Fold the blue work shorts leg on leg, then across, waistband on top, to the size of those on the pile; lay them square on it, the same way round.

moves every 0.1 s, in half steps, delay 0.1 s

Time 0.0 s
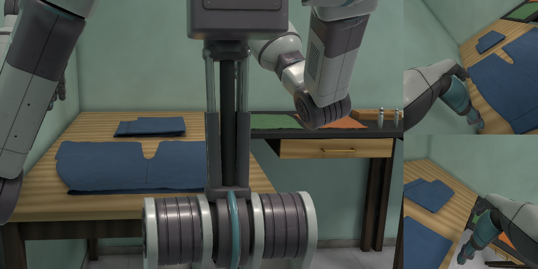C515 R522547643500600501488500599119t521486652i530630654m506630655e572554532 L395556544500600501513501401119t521513652i530370654m506370654e399576434

hold
B500498500
B499494500
B498489500
B497483500
B497478500
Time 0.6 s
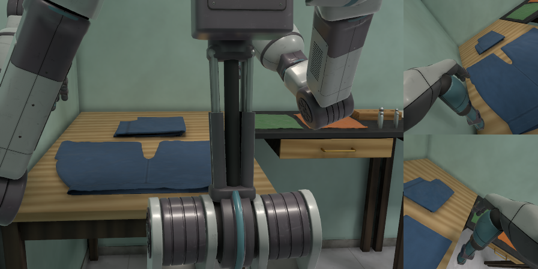C515 R525547642500600500488500599119t521486652i530630654m506630655e575554532 L398556544500600500513500401119t521513652i530370654m506370654e401576434

B496473500
B495469500
B495467500
B494465500
B494463500
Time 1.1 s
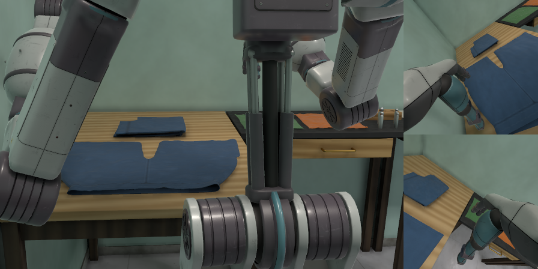C515 R541547642500600500488500599119t521486652i530630654m506630655e589554531 L414556544500600501513501401119t521513652i530370654m506370654e416576433

B494463500
B495464500
B495466500
B495468501
B495472501
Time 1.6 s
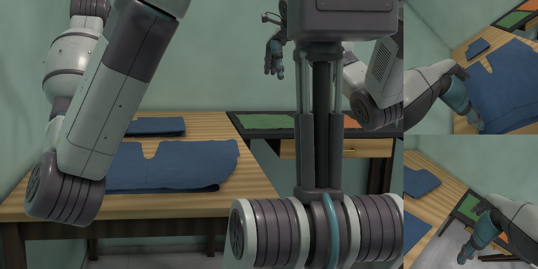C515 R561547642500600500488500599119t521486652i530630654m506630655e609554531 L434556543500600500513501401119t521513652i530370654m506370654e436576433

B496476500
B497480500
B498485500
B499491500
hold
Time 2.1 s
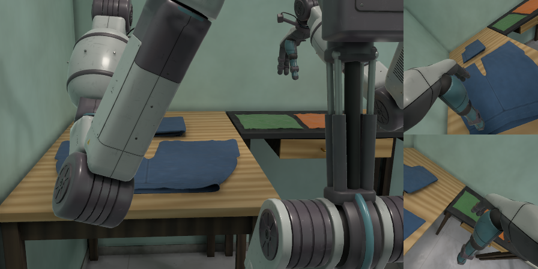C515 R572547641500600501487499599119t521486652i530630654m506630655e621554531 L445555543499600501514501401119t521513652i530370654m506370654e448576432

B500498503
B500496509
B500492516
B500489522
B500485528
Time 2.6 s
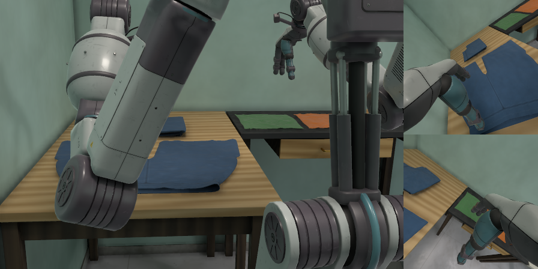C515 R567547642500600500484500599119t521486652i530630654m506630655e621554533 L443556540500600500517501401119t521513652i530370654m506370654e451576430

B500482533
B501480539
B501478545
B501475550
B501472554
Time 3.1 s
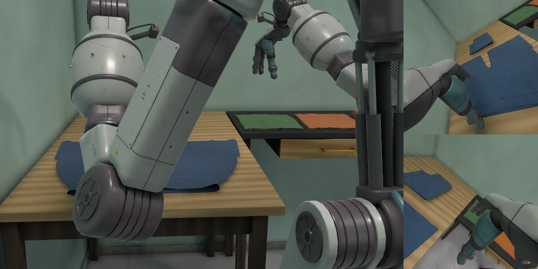C515 R549547644500600500471500596119t521486652i530630654m506630655e618554542 L440556525500600501530501405119t521513652i530370654m506370654e462576418

B502470559
B502468563
B502466566
B502465570
B502463573
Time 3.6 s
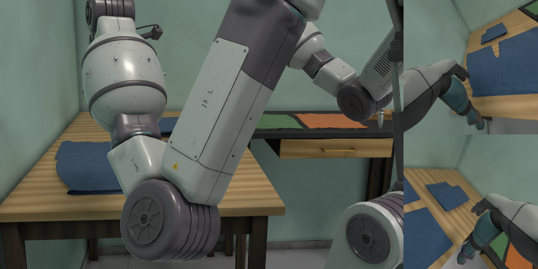C515 R518547642500600500450500586119t521486652i530630654m506630655e609554558 L440556501500600501551501414119t521513652i530370654m506370654e484576403

B503462575
B503461576
B503460578
B503460579
B503460580
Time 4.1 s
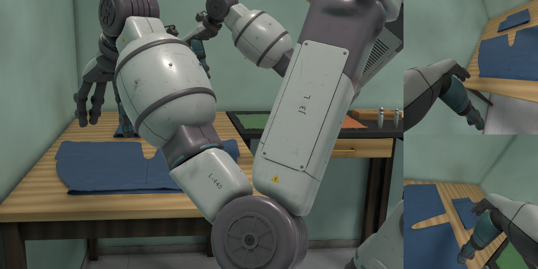C515 R483547629500600500428500569119t521486652i530630654m506630655e593554574 L447556473500600500573501432119t521513652i530370654m506370654e517576390

B503460579
B503460579
B503461578
B502462576
B502462574
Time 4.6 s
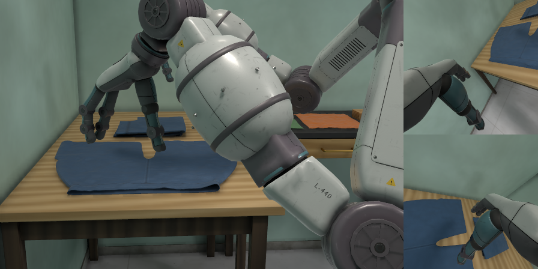C515 R451547606500600500411500545119t521486652i530630654m506630655e573554585 L462555446499600500590501456119t521513652i530370654m506370654e552576387

B502464571
B503465568
B502467565
B502469561
B501471557
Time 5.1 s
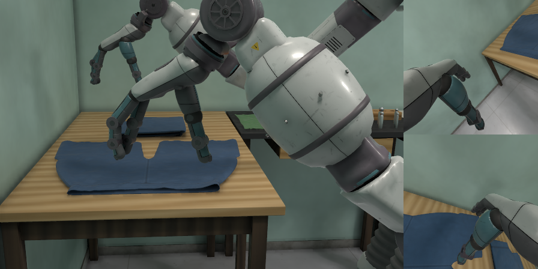C515 R430547580500600500402500521119t521486652i530630654m506630655e552554590 L481556428499600500598501480119t521513652i530370654m506370654e584576394

B501474552
B501476548
B501479542
B501481537
B501484531
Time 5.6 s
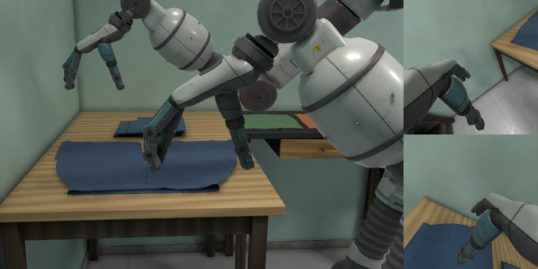C515 R419547558500600500400500503119t521486652i530630654m506630655e537554590 L497556417499600500600501498119t521513652i530370654m506370654e605576403

B500487525
B500491518
B500494512
B500497507
hold
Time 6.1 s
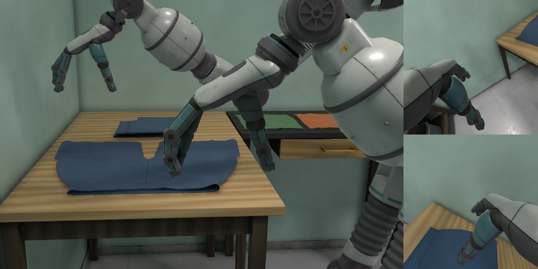C515 R416547549500600500400500496119t521486652i530630654m506630655e530554590 L504555414499600500600501505119t521513652i530370654m506370654e614576409

hold
hold
hold
B500499500
B500496500
B500492501
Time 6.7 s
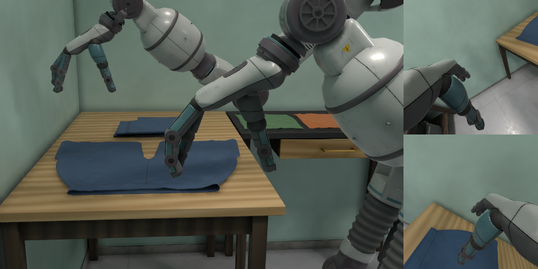C515 R416547549500600500400500496119t521486652i530630654m506630655e530554590 L504556414499600500600501506119t521513652i530370654m506370654e614576409

B500488501
B500483501
B500479501
B500476502
B501474502
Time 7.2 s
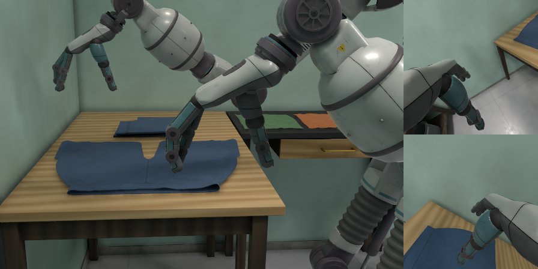C515 R415547555500600500400500495119t521486652i530630654m506630655e529554596 L504556421499600500600501506119t521513652i530370654m506370654e614576416

B501471502
B500468502
B500466502
B500464502
B500462502
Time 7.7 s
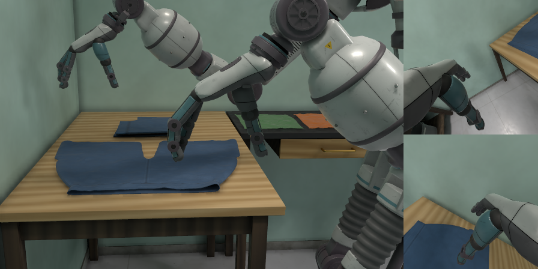C515 R414547569500600500400500494119t521486652i530630654m506630655e528554612 L503556436500600500600500507119t521513652i530370654m506370654e614576432

B501461502
B501461502
B501461502
B500461502
B500462503
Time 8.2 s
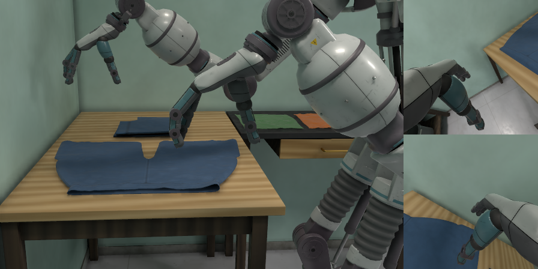C515 R412547588500600500400500494119t521486652i530630654m506630655e526554631 L502556456500600500600501507119t521513652i530370654m506370654e613576453

B500463503
B500465502
B500467502
B501469502
B501471502
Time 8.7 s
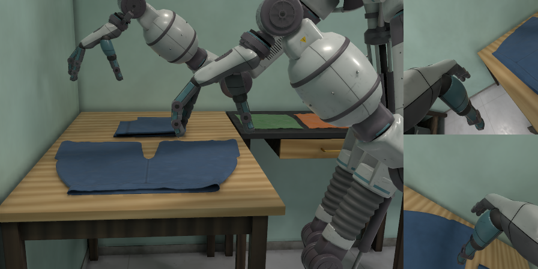C515 R411547606500600500400500493119t521486652i530630654m506630655e524554650 L502556474499600500600501508119t521513652i530370654m506370654e613576472

B500474501
B500478501
B500482501
B500485501
B500489501
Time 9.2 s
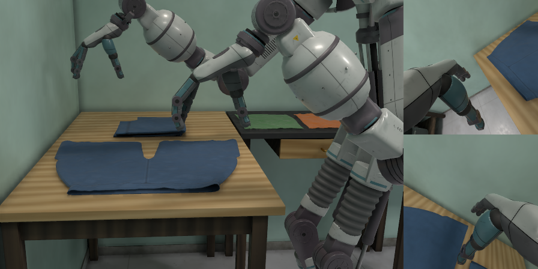C515 R409547618500600500400500492119t521486652i530630654m506630655e522554662 L501555487499600500600501509119t521513652i530370654m506370654e612576485

B500493500
hold
hold
hold
hold
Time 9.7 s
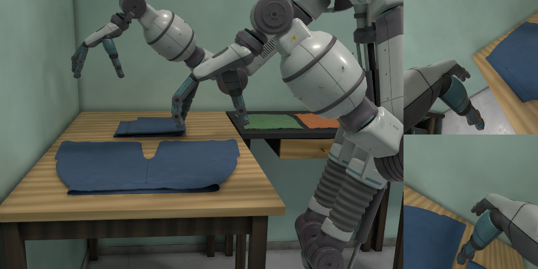C515 R409547621500600500400500492119t521486652i530630654m506630655e522554666 L501556490500600500600501509119t521513652i530370654m506370654e612576488

hold
hold
hold
hold
hold
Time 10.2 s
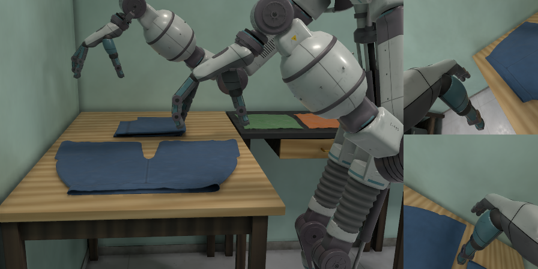C515 R409547621500600500400500492119t521486652i530630654m506630655e522554666 L501556490499600500600501509119t521513652i530370654m506370654e612576488

R494506500t500503501i500497501m500497500 L484502508t500497501i500503501m500503500
R488512502t500506501i500493501m500493500 L466502519t500494501i500507501m500507500
R484516504t500510501i500490501m500490500 L454504525t500491501i500510501m500510500
R482518502t500510500i500490500m500489500 L448504527t500490500i500510500m500511500
R482520502t500510500i500491500m500489500 L443506530t500490500i500509500m500511500
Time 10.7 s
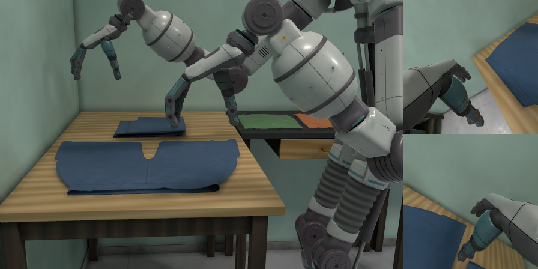C515 R407549621500600500400500492109t522493653i530622655m506623654e522554665 L495556492500600500600500509109t522507653i530378655m506377654e606576489

R482520502t500510500i500491500m500490500 L441508530t500489500i500509500m500510500
R480524503t500511500i500490500m500490500 L438510533t500489500i500510500m500510500
R478526504t500511500i500490500m500489500 L435510537t500489500i500510500m500511500
R478528504t500511500i500490500m500489500 L430512536t500489500i500510500m500511500
R478528504t500511500i500490500m500489500 L428516537t500489500i500510500m500511500
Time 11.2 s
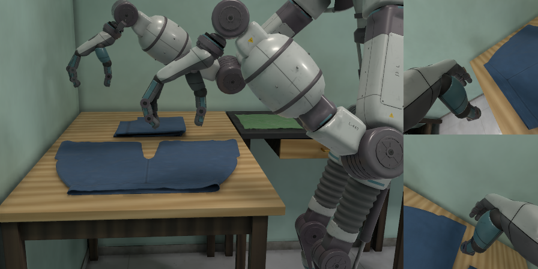C515 R402555622500600500400500492076t522510653i530606655m506606654e521553665 L479558501500600500600500509076t522490653i530394655m506394654e592576492

R478530504t500510500i500489500m500489500 L426518538t500490500i500511500m500511500
R476532505t500509500i500489500m500489500 L426520538t500491500i500511500m500511500
R476534505500498500500t500509500i500494500m500495500 L428522537t500491500i500506500m500505500
R478536504t500507500i500494500m500495500 L430524536t500493500i500506500m500505500e451498535
R480536503t500502500 L429524532t500497500
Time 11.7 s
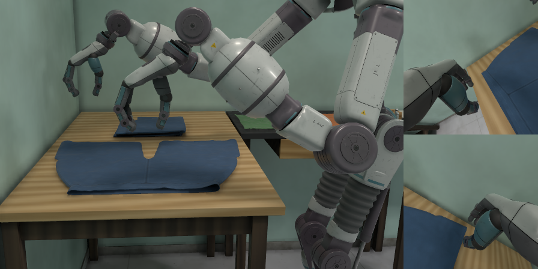C515 R396563623500600500400500492044t521525653i530590655m506590655e520553664 L460564510500600500600500509044t522475653i530410655m506410655e577575498

R480536503t500499500i500498500m500499500 L433526531t500501500m500501500
R480534503t500504499i500496499m500498499 L436528528t500496499i500504499m500502499
R482536502t500501500i500499500m500499500 L439530526t500499500i500500499m500501500
R485538501t500501500i500499500 L443530525t500498500i500501500
R485538501t500504500i500498500m500499500 L446530522i500498500
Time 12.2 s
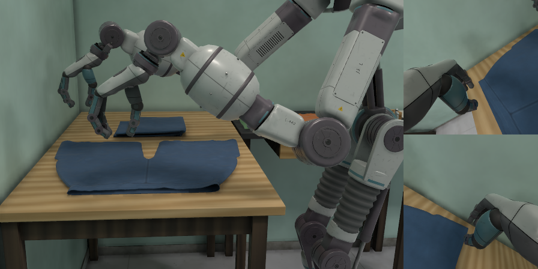C515 R390573624500600500400500491035t522530653i530585654m506586654e519552662 L442571518500600500600500509035t522470653i530416654m506414654e565573506

R485536501t500501500i500501500m500499500 L448534521
R485536501m499500500 L451536518i500499500
R488536502m500501500 L457538516500502500500
R490534502t500499500 L461538514
R492534501 L464540513501500502500e486490497
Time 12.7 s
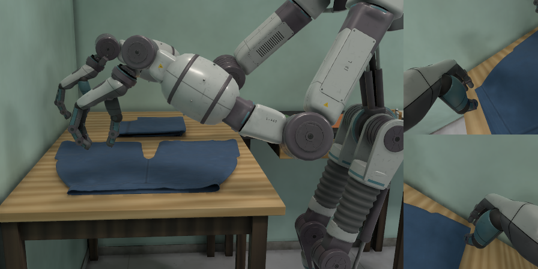C515 R386583624500600500400500491035t521530653i530586655m505586654e519552660 L428580524501600500600499509036t522470653i530414654m506414654e557571511

R492532501e497494510 L466538511e488486479
R492530503e495490521 L470534507e488488485
R492528503e496492518 L475536507e490494502
R496526499 L477534508
R496522501 L479528508
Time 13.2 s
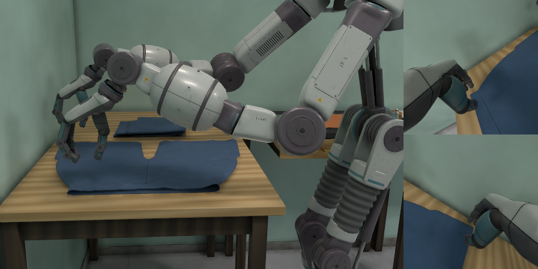C515 R384591624500600501400500491036t521530653i530586655m506587654e518551663 L420590526501600500600499509036t522470653i530414654m506414654e553568510

R496518499 L482524504
R497518499 L488522502
R498510501 L494514502
L498504501
hold
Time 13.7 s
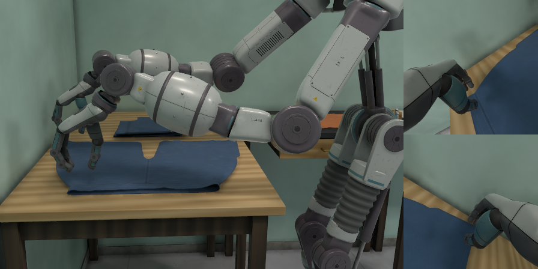C515 R383596624500600500400500491036t521530653i530586655m506587654e518551662 L416596528500600500600500509036t522470653i530414654m506414654e551568512

hold
Rt500501500i500498500m500499500 Lt500499500i500501500m500502500
R497504499 L499506498m500501500
R496508499t500507499i500495499m500498500 L497510499t500493499i500504499m500502499
R496510499t500502500i500499500m500498500 L497512499t500499500i500502500m500501500
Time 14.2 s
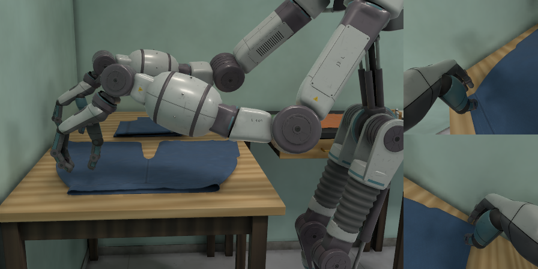C515 R383596625500600500400500491034t521530653i530585655m506586654e518551662 L416596527500600500600500509034t522469653i530414654m506415654e551568512

R496510499t500503500i500497500 L497510499t500496500i500502500m500502500
R496510499t500498500i500501500m500501500 L497510499t500502501i500500501m500501501
R496512499m500499500 L497510499
R493510498t500498500m500499500 L497510499
R493510498 L497510499
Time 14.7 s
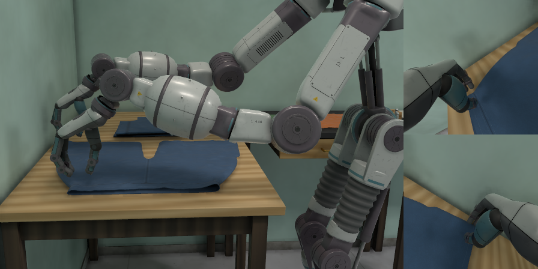C515 R382599625500600500400500491031t521533653i530583654m506585654e517550661 L415599527500600500600500509030t522467654i530416655m506417655e551568512

R496510499 L497510499
R496512501 L497512499
R496510501 L497512497
R496510499 L497510497
R496512499 L499510498
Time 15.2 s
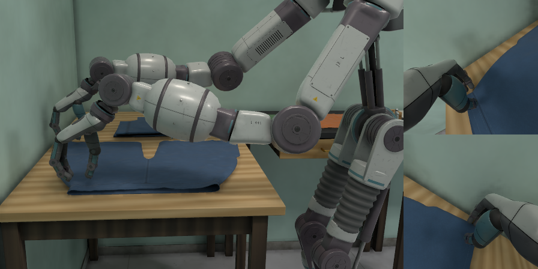C515 R380602624500600500400500491031t521532653i530583654m506584654e516550659 L414602527500600500600500509031t522467654i530416655m506417655e551568512

R494512500 L499510498
R494510500 L497510499
R496508499 L496510499
R496510499 L497512499
R496512499 L499512498
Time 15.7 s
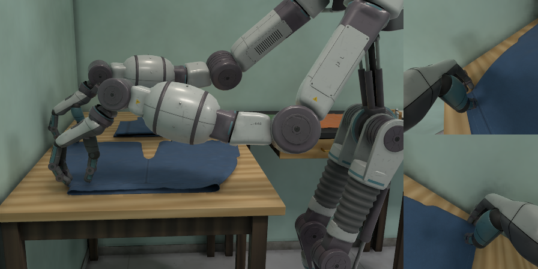C515 R379604624500600500400500491031t521532653i530583654m506584654e515549658 L413604526500600500600500509031t522467654i530416655m506417655e551568513

R496508499 L499508498
R497502499
hold
hold
hold
R500502500 L498504501
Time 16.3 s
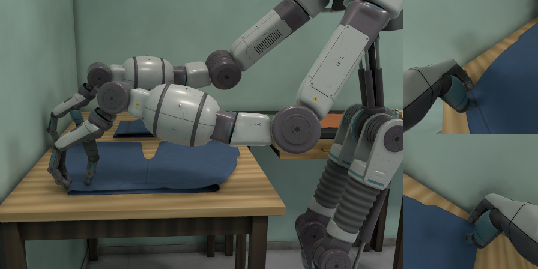C515 R378606624500600500400500491031t521532653i530583654m506584654e514548657 L413606526500600500600500509031t522467654i530416655m506417655e551568513

R500506500 L498506501
R500508500 L500506500
R500506500 L500506500
R500504500 L500506500
R500506500 L500506500
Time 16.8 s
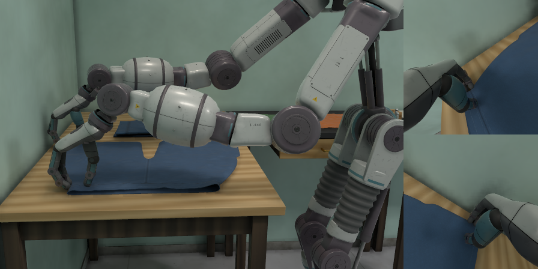C515 R378607624500600500400500491031t521532653i530583654m506584654e514548657 L413607526500600500600500509031t522467654i530416655m506417655e551568513

R500508500 L500508500
R500508500 L500508500
R500510500 L500508500
Rt500500501
Lt500501500
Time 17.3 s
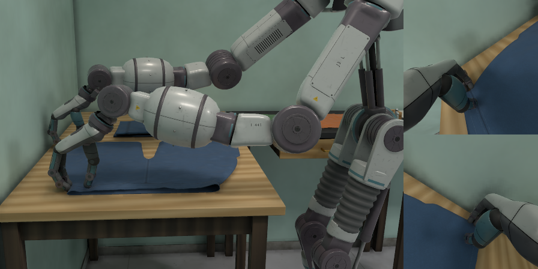C515 R378608624500600500400500491031t521532653i530583654m506584654e514548657 L413608526500600500600500509030t522467654i530416655m506417655e551568513

Ri500501501
R500508500
L499508498498500501500t499502500
hold
Ri501501500 L499506498
hold
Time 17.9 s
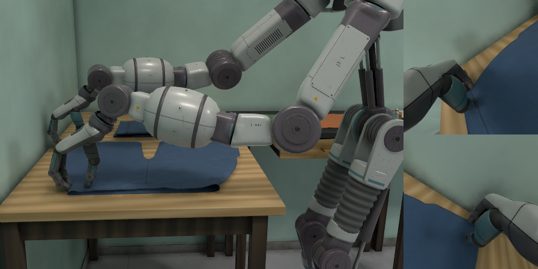C515 R378608624500600500400500491030t521533653i530583655m506584654e514548657 L413608526500600500600500509030t522467653i530416655m506417655e551568513

L497506499i500500499
Rt501499500 Lt499503500
hold
hold
R498508501501500496500i500501500 L499506498501500496500i500500501
R498506501499500492500t501501500i500498500m500499500 L499506498501500491500t500499500m500502499
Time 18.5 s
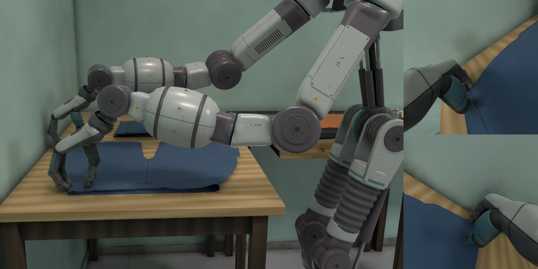C515 R378608624500600500400500491031t521533653i530584655m506584654e514548657 L413609526500600500600500509031t521468653i530416654m506417655e551568513

R500508500500500494500t500502500 Lt501492499i500505499m500504499
Rt500509498i499494498m500498499 L502506499t501482496i500510497m500507498
R506508500t501518495i499488497m500495498 L506508500499500498500t502474492i500516495m500510497
R507508502t502526492i499483495m500492498 L506506500t502477492i500515496m500509497
R505506502t502522492i500486496m500492498 Lt502484494i500511497m500507498
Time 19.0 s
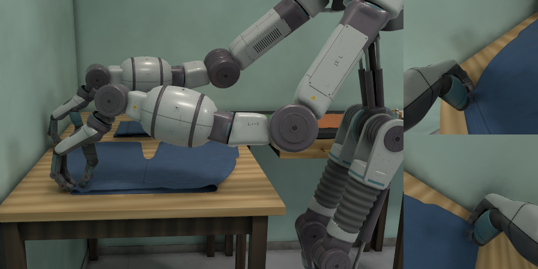C515 R379608624503600500400503491011t522546650i529574652m506579653e513547656 L414609526504600500600496509002t523449648i530428651m506426652e550567513

R504504501t502515495i500490497m500493499 L504504501t501488496i499510497m500505499
R506506500i500492497m500495499 Lt501487496i499511497m500506499
R506506500t502511496i500490496m500496499 L506506500t501487495i499512496
R504508501t502512495i500488496m500496499 L506508500t502486495i500514495m500507498
R504508501t502513495m500496499 L506510500t502485495i500515495m500507498
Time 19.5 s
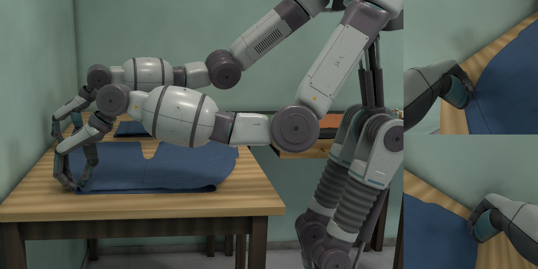C515 R380609624504600500400504491000t522556648i530569651m506571651e514548657 L415609526504600500600496509000t522447648i529428653m506430652e551568513

R504508501i499487496 Lt502484494
R506510500t502513495m500497500 L506510500i500516494m501507497
Rt502514495i499486495m500497500 Lt502483493i500517494m501508497
Rt503515494i500485494m500496499
R501510502501500497500
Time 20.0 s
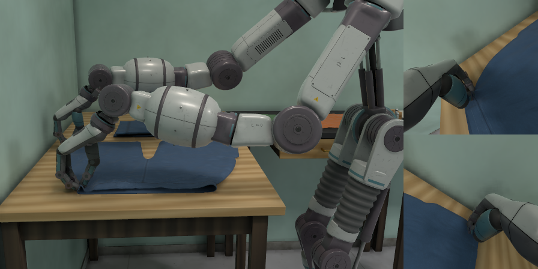C515 R381608624503600500400503491000t521557649i529569653m506567651e515549657 L416609526503600500600497509000t522446649i530429653m506431653e552568513

Rt503516493i500484494m500496499 L500508500t502482493i499517494m500508497
hold
R500508500 Lt502481492
Ri499484494 Lt503480492i499518493m501508496
Rt503517493
Rm501498500 Lm501509496
Ri498483493m501498499
Rm500497499
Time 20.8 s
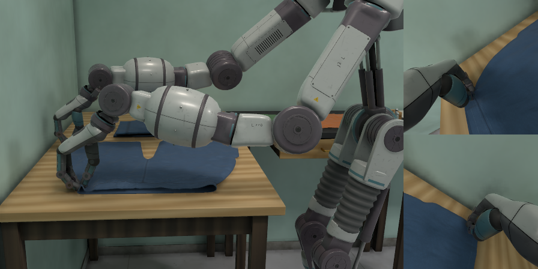C515 R381608625504600500400504491000t522557649i531568653m506564651e515549657 L416609526503600500600497509000t522447650i530429654m506432654e552568513

R501504497t503518492 L500506500t503479491
R502500499500500500500 L500502500
R502492499501500502500 L502496499500500500500
R503484501i499482493 L504488499499500503500i500519493
R506474500499500504500 L504482499499500504500
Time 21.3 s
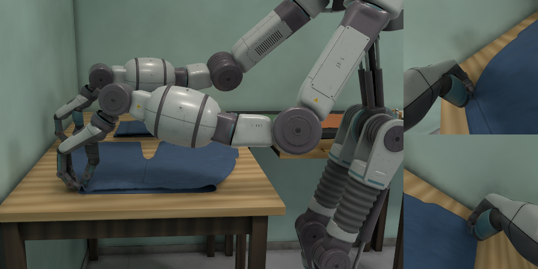C515 R381607624503600500400503491000t522558649i531568654m506563651e516550658 L416608526503600500600497509000t522447650i530429654m506433654e552569513

R509472501499500504500i498481492 L506480500i499519492m500509496
R513472502m501498499 L511480500
R514468503t499490504i498500501m500505504 L511478502500500500500
R511478502t500494504i500497501m500502504 L507486502t503478491m501509496
Rt500496503i500495500m499500503 Li499519492
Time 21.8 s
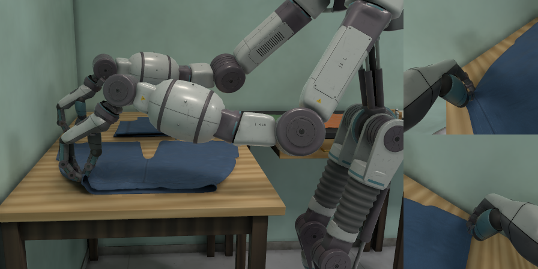C515 R384598625500600500400500491000t521554651i530569655m506565653e518552661 L418601526501600500600499509000t521447650i530430654m505434654e554569512

Rt501507498i500492497m500498499
Rt502515495i499488496m500495498
R500500500t501509497i499493497m500498499 L500500500
Rt501504499i500495498m500499500 Lm501510495
Rt501500499i500498499m500501500
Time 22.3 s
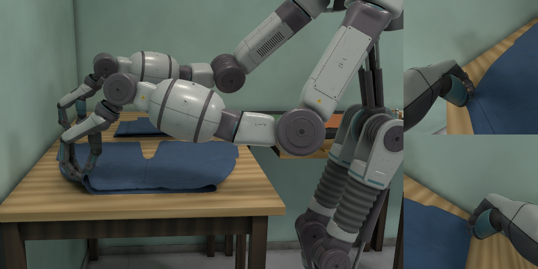C515 R384598625501600500400501491000t521553653i530566655m506563654e519552662 L418601526501600500600499509000t521446651i530430654m506433654e554569511

hold
Rt501502499i500497499m501500500
Rm500499500
R499504498t500497500i500503500m500505501
R499502496t500483501i500517501m500513501
R496502495t501474501i501528500m500527501
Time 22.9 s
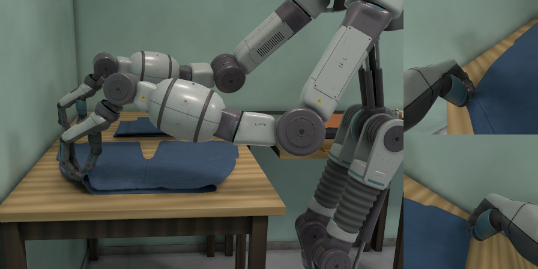C515 R384598625501600500400501491000t521551652i530566655m506564654e519552662 L418601526501600500600499509000t521446651i530430654m506433654e554569511

R496502495t500474500i500521500m500520500
R496504495i500514499m500515499
R496506495t500493500m500509500
R496506495499500498500m500506500
R496506495i499501500
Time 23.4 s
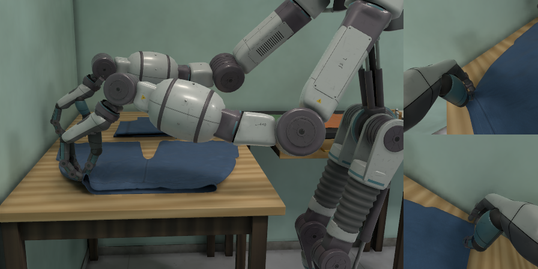C515 R383599623501600500400501491052t521521653i530594655m506592654e518551660 L418601526501600500600499509000t521446651i530430654m506433654e554569511

R494504496
R494508496502500499500
R494508496501500497500
R496510495
R496512495
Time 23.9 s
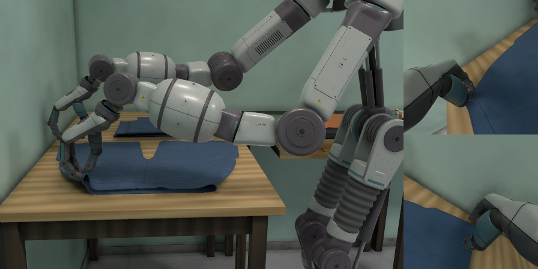C515 R381600622503600500400503491054t521521653i529595655m506595654e516549658 L418601526501600500600499509000t521446651i530430654m506433654e554569511

R498514494
R496512495500500500500
R497514497
R497514499501500497500
R497514499
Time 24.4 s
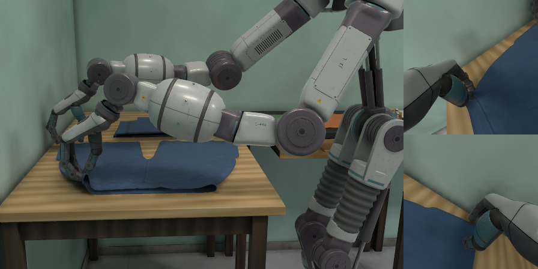C515 R380603621503600500400503491054t521521653i529595655m506595654e515548656 L418601526501600500600499509000t521446651i530430654m506433654e554569511

R497512499
R499512498
R500508500
hold
hold
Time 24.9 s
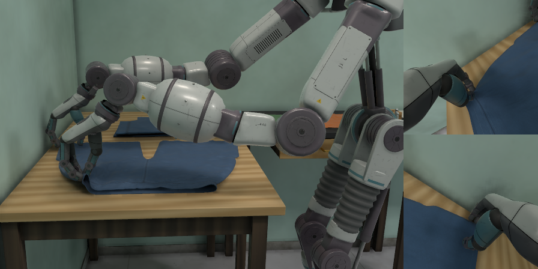C515 R380606621504600501400504491054t521521653i529595655m506595654e514548655 L418601526501600500600499509000t521446651i530430654m506433654e554569511

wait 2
R500504500
R500506500
R502508499
R502508499
R500508500
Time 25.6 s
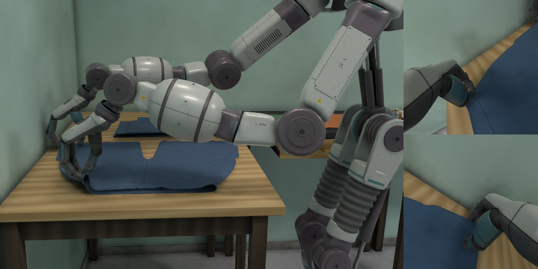C515 R380607621504600501400504491054t521521653i529595655m506595654e514548655 L418601526501600500600499509000t521446651i530430654m506433654e554569511

R500508500
hold
hold
R500508500i501500500
hold
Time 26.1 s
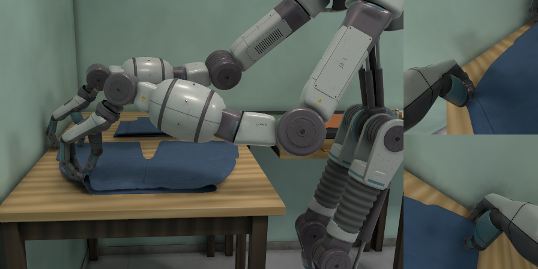C515 R380608621503600501400503491054t521521653i530595654m506595654e514548655 L418602526501600500600499509000t521446651i530430654m506433654e554569512

Rm500501501
R502508499
Ri500501500
hold
Rm500502501
hold
R500508500499500498500i500501501
R500508500498500501500
R503508501499500503500t500503500i500498500m500499501
R504508501t500506499i500497499m500499500
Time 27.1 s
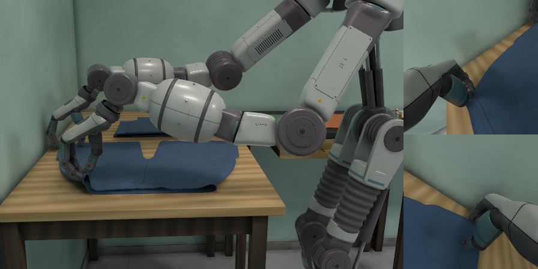C515 R380608621502600500400502491054t521521653i530594655m506595654e515549655 L418602526501600500600499509000t521446651i530430654m506433654e554569512

R506506500t501513498i500492498m500496499
R506506500t502521496i500487498m500493498
R507506502t502527494i500483497m500490498
R507506502i500486498m500491499
R507504502t501514496i500489498m500492499
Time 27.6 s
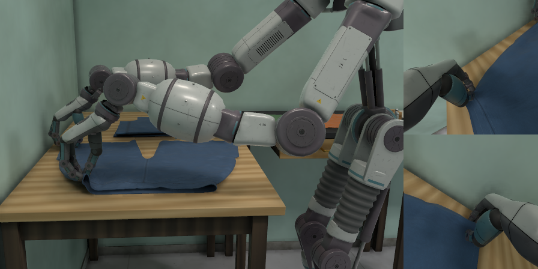C515 R381608621501600500400501491016t523545649i530578652m506586652e516551656 L418601526501600500600499509000t521446651i530430654m506433654e554569511

R505506502t500506499m500494500
R504506501t499501501i500498500m500496501
R504506501t499498502i500500501
R507508502
R507508502t499497501i500500501m500499501
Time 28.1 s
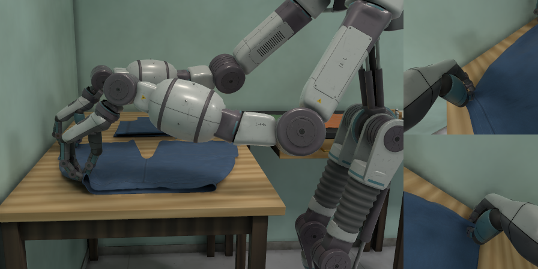C515 R383609621501600500400501491006t523549650i530573652m506578652e518552657 L418601526501600500600499509000t521446651i530430654m506433654e554569511

R507508502t499501500i500498500m500498501
R507510502
R509510501t500507499i500494499m500497500
R509508501t501511496i499491497m500496499
R509508501t502517494i499487496m500494499
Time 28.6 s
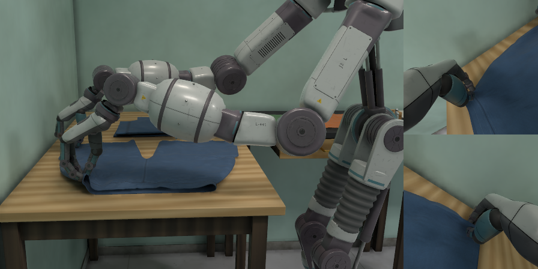C515 R384609621501600500400501491003t523550650i530572653m506575652e519553657 L418602526501600500600499509000t521446651i530430654m506433654e554569512

R507508502t502518493i499486495m500494498
R507508502i500485495m500495499
R507510502t501517493i500484495m500496499
R507508502t501518492i500483494m500496499
Rm500496499
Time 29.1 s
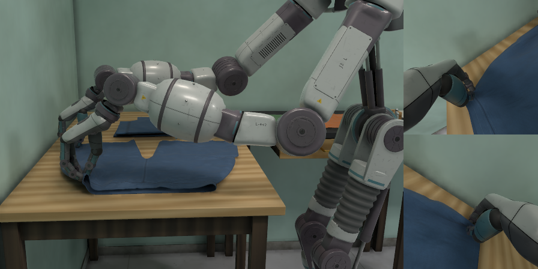C515 R385608621501600500400501491000t523553650i529572653m506569652e520554658 L418601526501600500600499509000t521446651i530430654m506433654e554569512

Rt501519492i500483494m501496499
hold
Rt501520492i499482494m500496499
Ri499482493m500495498
Rt501521491
Ri500481493m500495498
hold
Rt501522491
Rm501495498
R502508499i498481492
R502504499t501523490i498480492
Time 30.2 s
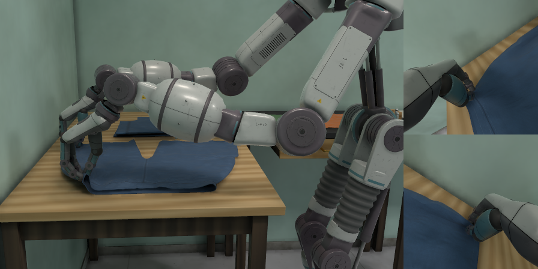C515 R386608621501600500400501491000t524553651i531571654m506566652e520554659 L418601526501600500600499509000t521446651i530430654m506433654e554569512

R502498499 L500498500
R503490501 L500496500
R503484501m500495498 L502496499501500502500
R505478502 L504494501
R505474502501500502500 L506494500
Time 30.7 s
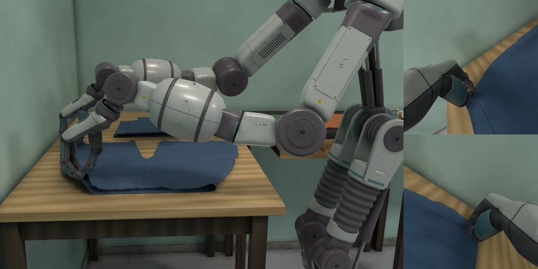C515 R386606621502600500400502491000t523553651i529571655m506566652e521554659 L418601526500600500600500509000t521446651i530430654m506433654e554569511

R505472502i500479492m500495498 L506492500
R508470504 L506494500498500501500
R512468504 L509492501
R517468505t501524490 L511488502500500500500
R520466503 L513484502
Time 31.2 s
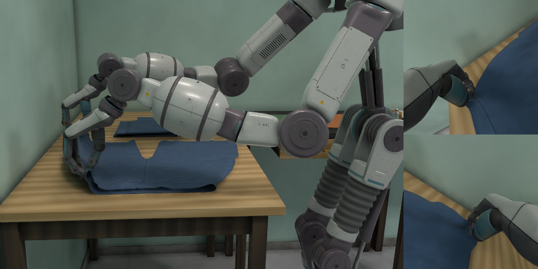C515 R389597622501600500400501491000t524552651i531570655m506564652e522555662 L420598527500600500600500509000t521446651i530430654m506433654e556570511

R523464504m501495498 L513486500
R524464506t501525489i497479491 L515486501
R524468506i497478491 L515486501
R525470504 L515486501
R523472504 L515486499
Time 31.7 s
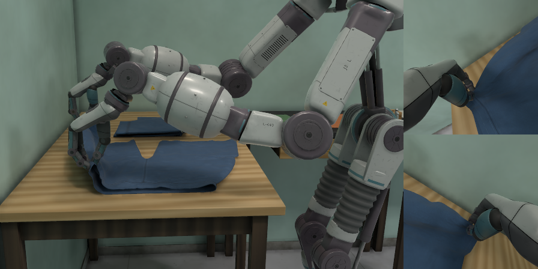C515 R395588624500600500400500492000t523553652i528571655m507564652e525557666 L424594527500600500600500509000t521446651i530430654m506433654e558571510

R518476504 L513488500
R516484503 L508492499
L504496499
R503500501
hold
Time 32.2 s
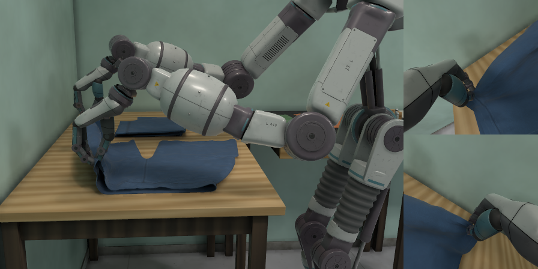C515 R399583624501600500400501492000t523553652i528571655m506564652e527558668 L426591527500600500600500509000t521446651i530430654m506433654e559571509

hold
hold
hold
hold
hold
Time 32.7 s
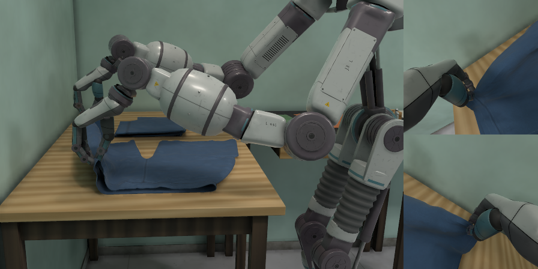C515 R399583624501600500400501492000t523553652i528571655m506564652e527558668 L426591527500600500600500509000t521446651i530430654m506433654e559571509

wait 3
R505492502 L504496501
R511484502499498503500 L507492502
R516478503 L511488500501500502500
R518478502 L511488500
R518474502501500502500 L513488500499500503500
R520474501501500502500 L513488500499500503500
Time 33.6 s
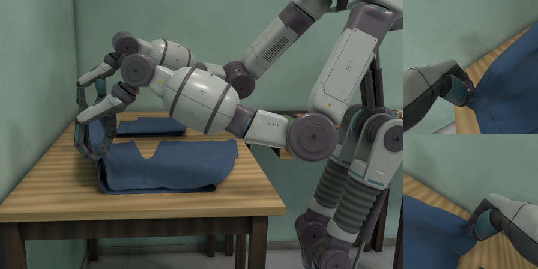C515 R402579625499600500400499491000t523553652i528571655m506564652e529559670 L428589527499600500600501509000t521446651i530430654m506433654e560572509

R522474503499500503500 L515488501
R525472504499500503500 L515484501501500502500
R527472505 L516484503
R527472503501500502500 L518486502499500503500
R529472502499500503500 L518484502499500504500
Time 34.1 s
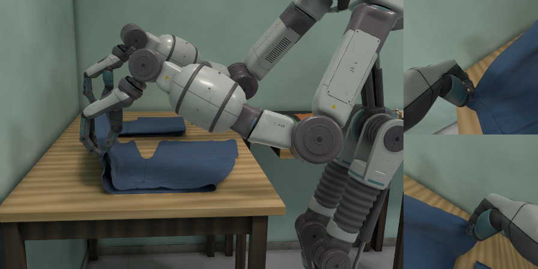C515 R408572625497600500400497491000t523553652i528571655m506564652e532561673 L431585528497600500600503509000t521446651i530430654m506433654e563573508

R531472504499500503500 L520484501
R534472505499500504500 L522484501501500502500
R534472505 L522484501499500503500
R538476505501500502500 L524488502499498503500
R538476505499500503500 L526488501499498504500
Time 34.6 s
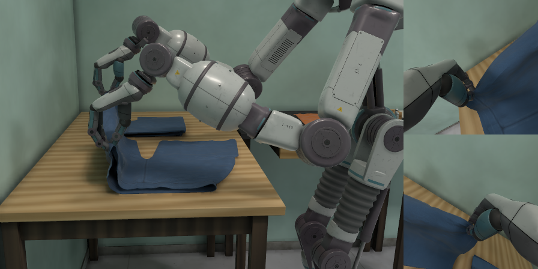C515 R416564626493600499401493491000t523553652i528571655m506564652e537563676 L437581528493600500599507509000t521446651i530430654m506433654e568575507

R540478505499500504500 L528488500499500504500
R544480503500500506500 L528486500499500504500
R546478502500500506500 L530488502500500506500
R549480506498500507500 L530488502498500507500
R550480507498500507500 L535488502498500507500
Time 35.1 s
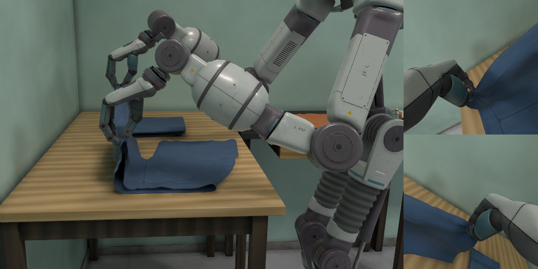C515 R427558627488599499401488491000t523553652i528571655m506564653e544567681 L444578529488599499599512509000t521446651i530430654m506433654e575577506

R551484507500500506500e537510525 L535486502499500509500
R553484504500500506500 L536490504501500508500
R555486503498500507500 L535492502501500508500
R555490505498500507500 L537494501498500507500
R555492505501500508500 L537494501498500507500
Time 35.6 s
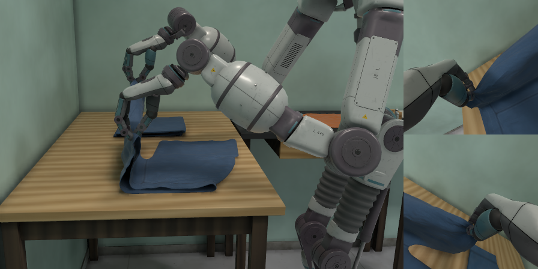C515 R441554629481598498402481491000t523553652i527571655m506564653e555570686 L453575530481598499598519509000t521446651i530430654m506433654e586580505

R553496506501500508500 L537498503499500509500
R551500507499500509500 L537502503499500509500
R553506504498500507500 L535506502499500509500
R553510504498500507500 L533506503499500509500
R553516504499500509500 L535510502499500509500
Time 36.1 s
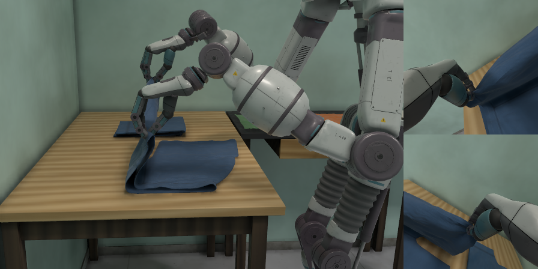C515 R455553630473596497404473491000t523553652i527571655m506564653e570574691 L462574530473596498596527508000t521447651i530430654m506433654e599582504

R551520505501500508500 L535512502499498509500
R551522505501500508500 L535514502499498509500
R549522506499500509500 L532514501498500507500
R547524506499500509500 L530516502498500507500
R544526505499500509500 L530516502499500509500
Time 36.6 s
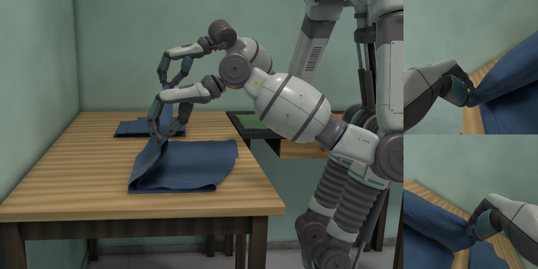C515 R468558631465594496407465492000t523553652i527571655m506564653e590576695 L471577531465594497593535509000t521447651i530430654m506433654e614582505

R544526505500500506500 L529516502499500509500
R544526503500500506500 L529516502498500507500
R539524503499500509500 L527516503500500506500
R537528503498500507500 L524518502500500506500
R536528504500500506500e567488509 L523516500498500507500
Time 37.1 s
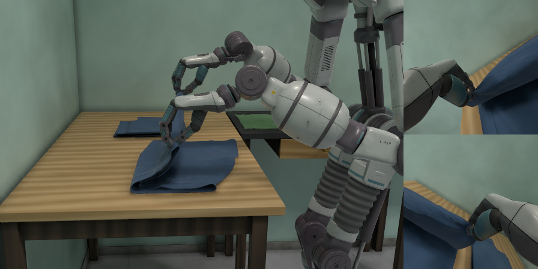C515 R479565632458591496410458492000t523553652i527571655m506564653e611576697 L478581532459591496591541508000t521447651i530430654m506433654e628582507

R534528505500500506500 L522516503498500507500
R533528503500500506500 L522518503500500506500
R531528504500500506500 L520518501500500506500
R529530502500500506500 L519520499500498506500
R527530503498500505500 L517518500499498504500
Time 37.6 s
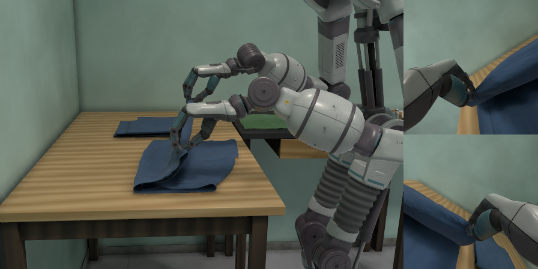C515 R488572633453588496412453492000t523553652i527571655m506564653e629573697 L484585532453588496588547508000t521447651i530430654m506434654e639580509

R525528504498500505500 L515518501499500504500
R522526503499500504500 L515516501498500505500
R522526501501500504500 L513516502499500504500
R520524501501500504500 L511514502499500504500
R518522502499500504500 L511514500499500504500
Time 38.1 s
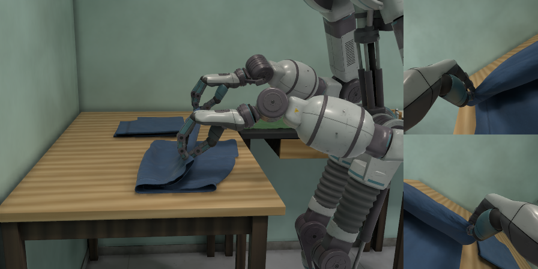C515 R494579633450586495414449492000t523553652i527571655m506564653e642570695 L488590533450586496586551508000t521447651i530430654m506434654e648579513

R516520503 L511512500
R509512501 L506508500
R503504501501500502500
hold
R500500500
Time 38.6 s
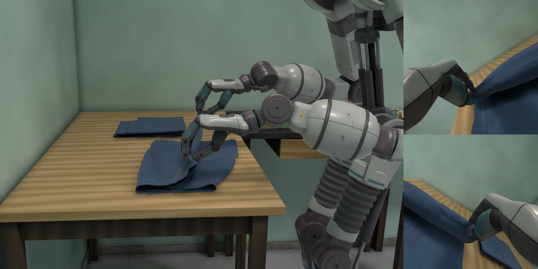C515 R497583634447585495415447492000t523553652i527571655m506564653e649568692 L489592533448585496585552508000t521447651i530430654m506434654e651578515

hold
hold
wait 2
R504500501 L504500501499500503500
R511500502499500503500 L508500499499500504500
R518502502499500504500 L511500500499500504500
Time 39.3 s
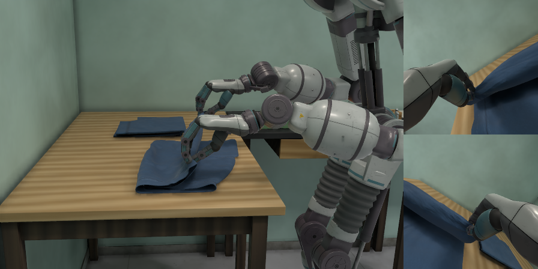C515 R497583634447585495416447492000t523553652i527571655m506564653e649568692 L490592533447585495584553507000t521447651i530430654m506434654e652578515

R520502501499502504500 L513502502499498504500
R520502501499502504500 L513504502500498506500
R522504503500500506500 L513504502500500506500
R522506503500500506500 L515504501498500507500e523490500
R524510502500500506500 L517506500498500507500e524488495
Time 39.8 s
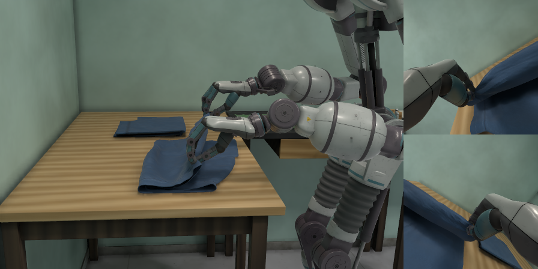C515 R503584634443582495418443493000t523552652i527571655m506564653e658565688 L493593533443582495582557508000t521447651i530430654m506434654e657577519

R524510502498500507500 L517508500498500507500e525490504
R526510501498500507500 L515508501500500506500e526492514
R525514504500502506500 L515508501500500506500e525492521
R522514503501502508500 L513506502499500509500e525492527
R524518502498500507500 L517512500498500507500e526492531
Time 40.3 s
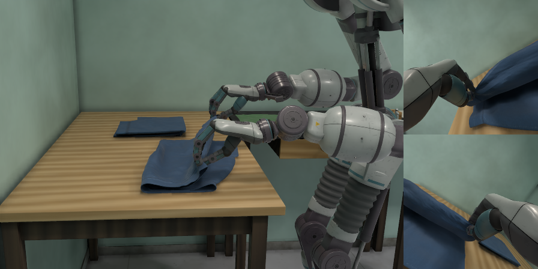C515 R509587635438579495422438494000t523552652i527571655m506564653e670561680 L497594534438578495578562507000t521447651i530430654m506434654e664574521

R524520502498500507500 L517514500500498506500e524492532
R522522503500500506500 L515514501500498506500e521492533
R522526501499500504500 L513516502498500507500e521492535
R520528501499500504500 L513520500e517494534
R518530502499500504500 L511518500499500504500e514496533
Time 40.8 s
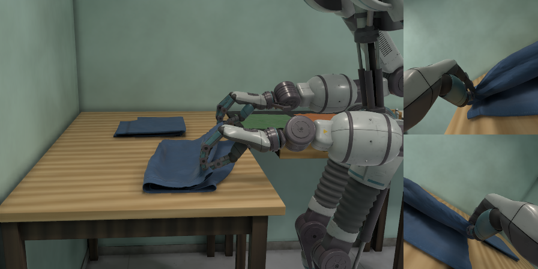C515 R515593635434575494425434494000t523552652i527571655m506564653e679557669 L501598534433574494574567506000t521447651i530430654m506434654e670572529

R513526502499500504500 L509516501499500504500e511496530
R511524502499500504500 L509514501499500504500e510496526
R509520501499500504500 L504510501e506498523
R511524500 L506516500501498502500e506498521
R506518500501502502500 L504510501e503498520
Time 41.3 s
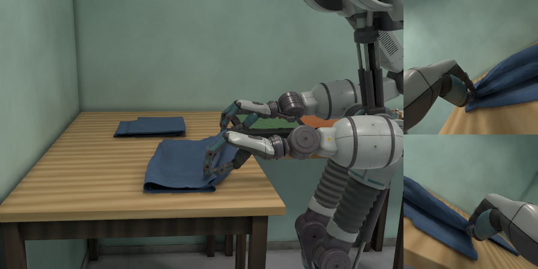C515 R518599635431572493428431494000t523552652i527571655m506564653e684555658 L503602534431572494572569506000t521447651i530430654m506434654e673571536

R507518502501502502500 L504510501499500503500e502498518
R505514502 L502508499e501500515
R505514502501500502500 L502510499499500503500e500500513
R503512501 L500508500
R503510501 L500506500
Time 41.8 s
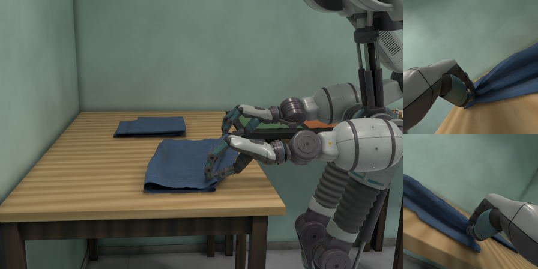C515 R519604635430571494429430494000t523552652i527571655m506564653e685555651 L504605534429570493570571506000t521447651i530430654m506434654e673570540

hold
R500502500
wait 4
Rt502522491i502480492m500496498 Lt503481492i499517493m500508496
R501498502499500503500t500510497i502488496m500500499 Lt502492497i500509496m500502498
Rt499494500i501500499m499507501 L502498499t501507501i500498499m500494500
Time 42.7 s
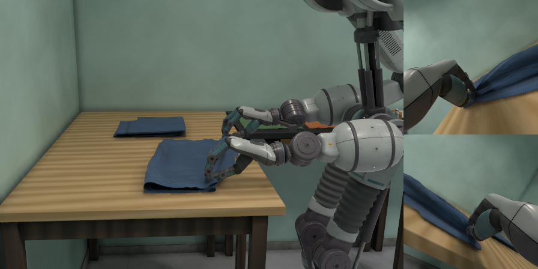C515 R519605635430571494429430494000t523552652i528571655m506564653e685555650 L504605534429570493570571506000t521447651i529430654m506434654e673570541

R503498501500500500500t497494501i500499499m499505501 Lt500508502i500499500m500496500
Rt497490501i500503499m500508502 L501498497t500512503i500496501m500493501
Ri500503500m500503501 Lt500508502m500496501
Rt499493500i500505500m500505500 Lt500507500i500494500m500494500
R502498499t500499500i500502500m500501500 L502500499t500500499i500499500m501500500
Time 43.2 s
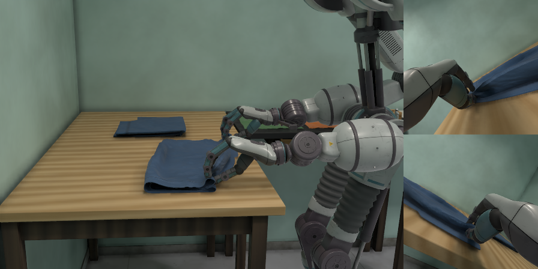C515 R520604635429571494430429494010t521543653i530572654m506573654e685555650 L504605534429570493570571506012t521458654i530426655m506426655e673570540

R503498501t501497500i500504500m500505500 L502498499t500502500i500497500m500497500
R504498501500498500500t501499500i500502500m500502500 L502498499
Rt500495500i500505500m500505500 L503498501502502499500t500505500i500495500m500495500
R504498501t500498500i500502500m500502500 L504498501501502497500t500501500i500499500m500499500
R507498502501500496500t500496500i500504500m500505500 L508498499501500496500t500504500i500497500m500497500
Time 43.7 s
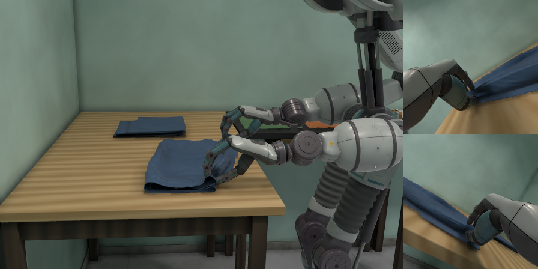C515 R520604636430571493430429494019t521538653i530577654m506577654e686554651 L505604534429571494570571506020t521462653i530422655m506421655e674570539

R511498502502500493500t500498500i500502500m500502500 L511498500501500496500t500501500i500499500m500499500
R516498503502500493500t500496500i500504500m500504500 L516496503500500494500t500504500i500496500m500496500
R522498501500500494500t500498500i500502500m500501500 L518496504502500493500t500501500i500499500m500499500
R523498500500500494500t500497500i500503500m500503500 L522498503502500493500t500503500i500497500m500497500
R524498502500500494500 L522496501500500494500t500501500i500499500m500499500
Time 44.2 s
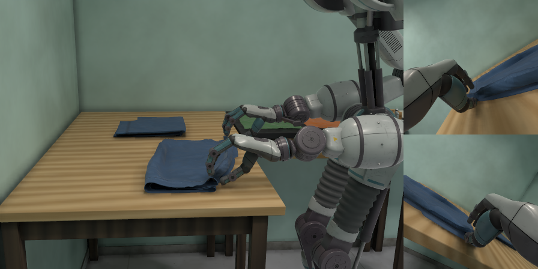C515 R524603636433574494426433493029t521534653i530582654m506583654e688551655 L508604534433574494574567507028t521466653i530418655m506418655e677568535

R525498504500500494500t500498500m500502500 L522496501500500494500t500503500i500497500m500497500
R525498504502500493500t500498500i500502500m500502500 L520496503500500494500t500501500i500499500m500499500
R520496503501500491500 L520496501501500491500t500502500i500498500m500498500
R518494502501500491500t500498500 L517494500500500489500m500499500
R518492502500500489500i500501500m500501500 L515492501502500489500t500503500i500498500m500498500
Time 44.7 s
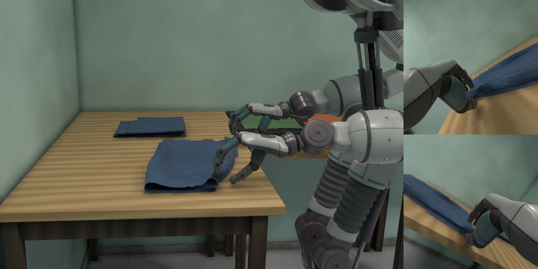C515 R530603637438578494422438493034t521531653i530585654m506586654e692546660 L514603535438578495578562507032t521468653i530415655m506415655e681565530

R516490503502500487500t501498500i500502500m500502500 L513488502502500487500t501502500i500499500m500499500
R516488503502500487500e496484565 L513486502502500487500t501502500i500498500m500498500
R516484503502500487500t500498500m500502500e493484562 L513484502500500487500i500499500
R516482503502500487500i500501500 L515482501502500487500t500502500i500498500m500498500
R513482502502500487500t500499500 L515484499502500487500i500499500
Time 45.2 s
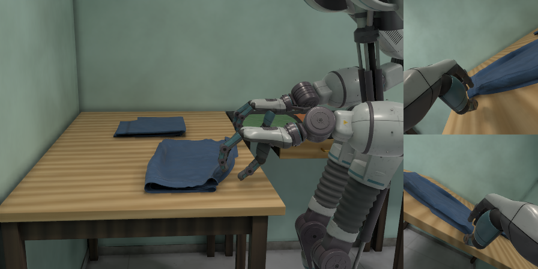C515 R535600637447585495416447493039t521529653i530587654m506588654e693541674 L518600535447585495584553508038t522471653i530413655m506413655e682563520

R508486499 L506488500
L503496501
hold
hold
R493500498501500496500t500498500i500502500m500502500 L497500510501502496500t500501500i500498500m500499500
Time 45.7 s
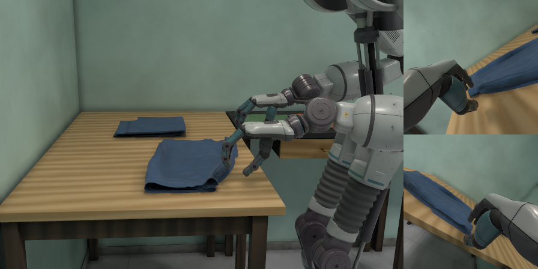C515 R537598637452588496413452492040t521528653i530588654m506589654e692539681 L520598535452588496587548508040t521472653i530412655m506411655e681562515

R486500497500500494500t500494500i500506500m500505500 L495500517499502492500t500505500i500495500m500495500
R479500495501500491500t500492500i500508500m500507500 L491500522499502492500t500508500i500492500m500492500
R478500493500500489500 L491500527500502489500
R476498492500502489500 L492498531502504489500
R476498492502502487500 L493498532502504487500
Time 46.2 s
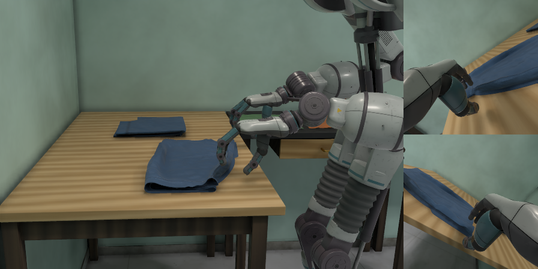C515 R533598636459591496409459492055t521520653i530596654m505596654e685544687 L519598541459591497591541506055t521479653i530404655m506404655e677565514

R473498491501500485500 L492498535502504487500
R473498491501500485500e436538534 L490498538501504485500
R472498493501502485500e438538527 L489498540500504483500
R474498493501502485500 L489498540500506483500
R473496491500502483500 L489496540501506485500
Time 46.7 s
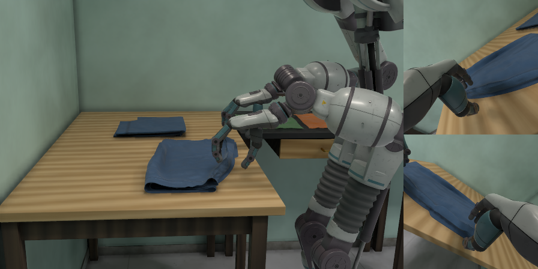C515 R527598634471596498405471494056t521520653i530597654m505596654e670554694 L517598551471596498596529503056t521480653i530404655m506403655e666571514

R478500491501500480500 L493500539502506482500
R478498491502500482500 L492498541502504482500
R478500493502502482500 L490498542501506480500e439530518
R481500494500502483500 L490500542500508483500e437526515
R483502494501502485500 L492502541500510483500e442522511
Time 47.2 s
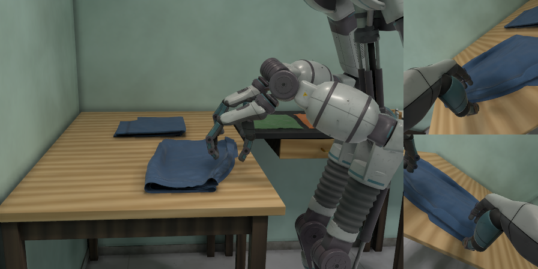C515 R522598632487599499401487495056t521520653i530597654m505596654e653564695 L516598562487599500599513498056t521480653i530404655m506403655e652578518

R485506493502504487500 L494506543499512485500
R487512494500504487500 L494510541500516487500
R492516496500502487500 L496516531500516489500
R493514498500502489500 L497514520501512491500
R497514499 L500516513500508494500
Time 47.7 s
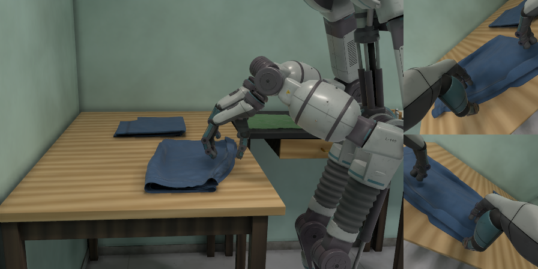C515 R519601631499600500400499497056t521520653i530597654m505596654e643571692 L514601571498600500599502486056t521480653i530404655m506403655e639583520

R500514500 L502516506
R503514501 L503514501
R503512501 L503514501
R502512499 L500514500
R502510499 L500512500
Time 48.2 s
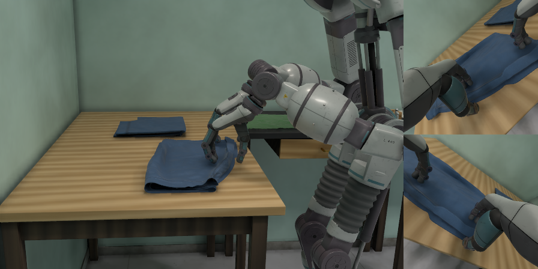C515 R519604631500600500400500498056t521520653i530597654m505596654e642571691 L515605572500600499599500484056t521480653i530404655m506403655e638583519

R500506500 L502506499
hold
hold
hold
R504500501 L502500499
R509500501 L506500500
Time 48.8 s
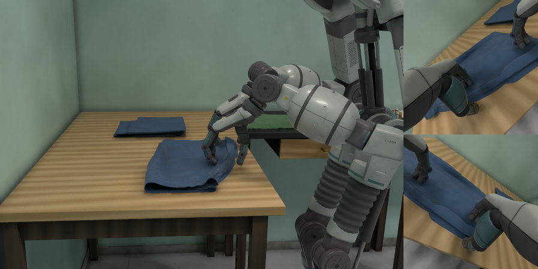C515 R519605631500600500400500498056t521520653i530597654m505596654e643571691 L515606572500600500599500484056t521480653i530404655m506403655e639583519

R513500500 L511500500
R515500501 L513500500
R515500501 L514500497
R515500501 L516500496
R517500500 L516500498
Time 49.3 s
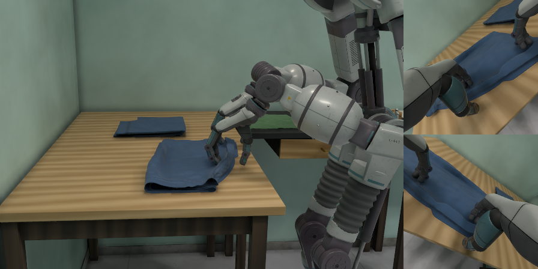C515 R522605631500600500400500498056t521520653i530597654m505596654e646570691 L518606572500600500599500484056t521480653i530404655m506403655e642582519

R520500501 L518500498
R522500501 L518500498
R522500501 L520500497
R523502500e520486508 L520502497
R522500501 L521502499
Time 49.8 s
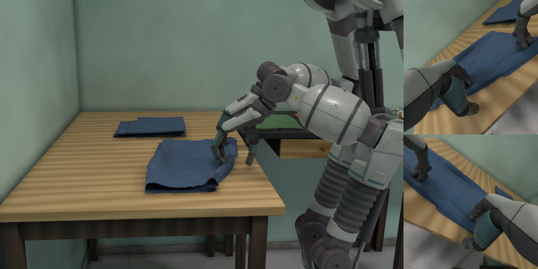C515 R528605631500600500400500498056t521520653i530597654m505596654e651567692 L522606572500600500599500484056t521480653i530404655m506403655e647580517

R522500501 L521500499
R524500502 L521498499
R524500502 L520500497
R522500501 L520502497
R519500499 L518502498
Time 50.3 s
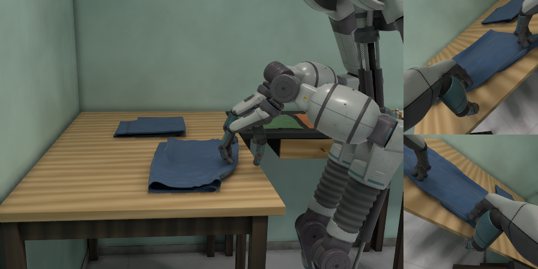C515 R534605631500600500400500498056t521520653i530597654m505596654e658563693 L528606571500600500599500484056t521480653i530404655m506403655e653578516

R520502501 L518500498
R520502501 L516500498
R517500500 L516500498
R517500500 L515500499
R515500501 L513500500i500501500
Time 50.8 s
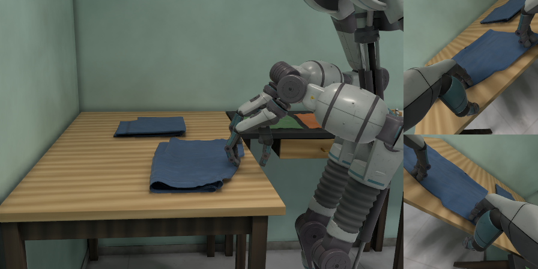C515 R539606632500600500400500498056t521520653i530597654m505596654e663559694 L533606570500600500599500484057t521480653i530403655m506403655e658575515

R511500500 L510500498
R509502501 L510500498
hold
hold
hold
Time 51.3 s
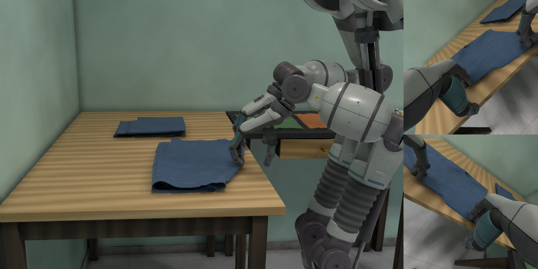C515 R542606632500600500400500498056t521520653i530597654m505596654e666557694 L535606570500600500599500484057t521480653i530403655m506403655e660574514

hold
R500498500501502504500 L500498500
R501496502501502508500 L500494500501498502500i499502500
R501496502500500511500 L502490499501498504500
R497494503500500513500 L501490497501498504500
R494492502498500513500 L499490496502498506500
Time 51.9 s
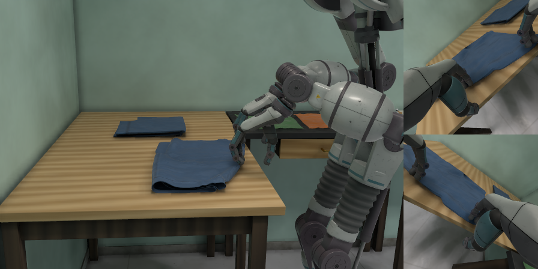C515 R541605632494600500400494498056t521520653i530597654m505596654e669556693 L535605570499600500599501485056t521480653i529404655m506403655e661574514

R492490503499500515500e519484499 L497488497502498506500i501500500
R491490503500500517500e519484495 L497488497500498506500i501499500
R486490503500500517500e519488493 L497488497499498504500
R475486501e492508495 L490484495501498504500
R466486500501500502500e467526502 L479482490501496502500
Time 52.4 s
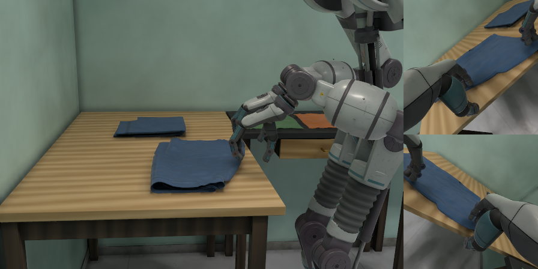C515 R538602633481598500402481498056t521520653i530597654m505596654e674552692 L534601569494600501599506487056t521480653i530404655m506403655e663573514

R451482499501500497500e441542507 L465480485500494500500
R440480499501500496500 L451480482500494500500
R433484497500500494500 L444486480500496500500
R431490498499500492500 L441490479499494498500
R428492496500500489500 L436494477500494494500
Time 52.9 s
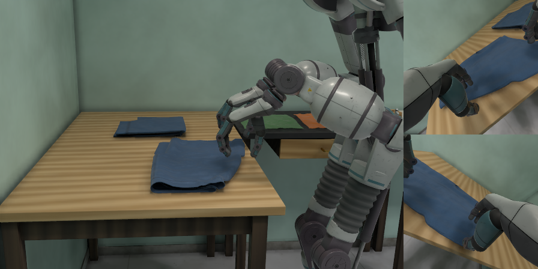C515 R523598632484599500401484498056t521520653i530597654m505596654e658563693 L523597565494600501599507491056t521480653i530404655m506403655e654577516

R428494495500502487500 L431498474499492492500
R425498493500502487500 L424500473499492492500e410522505
R423498494500500487500 L421502471499492492500e407518502
R425496493500500487500 L421500471499494492500
R428500495501502485500 L426502474501494491500
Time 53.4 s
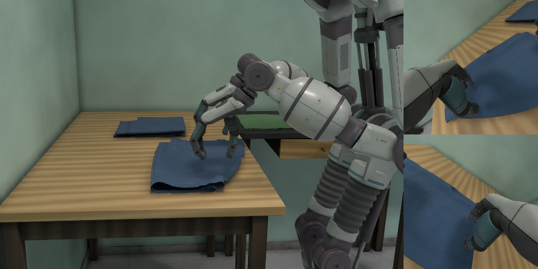C515 R504597631495600500400495499056t521520653i530597654m505596654e631576689 L504596558501600500600499498057t521480653i530404655m506403655e631584518

R432498495502502487500 L431498474500492494500e413506485
R438498495500500487500 L438500476500492494500e416496463
R449498495500500489500 L447500477499494492500e430494470
R454496496499500492500 L454498480500494494500e444496493
R463504499500500494500 L467504486501496496500
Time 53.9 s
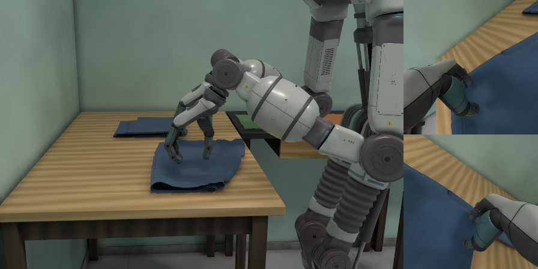C515 R488596630507600501400507500056t521520653i530597654m505596654e606581683 L488596551508600501600492504057t521480653i530404655m506403655e609585514

R470510500501500496500 L474508488499496498500
R474508499499500498500 L477506489499496498500
R478512497499500498500 L479510490
R482514498 L485514493501498497500
R485514499499500498500 L487512494
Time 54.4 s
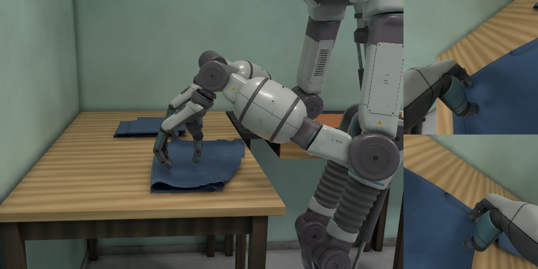C515 R481599629511599500401511500056t521520653i530597654m505596654e596582681 L481599548511599501599489508057t521480653i530404655m506403655e601584514

R487512500 L490510495500498500500
R489510500 L492510496
R496506499
L500502500499500498500
L500500500
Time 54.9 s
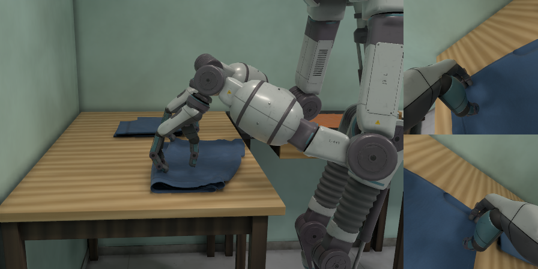C515 R479602629512599500401512500056t521520653i530597654m505596654e594582680 L479601547512599502599488509057t521480653i530404655m506403655e600584515

L500500500500500500500
hold
R497504499 L500506500
R497510499501502497500 L498510501
R497512499 L497514503
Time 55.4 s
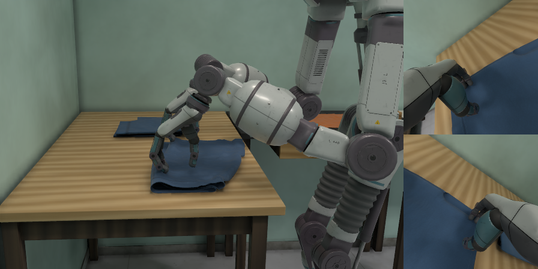C515 R478602629512599500401512500056t521520653i530597654m505596654e594582680 L479602547512599501599487509057t521480653i530404655m506403655e600584515

R497510499500500500500 L496512501
R499508498 L498508501
L500504500
R500502500
hold
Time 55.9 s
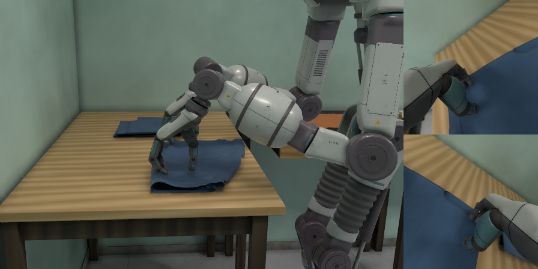C515 R478604629513599500401513501056t521520653i530597654m505596654e594583679 L479604547512599501599487509057t521480653i530404655m506403655e600585515

R500502500 L500502500
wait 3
Rm501501500 L500500500
R500502500 L500502500
hold
R500502500 L500502500
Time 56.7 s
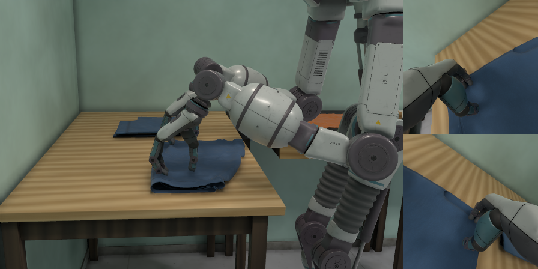C515 R478605629512599500401512501056t521520653i530596654m506596654e595583679 L479604547512599501599488509057t521480653i530404655m506403655e600585515

L500502500
R500502500
Rm499501500 L500502500
Ri499500501m499501501
R498502501 L498502501
R494502500 L496502499
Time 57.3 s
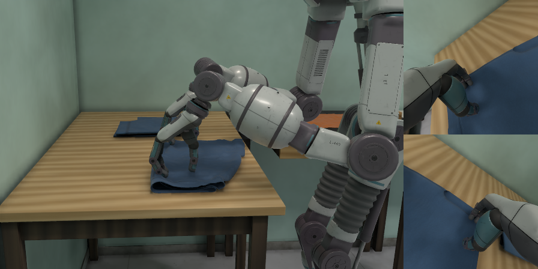C515 R478605629512599500401512501056t521520653i530596655m506596655e595583679 L479605547512599501599487509057t521480653i530404655m506403655e601585515

R491502499 L494502500
R491502499 L493502498
R491502499i501501500m500502500 L493502498
R494504500 L491502499
R494504500 L492502501
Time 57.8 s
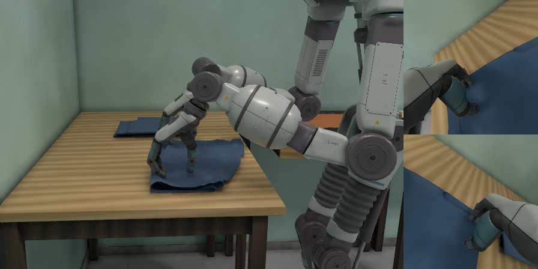C515 R476605629512599500401512501056t521520653i530595655m506596655e593583679 L477606547512599501599487509056t521480653i530404655m506403655e600585515

R494504500 L494502500
R491502499i500503500 L494502500
R493504498m500499500 L493502498
R491500499i500501500 L491500499
R491500499i500499500 L494500500
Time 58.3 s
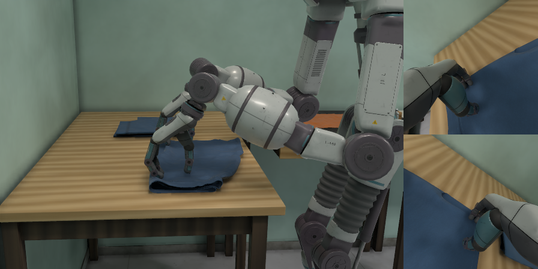C515 R474605628513599500401513501057t521520653i530597655m506597655e592583678 L475606547512599501599487509056t521480653i530404655m506403655e598584515

R491500499 L494502500
R494502500 L494502500
R494502500 L491502499
R494504500 L493502498
R496502499 L496502499
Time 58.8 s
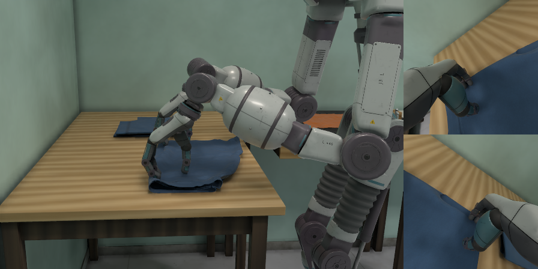C515 R472605628513599500401513501056t521520653i530596655m506596655e590583678 L473606547512599501599487509056t521480653i530404655m506403655e596584516

R497500499
hold
hold
R500496500t500502500i500497500m500498500 L500496500499502503500t500498500i500502500m500502500
R500492500500498500500t500505500i500494500m500495500 L500492500t500495500i500505500m500505500
R500488500501496502500m500495500 L500488500501502502500i500505500m500505500
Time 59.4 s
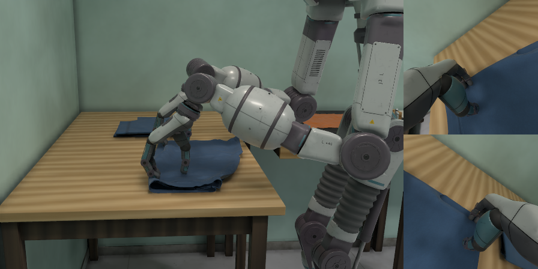C515 R472605628513599500401513501055t521520653i530595655m506596655e589583677 L473606547512599501599488508055t521480653i530405655m506404655e596584515

R502486499t500504500m500496500 L500488500501504502500t500496500i500504500m500504500
R502486499499498503500t500501500i500498500m500499500 L502486499m500501500
R501486497499496503500t500506499i500494499m500498499 L502486499499504503500t500492499i500506499m500503499
R501486497t500501500i500500499m500499500 L500486500499504503500t500499500i500501500m500501500
R503484497501496502500t500502500i500497500m500498500 L500486500501504502500i500499500
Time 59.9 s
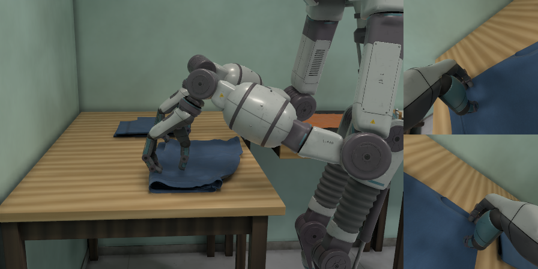C515 R472602628511599500401511498043t521526653i530588655m506590654e589582679 L473603547510600500599490506043t521473653i530412655m506410654e596584514

R502484495499496503500t500499501i500503501m500500501 L499486498501504502500
R502486495499494503500 L501488497499506503500t500501500
R504488492499488503500i500502500m500501500 L501490497501514502500
R506486487498480501500 L501488496501520502500
R510486479500474500500 L498488494501524502500
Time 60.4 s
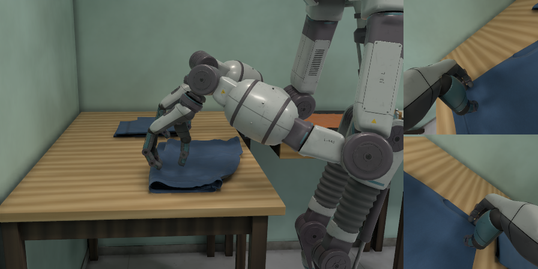C515 R473598627508600501401508491043t521526653i530589655m506590655e588582680 L473599547508600500600492499043t521474653i530411655m506410655e596583511

R513486472500474500500 L498488494501526502500
R516488462498474501500 L497490491503528501500
R518486455498472501500 L496488489503528503500
R521488447498470501500 L495488487503528503500
R523486440498470501500 L494490485503528503500
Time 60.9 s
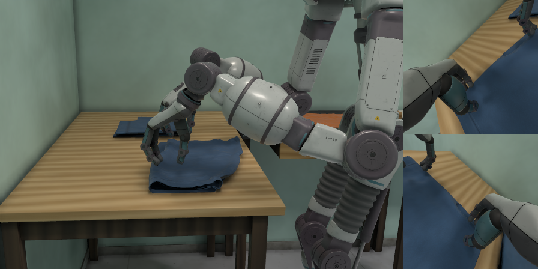C515 R476594618507600502406508468043t521526654i530589655m506590655e585580685 L472596545505600499597495475043t521474653i530411655m506410655e594580501

R525488433498470501500 L494490485503530501500
R525488429498470501500 L494490483501530502500
R527490424498470501500 L493490481501530504500
R529490421498470501500 L496494482503530503500
R526490420498470501500 L496494482503532503500
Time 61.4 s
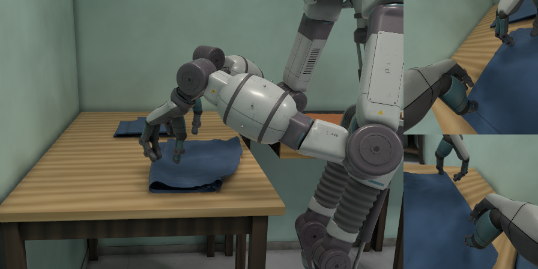C515 R483591600505600504418506443043t521526654i530589655m506590655e580579683 L471593541502600498586497449043t521474653i530411655m506410655e590574489

R524494421497468499500 L496494482503532501500
R521496424497468499500 L496496482503530501500
R522498426498468501500 L498500484503530501500
R519498425498468501500 L499500485503530503500
R518500421498468501500 L500500483503530503500
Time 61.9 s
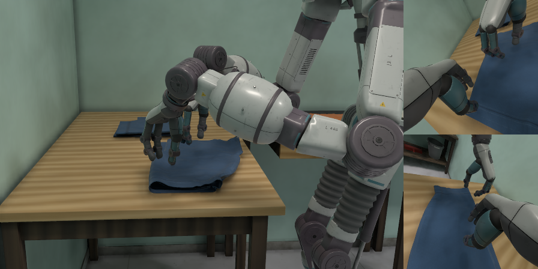C515 R489590580503600505438506422043t521526654i530589655m506590655e571579676 L470592536500600499568500427043t521474653i530411655m506410655e587568479

R518502417497468499500e464500454 L500502483504530501500
R518504415497468499500e464500447 L499502481504530501500
R517504413497468499500e462496448 L499502481503528501500
R518504415498468501500e446484464 L500502483503528501500
R515504420498468501500e432474478 L500502483503528501500
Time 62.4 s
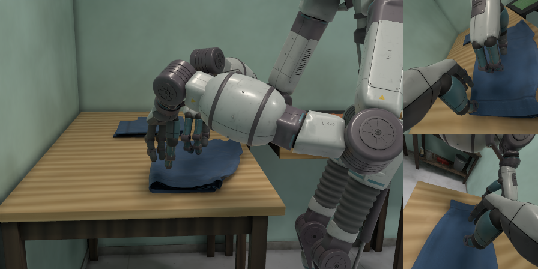C515 R494590558502600505464505407043t521526654i530589655m506590655e561579664 L470592532498600502546503411043t521474653i530411655m506410655e583564473

R514506427497470499500e428468484 L501504485504526499500
R513506436497472499500e431468487 L500506489504526499500
R510506445497472499500e446474479 L499504492503526501500
R508508457497472499500 L502506493503524501500
R507506466497474499500 L500502494502522499500
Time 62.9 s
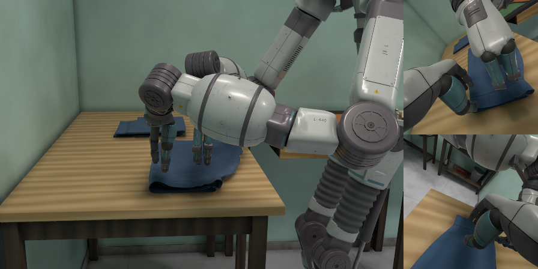C515 R498592539500600505491505401043t521526654i530589655m506590655e544572658 L470593528498600506522506403043t521474653i530411655m506410655e578560471

R506506475498484501500 L499502496502514499500
R503508480500492500500 L500504500500506500500
R501508485500496500500 L502506499500502500500
R502506487500496500500 L502504499500502500500
R502508489 L502508499502502499500
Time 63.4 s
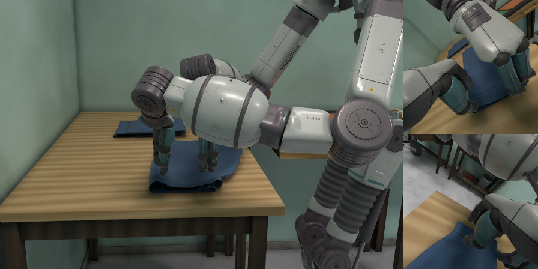C515 R499594532500600505506505400043t521526654i530589655m506590655e540570653 L470594528498600507511507401043t521474653i530411655m506410655e575559471

R500508489497498499500 L500508500
R499508492497498499500 L499508498
R501508496500498500500 L500506500500502500500
R501508497 L501506502
R501506497500498500500 L500504500500502500500
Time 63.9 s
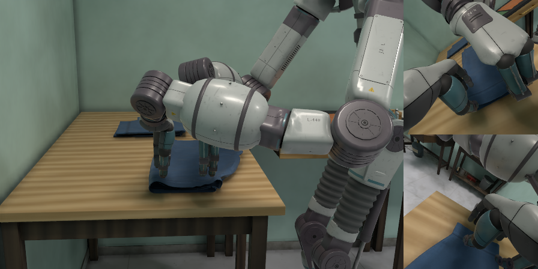C515 R499596529500600504508504400043t521526654i530589655m506590655e540570651 L470596527499600508509508401043t521474653i530411655m506410655e575559471

R502504499
L500500500
hold
hold
R500506500 L500508500
R499514498 L501516497502500499500
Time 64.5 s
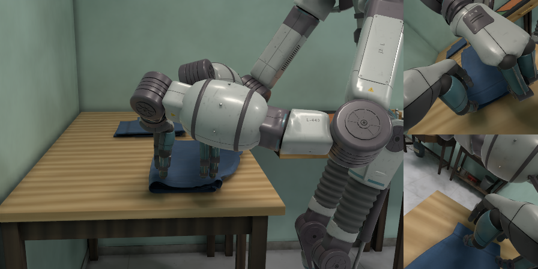C515 R499597529500600504509504400043t521526654i530589655m506590655e540570651 L470597527499600508509508401043t521474653i530411655m506410655e575559471

R499522498 L501522497
R499524498 L499524498
R500524500 L500526500
R500524500 L502526499
R500520500501500502500 L501522497
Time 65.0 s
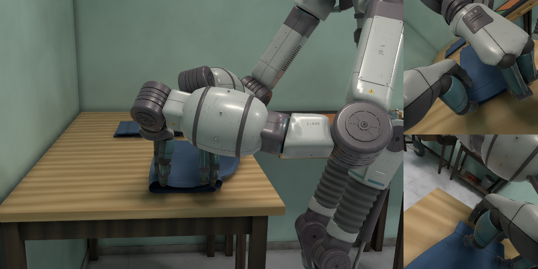C515 R499602529500600504509504400043t521526654i530589655m506590655e541571651 L470602527499600509509509401043t521474653i530411655m506410655e576561472

R500518500 L501516497502500499500
L500508500
L500504500
hold
hold
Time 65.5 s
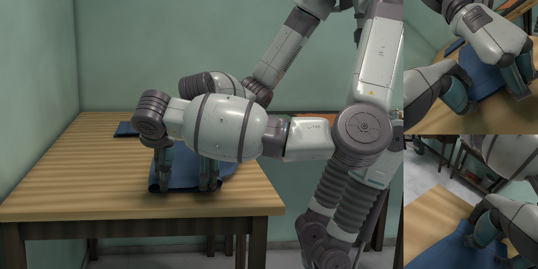C515 R499606529499600505509505400043t521526654i530589655m506590655e542571651 L471606527500600510509510401043t521474653i530411655m506410655e577561473

R500502500
R500504500 L500502500
R500506500 L500506500
R500508500 L500508500
R500508500 L500506500
R500508500 L500506500
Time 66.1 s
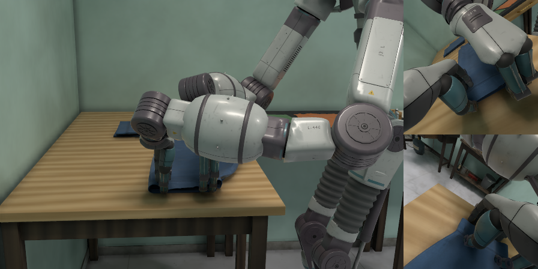C515 R499607529499600505509505400043t521526654i530589655m506590655e542571651 L471607527500600510509510401043t521474653i530411655m506410655e577562473

R500506500 L501508502
R500508500 L501508502
R500508500
R498508501
R498508501
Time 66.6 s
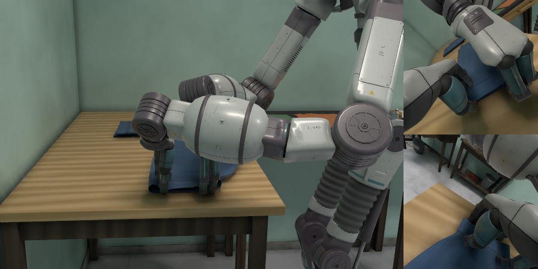C515 R499608529499600505509505401043t521526653i530589655m506590655e543572651 L471608527499600509509509401043t521474653i530411655m506410655e577562473

hold
Lt501500501
Ri500501500
R499506503t501499499 L500506500
hold
R498506501
hold
Rt501500501
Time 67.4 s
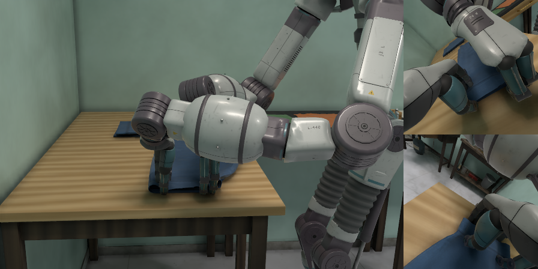C515 R499608529499600504509504400043t521526652i530590654m506590655e543572651 L471608527499600509509509401043t521473654i530411655m506410655e577562473

hold
L498506501500500500500
R498506501502500499500i500499500m500498500 L499506503498500501500t501498500i500501500m500502500
R499506503t501501500m500499500 Lt500496499i500502500m500501500
R498506507t501507499i500495499m500497499 L499506504t501490498i500505499m500503499
R499506509t502517497i500489498m500495498 L500506506t501482496i500510498m500506498
R499506509t502519496i500488498m500494498 L498504507t502476494i499515497m500508498
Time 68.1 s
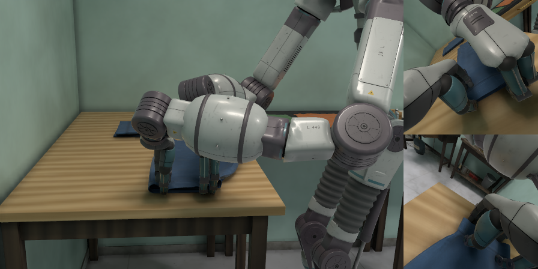C515 R499608529500600505509505401040t521528653i530589654m506589654e542572651 L471608527499600508508508401037t522470653i530413654m506412654e576562473

R500506506t502524494i500486497m500492498 L498504505t502476493i499516496m500509498
R499504504t502522493i500487496m500491498 L499504504t502481494i500513496m500508498
R499504504t502517495i500488497m501492499 L499506504i500510497m500507499
R500506506t502512496i500491497m501493499 L500506506i500510497m500506499
R501506508t502512496i499490497m500494499 L500506506t501489496i500511497
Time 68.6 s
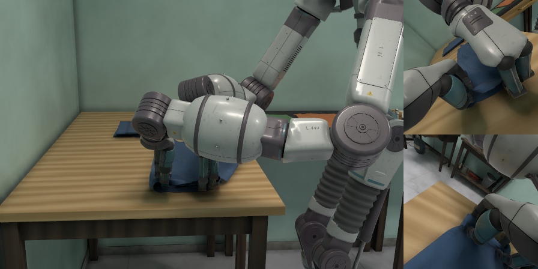C515 R499609531499600505509505401003t522552648i530573651m506577651e543572653 L470608529499600508508508401003t524447648i530426652m506423652e576562474

R499506509t502512496i499488497m500494499 L500506506t501488496i500512497m501505499
R499506509t502513495 L498506507t501486495i500513496m501506499
R499506509t502514495i500486496m500494499 L499506509t501485495i499514496
R499508509t502515494i500485495m500494499 L499508509m500506498
R499508509t503516494 L499508509t501484494i499515495
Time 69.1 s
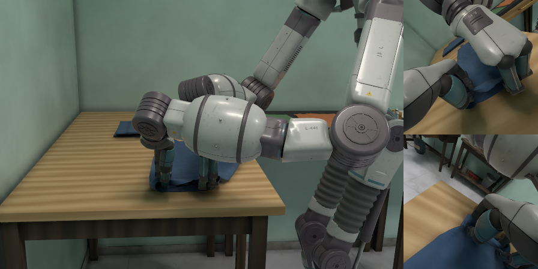C515 R499609533499600505509505401000t522552649i529573653m506573652e543572654 L470608530499600508509508401001t524448649i530427653m506427652e576562475

R499508509t503517494i500484495m500494498 L498506507t501483493i500516494m500506498
R499508509m500493498 L498506507t501482493
R498508507t502518493i499483494
Rt502519492m501492497 Lm500506498
Ri499482493
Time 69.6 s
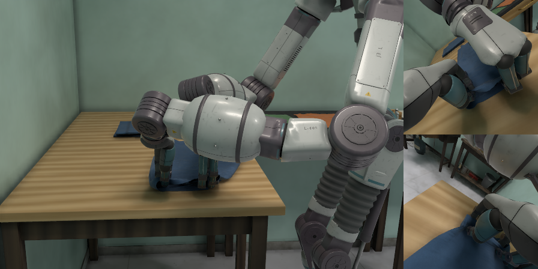C515 R499609534499600505509505401000t522552650i530572654m505571653e543572656 L470608532499600508508508401000t524448649i530427653m506428652e576563475

hold
R497506503 Li499517494
hold
Lt501481493
Lt501481492m500506498
hold
Lt501481492i500518493
Lt501480492
R498504501 L499504503497498499500
R499500503500500500500 L499500503m501507497
R499494503498500501500 L499496503496500499500
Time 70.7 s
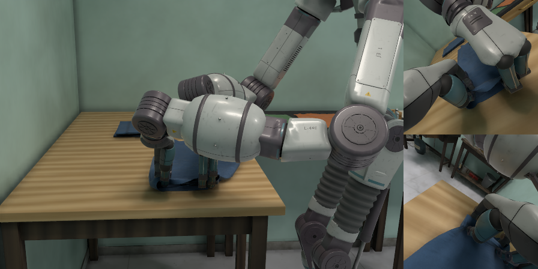C515 R499609534499600505509505401000t522552650i530572654m506571653e543572656 L470608532499600508509508401000t524448650i530427654m506429653e576563475

R499488503497500499500t503520492 L499490503496500499500i499519493
R500482500496500499500 L499484503496500499500
R500480500 L499482503495500498500
R501478502497500499500m500492497 L501480502495500498500t501480491
R499476504 L499476504496500499500
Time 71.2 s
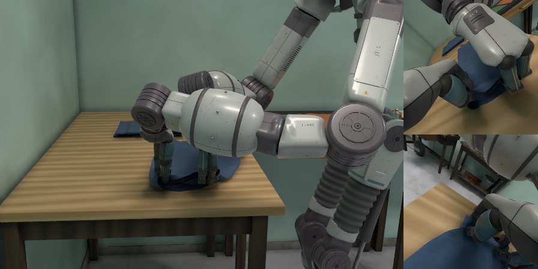C515 R499605535499600502509503400000t522552650i530572654m506571653e543571657 L470605532500600504509504400000t524447650i530427654m506430653e574561475

R498474507i500481493 L500474506
R501474508 L499474509497500499500
R502474510497500499500t502521492 L501476508497500499500
R502476510t502522491 L501476508
R501480508m501492497 L501478508498500501500
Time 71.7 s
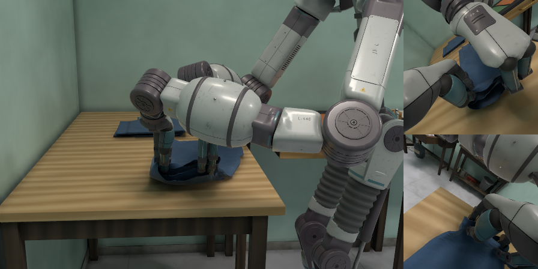C515 R498598536500600501509501400000t523552651i531571654m506569653e541570659 L470598534500600501509501400000t524447650i530427654m506430653e572560474

R499484504i498480492 L498482507
R499490503
Rt502522490 L500498500
Rt502523490
L500500500
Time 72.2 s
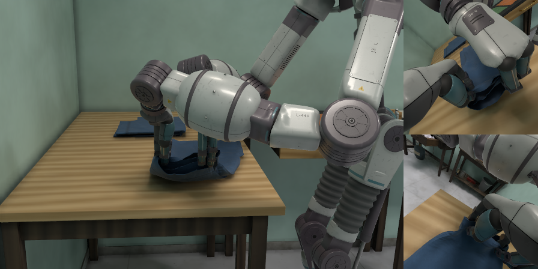C515 R498594538500600501509501400000t523552651i531571654m506569654e540569660 L470594535500600500509500400000t524447650i530427654m506430653e571559473

Rm500491496
R501498502 L501498502
R501490504498500501500 L499490504
R501480508 L499482509497500499500
R500476513 L500476511
R498476513497500499500 L500474513
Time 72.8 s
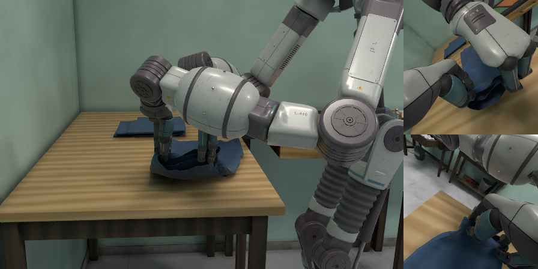C515 R498591539500600500509500400000t523552651i531571655m505569654e540569661 L470591536500600499509499400000t524447650i530427654m506430653e569559473

R499474515 L499474515
R499472515 L498472518498500501500
R498470518498500501500 L498470518
R498470518497500499500 L499470520
R499470522497500499500 L499470522497500499500
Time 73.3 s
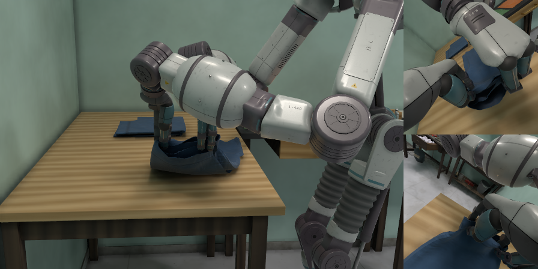C515 R498584543500600498509498400000t523552651i531571655m505569654e539568664 L469584540500600498509498400000t524447650i530427654m506430653e566558474

R498468524 L498468524
R497468527497500499500 L496466525
R497468527 L497468527
R498470529497500499500 L498468529497500499500
R498470530497500499500 L496468531
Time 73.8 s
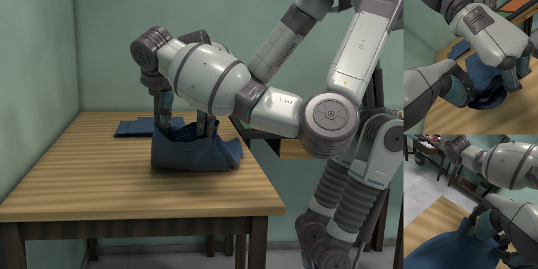C515 R498575549500600495509495401000t523552651i531571655m505569654e538566669 L469575547501600497509496400000t524447650i530427654m506430653e561556476

R497470533496500499500 L497470533498500501500
R497472537e508496527 L497472537498500501500e475500524
R497474539496500499500 L497474539496500499500e472500527
R498474541493500498500 L496474542496500499500
R496474546493500498500 L496472546494500500500
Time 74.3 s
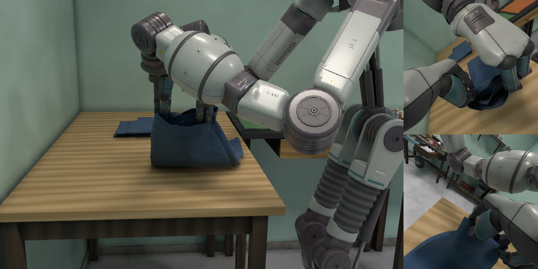C515 R497567559500600491509491401000t523552651i531571655m505569654e539564676 L468568556501600493509493401000t524447650i530427654m506430653e554556482

R495474551493500498500 L495472551494500500500
R495474555493500498500 L495472555496500499500
R496474559493500498500 L496476559496500499500
R495476562493500498500 L495474562494500500500
R496478563493500498500 L495476562494500500500
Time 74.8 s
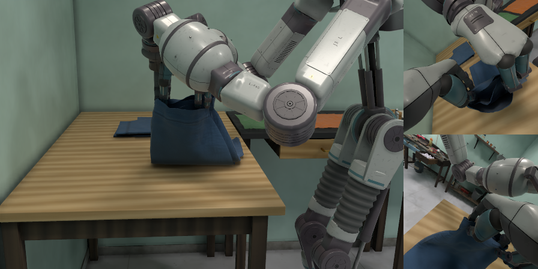C515 R496560573501599484509484402000t523552651i531571655m505569654e543562689 L467561570501599488509488401000t524447650i531427654m506430653e544554490

R494482564493500498500 L496478563496500499500
R496484563493500498500e531490548 L494482564496500499500
R496486563493500498500e534492547 L496486563494500500500
R496492563493500498500 L495490562494500500500
R495498562493500498500 L497498561494500500500
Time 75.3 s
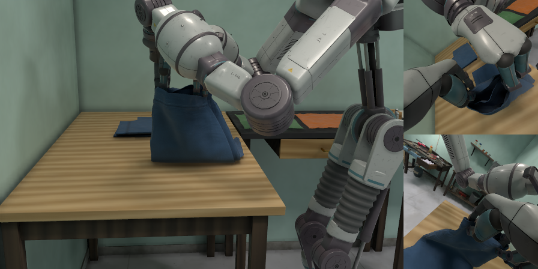C515 R494556590502597477509477403000t523552651i531572655m505569654e550559703 L465556587502599483509483402000t524447650i531427654m506430652e533551502

R494502560491500499500 L494502560494500500500
R494508560491500499500 L494504560494500500500e471484536
R496512559491500499500 L496510559494500500500e466474523
R495516557491500499500 L495514557494500500500e462464514
R495518557491500499500 L495518557494500500500e461460510
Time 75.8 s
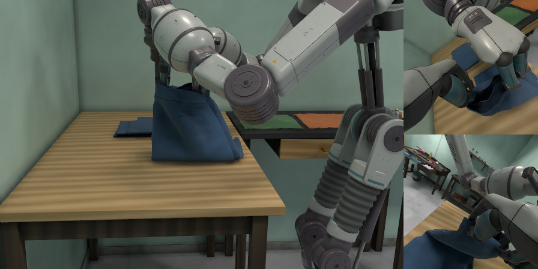C515 R493557605502595469509469405000t523552651i531572655m505569654e561556715 L464557603503597476509476403000t524447650i531427654m506430652e525547512

R495520557493500498500 L495518557496500499500e462458512
R495524555493500498500 L497522555496500499500e469466520
R496524553491500499500 L497522550496500499500e479482531
R497524550492500501500 L496522548496500499500m500506498
R496524546494500500500 L498522546496500499500
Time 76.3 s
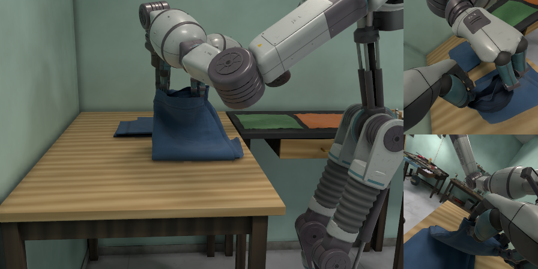C515 R492563620503592462509461408000t523552651i531572655m505569654e572555722 L463563617504596471509471405000t524447650i531427654m506430652e516537517

R494522543493500498500 L497520544494500502500
R497522539493500498500 L495522540494500502500t501479491i499519492m500506497
R499524537496500499500 L497524537496500499500
R498526535496500499500 L497522533496500499500
R497524533496500499500 L498522530
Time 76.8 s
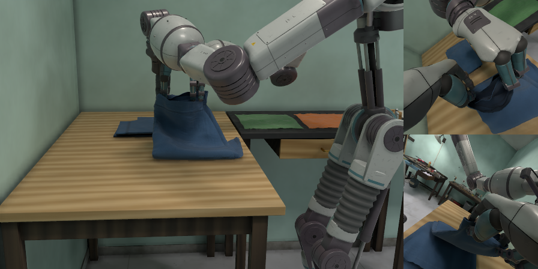C515 R491569630504590456508456411000t523552651i531572655m505569654e580554725 L462569627504594466509466406000t524447650i531427654m506431653e514537528

R498524530496500499500 L498524529496500501500
R497524527496500499500 L498526529
R496526525496502499500 L497524527498500501500
R498526524496500499500 L498524524497500499500
R499524522497500499500 L500524523496502499500
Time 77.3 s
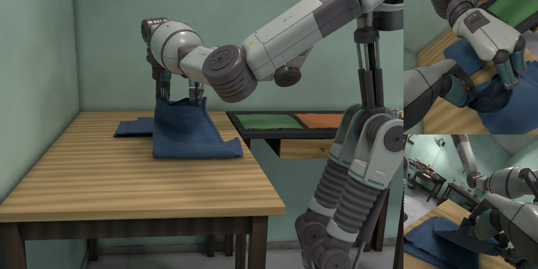C515 R490575637504587452508451413000t523552651i531572655m505569654e584555726 L461576635504593463509463408000t524447650i531427654m506431653e513537536

R499522520497500499500 L499522522
R499524520496500499500 L499522520498500501500
R500522517 L499522515498500501500
R499522515498500501500i498479492 L498520513498500501500e495492510
R498520513497500499500 L498518513498500501500e489484506
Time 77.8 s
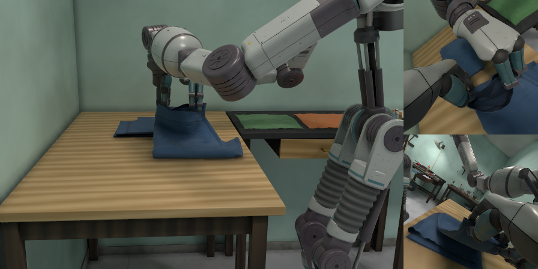C515 R490581643504586449508449415000t523552651i531572655m505569654e587556725 L461582640504592461508460409000t524447650i531427654m506431653e514537543

R498518511497500499500 L498516513498500501500e488484507
R499514509t503523490 L500516511e491490505
R500508506i500479491m501491496 L499508504
L500500500500500500500
hold
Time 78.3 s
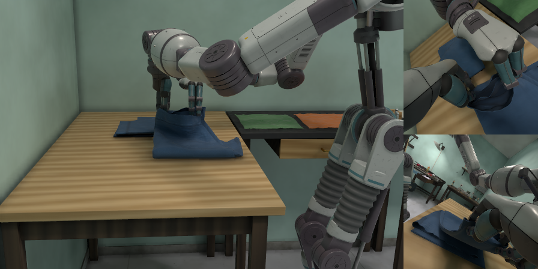C515 R490585645505585447508447415000t523552651i530571655m506569654e587557724 L460585642504591459508459409000t524447650i531427654m506431653e511534544

hold
R500500500498500501500
Rt502524490
R499504503 L499502504e496492501
R498506507497500499500 L500506506e491486503
R499512509496500499500 L500510511498500501500e489482504
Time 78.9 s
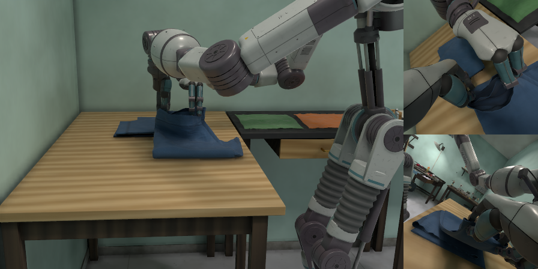C515 R490585645504585447508447416000t523552651i531571655m506569654e588557724 L461585642504591459508459409000t524447650i531427654m506431653e511534544

R500516511494500500500 L502516510e489486506
R498516513494500500500 L500514513498500501500e490484508
R498516513493500498500 L500516513e491484510
R500520511493500498500 L502518512497500499500e494486513
R500522511493500498500 L499520509e494488513
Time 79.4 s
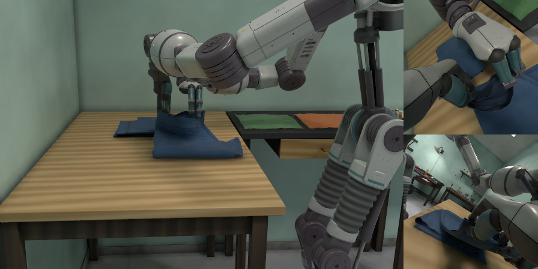C515 R489589648505581442508442419000t523552651i531571655m506569654e588559722 L461589645504591458508457410000t524447650i531427654m506431653e509530546

R498522511493500498500 L500520511498500501500e493488511
R500524511492500501500 L500522511498500501500e493488511
R499524509492500501500 L500522511e494488513
R499522509493500498500 L498520507497500499500e494486513
R500522506493500498500 L499520504e493488511
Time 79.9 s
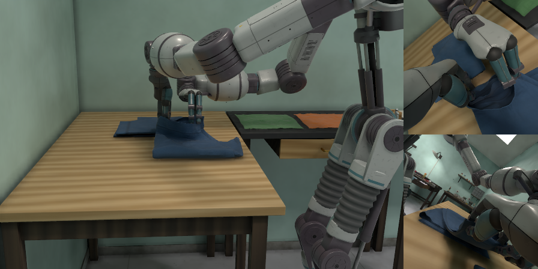C515 R489595650505577436507436424000t523552651i531571655m506569654e589561719 L461595648504590456508455411000t524447650i531427654m506431653e507526549

R500522506494500500500 L500522506497500499500e495490510
R499518504494500500500 L499518504e495488508
R499516504496500499500 L499514504e495488508
R501516502497500499500 L499514503498500501500
R499512503497500499500 L500512500
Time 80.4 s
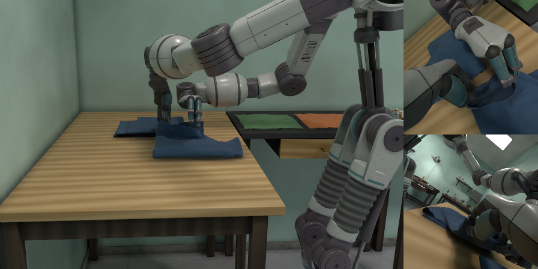C515 R489600652506573432507431428000t523552651i531571655m506569654e588563716 L460600649505589454508454412000t524447650i531427654m506431653e505523552

R498506501
L500502500
hold
hold
hold
hold
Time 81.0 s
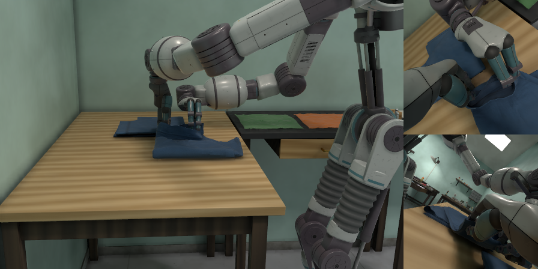C515 R489602652506572431507431428000t523552651i531571655m506569654e588564715 L461601650505588453508453412000t524447650i531427654m506431653e506523553

hold
R500500500498500501500
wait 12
Rt502521491i498481492m501492496 Lt500482492i498518493m501505498
R500498500502500499500t500510497i498488496m500496498 Lt499493498i498511497m500501500
Rt499494501i498500499m500504500 L500498500502502499500t498509502i499500500m500494502
R500498500503500501500t499492502m500503500 L500496500t498511503i500499500m500495502
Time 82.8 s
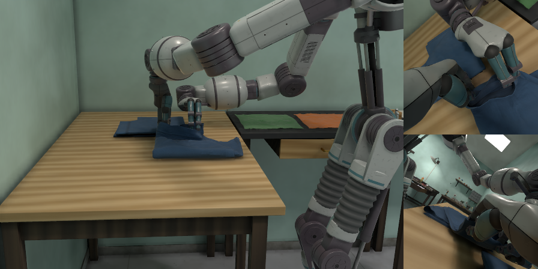C515 R489601652506572431507430429000t523552651i531572655m506569654e588564715 L461601650505588453508453412000t523447651i530427655m506431653e506523553

R501498502t499488502i500504499m500506500 L500496500503500501500t498514502i500495500m500492501
R501496502t499492501i500502500m500503500 Lt499507501i500498500m500498500
R501496502502502499500t500494500i500505500m500504500 L498498501t500505500i500496500m500497500
R499496503t500499500i500502500m500501500 L499496503502500499500t500501500i500499500m500499500
R499496503t500497500i500505500m500504500 Lt500504500i500496500m500496500
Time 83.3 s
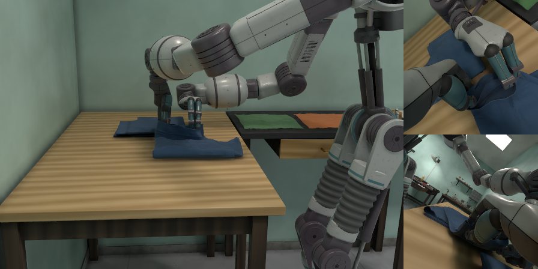C515 R489601652506573432506432427015t521540653i530575654m506575654e588563716 L460601650504589455508454411017t521461653i530424655m506423654e506523552

R500496500503500501500t500499500i500502500m500502500 L501496502t500501500i500499500m500498500
R501496502t500496500i500505500m500505500 L501496502503500501500t500504500i500496500m500496500
Rt500499500i500501500m500502500 L499494503t500501500i500498500m500499500
R500496506504500501500t500496500i500504500m500505500 L499496503506500500500t500505500i500495500m500496500
R499494509511500500500t500498500i500501500m500502500 L500494506509500501500t500502500i500499500m500499500
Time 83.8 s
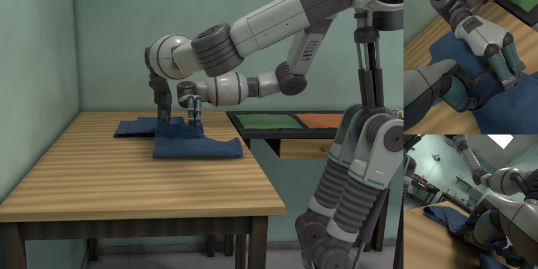C515 R489600653505574433507433426024t521536653i530580654m506580654e589563717 L460599650504590456508456410026t521465653i530419655m506419655e505523551

R498492513513500500500t500495500i500505500m500504500 L500494511511500500500t500505500i500496500m500496500e498498488
R499494515511500500500t500499500i500502500m500501500 L499494515511500500500t500501500i500499500m500498500e493492492
R499496520511500500500t500496500i500504500m500504500 L497494516511500500500t500504500i500496500m500496500e496496495
R500494523511500502500t501499500i500501500m500502500 L498494518511500500500t501501500i500499500m500499500e501502496
R498490524511500502500t501497500i500503500m500503500 L498492518511500500500t501503500i500497500m500497500e500498494
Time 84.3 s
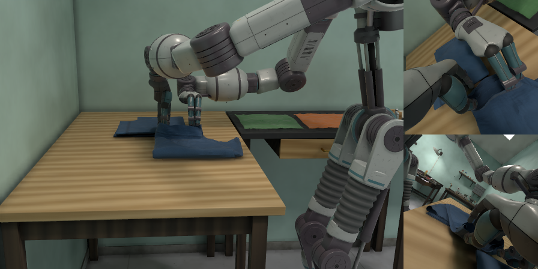C515 R489599657505580441507440420032t521532653i530584654m506584654e589559722 L460598654503593465508464407034t521469653i530415655m506415655e505523549

R501492519511500500500i500501500m500501500 L501492515511500500500i500499500m500499500e497494491
R501492515513500500500t500497500i500503500m500502500 L502492510511500502500t500503500i500498500m500498500e498500484
R500488513515502501500i500501500 L500488506513500502500e501504478
R501486508517506500500t500498500i500502500m500502500 L501486504515498501500m500498500
R505482507519512499500 L500484500515496501500t500502500i500498500
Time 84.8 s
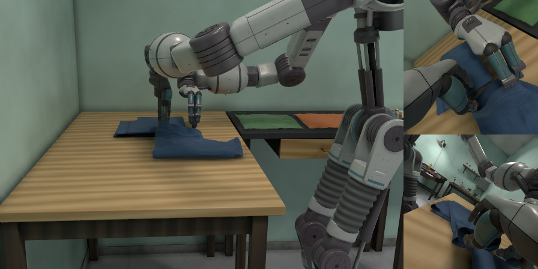C515 R488596662504587451507450413039t521528653i530588654m506588654e589554727 L460596658502597474509474404040t521472653i530412655m506412655e505523546

R506474504519514499500t500498500i500502500m500502500 L501480497516496503500
R508470505519514499500 L503474497518496502500m500499500
R508466504520512501500 L501468496518494502500m500499500
R509466501519512499500t500498500i500501500m500501500 L501468497517496500500t500502500i500499500m500498500
R509462501519514499500m500501500 L501468497517496500500
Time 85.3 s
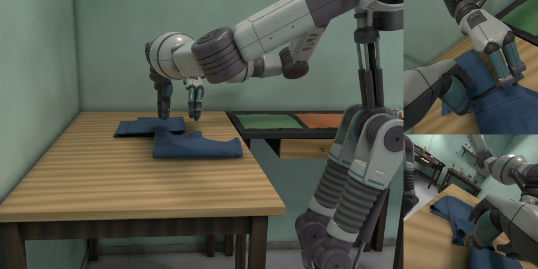C515 R490590664499594467496467406043t521526653i530590654m506590654e594547735 L460589658501599489513489401043t521474653i530410655m506410655e506526536

R509464501517512500500 L499468498515496501500
R506478500511508500500i500501500 L499480498509496501500
R502492499 L500492500
L500502500500500500500
hold
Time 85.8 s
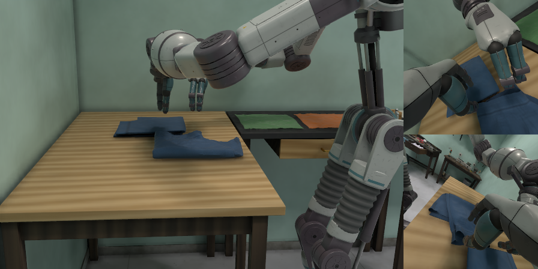C515 R492583665497598479488479403046t521525653i530591654m506591654e597541740 L460583658500600500516500401046t521475653i530409655m506409655e508528530

hold
hold
hold
R497500499500498500500 L499500496 B500500498
R496502495 L495502493 B500501497
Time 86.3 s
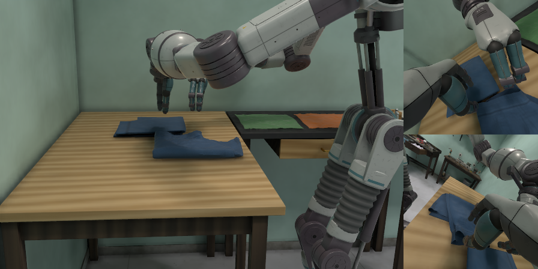C515 R491583665497598479488479403046t521525653i530591654m506591654e597541740 L460583658500600500516500401046t521475653i530409655m506409655e508528530

R493502492500498500500 L495502491500498500500 B500501495
R492500490500498500500 L493500488500496500500 B500501493
R489498487500496500500 L492498484500496500500 B499501491
R488500485500496500500 L489500481500496500500 B499502489
R487500483500494500500 L488500479500496500500 B499502488
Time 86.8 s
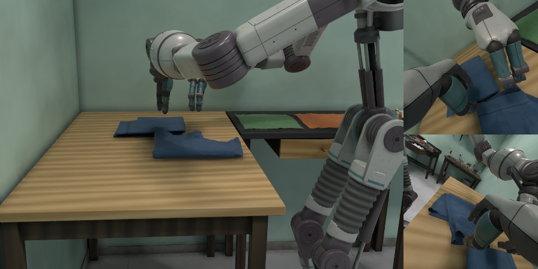C515 R491583665497598479488479403046t521525653i530591654m506591654e597542739 L460583658500600500516500401046t521475653i530409655m506409655e507528529

R485500482500494500500 L487500475500494500500 B500502487
R482500479500494500500 L483500472500492500500 B500503485
R481502477500494500500 L483502470500492500500 B499503483
R480500475500494500500 L482500468500494500500 B499503482
R480498473500492500500 L481498465500494500500e500494470 B499503481
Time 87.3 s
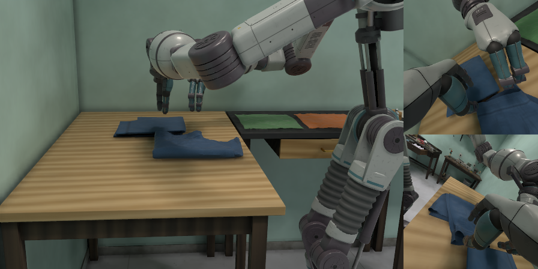C515 R491584665497598479488479403046t521525653i530591654m506591654e597544736 L460583658500600500516500401046t521475653i530409655m506409655e504528528

R479498472500492500500 L481498465500492500500e501494468 B499504480
R474500471500492500500 L477502461500490500500e503496467 B499504479
R474502469500490500500 L477502460500490500500 B499504478
R473500467500490500500 L476500458500492500500 B499504477
R476500468500490500500 L478500457500492500500 B499504477
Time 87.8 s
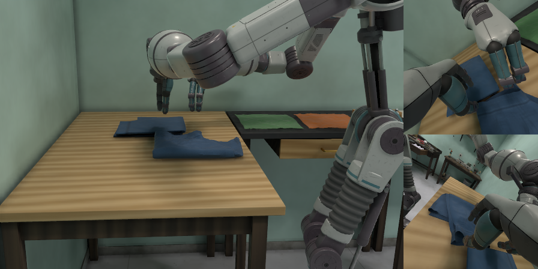C515 R491583664497598479488478403046t521525653i530591654m506591654e598548730 L460583658500600500516500401046t521475653i530409655m506409655e501527526

R473500467500492500500 L478500457500490500500 B499504476
R472500465500490500500 L475500456500490500500 B499504475
R472498465501490502500 L475500456500490500500 B499504475
R472500465501490502500 L475500454500490500500 B499504475
R473500467500490500500 L475502456500490500500 B499504475
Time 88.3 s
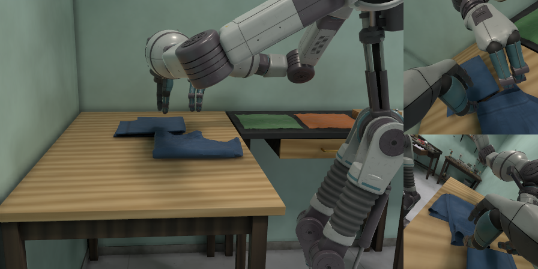C515 R491583664497598479489479403046t521525653i530591654m506591654e599551724 L460583657500600500516500401046t521475653i530409655m506409655e496527525

R472500465500490500500 L475502456500490500500e501494461 B499504475
R472500465500490500500 L475500456500490500500 B499504476
R472500465500490500500 L475498456500490500500 B499504476
R473500467500492500500 L477502455500490500500 B499504476
R476500468500492500500 L476500458500490500500 B499504477
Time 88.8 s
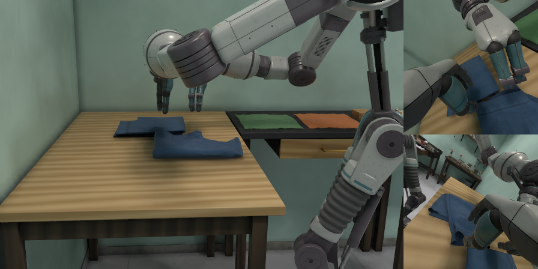C515 R491583664497598479489479403046t521525653i530591654m506591654e599553718 L460583657500600500516500401046t521475653i530409655m506409655e491526523

R476500470500490500500 L477500460500492500500 B499504478
R476500470500492500500 L478498463500492500500 B499504479
R477500472500492500500 L480502463500492500500 B499504479
R478500474500492500500 L481500466500492500500 B500504480
R478498476500492500500 L482500468500492500500 B500503482
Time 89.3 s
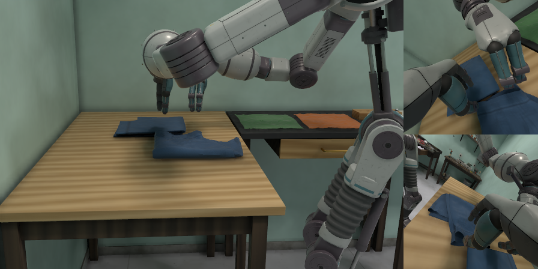C515 R491583664497598479488478403046t521525653i530591654m506591654e600555712 L460583657500600500516500401046t521475653i530409655m506409655e487526521

R481500477500494500500 L483500470500494500500 B499503483
R484500478500494500500 L485502471499494498500 B499502485
R487500481500494500500 L487500475500494500500e498492477 B499502486
R487498483 L488498479500494500500 B500502487
R486500486500496500500 L489500481 B500502489
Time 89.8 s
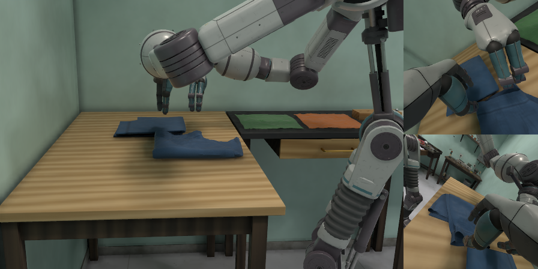C515 R491583664498598479489479403046t521525653i530591654m506591654e600555709 L460583657500600500516500401046t521475653i530409655m506409655e484525521

R487500488 L489502483500498500500 B500502491
R490500491500496500500 L491502486500498500500 B499502493
R495502491 L494500489500498500500 B499501494
R497500492 L497498492500498500500 B500500496
hold
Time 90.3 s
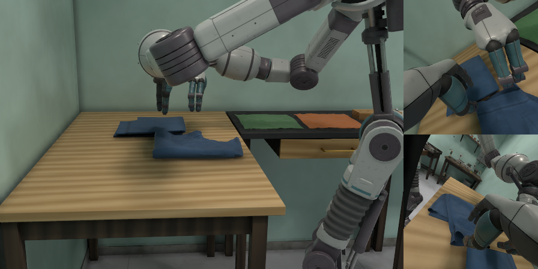C515 R491583664498598479488478403046t521525653i530591654m506591654e600555707 L460583657500600500516500401046t521475653i530409655m506409655e482525520

hold
hold
hold
hold
hold
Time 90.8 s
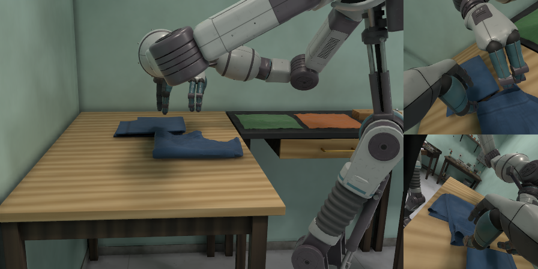C515 R491583664497598479488478403046t521525653i530591654m506591654e600555707 L460583657500600500516500401046t521475653i530409655m506409655e482525520

hold
R503500497500506500500t500498500i500501500m500502500 L500500494t500501500i500498500m500499500
R506500493500510500500t500495500i500505500m500505500 L500500489t500505500i500495500m500495500
R507500491500514500500t500492500i500508500m500508500 L501500485t500508500i500492500m500492500
R507498491500516500500 L501500485
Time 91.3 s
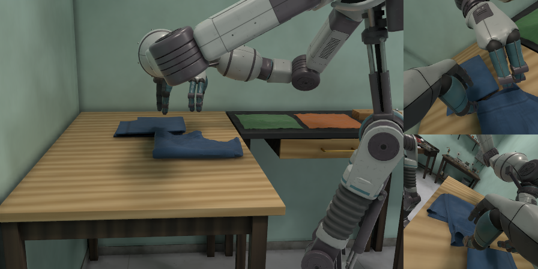C515 R492583664497598479485478404050t521523653i530593654m505593654e602556706 L460583656500600500516500401050t521477653i530407655m506407655e482525519

R507500491500516500500 L500500483502502499500i500496500
R509502490500518500500 L499500481
R510500488500518500500 L499500479
R512498485500520500500 L501500480
R510498486500522500500 L503500478
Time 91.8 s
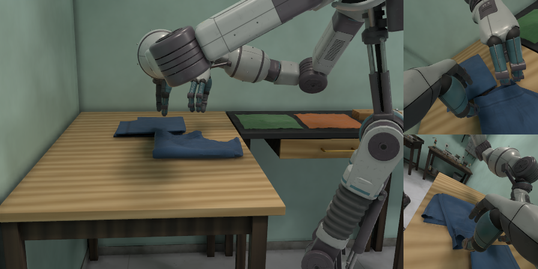C515 R494583661494598480470479407062t521517653i530599654m505599654e609558706 L460583652500600501515501401062t521483653i530400655m506400655e482525514

R512502485500522500500 L500502477503500501500
R511500483500522500500 L500500477
R512502481502524499500 L502500476502502499500
R512500481502526499500 L499498475
R512500481500526500500 L499500475
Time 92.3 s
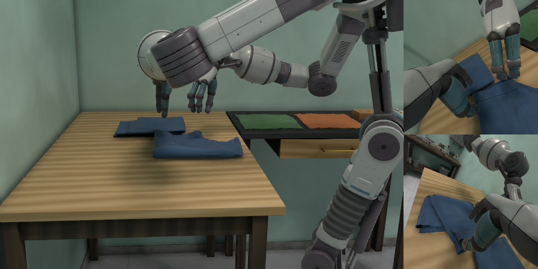C515 R496583657490598482451480415062t521517653i530599654m505599654e619561704 L460583646500600503514503401062t521483653i530400655m506400655e484524508

R511500479500526500500 L501500474
R513500478500528500500 L500502472502502499500
R513500476502530499500 L502502471
R514500474502530499500 L502502471
R511500472500530500500 L502500471501500502500
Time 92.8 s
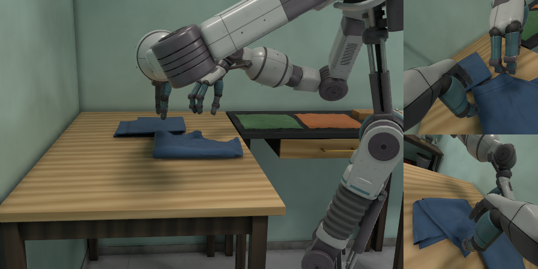C515 R499583651487598486430481431062t521517653i530599654m505599654e628565700 L460583638500600504513504401062t521483653i530400655m506400655e485523500

R511500472500530500500 L502500471
R511500472502530499500e526532450 L502500470502502499500
R512500470502532499500 L500500470
R512502468502534499500 L502502470502502499500
R510500469502532499500 L502500470e506486470
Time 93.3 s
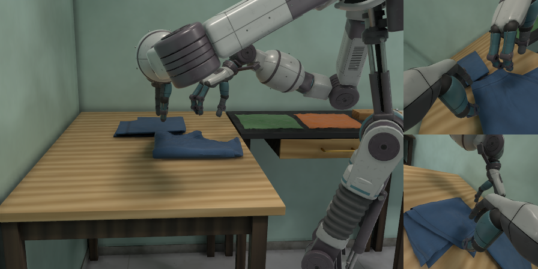C515 R502583644484598490413481453062t521517653i530599654m505599654e636573688 L461583631500600505512505401062t521483653i530400655m506400655e487522493

R510500469502532499500 L504500471
R509500467502534499500 L502500471502500499500
R508502465502534499500 L504504471502502499500
R507500466502534499500 L504500469503502501500
R508500463502536499500 L504500469
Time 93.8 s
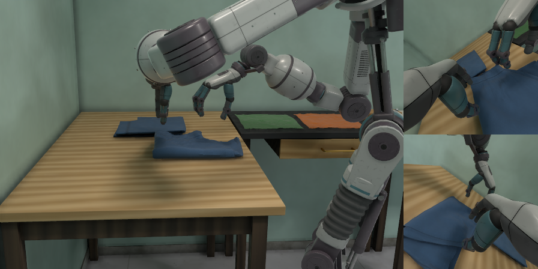C515 R505583636483598496403482482062t521517653i530599654m505599654e640581669 L461583623499600506511506401063t521483653i530400655m506400655e490519485

R507502461501536497500 L504502469
R508502459503536497500e496516414 L504502469502502499500
R507504455503538497500e492510439 L505504468
R506506453501538497500e489508453 L505506466
R506508453501536497500e485506459 L505506468502500499500
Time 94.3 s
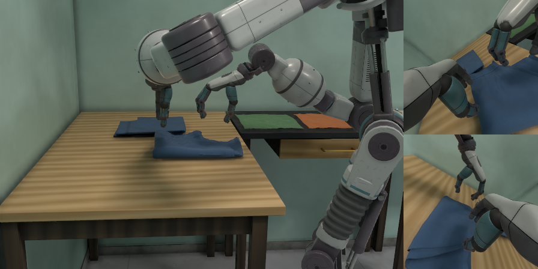C515 R507584626484599502403484516062t521517653i530599654m505599654e641586646 L463584615499600508510508401063t521483653i530400655m506400655e493517477

R507506455501534497500e479506461 L504506469
R507506455499534498500e476504464 L505506468502502499500
R505508456499536496500e471504468 L506510470
R504508458501534497500e467502469 L503506473
R505508462501534497500e474500452 L502508476500502500500
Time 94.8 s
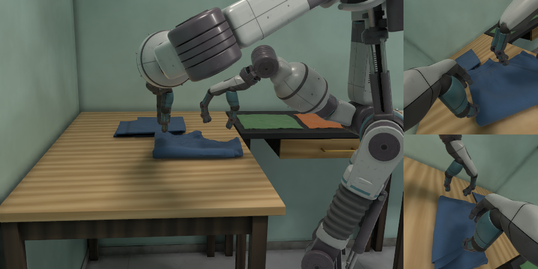C515 R509585615487599506413486547062t521517653i530599654m505599654e636588636 L464586606499600510509510401063t521483653i530400655m506400655e497515469

R506510464499532496500e482500439 L505510479502502499500
R504506469499532498500e474500452 L504506482
R503508473501532497500e467500474 L505510483
R501510478501530497500e467498474 L504512488500502500500
R498506484499528498500e466498478 L500506494
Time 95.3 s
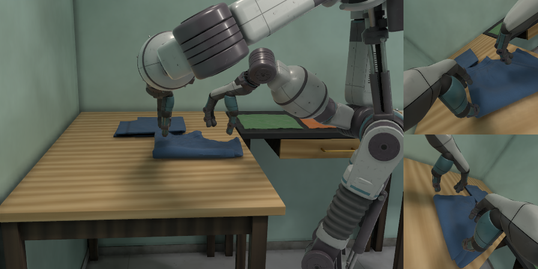C515 R510588606490599509431487572062t521517653i530599654m505599654e629588624 L465588601499599511508511401063t521483653i530400655m506400655e499513465

R501510485499522496500e471498491 L502508495
R502510489499514498500e477500502 L502508495502500499500
R501508491499510498500e481500507 L501506497
R502510493499508498500e484500508 L503514497500500500500
R500508494500508500500e483498511 L499508498
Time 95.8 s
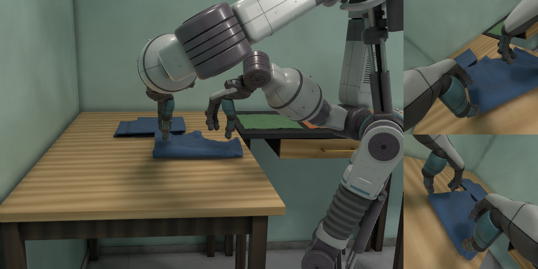C515 R511590602493599510445488583062t521517653i530599654m505599654e623587622 L466590599500599512507512401063t521483653i530400655m506400655e500513463

R501510496500506500500e487498511 L501510497
R501510496499506498500e492500503 L502512499
R501508496499506498500e495500493 L502510499
R501510496500506500500 L502508499
R501508497500506500500 L502508499
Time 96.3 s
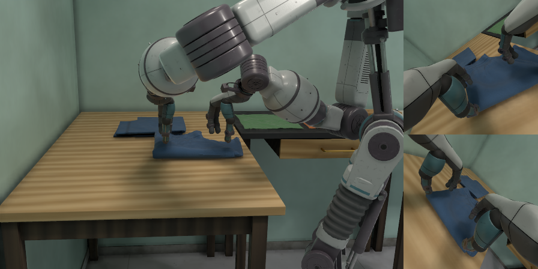C515 R511592601494599510451489586062t521517653i530599654m505599654e620587624 L466593599499599511507511401063t521483653i530400655m506400655e501514464

R499508498e494500502 L500508500
R500506500500504500500e488500513 L500506500
Re491500512 L500504500
hold
R500502500
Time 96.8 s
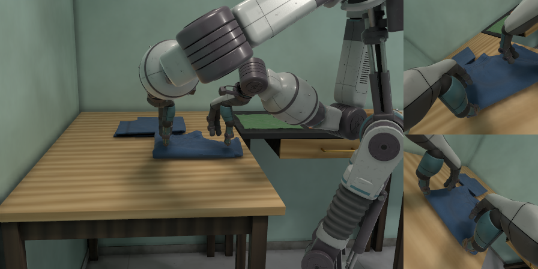C515 R511594601494599510454488588062t521517653i530599654m505599654e619587624 L466594599499599511507511401063t521483653i530400655m506400655e501515464

hold
R500500500
hold
R500502500 L500502500
R502510499 L500508500
R504516499 L500516500
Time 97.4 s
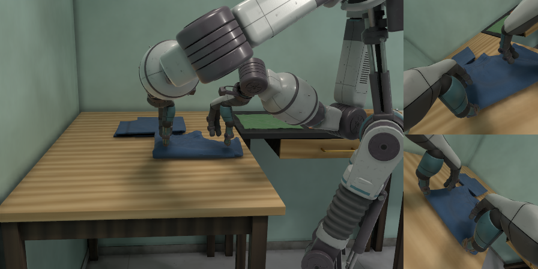C515 R511595601495599510454488588062t521517653i530599654m505599654e619587624 L466595599499599511507511401063t521483653i530400655m506400655e501515464

R506520500 L500520500
R506522500 L497522499
R506524500 L497524499
R506524498 L500524500
R506524498e508500505 L500522500
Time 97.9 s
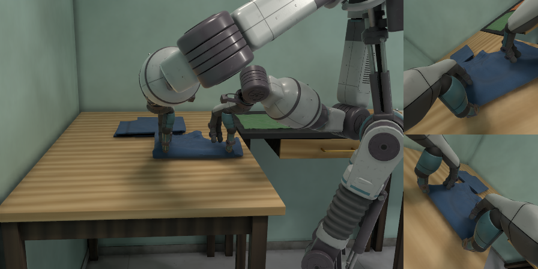C515 R512600601495599510454488588062t521517653i530599654m505599654e622587625 L466600599499599511507511401063t521483653i530400655m506400655e501517465

R504520499497500499500e507500506 L497520499
R504516501 L497516499
R503512501 L500512500
R502506499
hold
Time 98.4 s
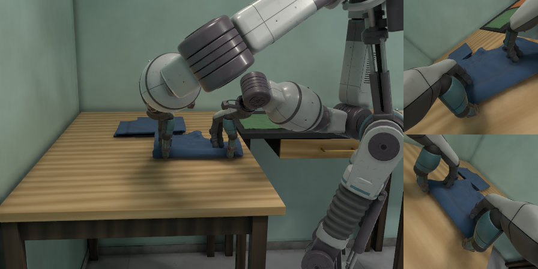C515 R513605600495599509454490588062t521517653i530599654m505599654e625588626 L466605598499599511507511401063t521483653i530400655m506400655e502519466

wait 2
R500502500 L500502500
R500504500 L500504500
R501506502 L500506500
R499506503 L500506500
R498508501 L501508502
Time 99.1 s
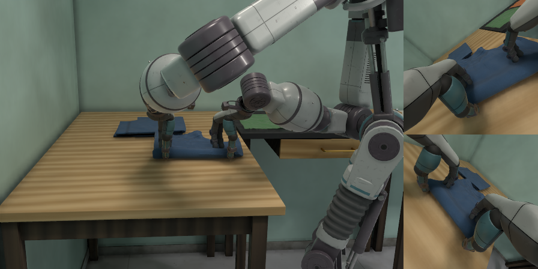C515 R513605600495599509454490588062t521517653i530599654m505599654e625588626 L466605598499599512507512401063t521483653i530400655m506400655e502520466

R500508500 L499508503
R500506500 L498506501
R499506503 L500502500
R499506503 L500502500
R500508500 L500506500
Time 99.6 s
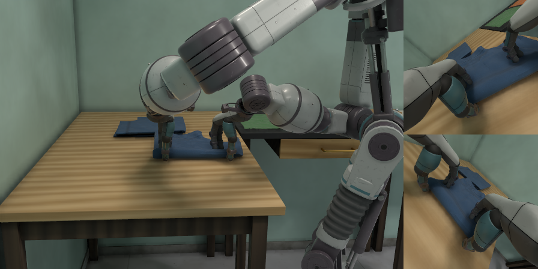C515 R513607601495599509454490588062t521517653i530599654m505599654e625588626 L466607599499599512507512401063t521483653i530400655m506400655e502520467

R500508500m500501500 L500506500
L500508500
Rt501499500m501501500 L500508500
hold
Ri500501501 Lt501501501
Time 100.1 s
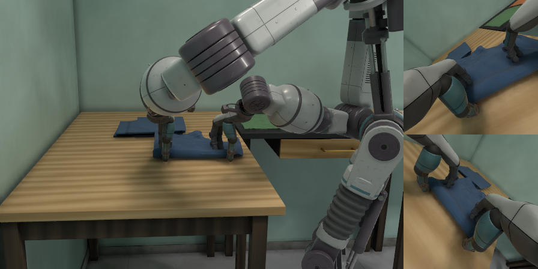C515 R513608601495599509454490588062t521517653i530599654m506599654e626588626 L466607599499599511507511401063t521483653i530400655m506400655e502521467

Rm500501501
hold
Rt501498501
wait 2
Lt501502500m501499499
Rt500497500i500500499
R498508501503500501500t500501500i500497500m500497500 L501508502t501498500i500503500m500503500
R497506503t500504500i500497500m500498500 L499508504500500500500t501496500m500502501
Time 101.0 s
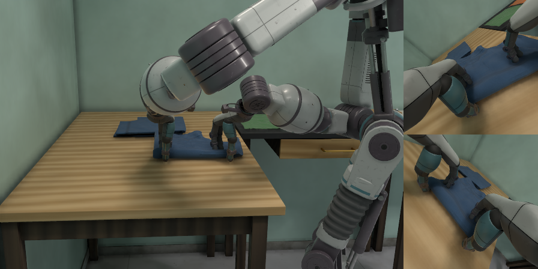C515 R513608601495599509454490588062t521517654i530600655m506599655e626588626 L466607599499599511507511401063t521483653i530400655m506400654e502521467

R498506505t501511498i500493499m500496499 L499506504t501488499i500507499m500503500
R496506508504500501500t502522496i500487498m500493498 L498506507502500499500t502477497i500513498m500506499
R496506508t501522496i500486498m500492498 L498504507504500501500t502477496i500514498m500508498
R496504506503500501500t502524495i500483497m500489499 L499502504t502475494i500518497m500511498
R497502503t501517496i500486497m500490499 L501504504i500515498m500510499
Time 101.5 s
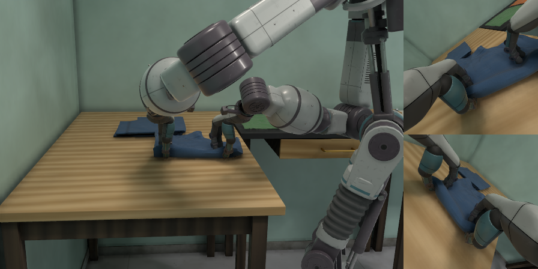C515 R512608602494599511454488588030t523538650i530586653m506591653e625588627 L465608600499599511507511401030t523462650i530414653m506409653e501522468

R499504503503500501500t500509498i500490498 L499504504502500499500t500491499i500510499m500507500
R497506503503500501500t499501501i500495500m500495500 L498506505504500499500t499499501i500505500m500504501
R498506505503500501500t499496502i500498501m500497501 L499506504504500501500t499502502i500503500m500503501
R498506505503500501500t499496502 L499506504t499503501i500501500
R498506505503500501500t499496502i500500501m500498501 L498506505503500501500t499503502i500500501
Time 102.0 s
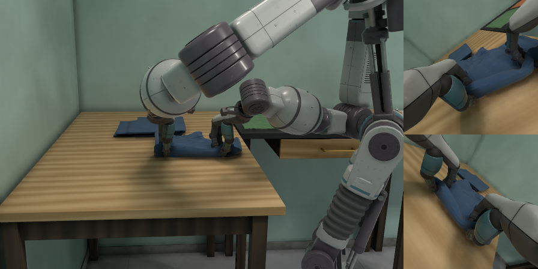C515 R512608603493599514455485588014t523545650i530577653m506582653e625588628 L466608602499599514507514401015t523456650i530423653m506419653e502522468

R498506505503500501500t499498501 L498506507t499503502
R498506505503500501500t499499501m500499501 L498506507504500499500t499502501i500499501
R498506505504500501500t500504500i500497500m500497500 L498506507504500501500t500497500i500501500m500502501
R496506506504500501500t500507499i500495499m500497500 L498508507504500501500t500494498i500503499m500503500
R496506506505500502500t501513496i500491498m500495499 L498506507506500500500t501489497i500507498m500505499
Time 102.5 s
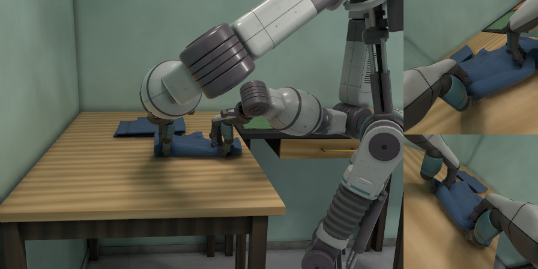C515 R511608604491598517455481587013t523544651i530576653m506579653e625588628 L465608603498598517507517402016t522459652i530424653m506420654e502523468

R496506508505500502500t501515495i500490497m500494498 L498506507506500500500t501485495i500509497m500506498
R496506506508500504500t501520493i499487496m500492498 L498504507509500501500t502479493i499513496m500507498
R498506505508500504500i499487495 L500504506509500501500t502479492i499513496m500507498
R498506505508500504500t501520492i499486495m500493498 L499506504509500501500t502480492i499514495m500506498
R498506505508500504500t501521492i500484495m500493498 L498506505509500501500t502479492i500515495m500507498
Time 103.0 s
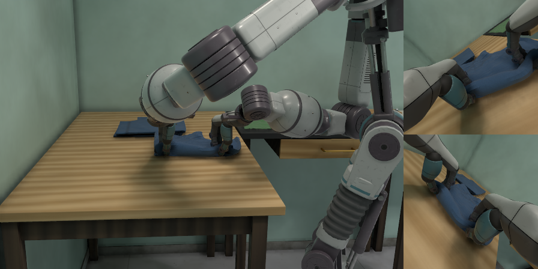C515 R511608606488597523456474586006t524548651i529574653m506574653e625588630 L465608604498597524507524403006t523452650i529426653m506425653e503524468

L498506505506500500500
R499506503503500501500i500484494m501493497 L499506503504500501500i500516495
R499506503503500501500t501522491i500483494m501492497 L499506503t502478491m500508497
Li499517494
R499508503
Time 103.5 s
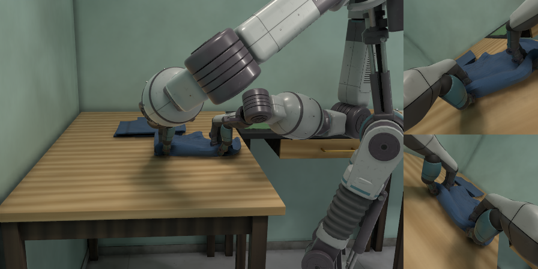C515 R510608606486595527457470585005t524548651i530573654m506573653e625588630 L465608605498596528507529404005t523452651i530427654m506426653e505525467

Rt501523491m500492497
L499508503
Ri499483493
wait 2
R499504504 L498504501
R499500504 L499500503
R499496503 L497496503
R499492503499498498500 L497492503t502477491
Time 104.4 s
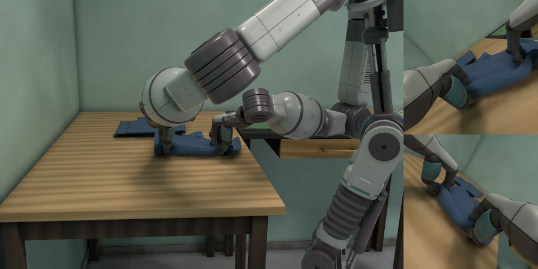C515 R510608606486595527457470585005t524548651i531573654m506573653e625588630 L465608605498596528507528404005t522452651i529427654m505427653e505525467

R499490503m500492497 L499488503
R499488504 L499486503502500499500i500517493m501508497
R499484503i499482493 L499484503i500518493
R499482503m501492497 L499484503
R499480504 L499480504
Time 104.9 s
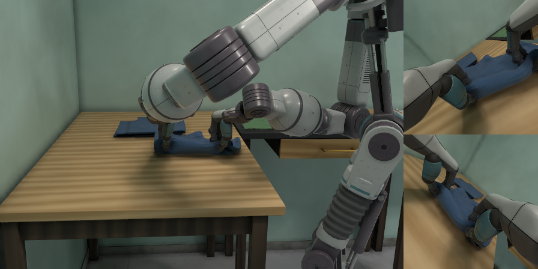C515 R510604607486596526456471585004t524548651i531573654m505572653e624588631 L465604606498596529507529405004t522452651i529427654m506427653e504524466

R500478506t501524490 L499478504
R498474507502500499500 L500474506502500499500
R498470507i498482493e500500487 L499470509
R498468511503500501500e509500473 L498466513502500499500
R498464513e508500480 L497464516503500501500
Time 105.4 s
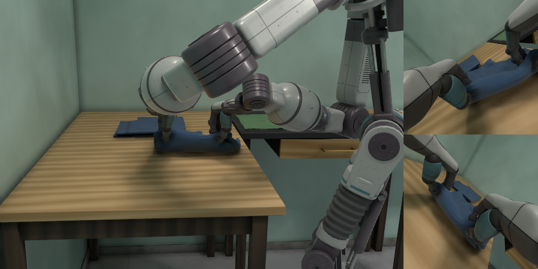C515 R510597609487595527456470584004t524548651i530573654m506572654e623588630 L465597608498595530507530405004t522452651i529427654m506427653e504522466

R500462517503500501500e495500498 L498462518
R496458518503500501500e486498507 L497458520502500499500
R495458521e485498506 L497456520502500499500
R496456523503500501500e496498489 L497456520504500499500
R499458522e505500473 L497458522
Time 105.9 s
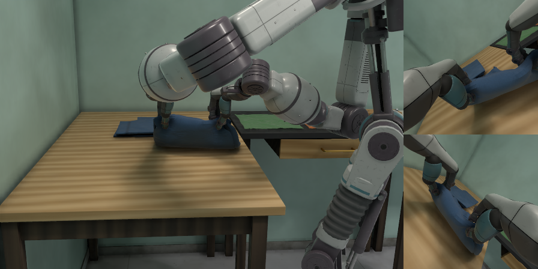C515 R509586614485595528456468584004t524548651i530573654m506572654e622587628 L464586613498595532507532405004t522452651i529427654m506427653e501519467

R499456522503500501500e499500479 L497454522503500501500
R497454522e486500497 L497454520503500501500
R496456523504500501500e479498508 L497456520
R496458523504498501500e481498511 L497458520502498499500
R496458523e481498513 L497458520503496501500
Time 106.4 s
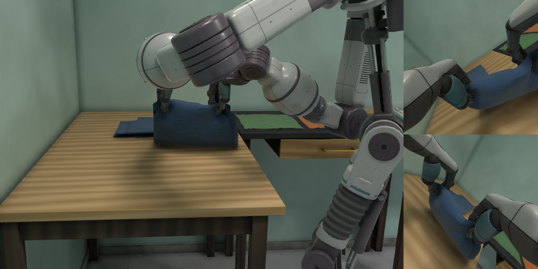C515 R508574620485594531456466583004t524548651i530573654m506572654e620587625 L463574619498594534507534406004t522452651i529427654m506427653e498518469

R497460522501496502500e482498515 L498460518502496499500
R496458523e480498516 L496458518502496499500
R496460523502496499500 L496460518502496499500
R496460523502496499500 L497460520503496501500
R496464523502496499500 L496462518501496502500
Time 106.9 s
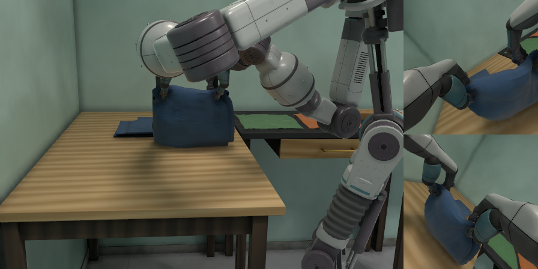C515 R507563626483594531453465581004t524548651i530573654m506572654e615587629 L462563624496593535511535407004t522452651i529427654m506427653e496516472

R496464523e487500494 L495464517500496500500
R495464521501498502500e488498490 L497464514502496499500
R497466520501496502500 L497466514
R497468520 L497466514503498501500
R495470521503498501500 L497468516501496502500
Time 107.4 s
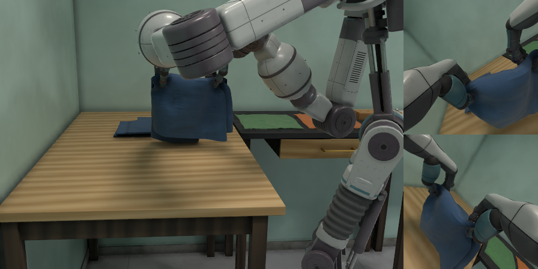C515 R506554632481593531451464579004t524548651i530573654m506572654e611586629 L461554628495593536513536408004t522452651i529427654m506427653e493515475

R494472519503498501500 L497474514500496500500
R496474518502496499500 L496474512
R497476516 L495476510502498499500
R497476514500498500500 L497476510
R498480513 L499480509500498500500
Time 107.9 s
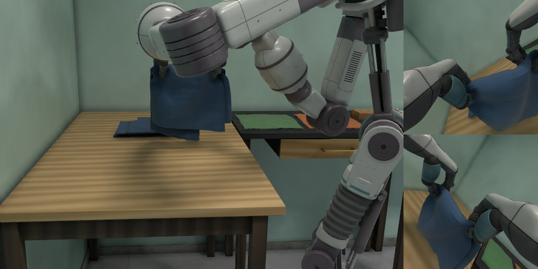C515 R504547637481593531449463578004t524548651i530573654m506572654e606585632 L460547632494593537516537408004t522452651i529427654m506427653e491514478

R498482511501498502500e485498512 L499482509501498502500
R498490507e491498512 L500490506e495494504
hold
hold
hold
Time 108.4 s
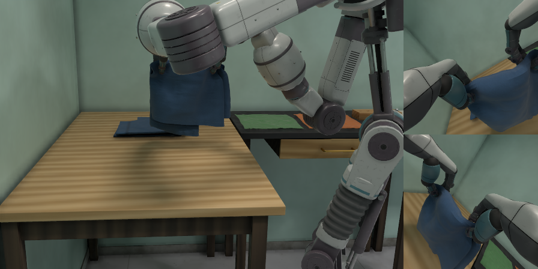C515 R504544639479593531449463577004t524548651i530573654m506572654e603585634 L460544633493593537517537409004t522452651i529427654m506427653e490513479

hold
hold
hold
hold
hold
hold
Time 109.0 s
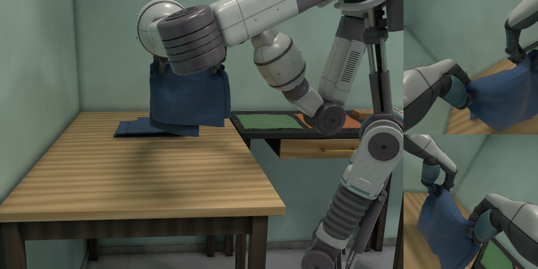C515 R504544639479593531449463577004t524548651i530573654m506572654e603585634 L460544633493593537517537409004t522452651i529427654m506427653e490513479

hold
hold
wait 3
R498496507500496500500 L499496503500496500500
R497492514500494500500 L495492504500494500500
R495492521500492500500 L494490507500492500500
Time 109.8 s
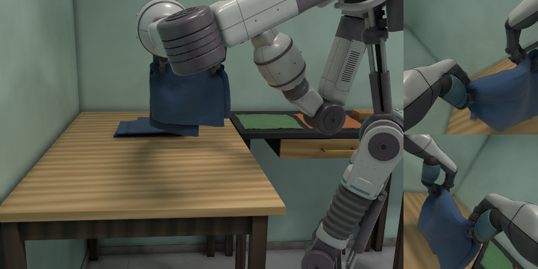C515 R504543640479593531447462576004t524548651i530573654m506572654e603585634 L459543633493593537518537409004t522452651i529427654m506427653e490513479

R493492522500492500500 L495490508500492500500
R491490522500492500500 L495492508500490500500
R489488523500490500500 L492490507500490500500
R488490526500490500500 L490490508500490500500
R486490526500488500500 L491490510500488500500t503477491
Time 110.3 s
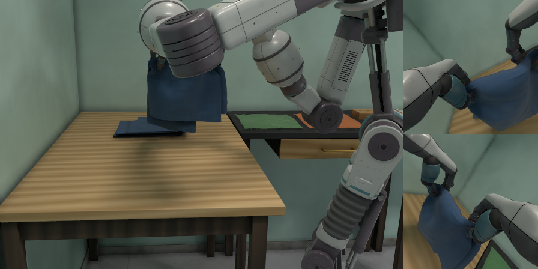C515 R501541645477593529441463572004t524548651i530573654m506572654e603584639 L457541635490593536525537411004t522452651i529427654m506427653e489515482

R485490529500488500500 L491490512500488500500
R485488529498488501500e495496534 L489490510500488500500
R483488530499486503500 L486488509500486500500
R480488533501486502500 L487488511500486500500
R478490534500486500500 L488488513500486500500
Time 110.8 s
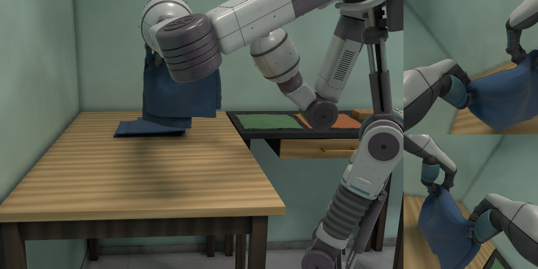C515 R497538653474593526433463565004t524548651i530573654m506572654e601583647 L454538638486593534536537414004t522451651i529427654m506427653e488518486

R476490534500486500500 L483488513501484502500
R474492535500486500500e495486562 L483490513501484502500
R473492536501484502500e494478589 L483492513500484500500
R470490539499484503500e497474597 L482492515500484500500
R470494539498484501500e500476575 L480494516500484500500
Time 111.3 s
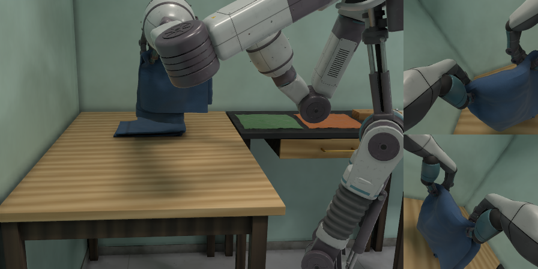C515 R489536662471593523425463555004t524548651i529573654m506572654e599580661 L449536641482593532548537420004t521451651i529427654m506427653e487521492

R467494538498482501500 L478492515501482502500
R464496536498480501500 L480494514501480502500
R461500540500480500500 L478500515498480501500
R454498543501478502500 L474496516498478501500
R448498545499478503500 L470498517498478501500
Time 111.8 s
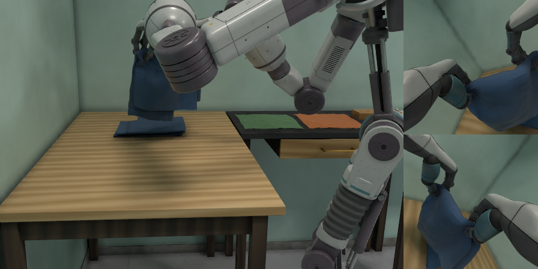C515 R480535672468593517417463542004t524548651i529573654m506572653e599574675 L443535645477593528561537429004t521452651i529427654m506427653e486525500

R444500544498476501500 L469500520500478500500e492508541
R437498544500476500500 L466498519501476502500
R435498543500476500500 L465496515499476503500
R431498544499478503500m500492497 L466498517498476501500
R429500543499478503500 L462498518498476501500
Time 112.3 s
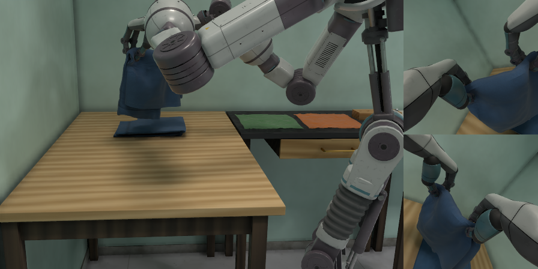C515 R463535683466593509409464523004t524548651i529573654m506572653e594567687 L434535649472593522574536444004t521452651i529427654m506427653e485528512

R428502541498476501500 L462500518500478500500
R427500540498476501500 L462498518500478500500
R427498540501476502500 L463498516498476501500
R430500536501476502500 L465498515499476503500e493496550
R433500533498478501500t500525490 L466498517501476502500e494494547
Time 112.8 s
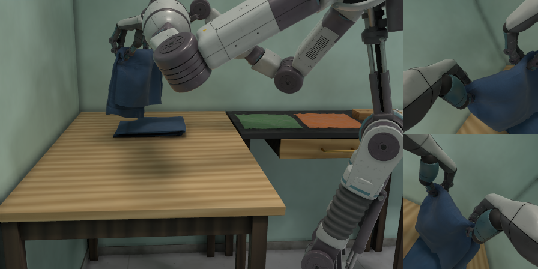C515 R444535694465593502407465503004t525548651i529573654m506571654e584557696 L423535654468594515585535460004t520452651i529427654m506427653e483529525

R436500528498478501500 L468500516500478500500
R439498525501478502500i500481493 L469496514498478501500m500509497
R442502523501478502500m501492496 L471498513498478501500
R447504519500482500500 L474500512500482500500i500518493
R451502518500486500500 L474500512501486502500t504476490
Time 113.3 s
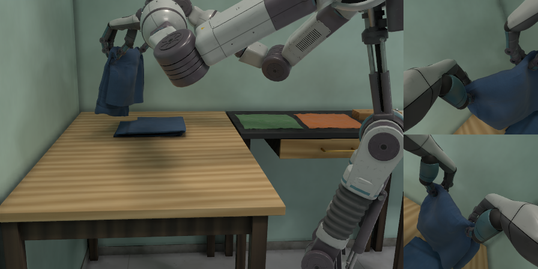C515 R428535700465594494408465485004t525548652i530573654m506571654e572546700 L415535657467594508591535478004t520452651i529428654m506427654e482528538

R454502515500488500500t500526489 L476502509501488502500
R456506514500488500500 L478504510500488500500
R458508513501490502500 L478504510498490501500
R461506514503490501500 L478506510498490501500
R462506514502490499500 L479510508500488500500
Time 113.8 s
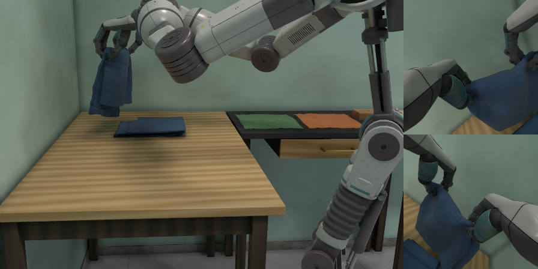C515 R416536704466594490410465475004t525548652i530573654m506571654e561536700 L408536660466594504593535488004t520452651i529428654m505427654e482526547

R464506511500490500500 L482506509500490500500
R467510510500490500500 L482506509500490500500
R469510509500492500500 L483508506501490502500e499490520
R470508507500492500500 L486508507501490502500
R471508508503492501500 L485508506500492500500
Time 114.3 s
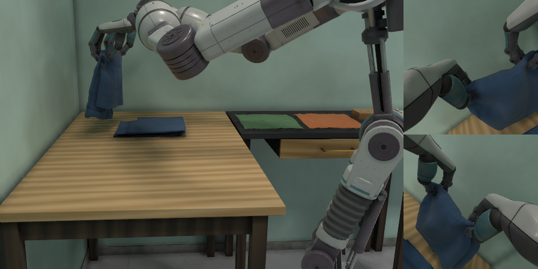C515 R407539707468594487412466467004t525548652i530573654m506571654e551527698 L403538662466594501594534497004t519452651i529428654m505427654e483525554

R473508508503492501500 L487510505500492500500
R476510505500492500500 L487510505500492500500
R478506504500492500500 L489506506500492500500
R480506503502494499500e475460496 L489506504500492500500
R482506502502494499500e478462497 L491506503500494500500
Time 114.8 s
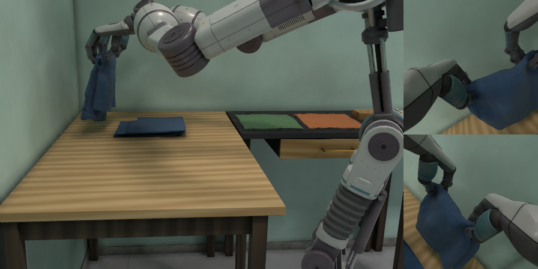C515 R400541708469594485415465460004t525548652i530573654m506571654e542518695 L399541663466594498594534504004t519452651i529428654m505427654e483524559

R484506504500494500500 L491506503500494500500
R485508501500494500500 L492506503
R485504501 L492504503500496500500
hold
hold
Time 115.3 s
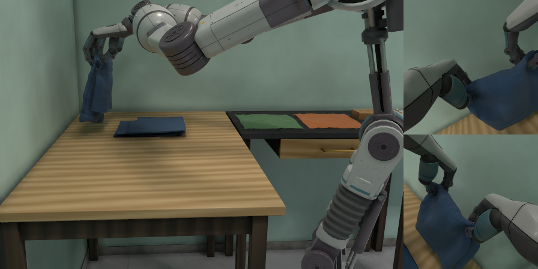C515 R396543709470594484417466456004t525548652i530573654m506571654e536509693 L397543664467594497594533508004t519452651i529428654m505427654e484523563

hold
R501498502
R500500500500498500500
hold
hold
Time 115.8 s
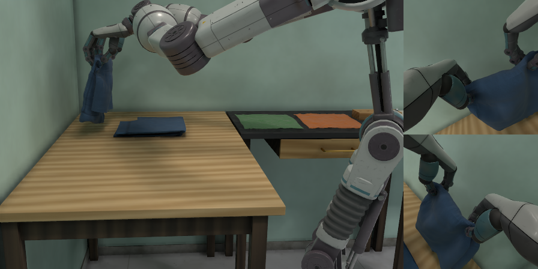C515 R396543709470594484417466455004t525548652i530573654m506571654e536508692 L397543664467594497594533508004t519452651i529428654m505427654e484523563

R500498500 L500498500
hold
hold
hold
hold
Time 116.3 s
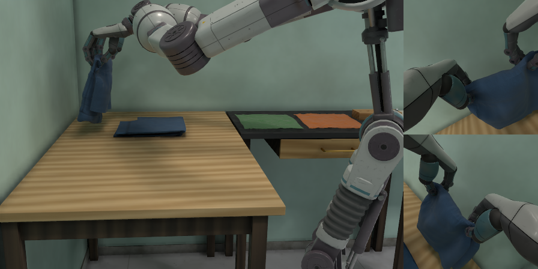C515 R396543709470594484417466455004t525548652i530573654m506571654e535507692 L397543664467594497594533508004t519452651i529428654m505427654e484523563

hold
hold
hold
hold
hold
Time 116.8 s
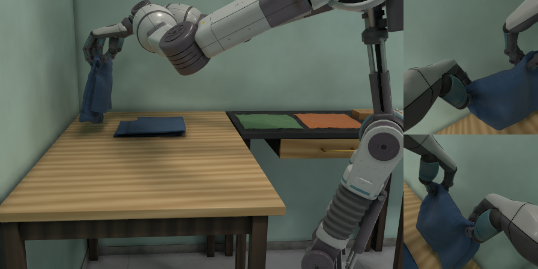C515 R396543709470594484417466455004t525548652i530573654m506571654e535507692 L397543664467594497594533508004t519452651i529428654m505427654e484523563

hold
R504504501 L504504501501498502500
R508508499 L508508499
R511512500 L513514500
R513512500499500503500 L513512500
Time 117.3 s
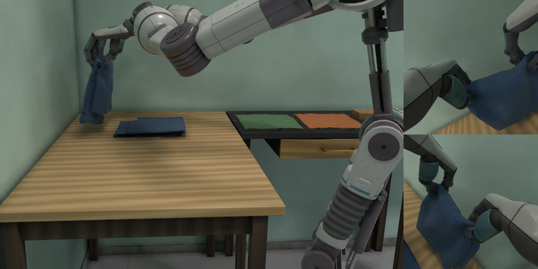C515 R397545709470594484417466455004t525548652i530573654m506571654e536509692 L398545664466594497594534509004t519452651i529428654m505427654e484524563

R515514499 L515514501501500502500
R516518498 L517518500
R519518499 L519520499499500503500
R522518501499500503500 L519518499
R524522502 L524520502501500502500
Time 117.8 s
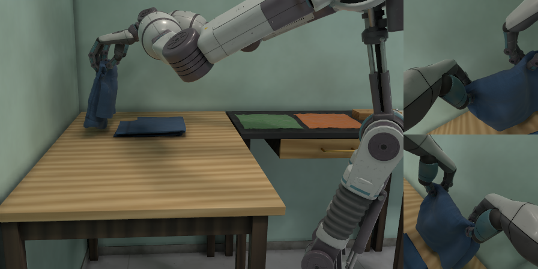C515 R401549709469594483418465456004t525548652i530573654m506571654e541516694 L402549664465593496593536509004t519452651i529428654m505427654e486528562

R524522502499500503500 L527522503501500502500
R526522501499500503500 L529522502499500504500
R529522502499500503500 L528522500e506512493
R534524505499500503500 L532524501499498503500
R536524504497500503500 L533524503499498503500
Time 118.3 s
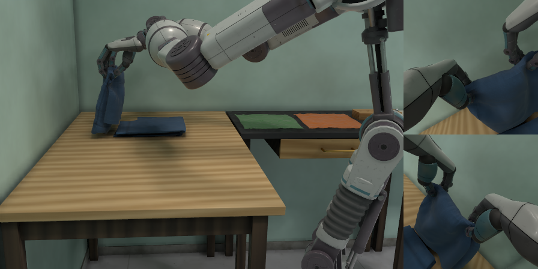C515 R408555709467593483418463456004t525548652i530573654m506571654e549527696 L409555664462593496592538509004t519452651i529428654m505427654e488532560

R536526504 L536524506499500503500
R534522505499500503500 L536522504499500504500
R536518504499498503500 L536520504
R537524501497498503500 L537524503501500502500
R536522504 L536520504501500502500
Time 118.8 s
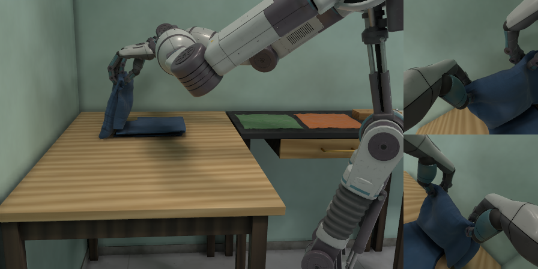C515 R417561710465592481419460456004t525548652i530573654m506571654e559536698 L418561665460591496591540509004t519452651i529428654m505427654e492537559

R536522504499500503500 L535522502499500503500
R533518503499500503500 L534518505499500504500e508512497
R533520503497500503500 L534518505e508510497
R531518504 L530518502499500503500
R531516504 L530516502
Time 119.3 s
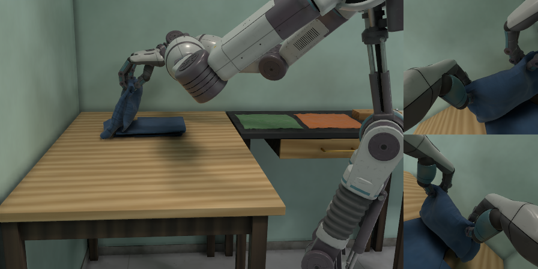C515 R426567711462590480420457458004t525548652i530573654m506571654e569545699 L427567666457590496590543509004t519452651i529428654m505427654e495542558

R529514502499500503500 L531516504501500502500
R529516502 L527512503501500502500
R526512501 L525512504499500503500
R522510503498498501500 L522510503
R520508501 L522510503
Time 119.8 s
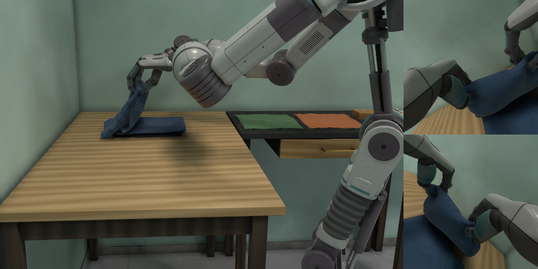C515 R433570712461590479421455458004t525548652i530573654m506571654e577550699 L434570667455589496589545508004t519452651i529428654m505427654e498545558

R518510502498500501500 L518508502501498502500
L511504500
Li500518493
R499498498
hold
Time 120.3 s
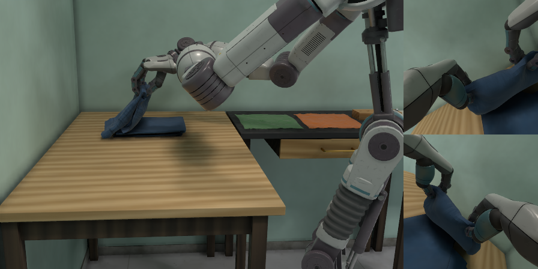C515 R436571712460589478421455458004t525548652i530573654m506571654e580552699 L438572667454589496588546509004t519452651i529428654m505427654e500547558

Lt505475490m501510496
hold
hold
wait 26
R507504502501500502500 L507504502
R513510502 L513510502
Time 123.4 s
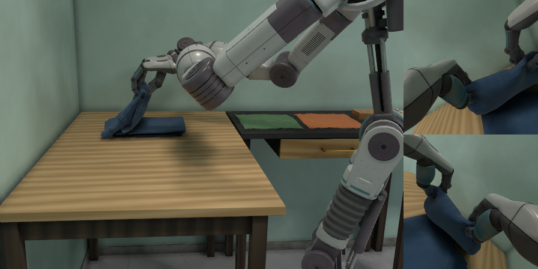C515 R436572712460589478421455458004t525548652i530573654m506571654e580552699 L437572667454589495588546509004t519452651i530428654m506427654e500547558

R520516503 L520514501501502502500
R520514503499500503500 L520514501e503504497
R522516503 L522516501499500503500
R524520502499500503500 L524518502499500503500
R525522504i499480492 L527524503499500503500
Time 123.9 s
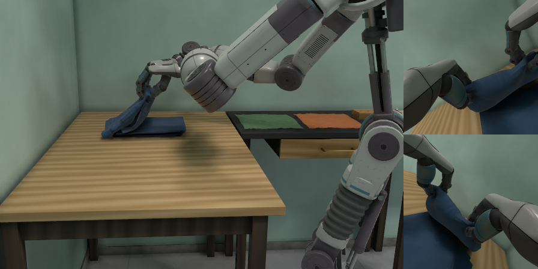C515 R441576713458588478422453458004t525548652i530573654m506571654e585555699 L442576668453588496588547508004t519452651i530428654m506427654e501549558

R527522505499500503500 L526522501
R527522505 L529522502501500502500
R529524502497498503500 L529524502501500504500
R526524501 L529524502499500504500
R527524503499500503500 L526522501
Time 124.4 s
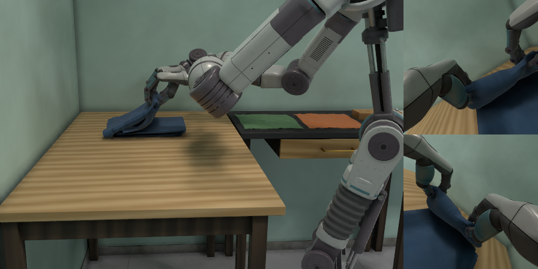C515 R448582713456587477424451459004t525548652i530573654m506571654e592559698 L450582668451587496586549508004t519452651i530428654m506427654e505553558

R525524504499500503500 L525524504499502503500e509508501
R525526504499500503500 L527526503499502504500e509508501
R524524502499500503500 L524524502e511510502
R522522503499500503500 L522522503501500502500e511512502
R520522503499500503500 L520520501501500502500
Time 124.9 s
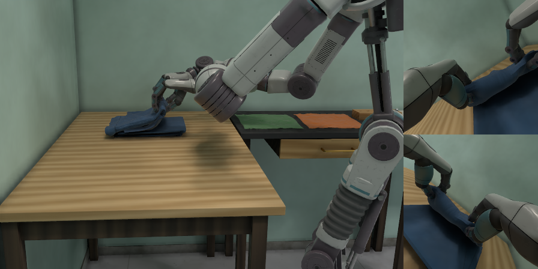C515 R454589714454586476425448459004t525548652i530573654m506571654e598563696 L456589669448585495585552507004t519452651i530428654m506427654e508555558

R520522501499500503500 L520520501499500503500
R517518500497500503500 L518518502499500504500
R515518501 L518518502
R515520501499498503500 L515520501501500502500
R513514502 L511514500
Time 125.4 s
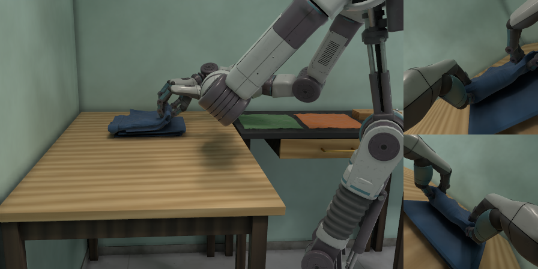C515 R459594715452584475426446460004t525548652i530573654m506571654e603566694 L461594669446584495584554507004t519452651i530428654m506427654e511558559

R511514502 L509512501499500503500
R509514501498500501500 L509512501
R508512499 L509512501501500502500
R506508500 L506508500
R503502501501500502500 L504504501
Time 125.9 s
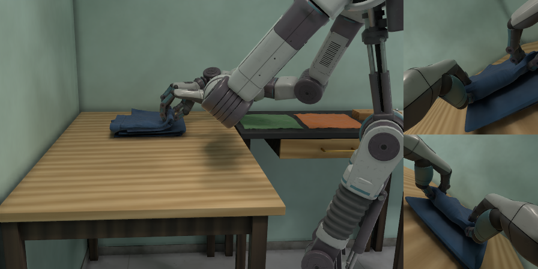C515 R461598715451583474427444460004t525548652i530573654m506571654e605567692 L463597670445583495583556507004t519452651i530428654m506427654e513560559

hold
hold
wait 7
R504500501 L504500501
R506502500 L506502500
R507504502 L509504501
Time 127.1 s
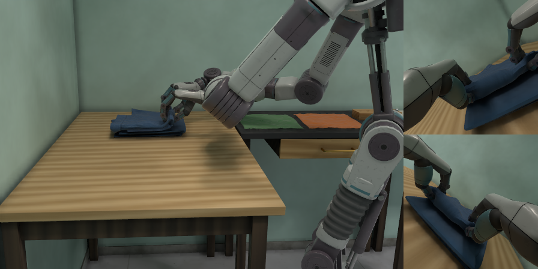C515 R462598715450583474427444460004t525548652i530573654m506571654e605567692 L463598670445583495583556507004t519452651i530428654m506427654e514560559

R509504501 L511504500
R509504501 L511504502
R511504500 L511504502e501498504
R511504500 L511504502e499498504
R511506500 L511504500
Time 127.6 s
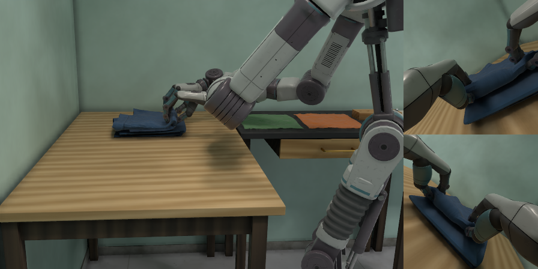C515 R464599715450583474427444460004t525548652i530573654m506571654e607568692 L466599670445583495583556507004t519452651i530428654m506427654e515561560

R511508500 L513506500
R509502501 L511502500
R506502500 L509502501t505475490
R506504500 L507504502
L504502501
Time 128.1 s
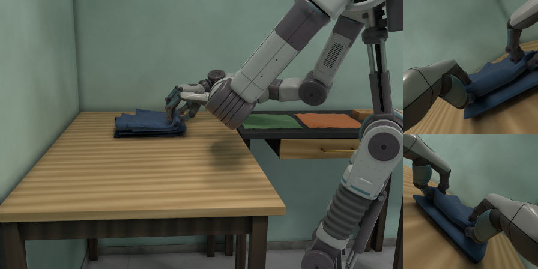C515 R466600715450583474427444460004t525548652i530573654m506571654e609569692 L469600670445583496583556507004t519452651i530428654m506427654e516561560

hold
hold
hold
hold
hold
hold
R500500500
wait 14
Rt500525490i499481493
Rt499517494i499486495m500495498 Lt504484494i500512496m500507497
Rt497503499i499496498m500501500 Lt503498499i500503499m500502499
Rt496494501i499501500m500504501 Lt502506502i500498501m500498500
Rt496493501i500502500 Lt501507502i500497501
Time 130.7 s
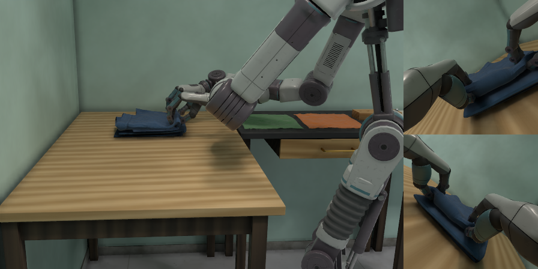C515 R466600715450583474427444460005t525547652i530573654m506572654e609569692 L469600670445583495583556507006t520453652i530428654m506427654e516562560

Rt497494501m500503501 Lt501505501m500498500
Rt498495500i500503500 Lt501504501i500498500m500499500
R500498500t498494500i500503500m500502500 L500498500t500504500i500497499m500498500
Rt499495500i500502500 Lt500502500
Li500499500
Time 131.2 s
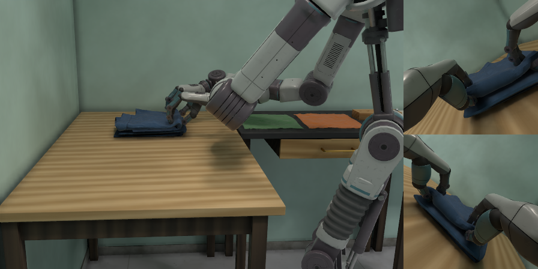C515 R467600715450583474427444460017t521539653i530577654m506576655e609569692 L469600670445583495583556507017t522461654i530424655m506424655e516562560

Rt500496500i500502500m500503500 Li500499500m500498500
Lt500501500i500498500m500498500
R501500502 Lm500498500
Li500499500
Rt501497501i500503500m500502500 L500498500t500502500i500499500m500498500
R500498500 Lt500503500i500498500m500497500
Rt501497500i500503500m500503499 L501498502t500502500i500499500m500499500
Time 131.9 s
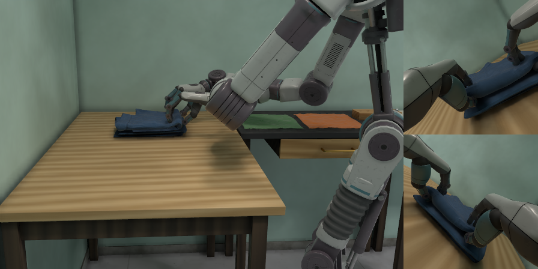C515 R467600715450583474427444460027t521533653i530581654m506581655e609569692 L469600670445583495583556507023t521464653i530420654m506420655e516562560

R502498499t500496500i500503500m500503500 L503498501t500504500i500496500m500497500
R503498501t500497500i500502500 Lt500502500i500498500m500499500
R503496501t500495500i500504500m500504500 L502498499t500505500i500496500m500496500
Rt500497500i500502500m500502500 L502496499t500501500i500499500m500499500
R503498501t500497500i500504500m500504500 Lt500504500i500496500m500496500
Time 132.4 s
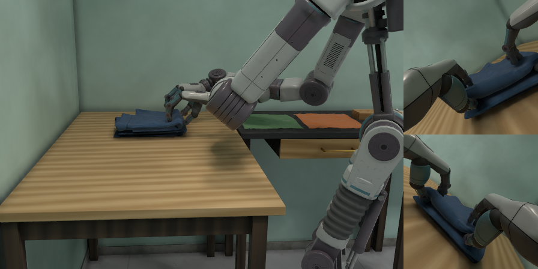C515 R467599716450583474427444460036t521528653i530585654m506585654e610569692 L470599670445583495583556507032t521468653i530416654m506416655e516562560

R503498501t501500500i500502500e505496507 L502498499t500501500i500499500m500499500
R503496501t500497500i500505500m500505500 L503496501t500504500i500496500m500496500
R505496502t500499500i500502500m500502500 L505496502t500501500i500499500m500499500
R510498503t500496500i500504500m500504500 L509498501t501504500i500496500m500496500
R511498502t500499500i500501500m500501500 L513498500t501501500i500499500m500499500
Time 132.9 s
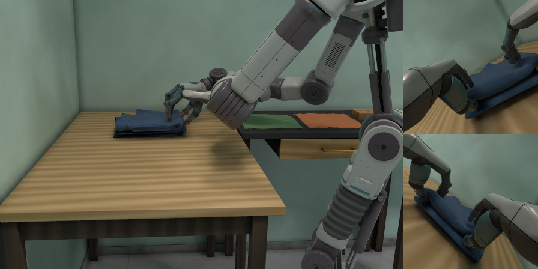C515 R468598716451583474427444460044t521526653i530590655m506590655e611568693 L471598670445583495583556507039t521472653i530412654m506412655e516562560

R514496503t500496500i500504500m500504500 L515494501t500504500i500496500m500496500
R517494505t500499500i500501500m500501500 L518494502t500501500i500499500m500499500
R518494504t500495500i500504500m500504500 L520496503t500505500i500496500m500496500
R520496503t500498500i500501500m500501500 L522496503t500502500i500499500m500499500
R520494503t500496500i500504500m500504500 L522494501t500504500i500496500m500496500
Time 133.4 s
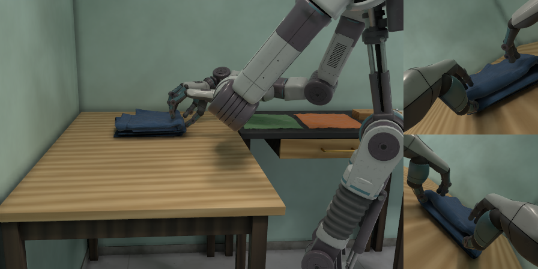C515 R472597717450583474427444460052t521522653i530594655m506594655e615568694 L475597671445583496583556507048t521476653i530408655m506408655e518562561

R520492503t500499500i500501500m500501500 L520492501t500501500i500499500m500499500e499498504
R520488503501502496500t500496500i500504500m500504500 L520490501499502496500t500504500i500496500m500496500
R520484503502504493500t500499500i500501500m500501500 L517484500500502494500t500501500i500499500m500499500
R520480501504504492500t500496500i500504500m500504500 L518480498499504492500t500504500i500496500m500496500
R522476501504504492500t500499500i500501500m500501500 L519476495499504492500t500501500i500499500m500499500
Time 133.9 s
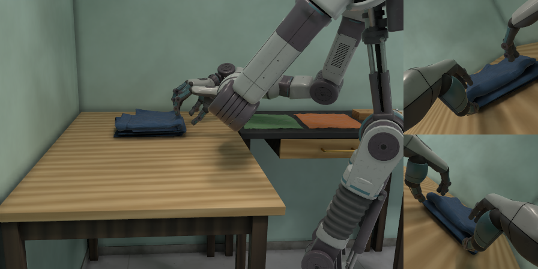C515 R478594718453585476425447461059t521518653i530598655m506598655e621568695 L480594671447585496584553506054t521479653i530404655m506404655e518563561

R523468500502504493500t500495500i500504500m500504500 L521470492500504494500t500505500i500496500m500496500
R524466502502504493500t500499500i500501500m500501500 L521466492502504493500t500502500i500499500m500499500
R526464501504504494500t501496500i500504500m500504500 L521464492501504491500t500504500i500496500m500496500e490496491
R526462501504504494500t501499500i500501500m500501500 L520464491499504492500t500501500i500499500m500499500e487494494
R526462501502502493500t500495500i500504500m500504500 L522462490499504492500t501504500i500496500m500496500e490494495
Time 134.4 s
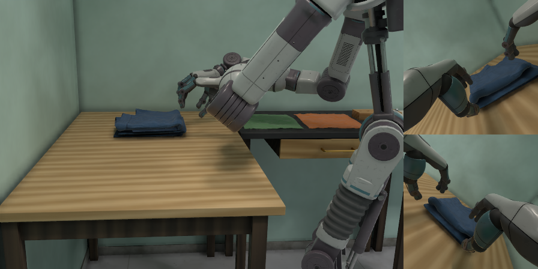C515 R484585718457588481420453462068t521514653i530602655m506602655e629565700 L486585669453588499588547503063t521484653i530400655m506400655e517562558

R523464500502502493500t500498500i500501500m500501500 L524464489499504492500t501502500i500499500m500499500
R524464502504504492500t500496500i500504500m500504500 L521462492500504494500t500504500i500496500m500496500
R525468499504504492500t500499500i500502500m500502500 L522468490499504492500t500501500i500499500m500499500
R525466499502504493500t500496500i500505500m500505500 L522468490499506492500t500504500i500496500m500496500
R525468499502504493500t500498500i500502500m500501500 L522468490500506494500t500502500i499499500m500498500
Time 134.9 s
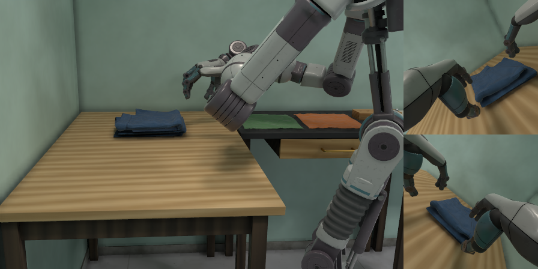C515 R491576718463591485416460464075t521510653i530606655m506606655e636561705 L493576667459591501591541499070t521487653i530397655m505397655e515562557

R525470499502504493500t500495500i500504500m500504500 L522470490500506494500t500505500i499496500m500495500
R525470497501504491500t500498500i500501500m500502500 L522470490498508494500t500502500i500499500m500499500e490494495
R525470499503504490500t500495500i500504500m500505500 L522470490498508494500t500504500i500496500m500496500e488492496
R525468499504504492500t500498500i500502500m500502500 L521468488500508494500t500502500i500498500m500498500
R525470497502504493500t500495500i500505500m500504500 L521470488499508492500t500505500i500495500m500495500e503504497
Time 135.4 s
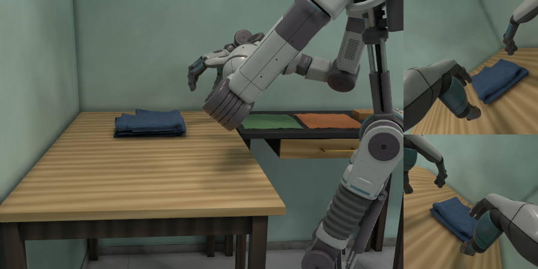C515 R498568718469594488412467467086t521505653i530611655m506611655e641557710 L499568664464593503593536492080t521492653i530392655m505392655e514561555

R526468497502504493500t500498500i499502500m500502500 L523470487497508492500t500502500i500498500m500498500e521516499
R526470497502504493500t500495500i499505500m500505500 L523470487498506494500t500505500i500495500m500496500e536526500
R526468497504504492500t500498500i500502500m500502500 L523468487500506494500t500502500i500498500m500498500e545530501
R528470496504504492500t500495500i500505500m500505500 L523470487500508494500t500505500i500495500m500495500e548532502
R525472497502504493500t500493500i500507500m500507500 L521472488501508496500t500507500i500493500m500493500e544530505
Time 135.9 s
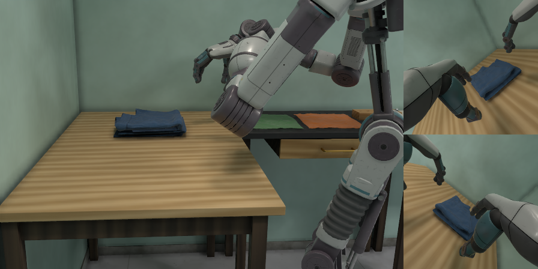C515 R506560717475596492408473470096t521500653i530616655m506616655e646552714 L505560661471596504594529485089t521497654i530387655m505387655e520565555

R515484499t500491500i500510500m500510500 L512484491499504498500t500510500i500490500m501490500e527518505
Rt500490499i500509499m500511500 Lt500511499i500491500m501489500
Ri500506499 L498500501t500510498i500491499m500489500
Li500494499
hold
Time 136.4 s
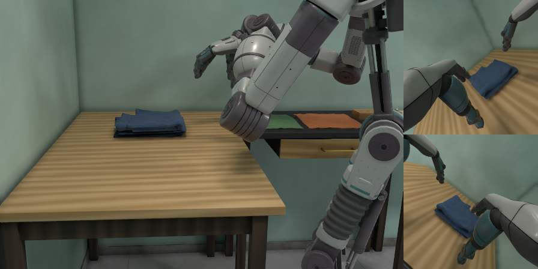C515 R509557717477597493407476471119t521487652i530629654m505630655e649550716 L507557659473596505594528482119t521512652i530372654m506371655e526569555

hold
hold
hold
hold
hold
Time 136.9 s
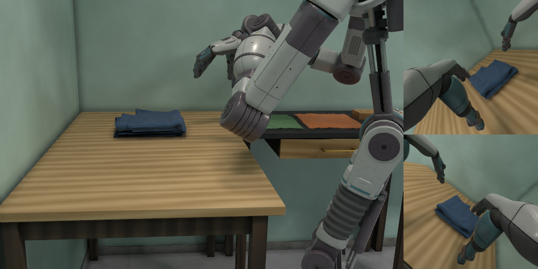C515 R509557717477597493407476471119t521486652i530630653m505630655e648550716 L507557659473596505594528482119t521514652i530371654m506370655e526569555

hold
hold
hold
hold
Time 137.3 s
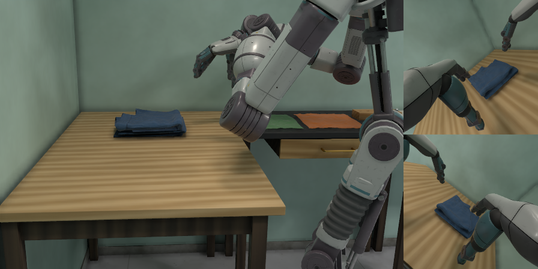C515 R509557717477597493407476471119t521486652i530630653m505630655e648550716 L507557659473596505594528482119t521514652i530371654m506370655e526569555

hold
hold
hold
hold
hold
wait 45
done
